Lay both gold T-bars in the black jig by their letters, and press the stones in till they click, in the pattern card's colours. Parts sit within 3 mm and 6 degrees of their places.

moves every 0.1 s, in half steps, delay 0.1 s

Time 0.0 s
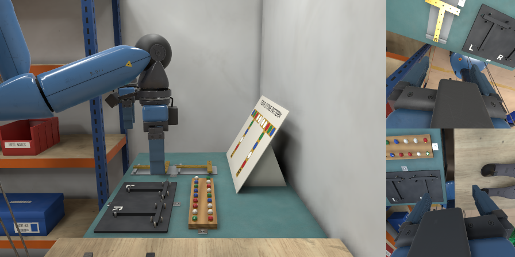C512 R481554410500600500512500401094e409513381 L445554515500600500512500401094e376519481

hold
B501501495
B504504482
R500500500 B509508465
B513511451
B515513442
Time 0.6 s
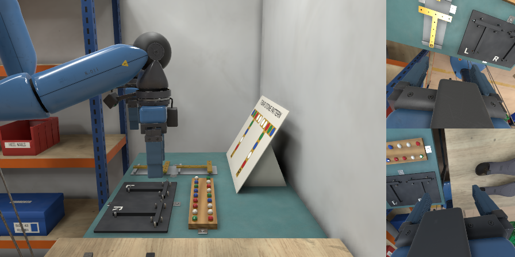C512 R482553403500600500504500400094e408513379 L454554510500600500504500400094e382519481

B516514437
B517514437
B515512442
B511510453
B507507468
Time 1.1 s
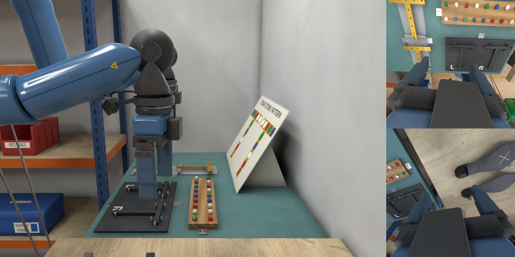C512 R484554381500600500481500402094e406513375 L481554492500600500481500402094e404519480

B504503485
hold
hold
L498498500
hold
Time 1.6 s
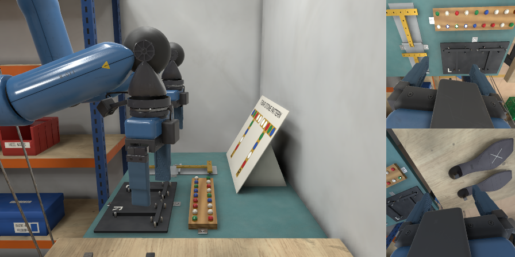C512 R483554376500600500477500403094e405513373 L485554487500600500477500403094e409519479

hold
L492518520500498500460
L482536542500494500460
L472552560500492500460
L466562574500490500500
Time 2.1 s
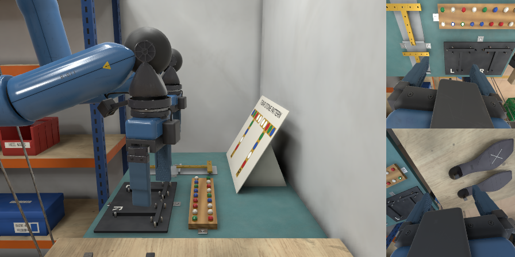C512 R483554376500600500477500403094e405513373 L482559493500600500480500402093e407520479

L464566578500490500460
L466566578502490500465
L466566578502490500500
L466566576502490500500
L466566576502488498500
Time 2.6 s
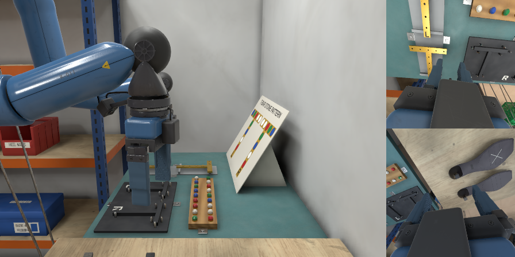C512 R483554376500600500477500403094e405513373 L472578515499600499490499401036e401520480

L468562576502490498500
L474550562502492500500
L482534542500494500500
L492516520
L498502506
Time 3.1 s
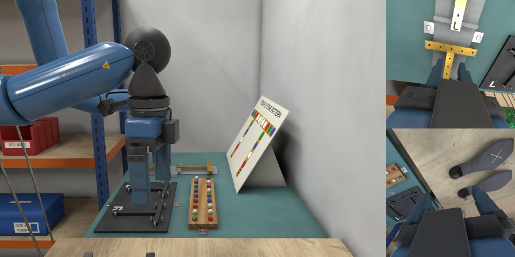C512 R483554377500600500477500403094e405513373 L465592531500600499498499400036e402520484

hold
hold
L500500500
hold
L500510500
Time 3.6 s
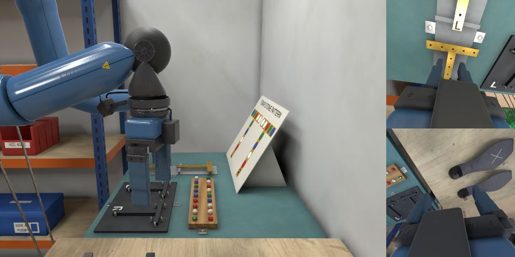C512 R483554376500600500477500403094e405513373 L465592531500600499498499400036e402520484

L500526500
L500534500
L500530498
L500520500
hold
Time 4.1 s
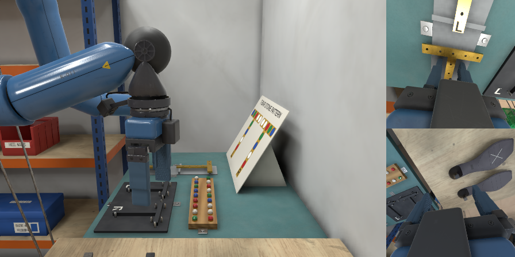C512 R483554376500600500477500403094e405513373 L465599531500600499498499400036e404520485

L498500500
hold
hold
L500498500502500500464
hold
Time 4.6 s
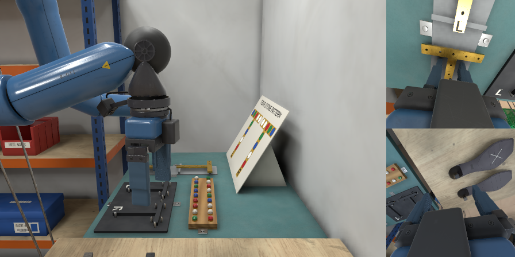C512 R483554376500600500477500403094e405513373 L465599531500600500498500400036e404520485

L500500500500500500500
hold
hold
hold
L500490500
L500474500
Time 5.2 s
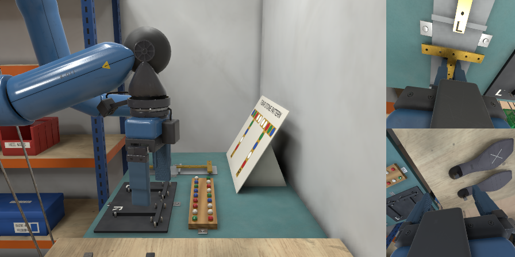C512 R483554376500600500477500403094e405513373 L465599531500600500498500400017e403520485

L500466486
L500470460
L502480434
L502490414
L504498404
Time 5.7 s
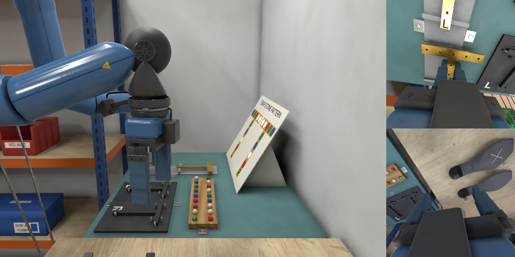C512 R483554377500600500477500403094e405513373 L466592523500600500498500400017e399520480

L504500402
L504500400
L502500400
L502500400
L504500400
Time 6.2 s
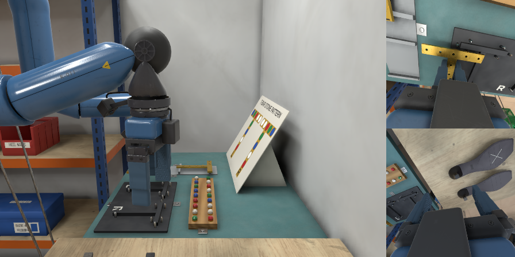C512 R483554376500600500477500403094e405513373 L467592496500600501498501400017e390521476

L504500400
L504500400
L504500400
L504500400
L504498400
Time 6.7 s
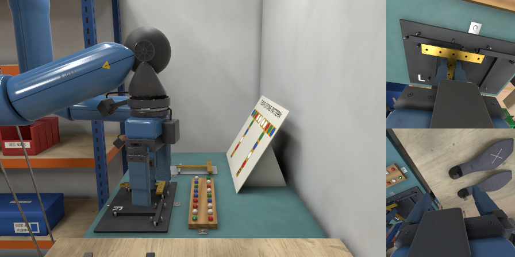C512 R483554376500600500477500403094e405513373 L468592468500600501498501400017e389521477

L504498400
L504504412
L504512434
L502514460
L502506482
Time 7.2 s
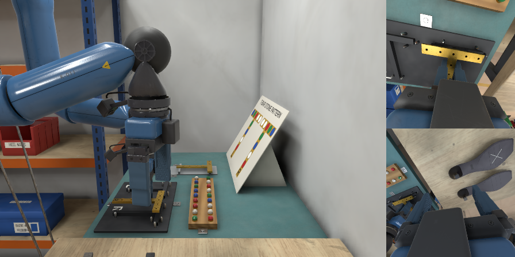C512 R483554376500600500477500403094e405513373 L468593444500600501498501400017e396521475

hold
hold
L498506502
L498514500
L500518500
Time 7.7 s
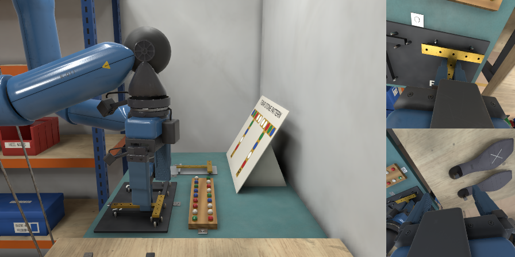C512 R483554377500600500477500403094e405513373 L468595442500600500498500400017e397521475

L500518500
L500510500
hold
hold
L500502500500500498519
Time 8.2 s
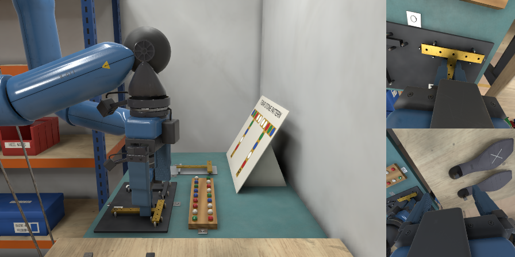C512 R483554376500600500477500403094e405513373 L468598442500600500498500400017e398520474

hold
hold
hold
hold
hold
L500490500
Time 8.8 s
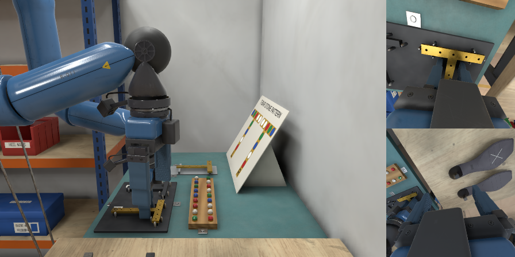C512 R483554376500600500477500403094e405513373 L468599441501600500498500400036e398521475

L500476500
L506468514
L516464538
L526472564
L536488586
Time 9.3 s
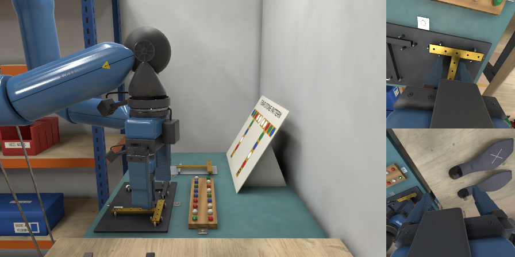C512 R483554376500600500477500403094e405513373 L470592445501600500498500400036e396521475

L540498596
L542500598
L544500598
L544500600
L542500600
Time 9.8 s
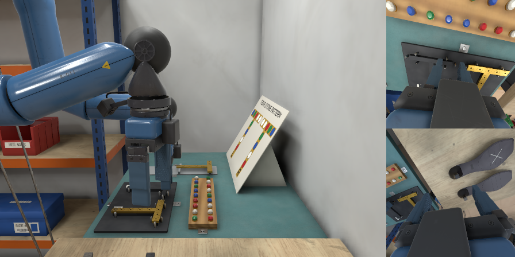C512 R483554377500600500477500403094e405513373 L481591471501600499498499400036e402520476

L542500598502500502500
L542500600
L544500600
L544500598
L542498598
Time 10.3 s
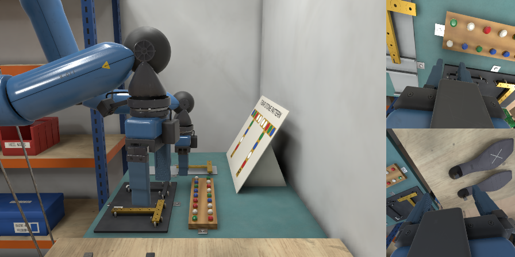C512 R483554376500600500477500403094e405513373 L493591499500600499498499400036e416518482

L542498600
L542498600
L536500586
L528504562
L516504536
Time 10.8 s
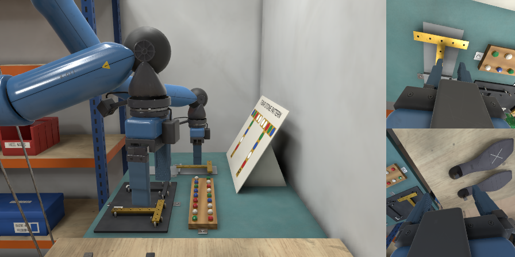C512 R483554377500600500477500403094e405513373 L504591525500600500498500400036e434509495

L506500514
L500498502
hold
hold
hold
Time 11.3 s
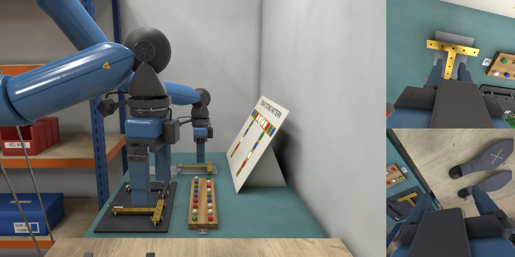C512 R483554376500600500477500403094e405513373 L506591530500600500498500400036e438506498

L500520500
L500536500
L502534500
L502524500
L500512500
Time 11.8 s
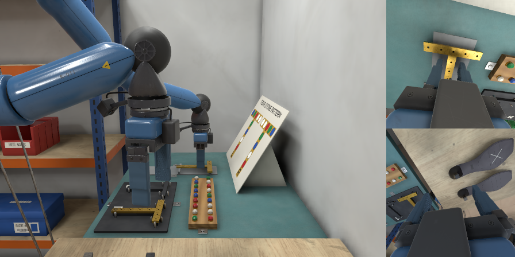C512 R483554377500600500477500403094e405513373 L506598530500600500498500400036e441503500

hold
hold
hold
hold
L500500500500500500464
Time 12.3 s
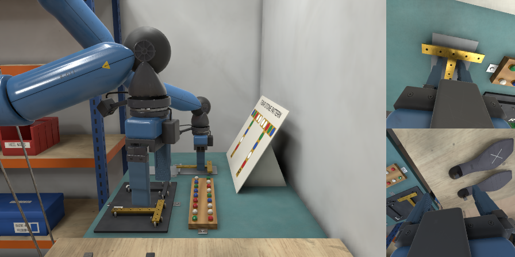C512 R483554376500600500477500403094e405513373 L506599530500600500498500400036e443502500

hold
hold
hold
hold
hold
L500490500
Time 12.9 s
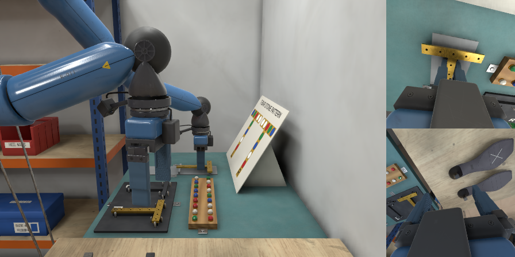C512 R483554376500600500477500403094e405513373 L506599530500600500498500400017e443502500

L500472500
L490466488
L478468470
L462480452
L450492436
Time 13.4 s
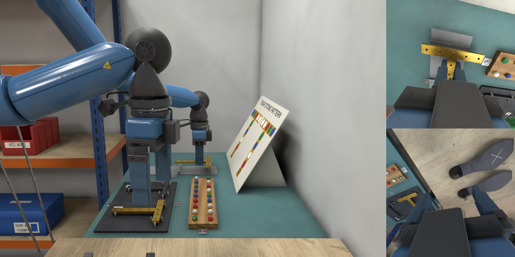C512 R483554377500600500477500403094e405513373 L504593527500600500498500400017e435508496

L446498428
L444500426
L444502426
L444502426
L444500426
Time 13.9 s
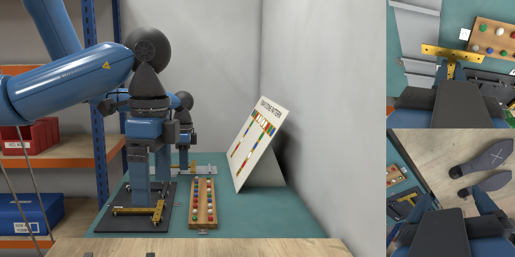C512 R483554376500600500477500403094e405513373 L490592508500600501498501400017e415518484

L446500426
L446500426
L444500426
L452504436
L464514454
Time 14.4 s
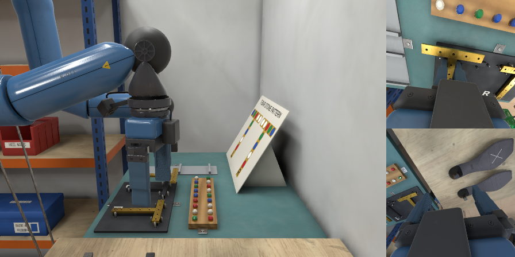C512 R483554376500600500477500403094e405513373 L474592487500600501498501400017e396521477

L478514474
L492506490
hold
hold
L500500500
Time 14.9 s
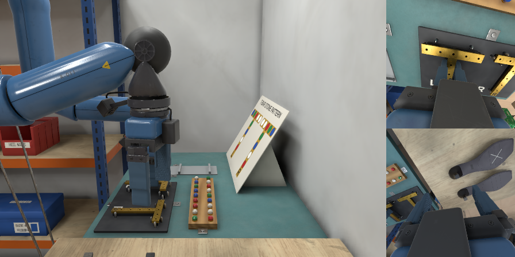C512 R483554377500600500477500403094e405513373 L469594481500600500498500400017e391521477

L500504500
L500510500
L500516500
L500520500
L500516500
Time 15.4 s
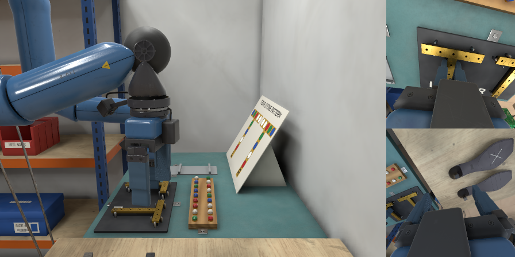C512 R483554376500600500477500403094e405513373 L469596481500600500498500400017e391521477

hold
hold
L500502500500500500510
L500502500500500500508
hold
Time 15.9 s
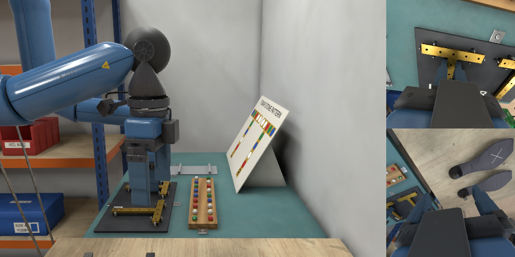C512 R483554376500600500477500403094e405513373 L469598481500600500498500400017e392521477

hold
L500496500
L500486500
L500474500500502500500
L506464502500516500500
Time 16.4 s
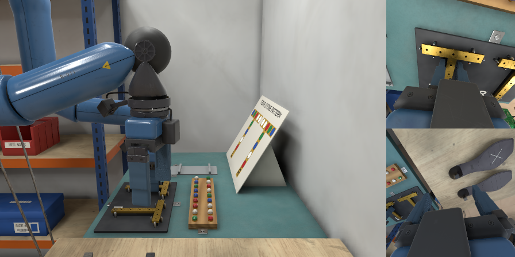C512 R483554376500600500477500403094e405513373 L469597481500600500498500400025e391521477

L516464504500530500500
L524478506500536500500
L528494508500536500500
L530500508500536500500
L530500508500538500500
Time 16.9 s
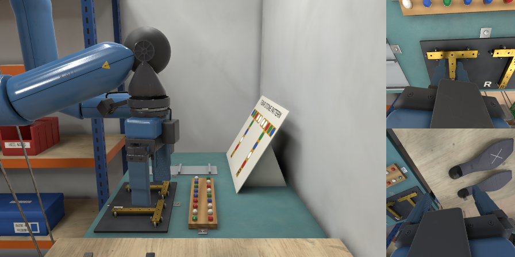C512 R483554376500600500477500403094e405513373 L474591482500600500472500404025e395521477

L530498508500536500500
L528498508500536500500
L528500508500536500500
L528500508500536500500
L528500508500536500500
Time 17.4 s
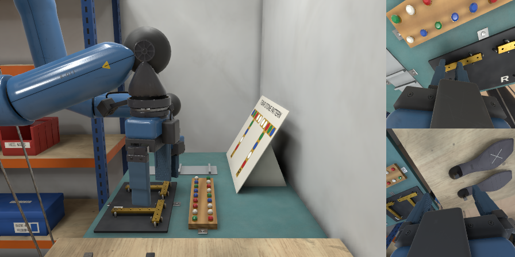C512 R483554376500600500477500403094e405513373 L482591484500600500440500420025e404520478

L530498508500536500500
L530498508500536500500
L528498508500536500500
L528498508500536500500
L528500508500538500500
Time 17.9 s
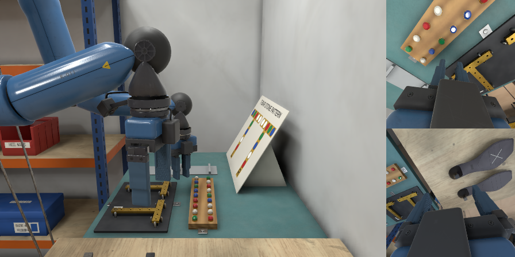C512 R483554376500600500477500403094e405513373 L490591486499600500416499446025e412519479

L528500508500536498500
L530498508500536498500
L528500508500536500500
L528500508500536500500
L520510506500536500500
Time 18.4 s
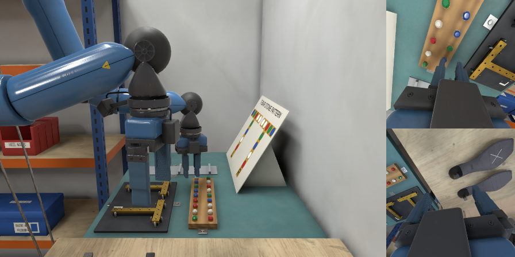C512 R483554376500600500477500403094e405513373 L499591489500600500402500479025e421516480

L512520504500534500500
L506528502500520500500
L500528500
L498518500500500498500
hold
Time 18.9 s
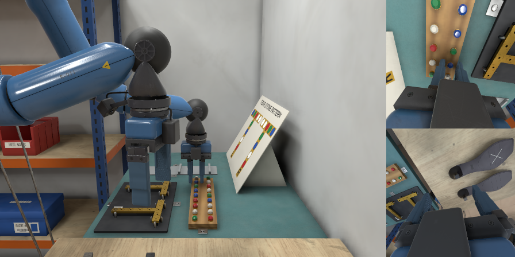C512 R483554376500600500477500403094e405513373 L502597490499600500400499502025e426514481

hold
hold
L500498500500500500475
hold
hold
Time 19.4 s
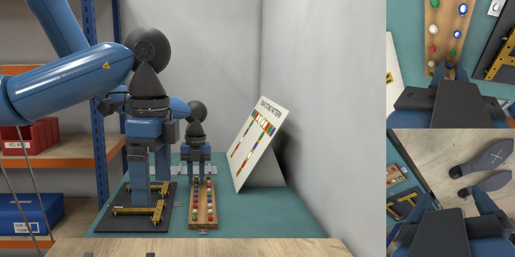C512 R483554376500600500477500403094e405513373 L502597490500600500400500502025e426514481

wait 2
L500500500
L500498500
L500486500
L496472500
L470464504
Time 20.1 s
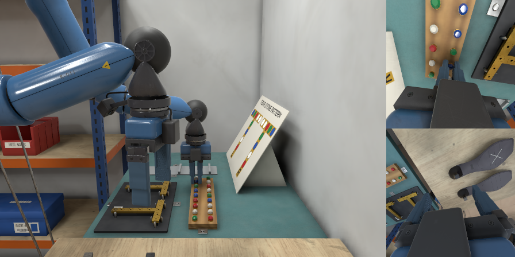C512 R483554376500600500477500403094e405513373 L502596490500600500400500502013e425515481

L440464508
L418478510
L408494510
L420510510
L442516508
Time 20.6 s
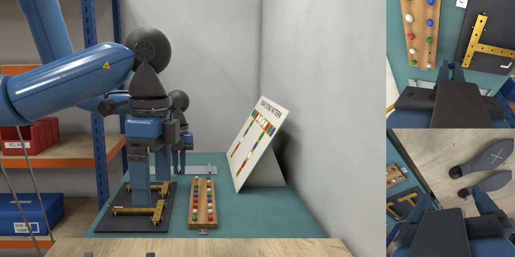C512 R483554376500600500477500403094e405513373 L485589492500600500400500502013e407520479

L470512504
hold
L500502500
hold
hold
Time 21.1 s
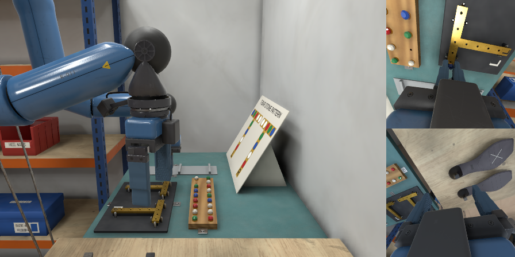C512 R483554376500600500477500403094e405513373 L478592493500600500400500502013e400520478

L498508500
L500516500
L500516502
L500512502
L500506500
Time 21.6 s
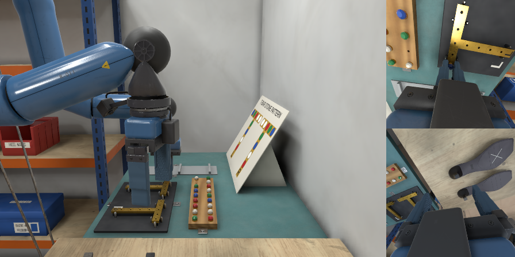C512 R483554376500600500477500403094e405513373 L477594493500600500400500502013e400520478

hold
hold
L500508500
L500514500
L500518500
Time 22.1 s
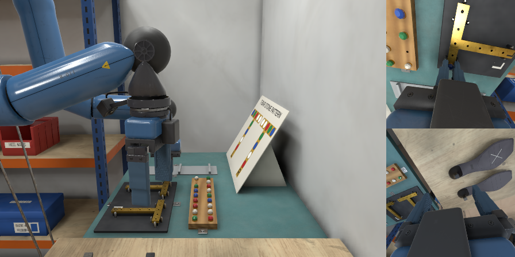C512 R483554376500600500477500403094e405513373 L478595493500600500400500502013e401520478

hold
L500510500
L500502500
hold
hold
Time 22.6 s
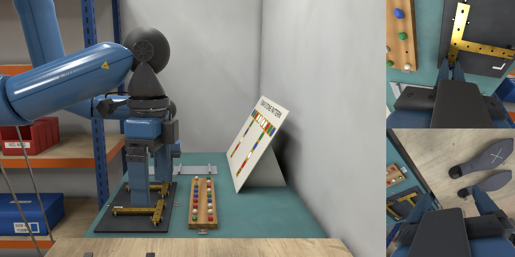C512 R483554376500600500477500403094e405513373 L478596493500600500400500502013e401520478

hold
L500500500500500500512
hold
hold
hold
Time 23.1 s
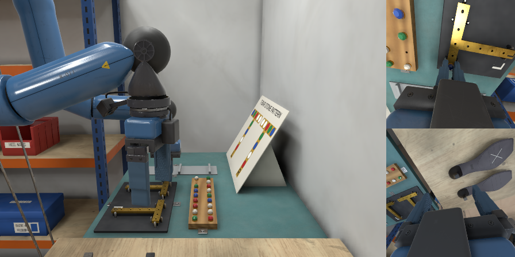C512 R483554376500600500477500403094e405513373 L477596493500600500400500502013e401520478

hold
L500500500
L500498500
L500486500
L504476500
L528476504
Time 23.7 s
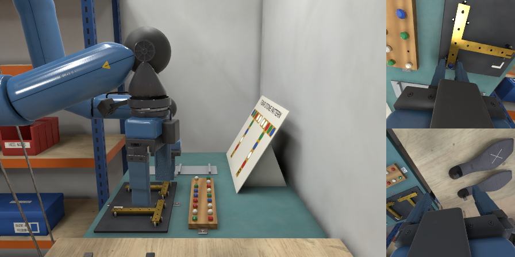C512 R483554376500600500477500403094e405513373 L478594493500600500400500502025e401520478

L558482508
L582492512
L596498514
L604498516
L598500514
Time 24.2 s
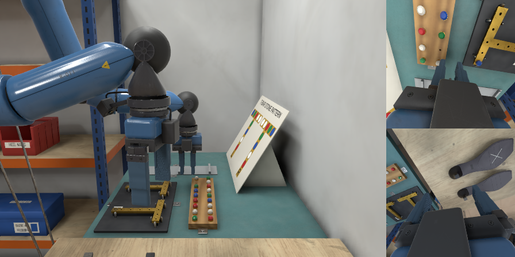C512 R483554376500600500477500403094e405513373 L498591496500600500400500502025e418517481

L572508510
L544520506
L518528504
L504526502
L498516500
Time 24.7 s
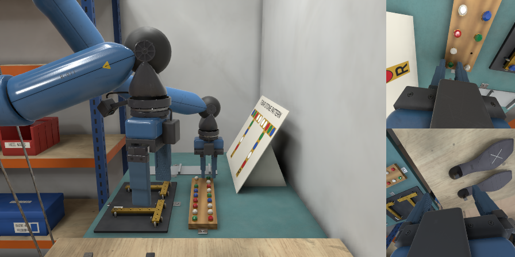C512 R483554376500600500477500403094e405513373 L512596498499600500400499502025e439508485

hold
L500502500
L500500500
L500498500500500500475
hold
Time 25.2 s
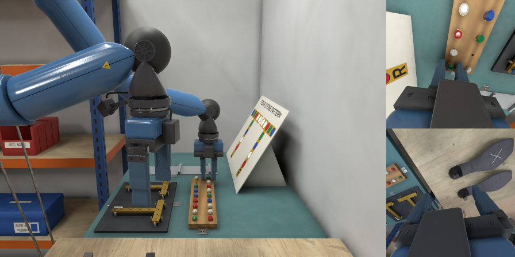C512 R483554376500600500477500403094e405513373 L512597498500600500400500502025e440508485

hold
L498500500
hold
hold
L500498500
L500486500
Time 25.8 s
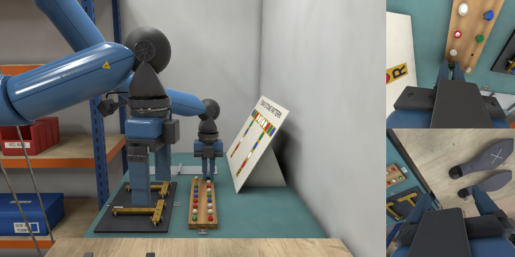C512 R483554376500600500477500403094e405513373 L512597498500600500400500502013e439508485

L496472498
L472464490
L442464482
L418478474
L408492470
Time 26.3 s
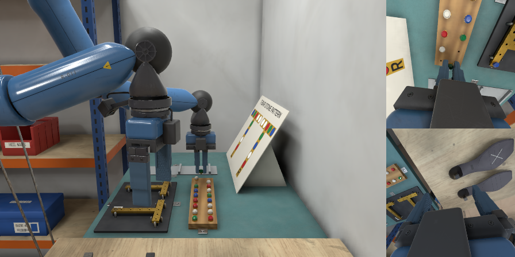C512 R483554377500600500477500403094e405513373 L504589495500600500400500502013e429513483

L404500468
L406504470
L422510474
L442516480
L470512490
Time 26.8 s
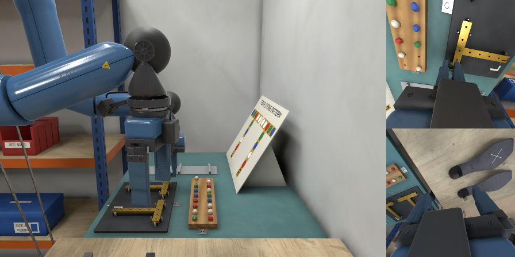C512 R483554376500600500477500403094e405513373 L480590487500600500400500502013e403520478

L492504498
hold
hold
L500508500
L498516500
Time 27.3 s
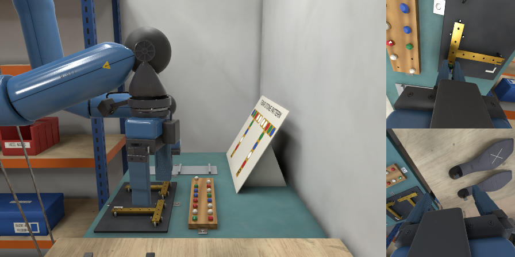C512 R483554377500600500477500403094e405513373 L478592487500600500400500502013e399520477

L498516500
L500512500
L500508500
hold
hold
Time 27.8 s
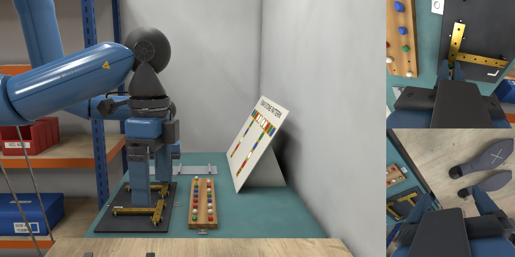C512 R483554376500600500477500403094e405513373 L477595487500600500400500502013e400520478

L500508500
L500516500
L500518500
L500518500
L500512500
L500504500
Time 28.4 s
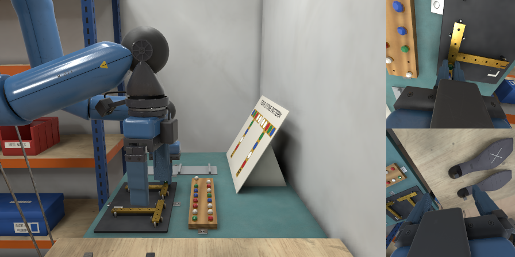C512 R483554376500600500477500403094e405513373 L477596487500600500400500502013e400520478

L500502500
hold
hold
L500502500500500500512
hold
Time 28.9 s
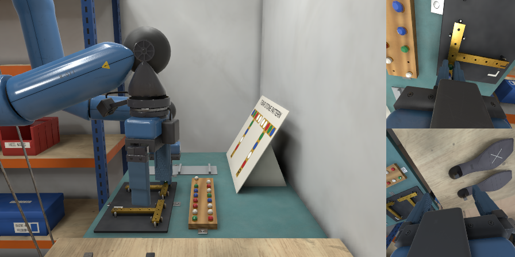C512 R483554376500600500477500403094e405513373 L477596487500600500400500502013e400520478

L500502500500500500500
hold
hold
hold
L500498500
L500486500
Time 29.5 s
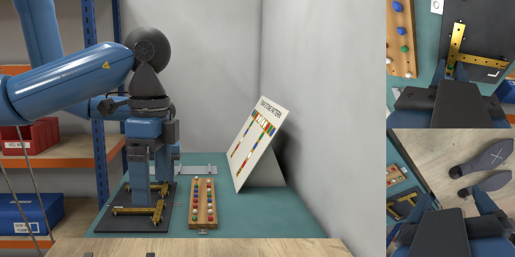C512 R483554376500600500477500403094e405513373 L477596487500600500400500502025e400520478

L506476498
L528476494
L556482492
L582490488
L598498484
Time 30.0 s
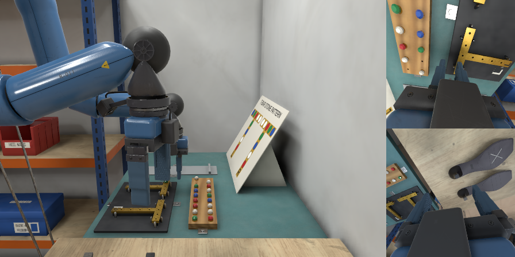C512 R483554376500600500477500403094e405513373 L486591485500600500400500502025e405520478

L602500484
L598500484
L572508488
L542518492
L518526496
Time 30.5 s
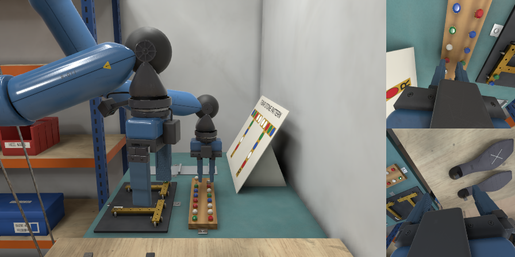C512 R483554376500600500477500403094e405513373 L510593481499600500400499502025e432512478

L504528500
L498518500
hold
L500500500
hold
L500500500500500500475
hold
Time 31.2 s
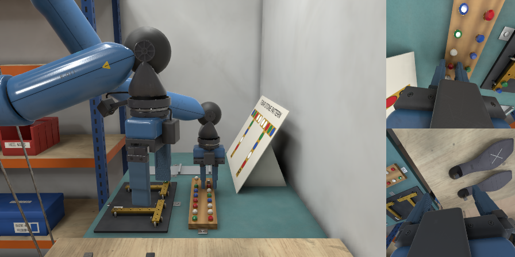C512 R483554376500600500477500403094e405513373 L512597481500600500400500502025e437509478

hold
hold
hold
hold
L498496500
L498484500
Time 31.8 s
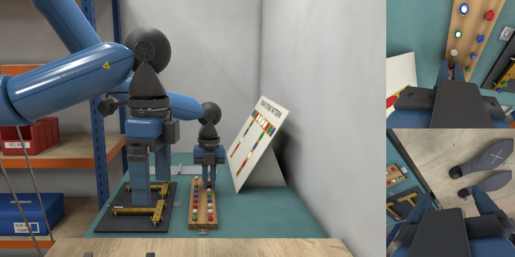C512 R483554376500600500477500403094e405513373 L512597481500600500400500502013e438509478

L496472500
L472464500
L442464500
L420478500
L408494498
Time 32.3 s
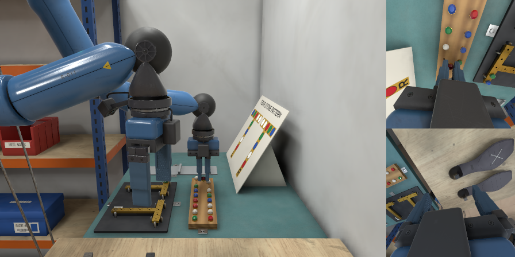C512 R483554376500600500477500403094e405513373 L505590481500600500400500502013e427514478

L404500498
L406502498
L422510498
L444518500
L470512500
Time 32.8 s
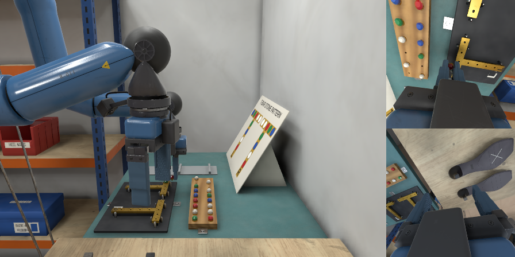C512 R483554376500600500477500403094e405513373 L481590480500600500400500502013e402520477

hold
L500500500
hold
L500502500
L500508500
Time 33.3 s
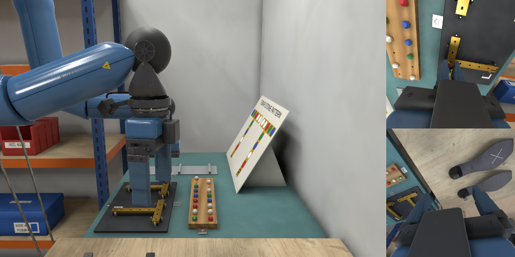C512 R483554376500600500477500403094e405513373 L477592480500600500400500502013e398521477

L500514500
L500516500
L500514500
hold
hold
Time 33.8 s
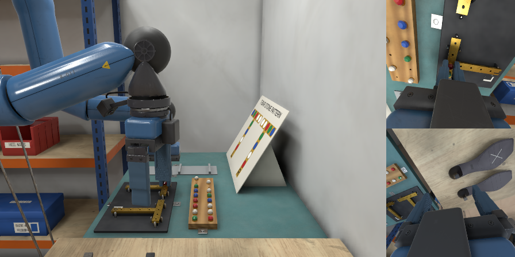C512 R483554376500600500477500403094e405513373 L477595480500600500400500502013e399520477

hold
L500508500
L500514500
L500518500
hold
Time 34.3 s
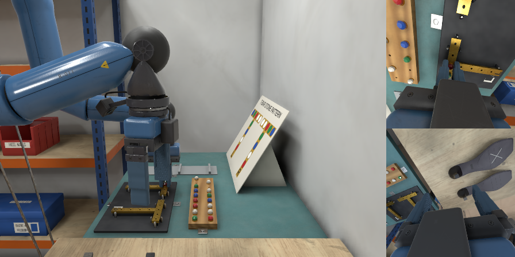C512 R483554376500600500477500403094e405513373 L477595480500600500400500502013e400520477

L500510500
L500504500
L500502500
hold
hold
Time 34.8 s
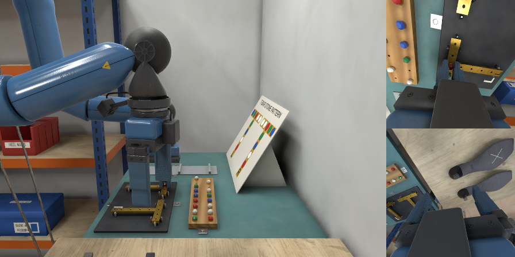C512 R483554376500600500477500403094e405513373 L477596480499600500400499502013e399521477

L500502500500500500512
hold
hold
hold
L498498500
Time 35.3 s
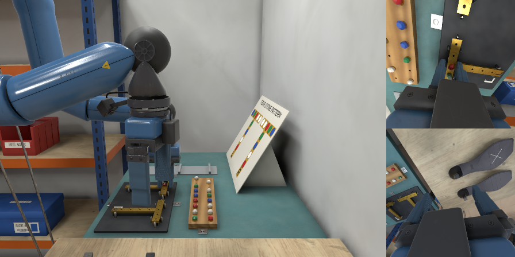C512 R483554376500600500477500403094e405513373 L477596480500600500400500502024e399520477

L498488500
L504476502
L528476508
L558482516
L584490522
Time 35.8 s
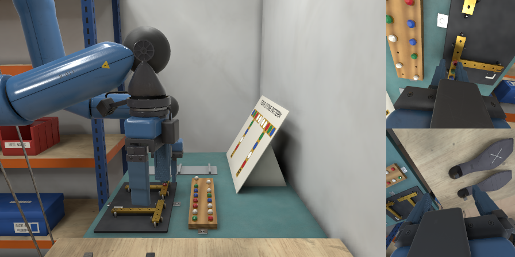C512 R483554376500600500477500403094e405513373 L482591482500600500400500502025e401520477

L598498524
L604500526
L598500526
L572508520
L544518512
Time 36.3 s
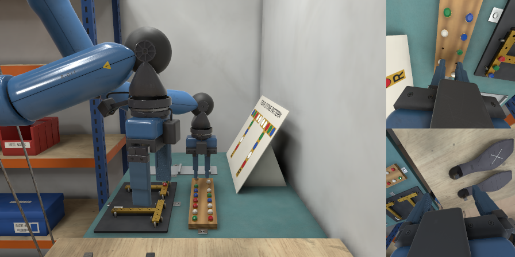C512 R483554377500600500477500403094e405513373 L508591488499600500400499502025e429513480

L518526506
L504528502
L500518500
hold
hold
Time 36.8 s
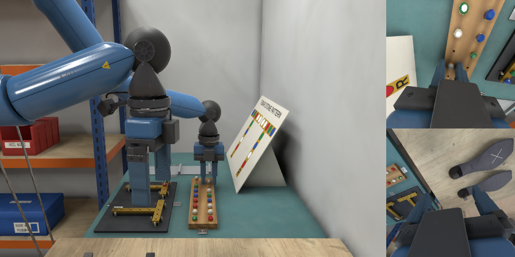C512 R483554376500600500477500403094e405513373 L512597490499600500400499502025e439508482

hold
L498500500500500500475
hold
hold
hold
L500496500
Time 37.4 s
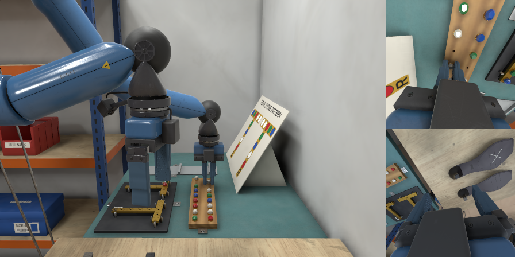C512 R483554376500600500477500403094e405513373 L512597490499600500400499502013e438508482

L500484500
L494472496
L470466486
L442466474
L420478466
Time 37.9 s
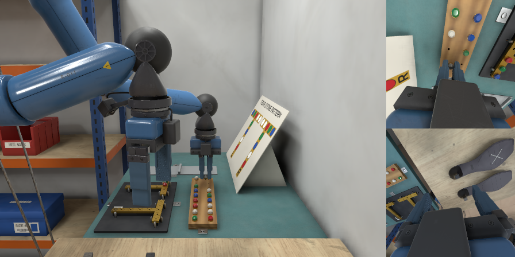C512 R483554377500600500477500403094e405513373 L508591488500600500400500502013e433512481

L408492460500500500500
L402500458
L404504458
L422510466
L444516474
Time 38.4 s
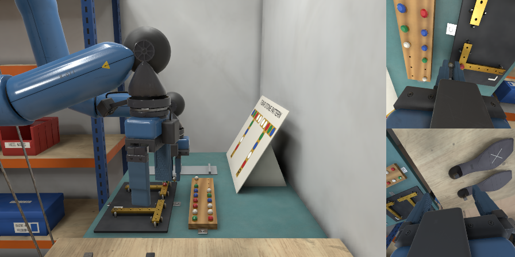C512 R483554376500600500477500403094e405513373 L483590477500600500400500502013e406520477

L470512486
hold
L500500500
hold
L500502500
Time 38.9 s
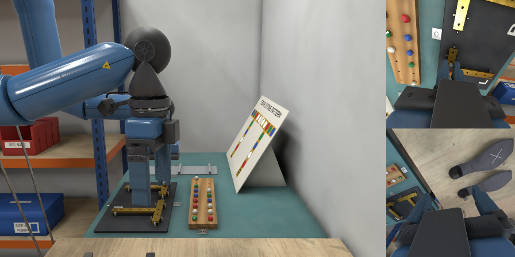C512 R483554377500600500477500403094e405513373 L477592474500600500400500502013e398521477

L498508500
L498514500
L498516500
L500512500
L500506500
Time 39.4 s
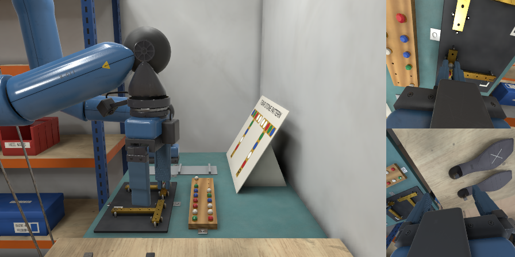C512 R483554376500600500477500403094e405513373 L477595474500600500400500502013e399520477

hold
hold
L498508500
L498514500
L498518500
hold
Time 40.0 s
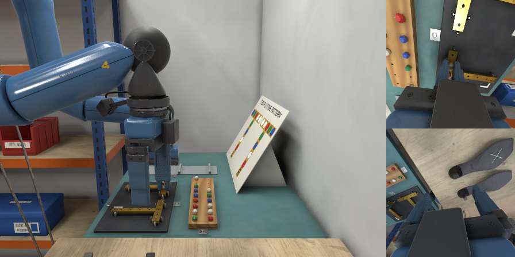C512 R483554376500600500477500403094e405513373 L477595474500600500400500502013e399520477

L498510500
L498502500
hold
hold
hold
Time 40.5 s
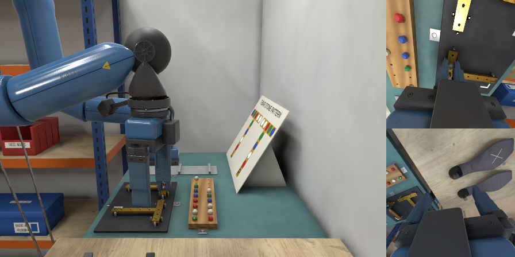C512 R483554376500600500477500403094e405513373 L477596474500600500400500502013e399521477

L500502500500500500512
hold
hold
hold
hold
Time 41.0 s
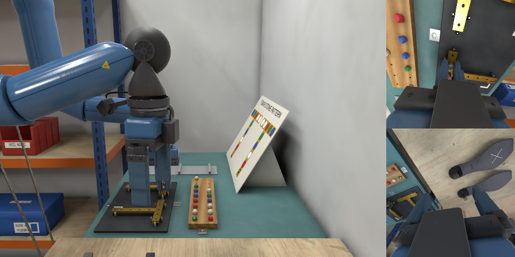C512 R483554376500600500477500403094e405513373 L477596474500600500400500502021e399520477

hold
L500498500
L500488500
L506476500
L528476498
L558482496
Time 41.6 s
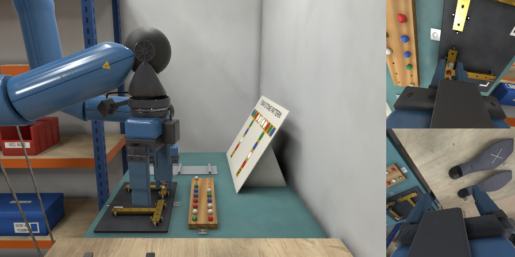C512 R483554376500600500477500403094e405513373 L477593474500600500400500502025e399521477

L582490496
L598496496
L602500494
L598502494
L574508496
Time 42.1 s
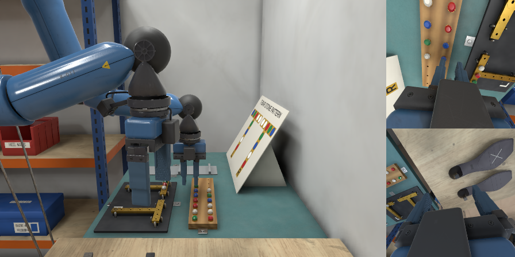C512 R483554376500600500477500403094e405513373 L500591473500600500400500502025e422516476

L542518498
L518526500
L504528500
L498518500
hold
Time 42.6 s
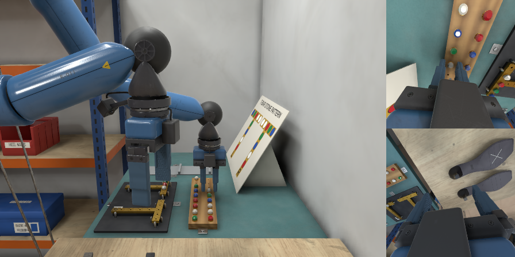C512 R483554376500600500477500403094e405513373 L511597472499600500400499502025e437509475

L500500500
hold
L500500500500500500475
hold
hold
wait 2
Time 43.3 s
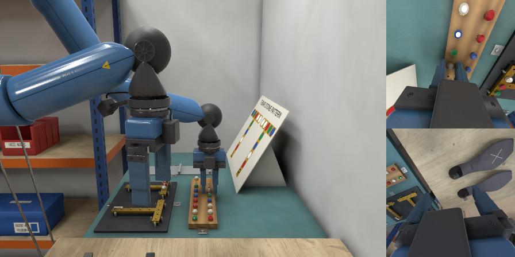C512 R483554376500600500477500403094e405513373 L511597472500600500400500502016e437509475

hold
L498496500
L498484500
L496472500
L472464496
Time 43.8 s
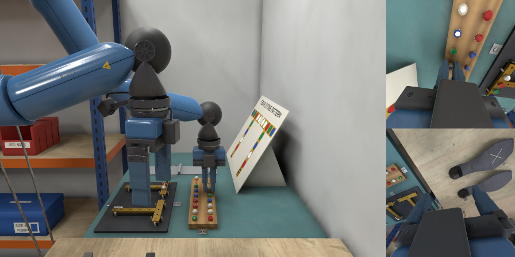C512 R483554376500600500477500403094e405513373 L511595472500600500400500502013e436510475

L442464492
L420478490
L408494488
L402500488
L406502488
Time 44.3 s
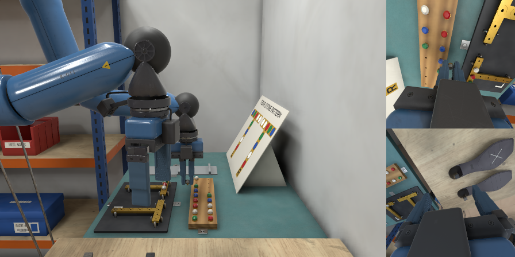C512 R483554376500600500477500403094e405513373 L492589470500600500400500502013e416518475

L422510490
L442516492
L470512496
L490506498
hold
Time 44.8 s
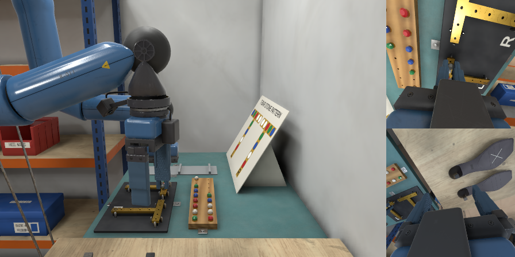C512 R483554376500600500477500403094e405513373 L477591468500600500400500502013e398521476

hold
L502508500
L500514502
L500514502
L500512500
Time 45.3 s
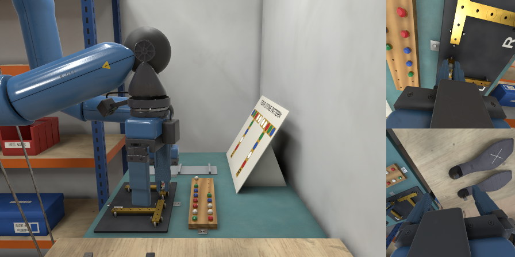C512 R483554376500600500477500403094e405513373 L477594468500600500400500502013e399520476

L500508500
hold
hold
L500506500
L500514500
L498516500
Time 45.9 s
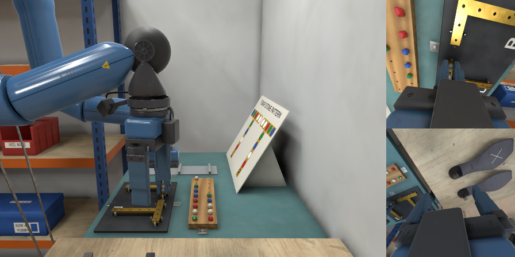C512 R483554376500600500477500403094e405513373 L477595468500600500400500502013e399520476

L500516500
L500510500
L498504500
L498502500
hold
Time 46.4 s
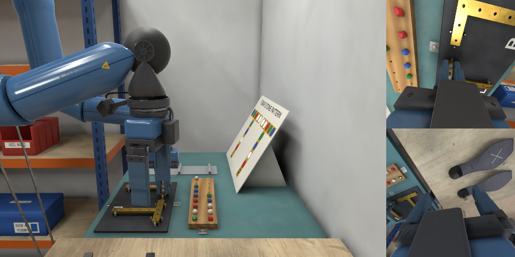C512 R483554376500600500477500403094e405513373 L477596468500600500400500502013e399520476

hold
L500502500500500500512
hold
hold
hold
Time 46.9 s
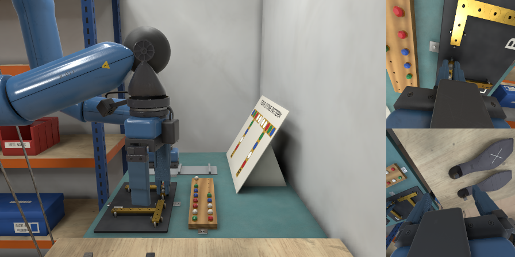C512 R483554376500600500477500403094e405513373 L477596468500600500400500502019e399520476

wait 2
L500498500
L500488500
L504476498
L522476486
L542482474
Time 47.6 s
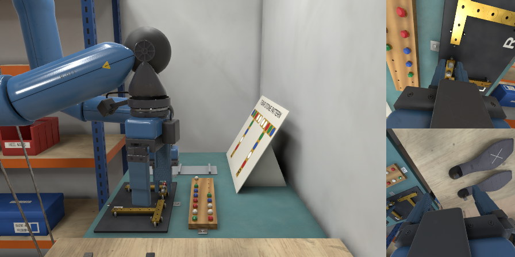C512 R483554376500600500477500403094e405513373 L477593468500600500400500502025e399520476

L560490462
L572496456
L576498454
L576500452
L576500452
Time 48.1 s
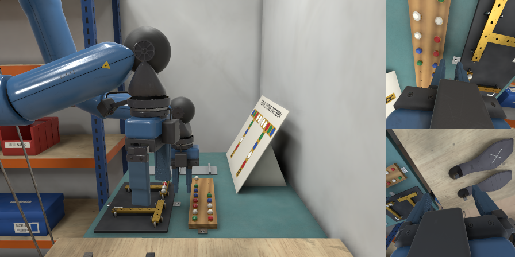C512 R483554376500600500477500403094e405513373 L494591458499600500400499502025e417517472

L570500456
L552508468
L532518480
L514526490
L504528498
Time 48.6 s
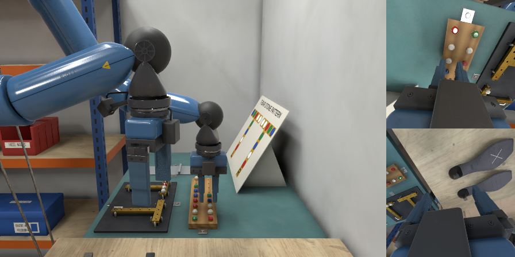C512 R483554376500600500477500403094e405513373 L510593447499600500400499502025e437508466

L500518500
hold
hold
hold
L500500500500500500475
hold
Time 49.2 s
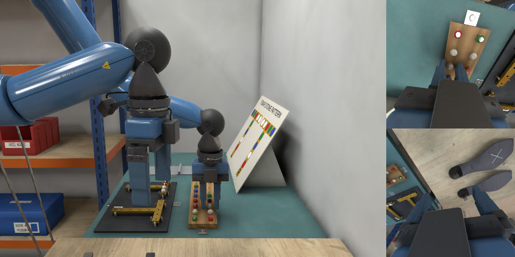C512 R483554376500600500477500403094e405513373 L511597447500600500400500502025e440507465

hold
hold
hold
hold
L498496500
L500484500
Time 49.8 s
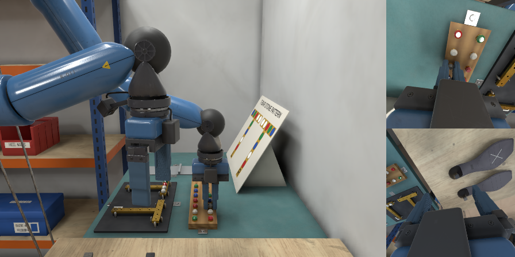C512 R483554376500600500477500403094e405513373 L511597447500600500400500502013e440507465

L496472502
L470466506
L442466512
L420478516
L406492518
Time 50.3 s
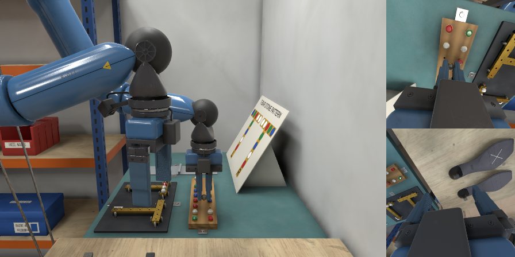C512 R483554376500600500477500403094e405513373 L505590448500600500400500502013e429513467

L402500520
L408504520
L424512516
L442516510
L468512506
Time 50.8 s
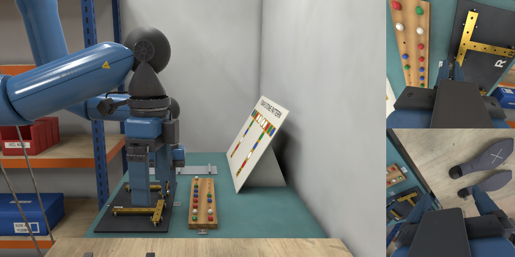C512 R483554377500600500477500403094e405513373 L481590453500600500400500502013e404520474

hold
hold
hold
L500508500
L500516500
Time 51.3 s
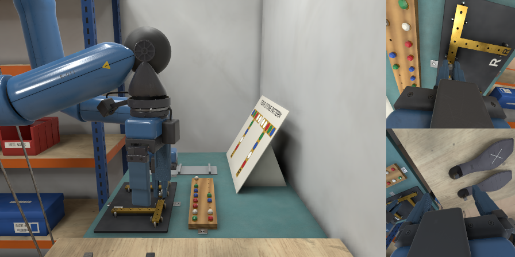C512 R483554376500600500477500403094e405513373 L477592454500600500400500502013e401520475

L500516500
L502512500
hold
hold
L500500500
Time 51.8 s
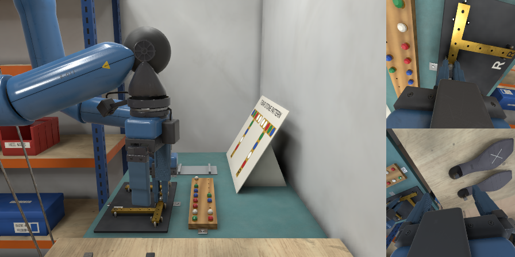C512 R483554376500600500477500403094e405513373 L477595454500600500400500502013e402520474

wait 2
L500508500
L500514500
L500516500
L500518500
L500510500
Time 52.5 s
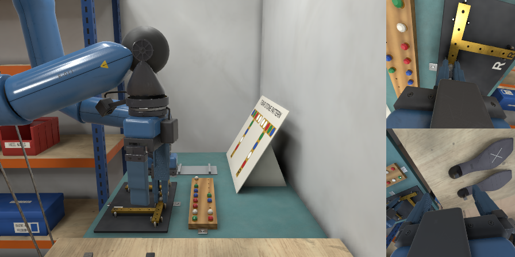C512 R483554376500600500477500403094e405513373 L477596454500600500400500502013e402520474

L500502500
hold
hold
hold
L500500500500500500512
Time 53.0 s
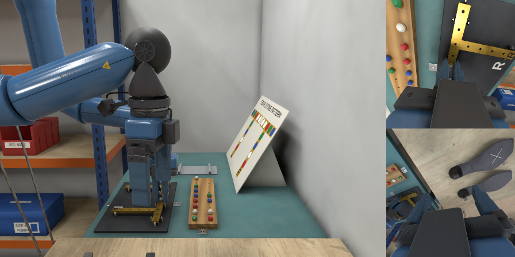C512 R483554376500600500477500403094e405513373 L477596454500600500400500502013e402520474

hold
hold
hold
L500498500
L500486500
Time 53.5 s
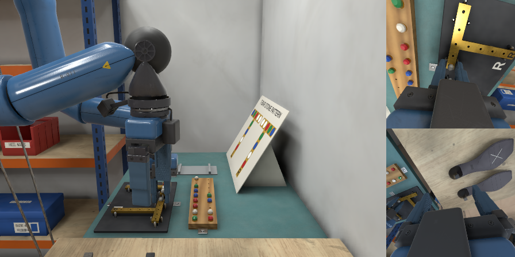C512 R483554376500600500477500403094e405513373 L477596454499600500400499502025e402520474

L504474498
L520476490
L542484482
L560492474
L572498466
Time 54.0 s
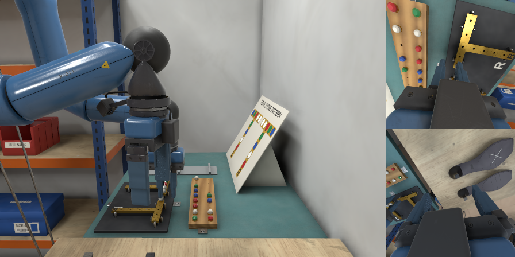C512 R483554377500600500477500403094e405513373 L483591451499600500400499502025e406520473

L576498464
L576498466
L574498466
L570500468
L554510476
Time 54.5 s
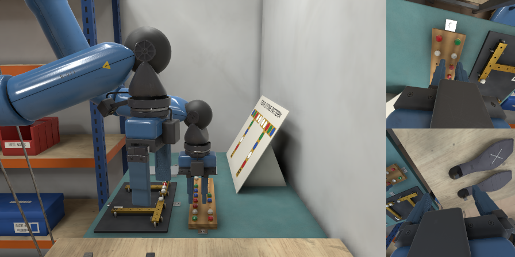C512 R483554376500600500477500403094e405513373 L504591441499600500400499502025e429513466

L534520484
L514528492
L502528498
L498516502
hold
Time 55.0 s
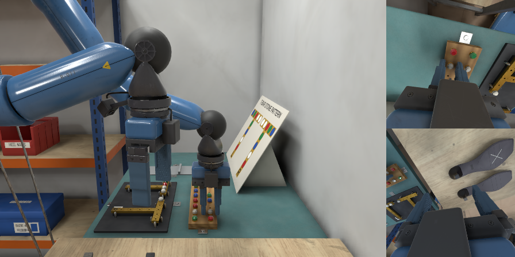C512 R483554376500600500477500403094e405513373 L511597438499600500400499502025e442505461

L500500500
hold
hold
L498500500500500500475
hold
hold
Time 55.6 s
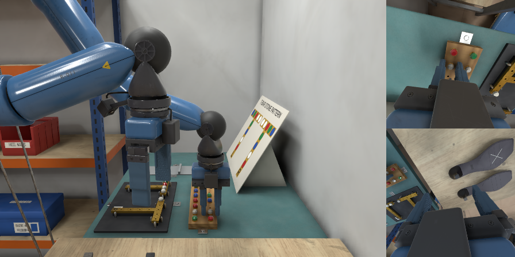C512 R483554376500600500477500403094e405513373 L511597438499600500400499502025e442505461

hold
hold
hold
L500496500
L500484500
L496472502
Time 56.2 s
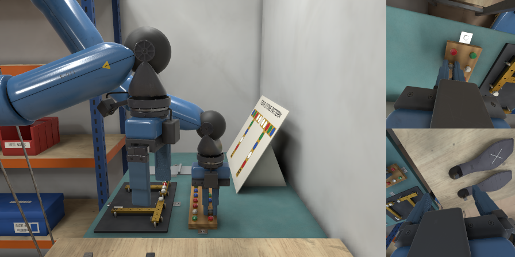C512 R483554376500600500477500403094e405513373 L511597438499600500400499502013e442505461

L472466508
L442466516
L420478520
L408492524500500500500
L404500526
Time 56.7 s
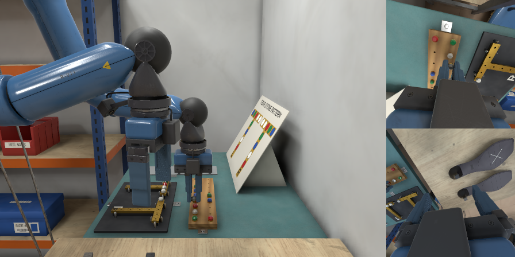C512 R483554376500600500477500403094e405513373 L497589442500600500400500502013e426514466

L408504526
L422510522
L442516516
L470512508
hold
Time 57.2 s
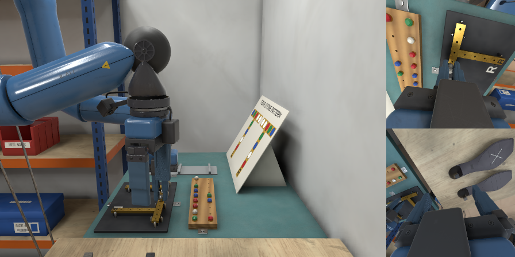C512 R483554377500600500477500403094e405513373 L477591448500600500400500502013e403520473

hold
L498510500
L498518500
L498516500
L500512500
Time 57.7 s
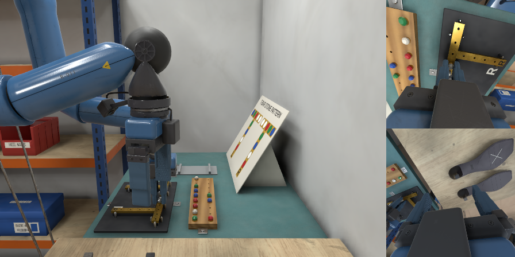C512 R483554376500600500477500403094e405513373 L477594448500600500400500502013e402520474

L500506500
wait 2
L500508500
L500514500
L500518500
hold
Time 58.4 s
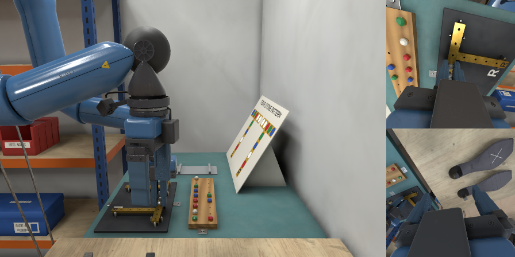C512 R483554376500600500477500403094e405513373 L477595448500600500400500502013e403520473

L500510500
L500502500
hold
hold
hold
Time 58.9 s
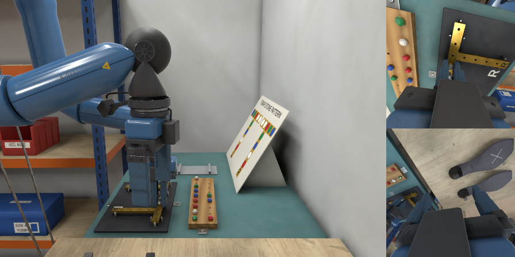C512 R483554376500600500477500403094e405513373 L477596448500600500400500502013e403520473

L500502500500500500512
hold
hold
hold
hold
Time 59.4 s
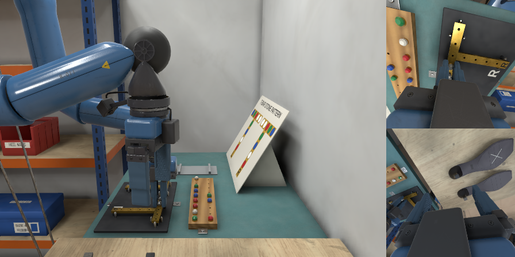C512 R483554376500600500477500403094e405513373 L477596448500600500400500502013e403520473

hold
L500498500
L500488500
L504476500
L520476500
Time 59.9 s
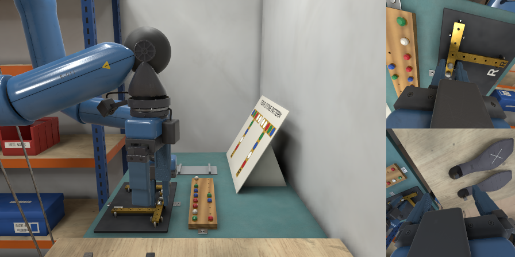C512 R483554376500600500477500403094e405513373 L477594448500600500400500502025e403520473

L540482500
L558490498
L568496498
L572500498
L570502498
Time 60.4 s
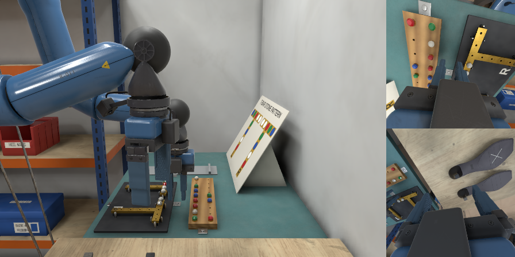C512 R483554376500600500477500403094e405513373 L491591447499600500400499502025e414518470

L552510500
L530518500
L512526500
L504528500
L500518500
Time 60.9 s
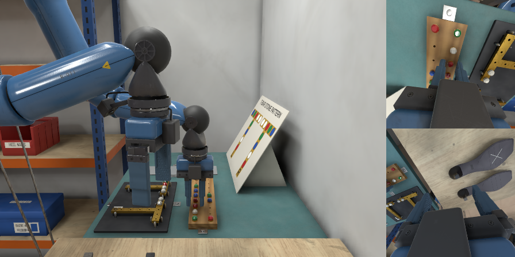C512 R483554376500600500477500403094e405513373 L501596447499600500400499502025e427514467

hold
hold
L498500500500500500475
hold
hold
hold
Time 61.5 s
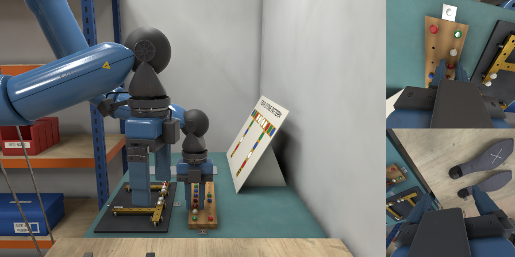C512 R483554376500600500477500403094e405513373 L501597447500600500400500502022e428513467

hold
hold
L500496500
L500484500
L496472500
L470464494
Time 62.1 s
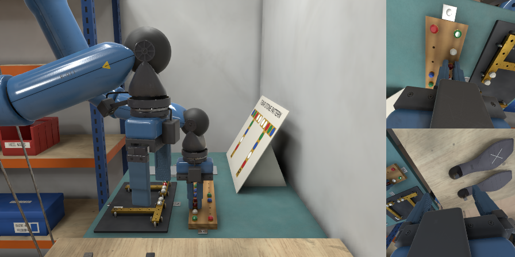C512 R483554376500600500477500403094e405513373 L501596447500600500400500502013e427513467

L440464486
L418478480
L408496478
L420510482
L442516486
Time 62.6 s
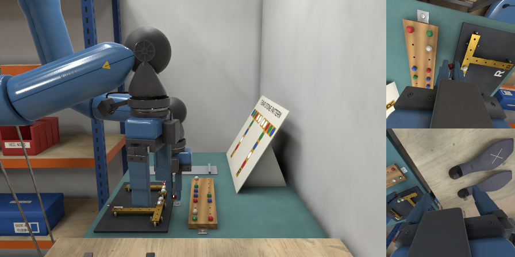C512 R483554376500600500477500403094e405513373 L484589443500600500400500502013e410519471

L470512492
L492504498
hold
hold
L498508500
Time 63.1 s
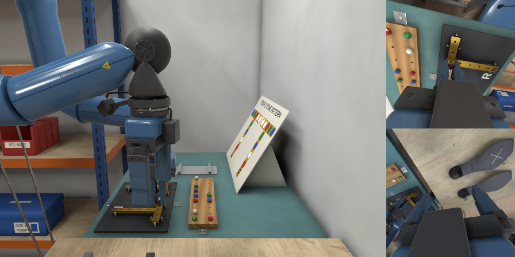C512 R483554376500600500477500403094e405513373 L476592441500600500400500502013e404520472

L498516500
L500516500
L502512500
L500506500
hold
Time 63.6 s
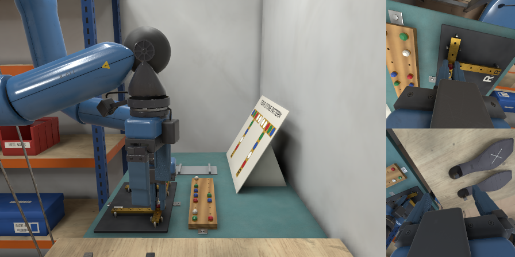C512 R483554376500600500477500403094e405513373 L476595441500600500400500502013e405520472

hold
hold
hold
L500508500
L500516500
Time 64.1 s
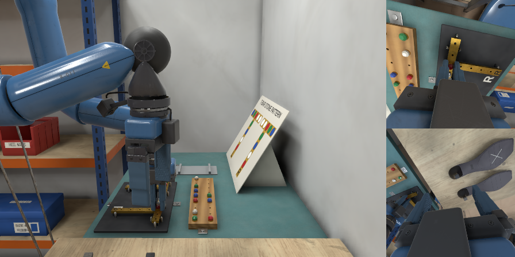C512 R483554376500600500477500403094e405513373 L476595441500600500400500502013e405520472

L500516500
L500516500
L500510500
L500502500
hold
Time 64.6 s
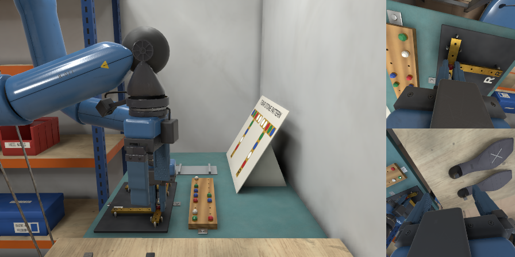C512 R483554377500600500477500403094e405513373 L476596441500600500400500502013e405520472

hold
hold
L500502500500500500512
hold
hold
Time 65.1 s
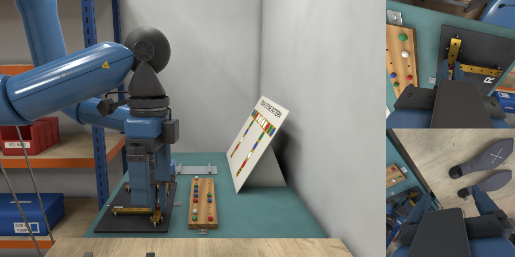C512 R483554376500600500477500403094e405513373 L476596441500600500400500502013e405520472

hold
hold
hold
L498498500
L500488500
L504476502
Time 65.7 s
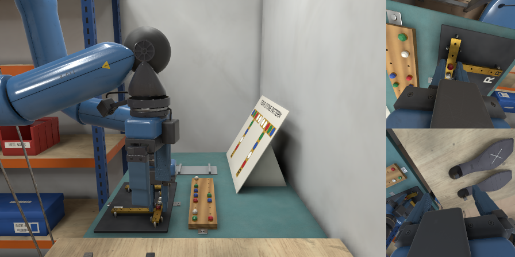C512 R483554376500600500477500403094e405513373 L476596441499600500400499502025e405520472

L522476516
L542482528
L562490540
L574496548
L580500550
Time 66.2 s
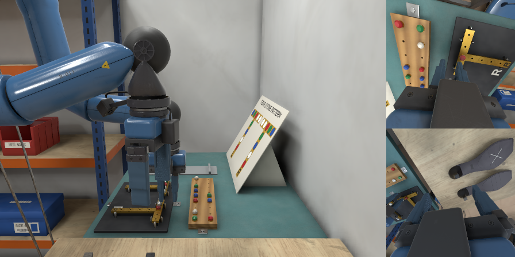C512 R483554376500600500477500403094e405513373 L485591447499600500400499502025e410519471

L578500550
L578498550
L574500548
L554508536
L532520522
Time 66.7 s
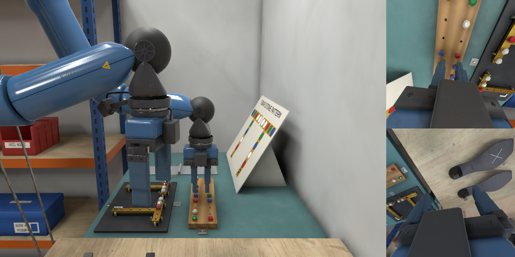C512 R483554376500600500477500403094e405513373 L507591461499600500400499502025e431512472

L514528510
L504528502
L500516500500500498500
hold
hold
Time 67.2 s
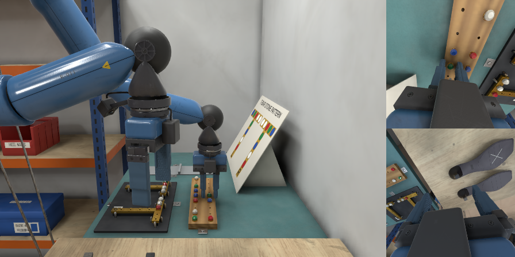C512 R483554376500600500477500403094e405513373 L511597464499600500400499502025e438509472

hold
hold
L500500500500500500475
hold
hold
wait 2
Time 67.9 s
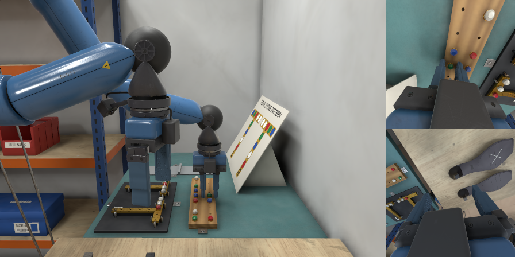C512 R483554376500600500477500403094e405513373 L511597464500600500400500502019e437509472

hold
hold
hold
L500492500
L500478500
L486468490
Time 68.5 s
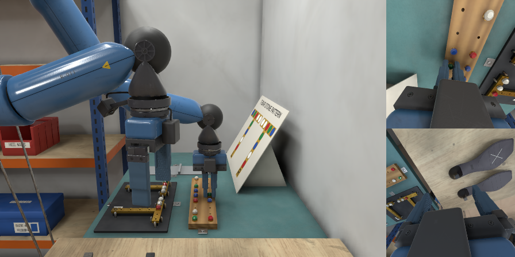C512 R483554376500600500477500403094e405513373 L511596464500600500400500502013e437509472

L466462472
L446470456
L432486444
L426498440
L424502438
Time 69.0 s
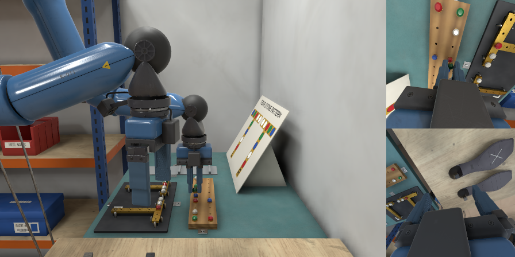C512 R483554376500600500477500403094e405513373 L499589454500600500400500502014e424515471

L426502438
L426500440
L434504446
L448514458
L466514472
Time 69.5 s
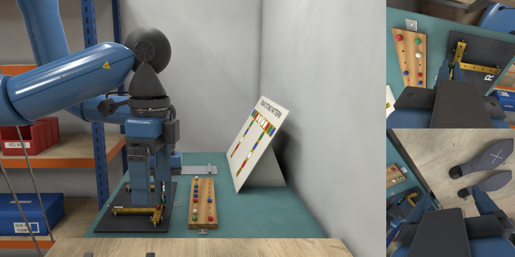C512 R483554376500600500477500403094e405513373 L479590438500600500400500502013e408519470

hold
L498502498
hold
hold
L500506500
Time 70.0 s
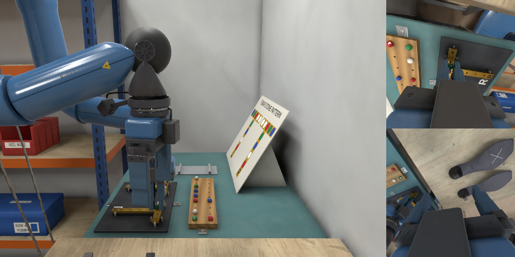C512 R483554377500600500477500403094e405513373 L476592435500600500400500502013e406520470

L500514500
L500516500
L500512500
L500506500
L500502500
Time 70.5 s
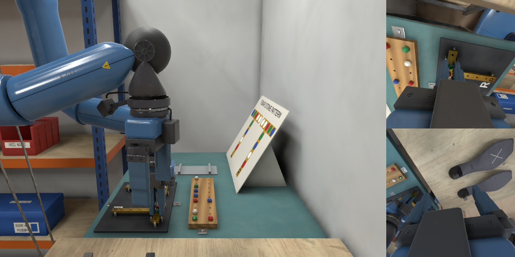C512 R483554376500600500477500403094e405513373 L476595435500600500400500502013e406519470

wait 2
L500508500
L500514500
L500518500
hold
L500510500
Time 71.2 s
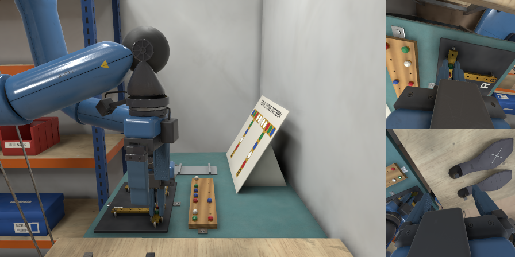C512 R483554377500600500477500403094e405513373 L476596435500600500400500502013e407519470

L500502500
hold
hold
hold
L500502500500500500512
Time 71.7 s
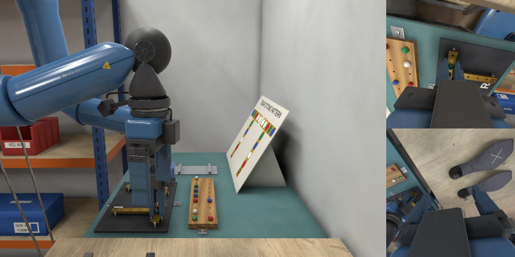C512 R483554376500600500477500403094e405513373 L476596435500600500400500502013e407519470

hold
hold
hold
L500498500
L500486500
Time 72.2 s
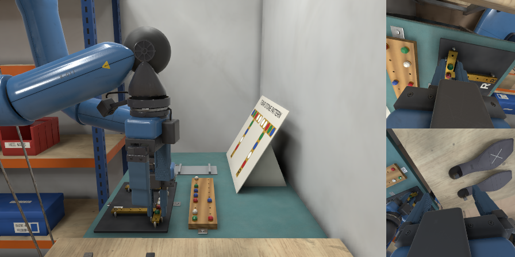C512 R483554376500600500477500403094e405513373 L476596435500600500400500502024e407519470

L504476502
L522476514
L542482526
L560492536
L574498542
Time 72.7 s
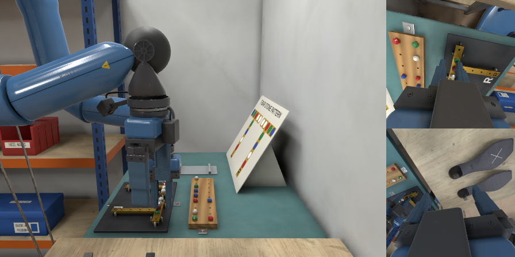C512 R483554376500600500477500403094e405513373 L481591438500600500400500502025e409519470

L580498546
L578498546
L576500544
L572500542
L554508532
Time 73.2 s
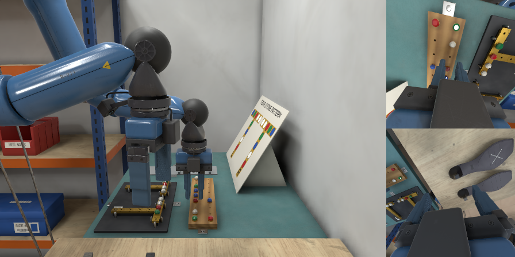C512 R483554376500600500477500403094e405513373 L502591450499600500400499502025e427514469

L534520520
L516528510
L504528502
L498518500
hold
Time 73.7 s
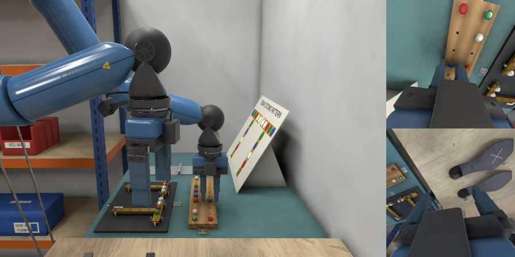C512 R483554377500600500477500403094e405513373 L511597456499600500400499502025e438508469

hold
hold
hold
L500500500500500500475
hold
hold
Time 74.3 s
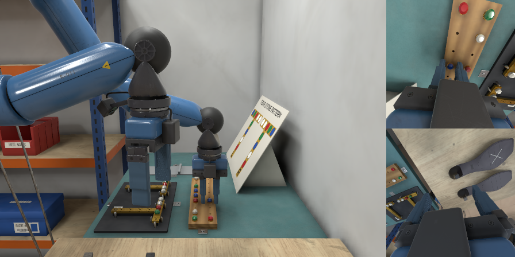C512 R483554376500600500477500403094e405513373 L511598456500600500400500502025e438508469

hold
L500498500
hold
L500492500
L500478500
L488468490
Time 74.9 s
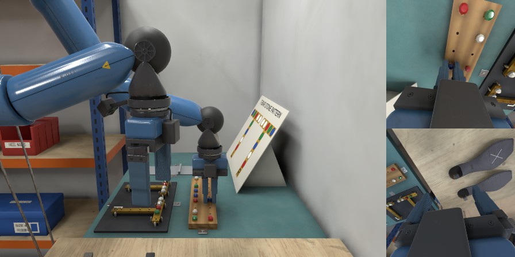C512 R483554376500600500477500403094e405513373 L511597456500600500400500502013e438508469

L466462474
L444470460
L432486450
L426498444
L426502442
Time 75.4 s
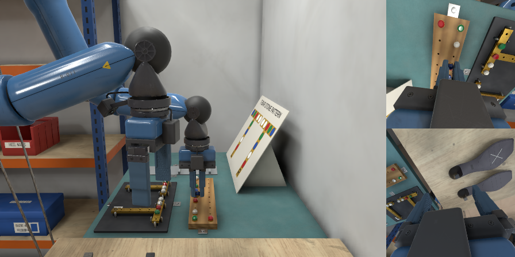C512 R483554376500600500477500403094e405513373 L501589447500600500400500502013e425514468

L426502444
L426500444
L432504450
L448514460
L468514474
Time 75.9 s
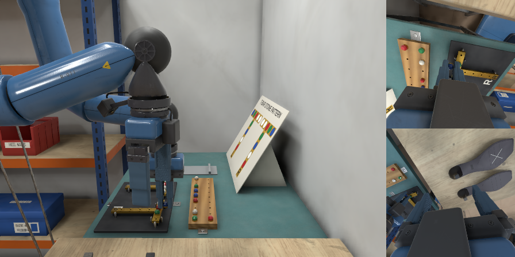C512 R483554376500600500477500403094e405513373 L480590432500600500400500502013e410519468

L486508490
hold
hold
hold
L500506502
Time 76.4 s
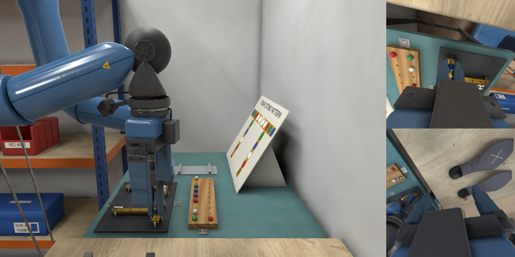C512 R483554376500600500477500403094e405513373 L476592429500600500400500502013e408519468

L500514502
L500516500
L500512500
L500506500
hold
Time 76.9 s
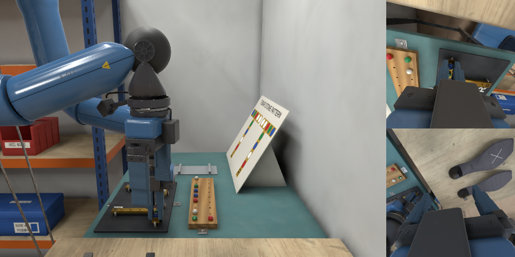C512 R483554376500600500477500403094e405513373 L476595429499600500400499502013e409519468

hold
L500508500
L500514500
L500514500
L500514500
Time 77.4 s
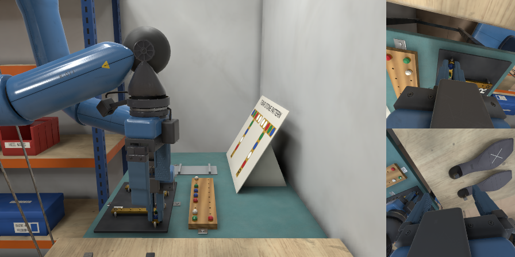C512 R483554377500600500477500403094e405513373 L476596429500600500400500502013e409519468

L500508500
L500502502
hold
hold
L500502500
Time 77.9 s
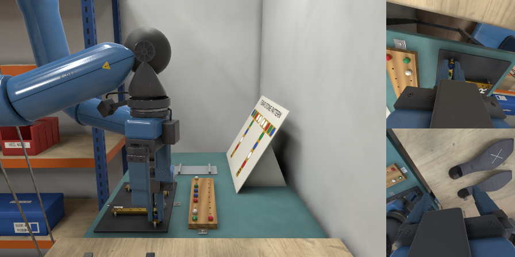C512 R483554376500600500477500403094e405513373 L476596429499600500400499502013e409519468

hold
L500502500500500500512
hold
hold
hold
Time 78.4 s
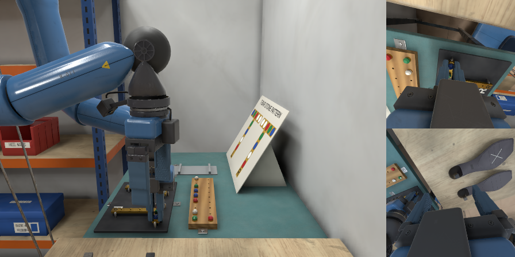C512 R483554377500600500477500403094e405513373 L476596429500600500400500502013e409519468

hold
hold
L500498500
L500486500
L502476500500498500500
L506476500500484500500
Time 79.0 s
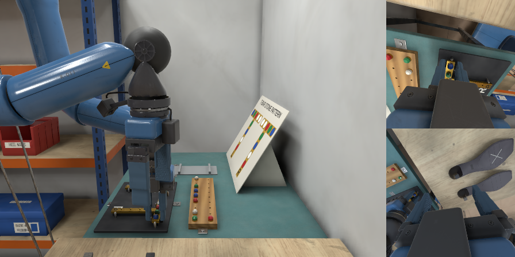C512 R483554376500600500477500403094e405513373 L476594429500600500400500502025e409519468

L510482502500470500500
L518490502500464500500
L522496500500464500500
L522500500500464500500
L522500500500464500500
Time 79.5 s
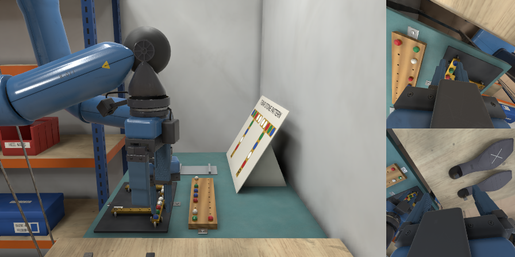C512 R483554376500600500477500403094e405513373 L480591429500600500403500476025e411518467

L520500502500464500500
L520498502500464500500
L520500502500464500500
L522500500500462500500
L522498500500462500500
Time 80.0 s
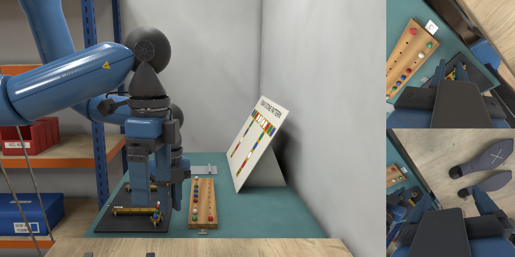C512 R483554376500600500477500403094e405513373 L486591430500600500417500444025e416517465

L522498502500464500500
L522500502500464500500
L520500500500464500500
L520500500500464500500
L522498500500464500500
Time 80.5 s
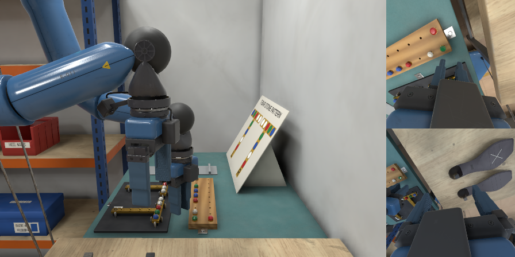C512 R483554376500600500477500403094e405513373 L492591430499600500443499418025e422515463

L522498502502464500500
L522498502502464500500
L520500502500464500500
L520502500500464498500
L514512500500464498500
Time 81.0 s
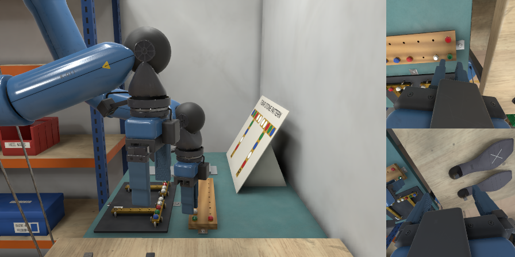C512 R483554376500600500477500403094e405513373 L498591430499600500475500403025e428513462

L510520500500466500500
L504528500500480500500
L500528500
L500516500
L500504500
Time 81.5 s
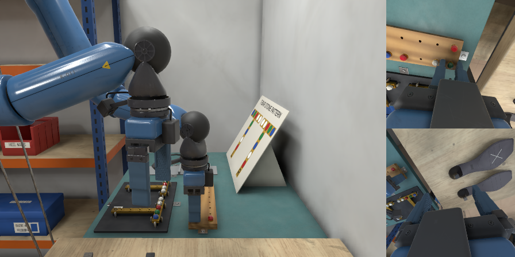C512 R483554376500600500477500403094e405513373 L501597430500600500498500400025e432510460

hold
hold
L498500500500500500475
hold
hold
hold
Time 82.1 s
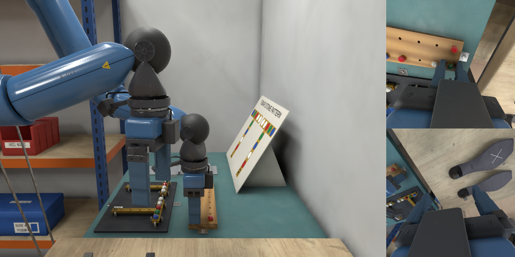C512 R483554376500600500477500403094e405513373 L500597430500600500498500400025e432510460

hold
hold
L500492500
L500478500
L486466506
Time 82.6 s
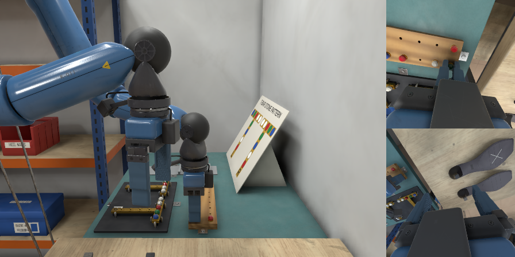C512 R483554376500600500477500403094e405513373 L501596430500600500498500400013e432510460

L462462514
L440470522
L424486528
L416498532
L416502532
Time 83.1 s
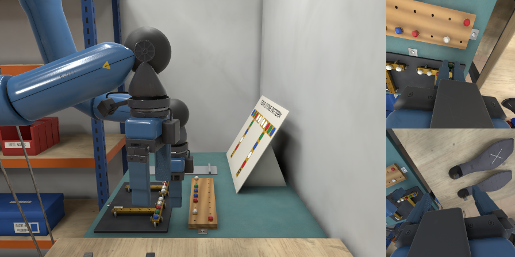C512 R483554376500600500477500403094e405513373 L486589435500600500498500400013e416517466

L424506528
L440514522
L462514514
L484508506
hold
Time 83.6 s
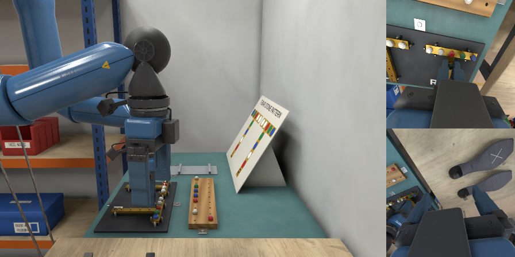C512 R483554377500600500477500403094e405513373 L470591441500600500498500400013e399520474

hold
hold
L500508500
L498516500
L498516500
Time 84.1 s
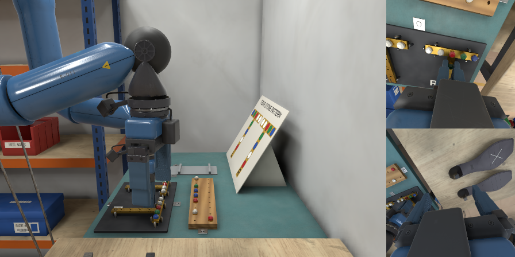C512 R483554376500600500477500403094e405513373 L470593441500600500498500400013e399520474

L500512500
hold
hold
hold
L500508500
L500514500
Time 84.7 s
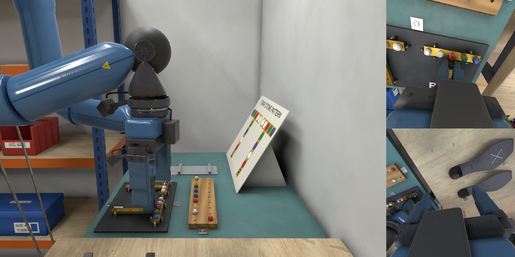C512 R483554376500600500477500403094e405513373 L470595441500600500498500400013e399520474

L500516500
hold
L500510500
L500504500
L500502500
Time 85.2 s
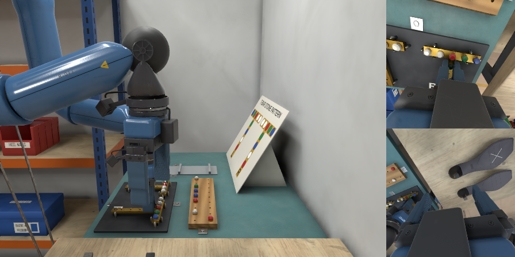C512 R483554377500600500477500403094e405513373 L470595441500600500498500400013e399520474

hold
hold
L500502500500500500512
hold
hold
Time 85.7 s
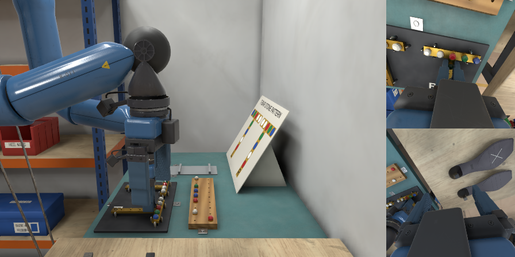C512 R483554376500600500477500403094e405513373 L470595441500600500498500400013e399520474

hold
L500498500
L498486500
L502474504
L518476516
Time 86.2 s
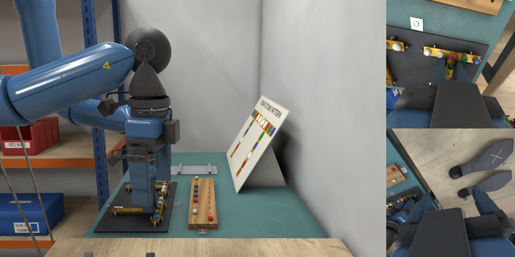C512 R483554376500600500477500403094e405513373 L470595441500600500498500400025e399520474

L538484528
L556492540
L568496546
L570498550
L570500552
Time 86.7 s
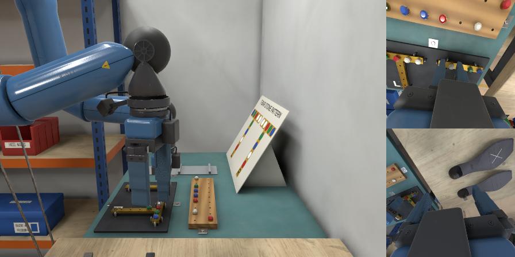C512 R483554376500600500477500403094e405513373 L480591449500600500498500400025e406520473

L568500550
L564500548
L548508536
L530520522
L514528510
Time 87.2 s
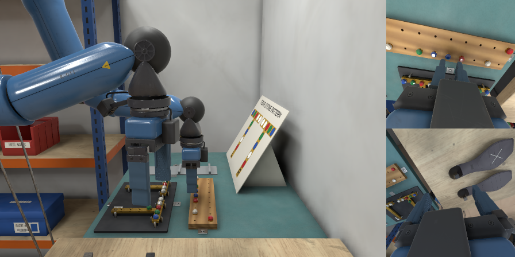C512 R483554377500600500477500403094e405513373 L499592463499600500498500400025e422516473

L504528502
L498518500
hold
hold
hold
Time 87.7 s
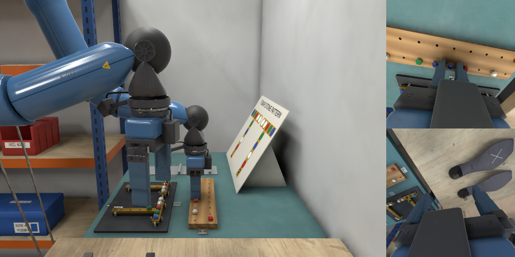C512 R483554376500600500477500403094e405513373 L501597464500600500498500400025e426515473

L500500500500500500475
hold
hold
hold
hold
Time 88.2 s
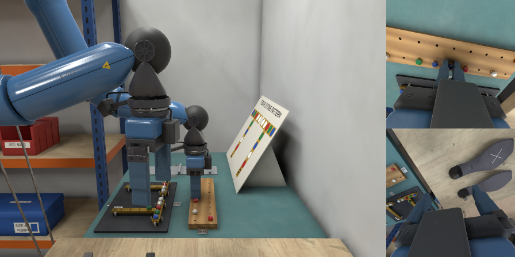C512 R483554376500600500477500403094e405513373 L501597464500600500498500400013e426515473

hold
L500492500
L500478500
L486466492
L464462478
L442472466
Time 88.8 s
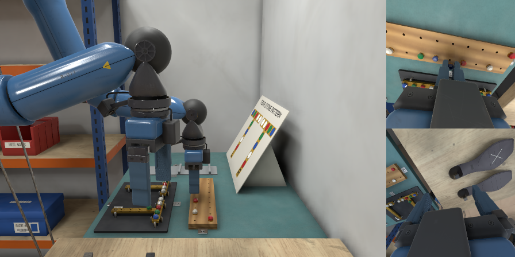C512 R483554377500600500477500403094e405513373 L499592463500600500498500400013e423516473

L426486458
L420496452
L420502450
L422502452
L422500454
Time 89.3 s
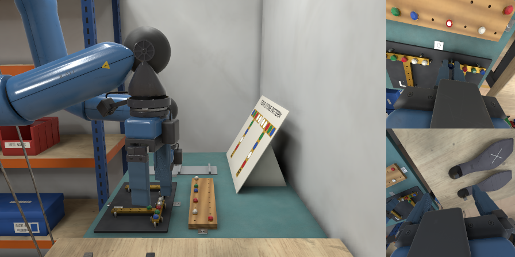C512 R483554376500600500477500403094e405513373 L479589450500600501498501400013e405520473

L428504458
L442514466
L464516480
L486508492
hold
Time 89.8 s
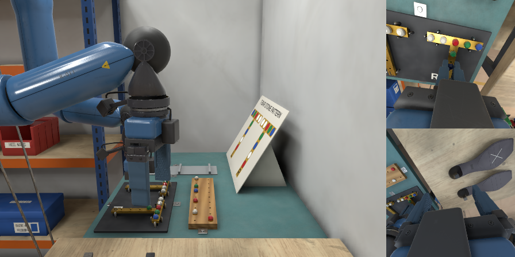C512 R483554376500600500477500403094e405513373 L464591442500600500498500400013e393521477

hold
hold
L500506500
L498514498
L498516498
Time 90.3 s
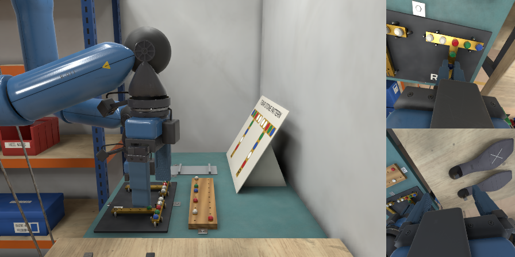C512 R483554376500600500477500403094e405513373 L464593441500600500498500400013e393521477

L500514500
hold
hold
hold
L500506500
L500514500
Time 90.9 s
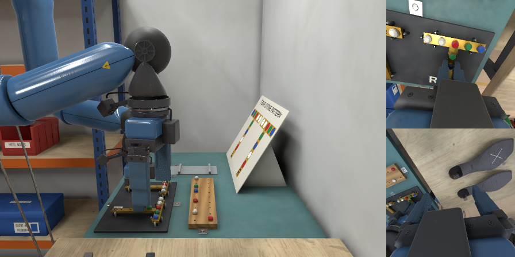C512 R483554376500600500477500403094e405513373 L464595441500600500498500400013e394521476

L500516500
L500516500
L500508500
L500502500
hold
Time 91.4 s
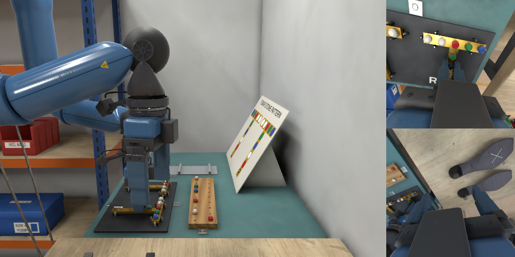C512 R483554377500600500477500403094e405513373 L464596441500600500498500400013e394521476

hold
hold
hold
L500500500500500500512
hold
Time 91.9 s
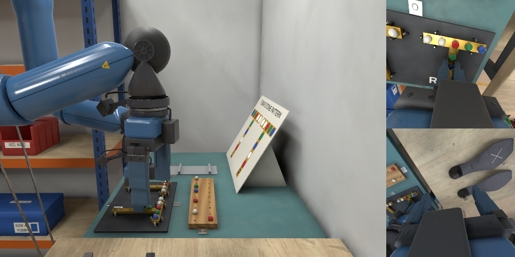C512 R483554377500600500477500403094e405513373 L464596441500600500498500400013e394521476

hold
hold
hold
hold
L500498500
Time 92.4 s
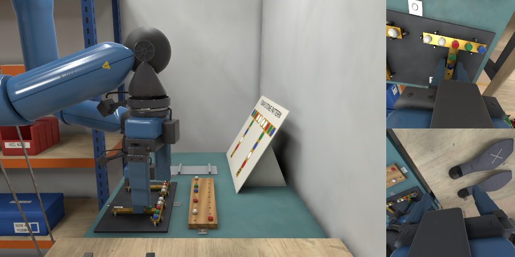C512 R483554376500600500477500403094e405513373 L464596441500600500498500400025e394521476

L500486500
L504476500
L522476498
L546482496
L566492494
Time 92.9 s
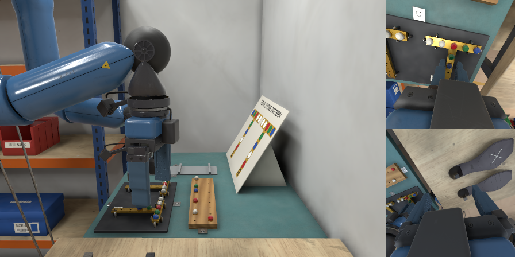C512 R483554377500600500477500403094e405513373 L467591441500600500498500400025e395521476

L578498494
L582498494
L582498494
L580498494
L576500494
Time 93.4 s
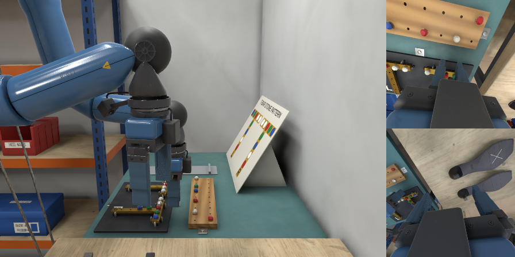C512 R483554376500600500477500403094e405513373 L489591440499600500498500400025e414518469

L558510496
L536520498
L516528498
L504528498
L498518500
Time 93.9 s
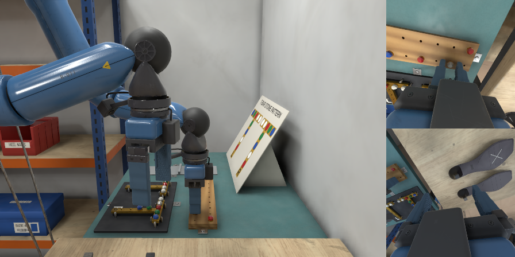C512 R483554376500600500477500403094e405513373 L501596439499600500498500400025e429512464

hold
hold
L500498500498500500475
hold
L500500500
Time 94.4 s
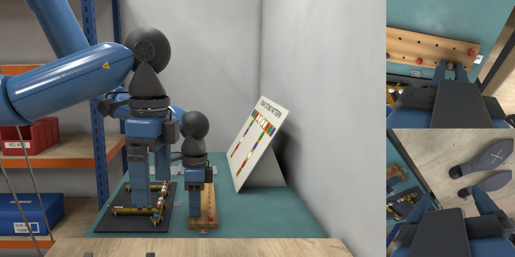C512 R483554376500600500477500403094e405513373 L501597439500600500498500400025e430512464

hold
hold
hold
L500496500
L500484500
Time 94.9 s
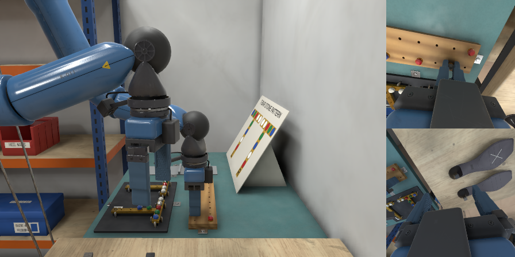C512 R483554376500600500477500403094e405513373 L501597439500600499498499400013e430512464

L494472500
L470466502
L444466504
L424478506
L412492506
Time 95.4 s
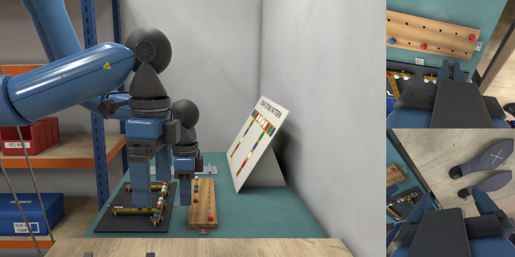C512 R483554376500600500477500403094e405513373 L493589439500600499498499400013e421516467

L408500506
L408502506
L408502508
L410502508
L426510506
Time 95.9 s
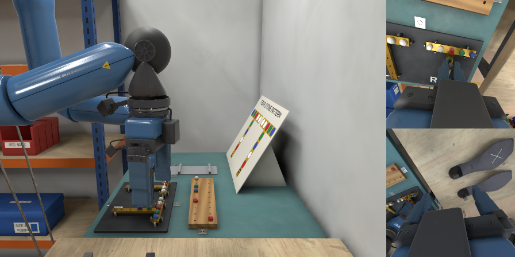C512 R483554376500600500477500403094e405513373 L470589441500600500498500400013e398521475

L446516504
L472512502
L492504500
hold
hold
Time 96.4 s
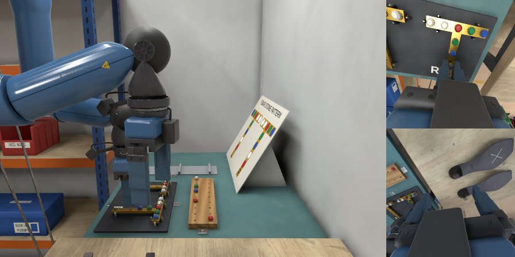C512 R483554377500600500477500403094e405513373 L458591442500600499498499400013e388520479

L500508500
L500516500
L500516500
L500512500
hold
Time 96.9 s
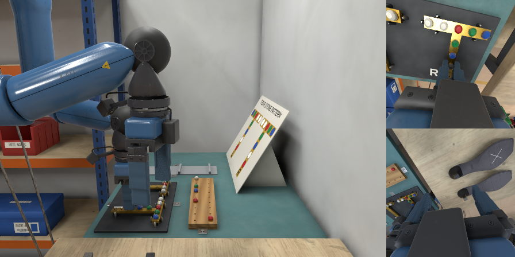C512 R483554377500600500477500403094e405513373 L458594442500600499498499400013e389521479

L500502500
hold
hold
L500508500
L500514500
L500516500
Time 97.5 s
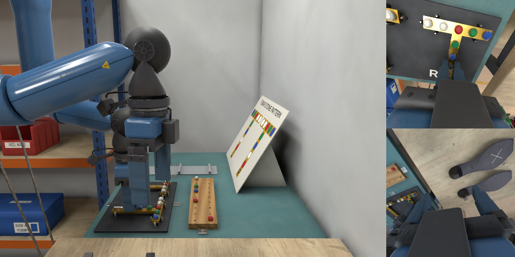C512 R483554377500600500477500403094e405513373 L458595442500600499498499400013e389520479

L500516500
L500510500
L500502500
hold
hold
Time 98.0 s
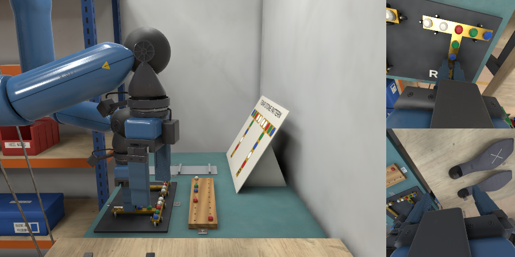C512 R483554376500600500477500403094e405513373 L458596442500600500498500400013e389521479

hold
L500500500500500500512
hold
hold
hold
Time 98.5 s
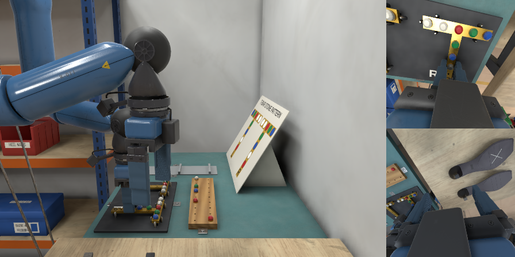C512 R483554376500600500477500403094e405513373 L458596442500600500498500400024e389521479

L500498500
L500486500
L504474500
L526476494
L552484488
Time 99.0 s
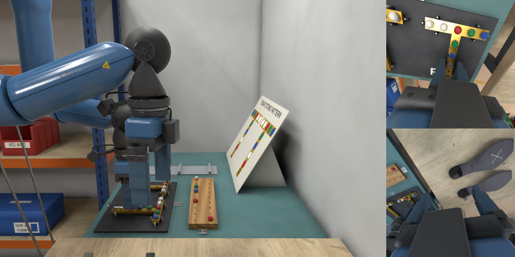C512 R483554377500600500477500403094e405513373 L459592441500600499498499400025e389521479

L576492484
L590498480
L594498478
L594498478
L594498480
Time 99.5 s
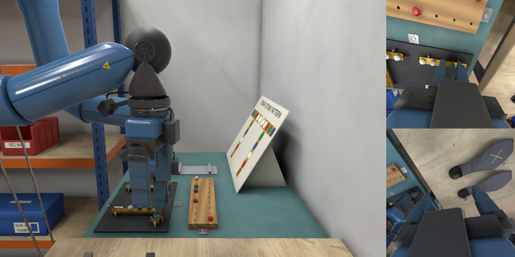C512 R483554376500600500477500403094e405513373 L482591436499600500498499400025e407519470

L594498480
L592498478
L590500480
L568510486
L542520490
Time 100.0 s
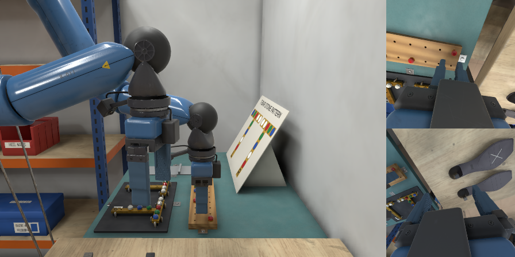C512 R483554376500600500477500403094e405513373 L507591431499600500498500400025e435509460

L516528496
L502526500500500498500
L498516500
L498504500
hold
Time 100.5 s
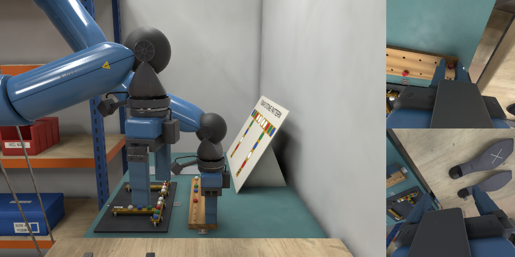C512 R483554377500600500477500403094e405513373 L511597430500600500498500400025e445502456

hold
L500500500500500500475
hold
hold
hold
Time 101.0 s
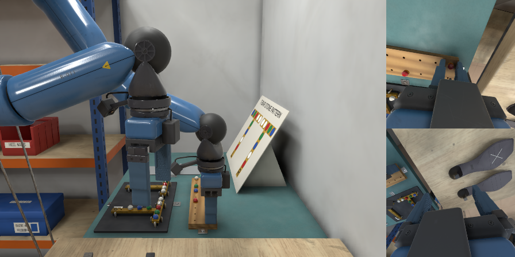C512 R483554376500600500477500403094e405513373 L510597430500600500498500400024e444502456

hold
hold
L500498500
L500486500
L496472500
L470466506
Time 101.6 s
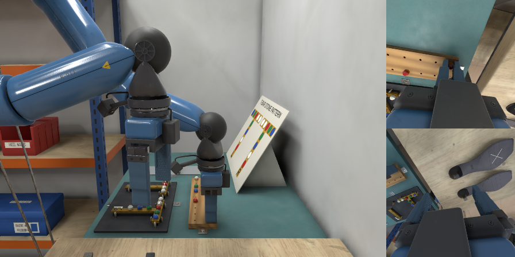C512 R483554376500600500477500403094e405513373 L511596430500600500498500400013e443503457

L442466512
L418478516
L402492520
L396500522
L398502520
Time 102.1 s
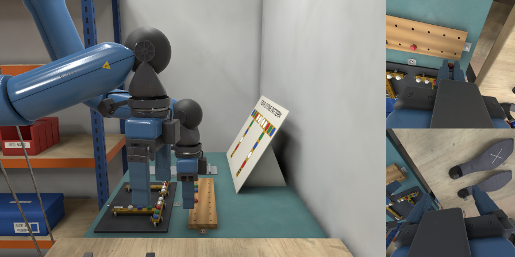C512 R483554376500600500477500403094e405513373 L494589433500600500498500400013e421515465

L400502520
L398502520
L398502520
L400502520
L416508518
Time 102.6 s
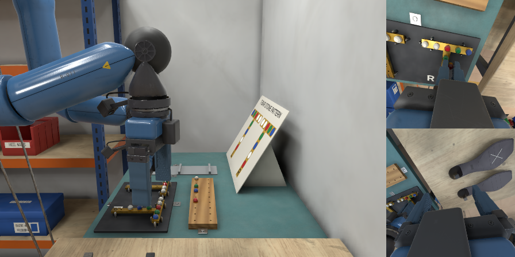C512 R483554376500600500477500403094e405513373 L466589439500600500498500400013e395521476

L436516514
L464514506
hold
hold
hold
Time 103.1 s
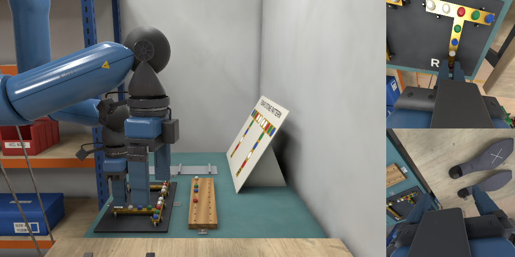C512 R483554377500600500477500403094e405513373 L451591442500600500498500400013e384520482

L498508502
L498516502
L498516502
L500512500
hold
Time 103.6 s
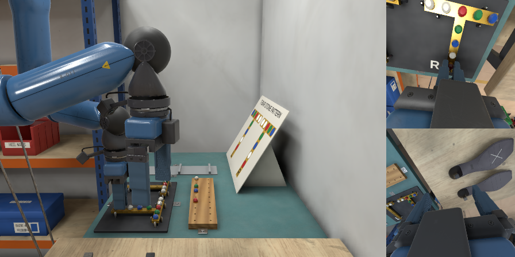C512 R483554377500600500477500403094e405513373 L451594442500600500498500400013e384520482

hold
L500500500
hold
L500502500
L500508500
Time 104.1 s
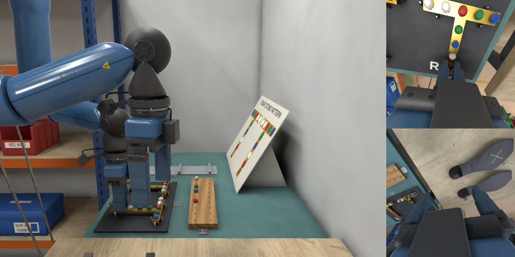C512 R483554376500600500477500403094e405513373 L451595442500600500498500400013e384520482

L500514500
L500518500
hold
L500508500
L500502500
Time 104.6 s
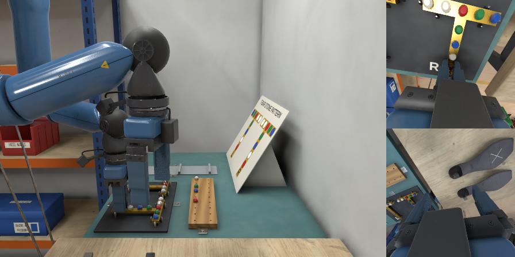C512 R483554377500600500477500403094e405513373 L451596442500600500498500400013e385520482

L500500500
hold
hold
L500500500500500500512
hold
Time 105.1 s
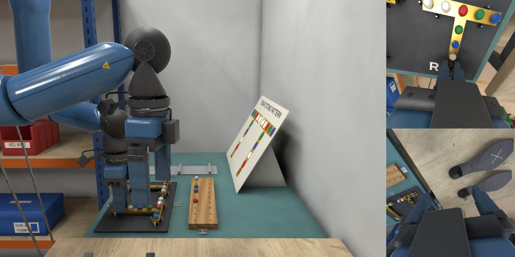C512 R483554376500600500477500403094e405513373 L451596442500600500498500400013e384520482

hold
hold
L500498500
L500486500
L502474502
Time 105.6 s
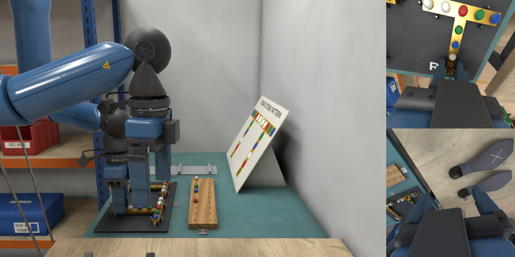C512 R483554376500600500477500403094e405513373 L452595442500600500498500400025e385520482

L520476518
L542484534
L560492546
L570498554
L574500558
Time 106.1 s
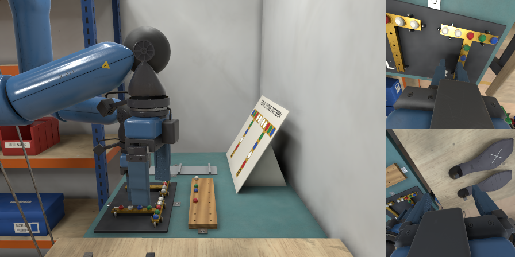C512 R483554376500600500477500403094e405513373 L462591450500600499498499400025e387520479

L576500558
L574498558
L574498560
L576500560
L576500558
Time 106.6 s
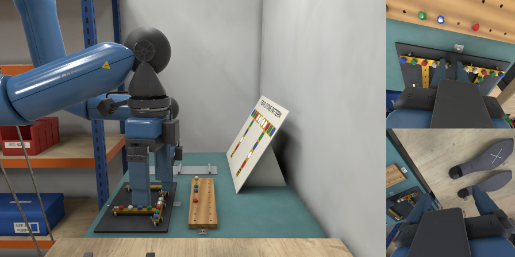C512 R483554376500600500477500403094e405513373 L483591466499600499498499400025e402520476

L574498558
L570500556
L554510542
L534520526
L514528512
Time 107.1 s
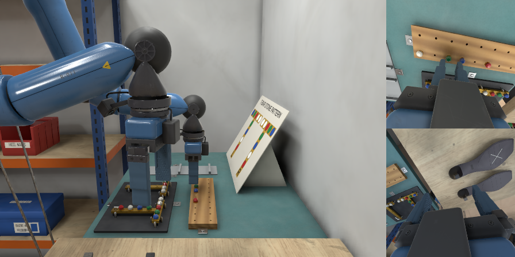C512 R483554377500600500477500403094e405513373 L501593480499600499498499400025e422516478

L502528502
L498516498
hold
L500500500
hold
L500500500500500500475
hold
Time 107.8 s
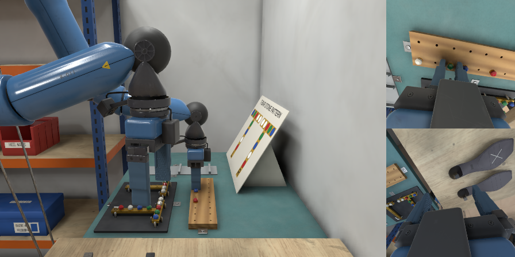C512 R483554376500600500477500403094e405513373 L502597481500600500498500400025e425515478

hold
hold
hold
hold
L498498500
L498486500
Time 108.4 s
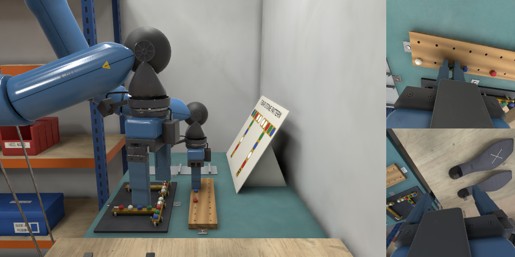C512 R483554376500600500477500403094e405513373 L502597481500600500498500400013e426515478

L496472500
L474462500
L448464500
L430478498
L418492498
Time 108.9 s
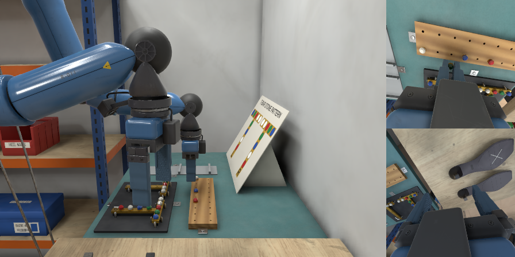C512 R483554376500600500477500403094e405513373 L496590481500600500498500400013e417517478

L414500498
L418504500
L432510500
L450516498
L472512498
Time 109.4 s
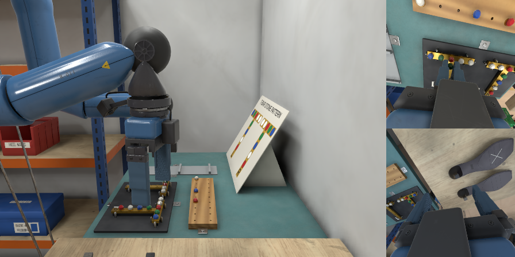C512 R483554376500600500477500403094e405513373 L474590481500600500498500400013e395521477

L492504500
hold
hold
L500508500
L500516500
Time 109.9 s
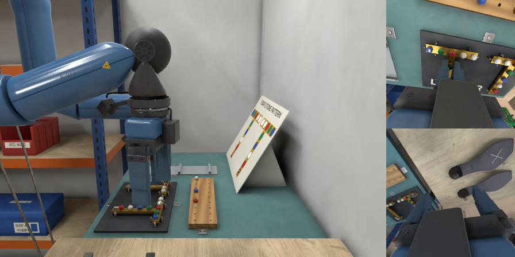C512 R483554376500600500477500403094e405513373 L471592480500600500498500400013e392521477

L500516500
L500512500
hold
hold
hold
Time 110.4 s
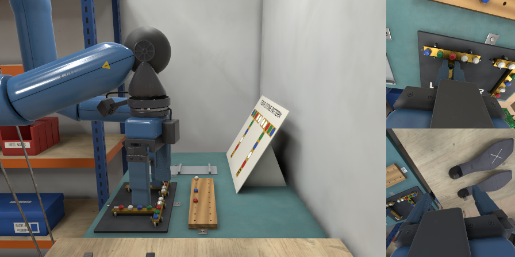C512 R483554376500600500477500403094e405513373 L471595480500600500498500400013e393521477

L500508500
L500514500
L498518500
hold
L500510500
L500502500
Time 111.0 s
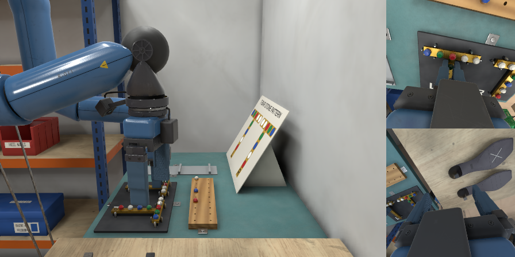C512 R483554376500600500477500403094e405513373 L471596480500600500498500400013e393521477

hold
hold
hold
L500502500500500500512
hold
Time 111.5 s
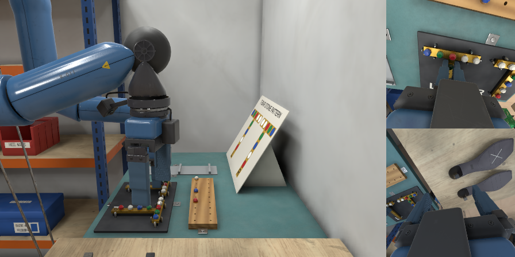C512 R483554376500600500477500403094e405513373 L471596481500600500498500400013e393521477

hold
hold
hold
hold
L498496500
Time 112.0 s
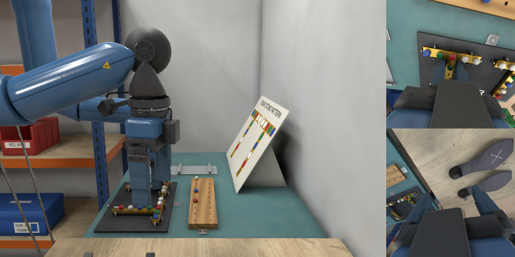C512 R483554376500600500477500403094e405513373 L471596480500600500498500400025e393521477

L498484500
L504474500
L526478494
L550484486
L572492480
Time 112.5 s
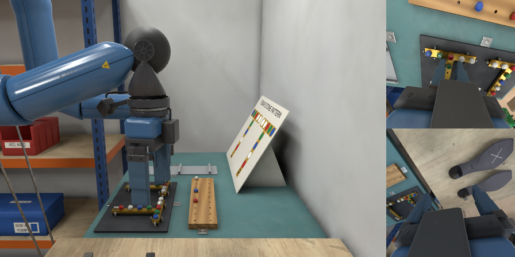C512 R483554376500600500477500403094e405513373 L475591480500600500498500400025e395521477

L586498478
L590498478
L586500478
L564510482
L538520488
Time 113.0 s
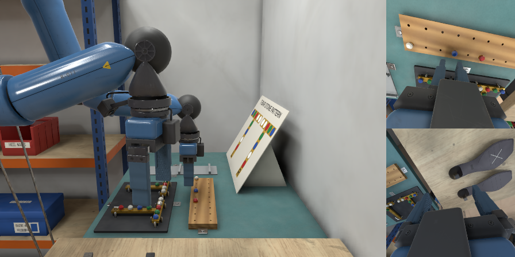C512 R483554376500600500477500403094e405513373 L498591474499600500498500400025e418517476

L518526496
L504528500
L498518500
hold
hold
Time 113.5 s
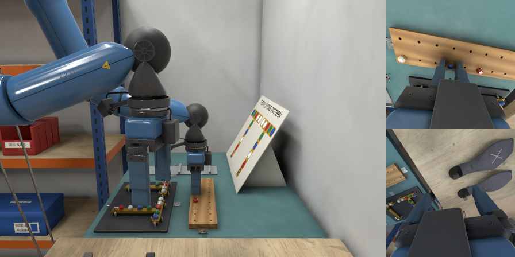C512 R483554377500600500477500403094e405513373 L501597473500600500498500400025e425515476

L500500500500500500475
hold
hold
hold
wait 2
L498496500
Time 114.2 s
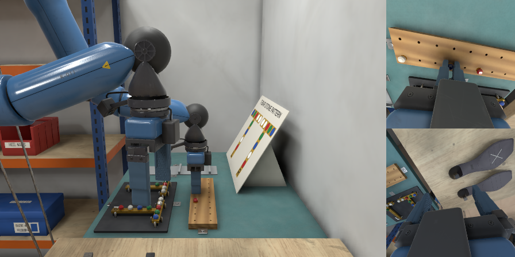C512 R483554376500600500477500403094e405513373 L501597473500600500498500400013e425515476

L498484500
L494472502
L470464506
L440464512
L414478518
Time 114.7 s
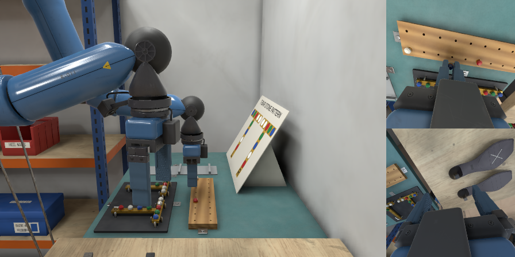C512 R483554376500600500477500403094e405513373 L497591474500600500498500400013e421516476

L402494522
L398500524
L400502522
L418510518
L440516512
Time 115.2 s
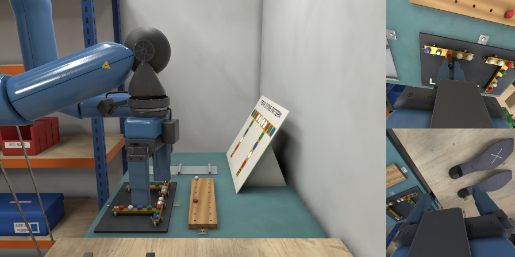C512 R483554377500600500477500403094e405513373 L470589479500600500498500400013e394521477

L468512506
hold
hold
L500510500
L500516500
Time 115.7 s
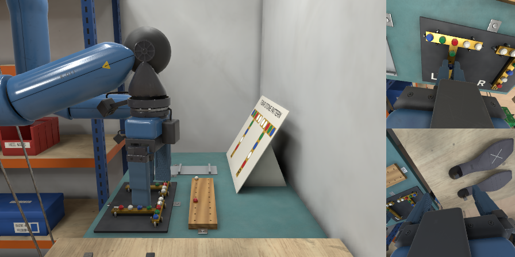C512 R483554376500600500477500403094e405513373 L465592481500600500498500400013e386520476

L500516500
L500512500
L500506500
hold
hold
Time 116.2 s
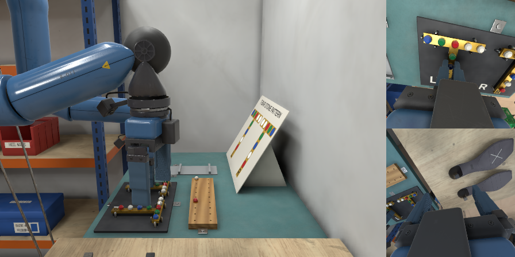C512 R483554376500600500477500403094e405513373 L465595481500600500498500400013e387520476

L500508500
L500514500
L500518500
hold
L500510500
L500502500
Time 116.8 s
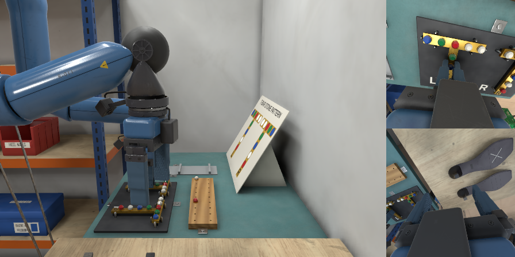C512 R483554376500600500477500403094e405513373 L465596481500600500498500400013e387520476

hold
hold
L500500500
hold
L500500500500500500512
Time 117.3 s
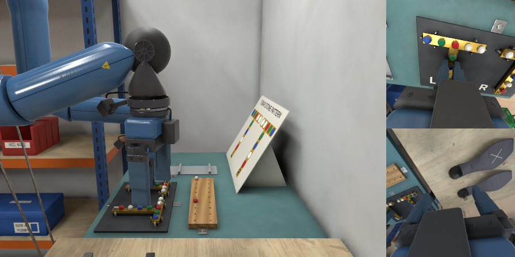C512 R483554376500600500477500403094e405513373 L465596481500600500498500400013e387520476

hold
hold
hold
L500498500
L500486500
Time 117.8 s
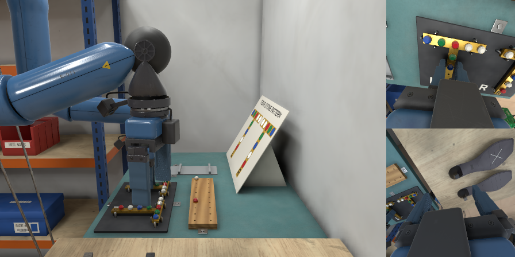C512 R483554376500600500477500403094e405513373 L465596481500600500498500400025e387520476

L504476502
L522476512
L546482522
L566492530
L580498536
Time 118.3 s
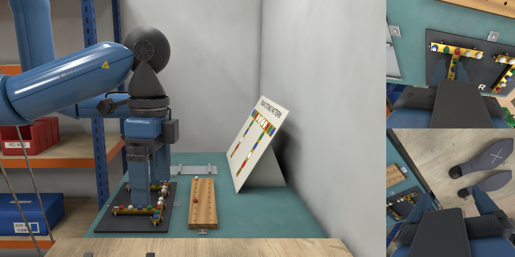C512 R483554376500600500477500403094e405513373 L472591484500600500498500400025e391521477

L582500540
L582498540
L582498538
L578500536
L558510528
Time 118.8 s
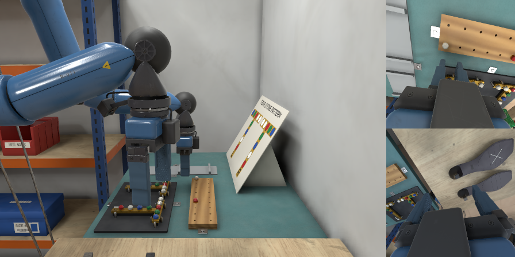C512 R483554377500600500477500403094e405513373 L495591495499600500498500400025e416518481

L536520518
L516526508
L504528502
L498518498
hold
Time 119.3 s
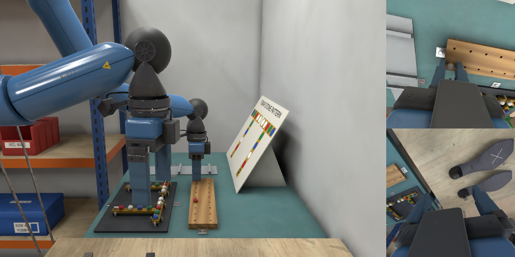C512 R483554377500600500477500403094e405513373 L502597498499600500498500400025e428514484

hold
hold
L500500500500500500475
hold
hold
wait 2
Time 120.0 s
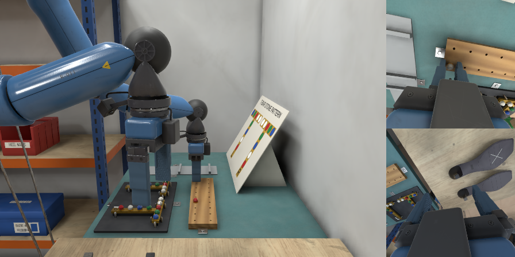C512 R483554376500600500477500403094e405513373 L502598498500600500498500400016e428514484

hold
L500496500
L500484500
L494472498
L470466490
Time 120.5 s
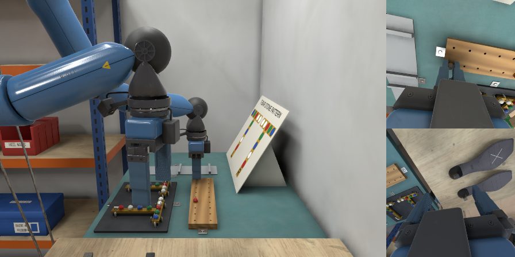C512 R483554377500600500477500403094e405513373 L502595498500600500498500400013e427514483

L446464478
L424478470
L410494466
L406500464
L408500462
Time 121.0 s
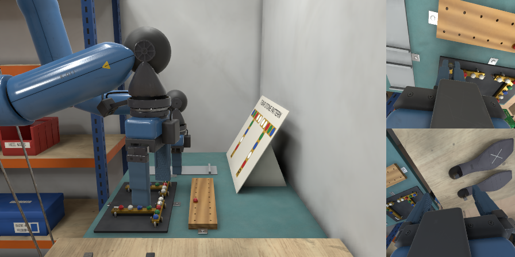C512 R483554376500600500477500403094e405513373 L484589491500600500498500400013e408519479

L408502462
L410504464
L426510472
L444516480
L470512488
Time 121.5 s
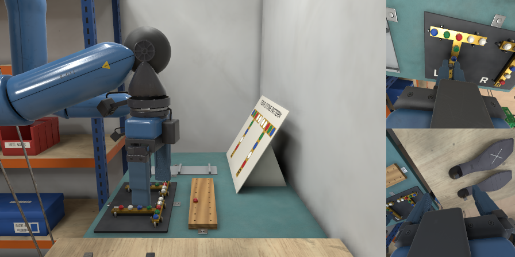C512 R483554376500600500477500403094e405513373 L461591482500600500498500400013e383520476

hold
hold
hold
L500508500
L498516500
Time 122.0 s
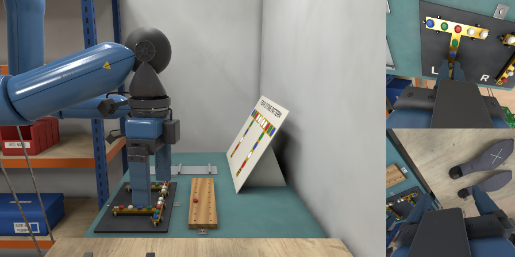C512 R483554377500600500477500403094e405513373 L459592481500600500498500400013e380520476

L498516500
L500512500
hold
hold
L500500500
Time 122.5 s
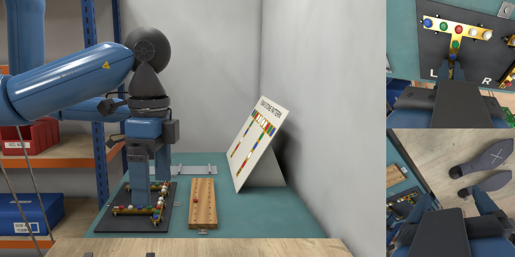C512 R483554376500600500477500403094e405513373 L458595481500600500498500400013e381520476

hold
hold
L500508500
L500514500
L500516500
L500516500
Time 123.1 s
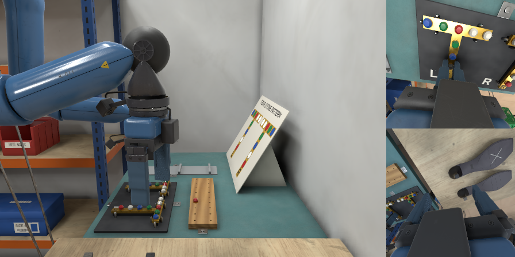C512 R483554376500600500477500403094e405513373 L458596481500600500498500400013e381520476

L500510500
L500502500
hold
hold
hold
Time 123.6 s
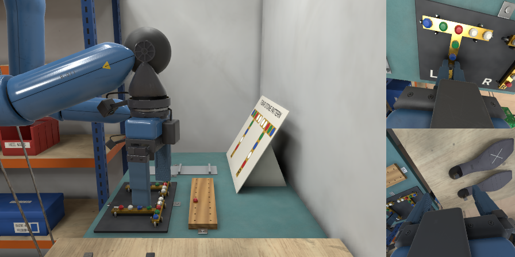C512 R483554377500600500477500403094e405513373 L458596481500600500498500400013e381520476

L500500500500500500512
hold
hold
hold
L500500500
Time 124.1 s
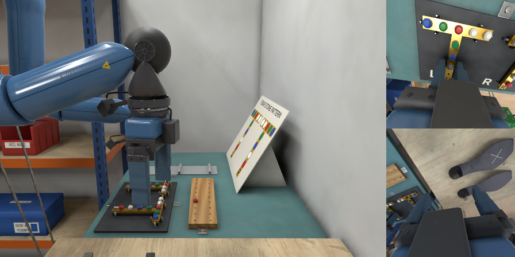C512 R483554376500600500477500403094e405513373 L458596481500600500498500400025e381520476

hold
L500498500
L500486500
L504474498
L520476488
L542484476
L560492464
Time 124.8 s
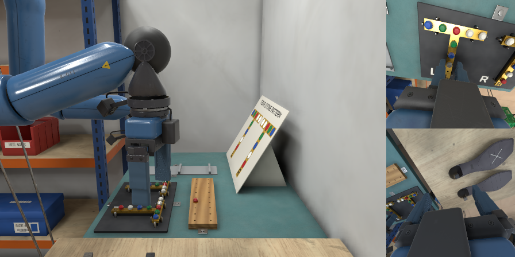C512 R483554377500600500477500403094e405513373 L460592480500600500498500400025e382520476

L572496458
L576498456
L576500454
L576500454
L576498456
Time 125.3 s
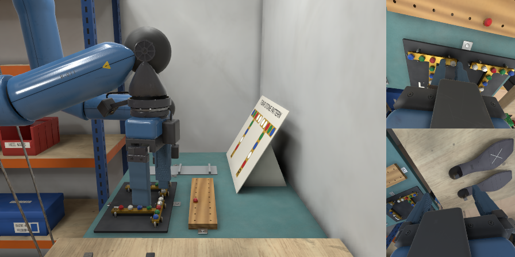C512 R483554377500600500477500403094e405513373 L480591468499600500498500400025e401520476

L574498456
L570500458
L554510468
L534520480
L514528490
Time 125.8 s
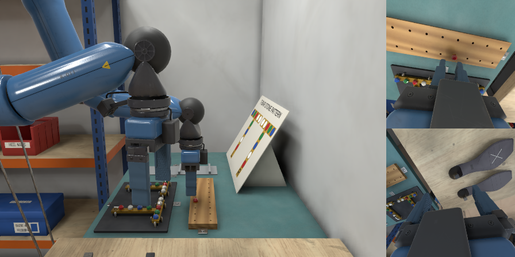C512 R483554376500600500477500403094e405513373 L499592457499600500498500400025e423516471

L502528498
L498516502
hold
L500500500
hold
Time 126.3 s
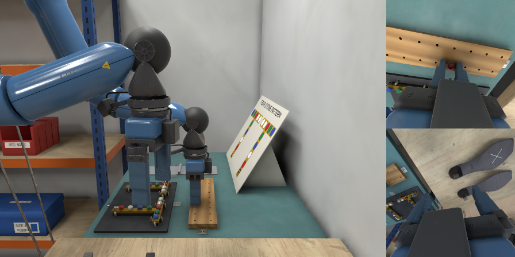C512 R483554377500600500477500403094e405513373 L501597456500600500498500400025e426514470

L500500500500500500475
hold
hold
hold
hold
hold
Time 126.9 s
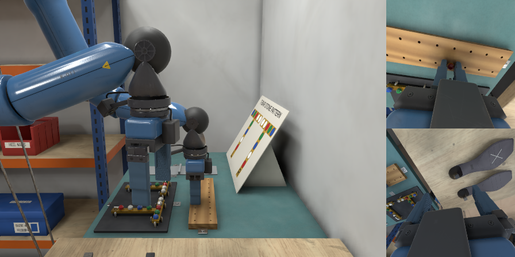C512 R483554376500600500477500403094e405513373 L501597456500600500498500400014e427514470

L500498500
L500486500
L496470502
L474462512
L450464526
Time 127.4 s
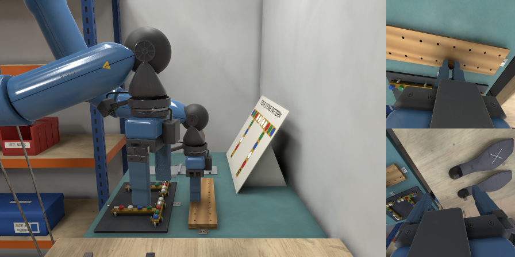C512 R483554376500600500477500403094e405513373 L501594456500600500498500400013e425515471

L430480536
L418494542
L414500544
L416500544
L416502542
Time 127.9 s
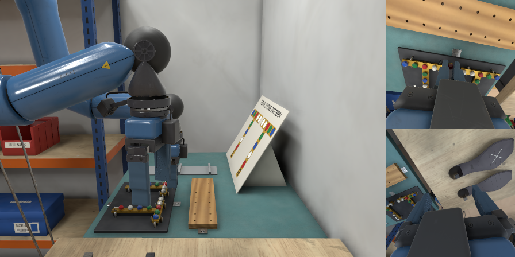C512 R483554377500600500477500403094e405513373 L482589466500600500498500400013e403520476

L416502542
L418500542
L420502542
L432510534
L450514524
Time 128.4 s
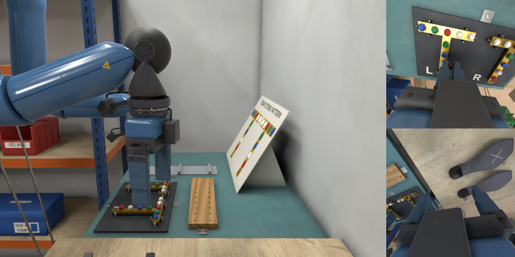C512 R483554376500600500477500403094e405513373 L459589477500600500498500400013e380520477

L474510514
hold
hold
hold
L500508500
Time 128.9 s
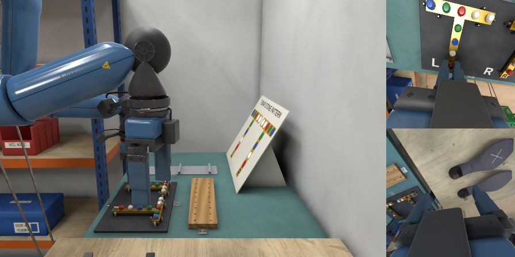C512 R483554376500600500477500403094e405513373 L452591481500600500498500400013e374519475

L500516500
L500518500
L500514500
hold
hold
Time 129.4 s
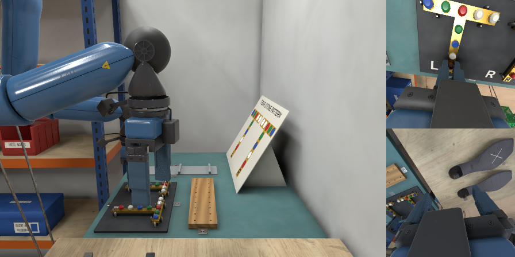C512 R483554376500600500477500403094e405513373 L452595481499600500498500400013e375519476

L500508500
L500514500
L500518500
hold
L500508500
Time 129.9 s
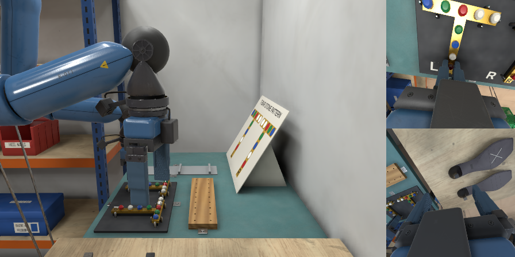C512 R483554376500600500477500403094e405513373 L452596481500600500498500400013e375519476

L500502500
hold
hold
L500500500
hold
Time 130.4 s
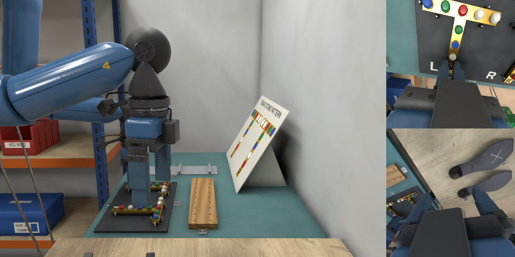C512 R483554376500600500477500403094e405513373 L452596481500600500498500400013e375519476

hold
L500500500500500500537
hold
hold
hold
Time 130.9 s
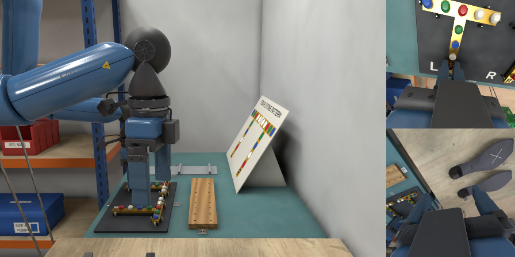C512 R483554376500600500477500403094e405513373 L452596481500600500498500400016e375519476

hold
hold
L500498500
L500482500
L502462496
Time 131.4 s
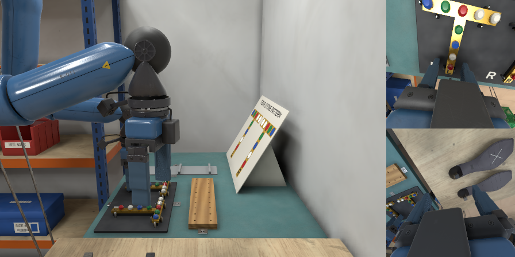C512 R483554376500600500477500403094e405513373 L452595481500600500498500400050e375519476

L510456480
L520456462
L532452444
L538450432
L532458442
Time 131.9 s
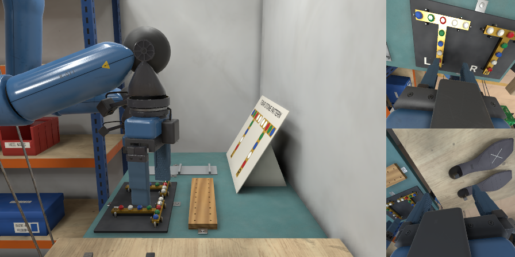C512 R483554377500600500477500403094e405513373 L458582471500600500498500400050e377519478

L522470460
L510484480
hold
hold
hold
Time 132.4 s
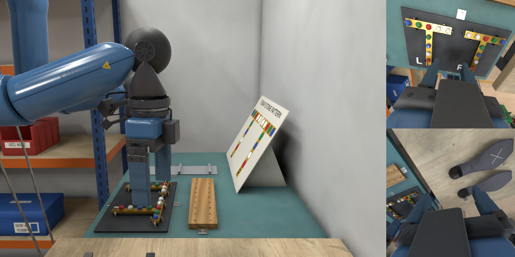C512 R483554376500600500477500403094e405513373 L462577463500600500498500400050e383520479

hold
hold
hold
L500500500
hold
hold
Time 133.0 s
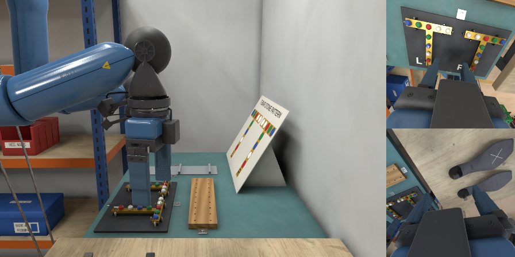C512 R483554376500600500477500403094e405513373 L462577464500600500498500400050e383520479

hold
hold
hold
hold
hold
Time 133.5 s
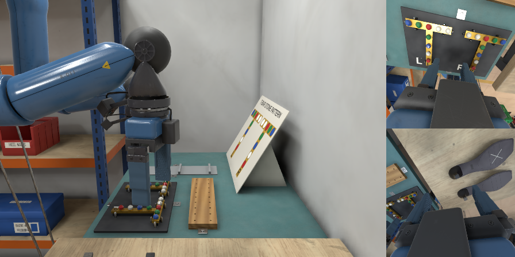C512 R483554376500600500477500403094e405513373 L462577464500600500498500400050e383520479

done
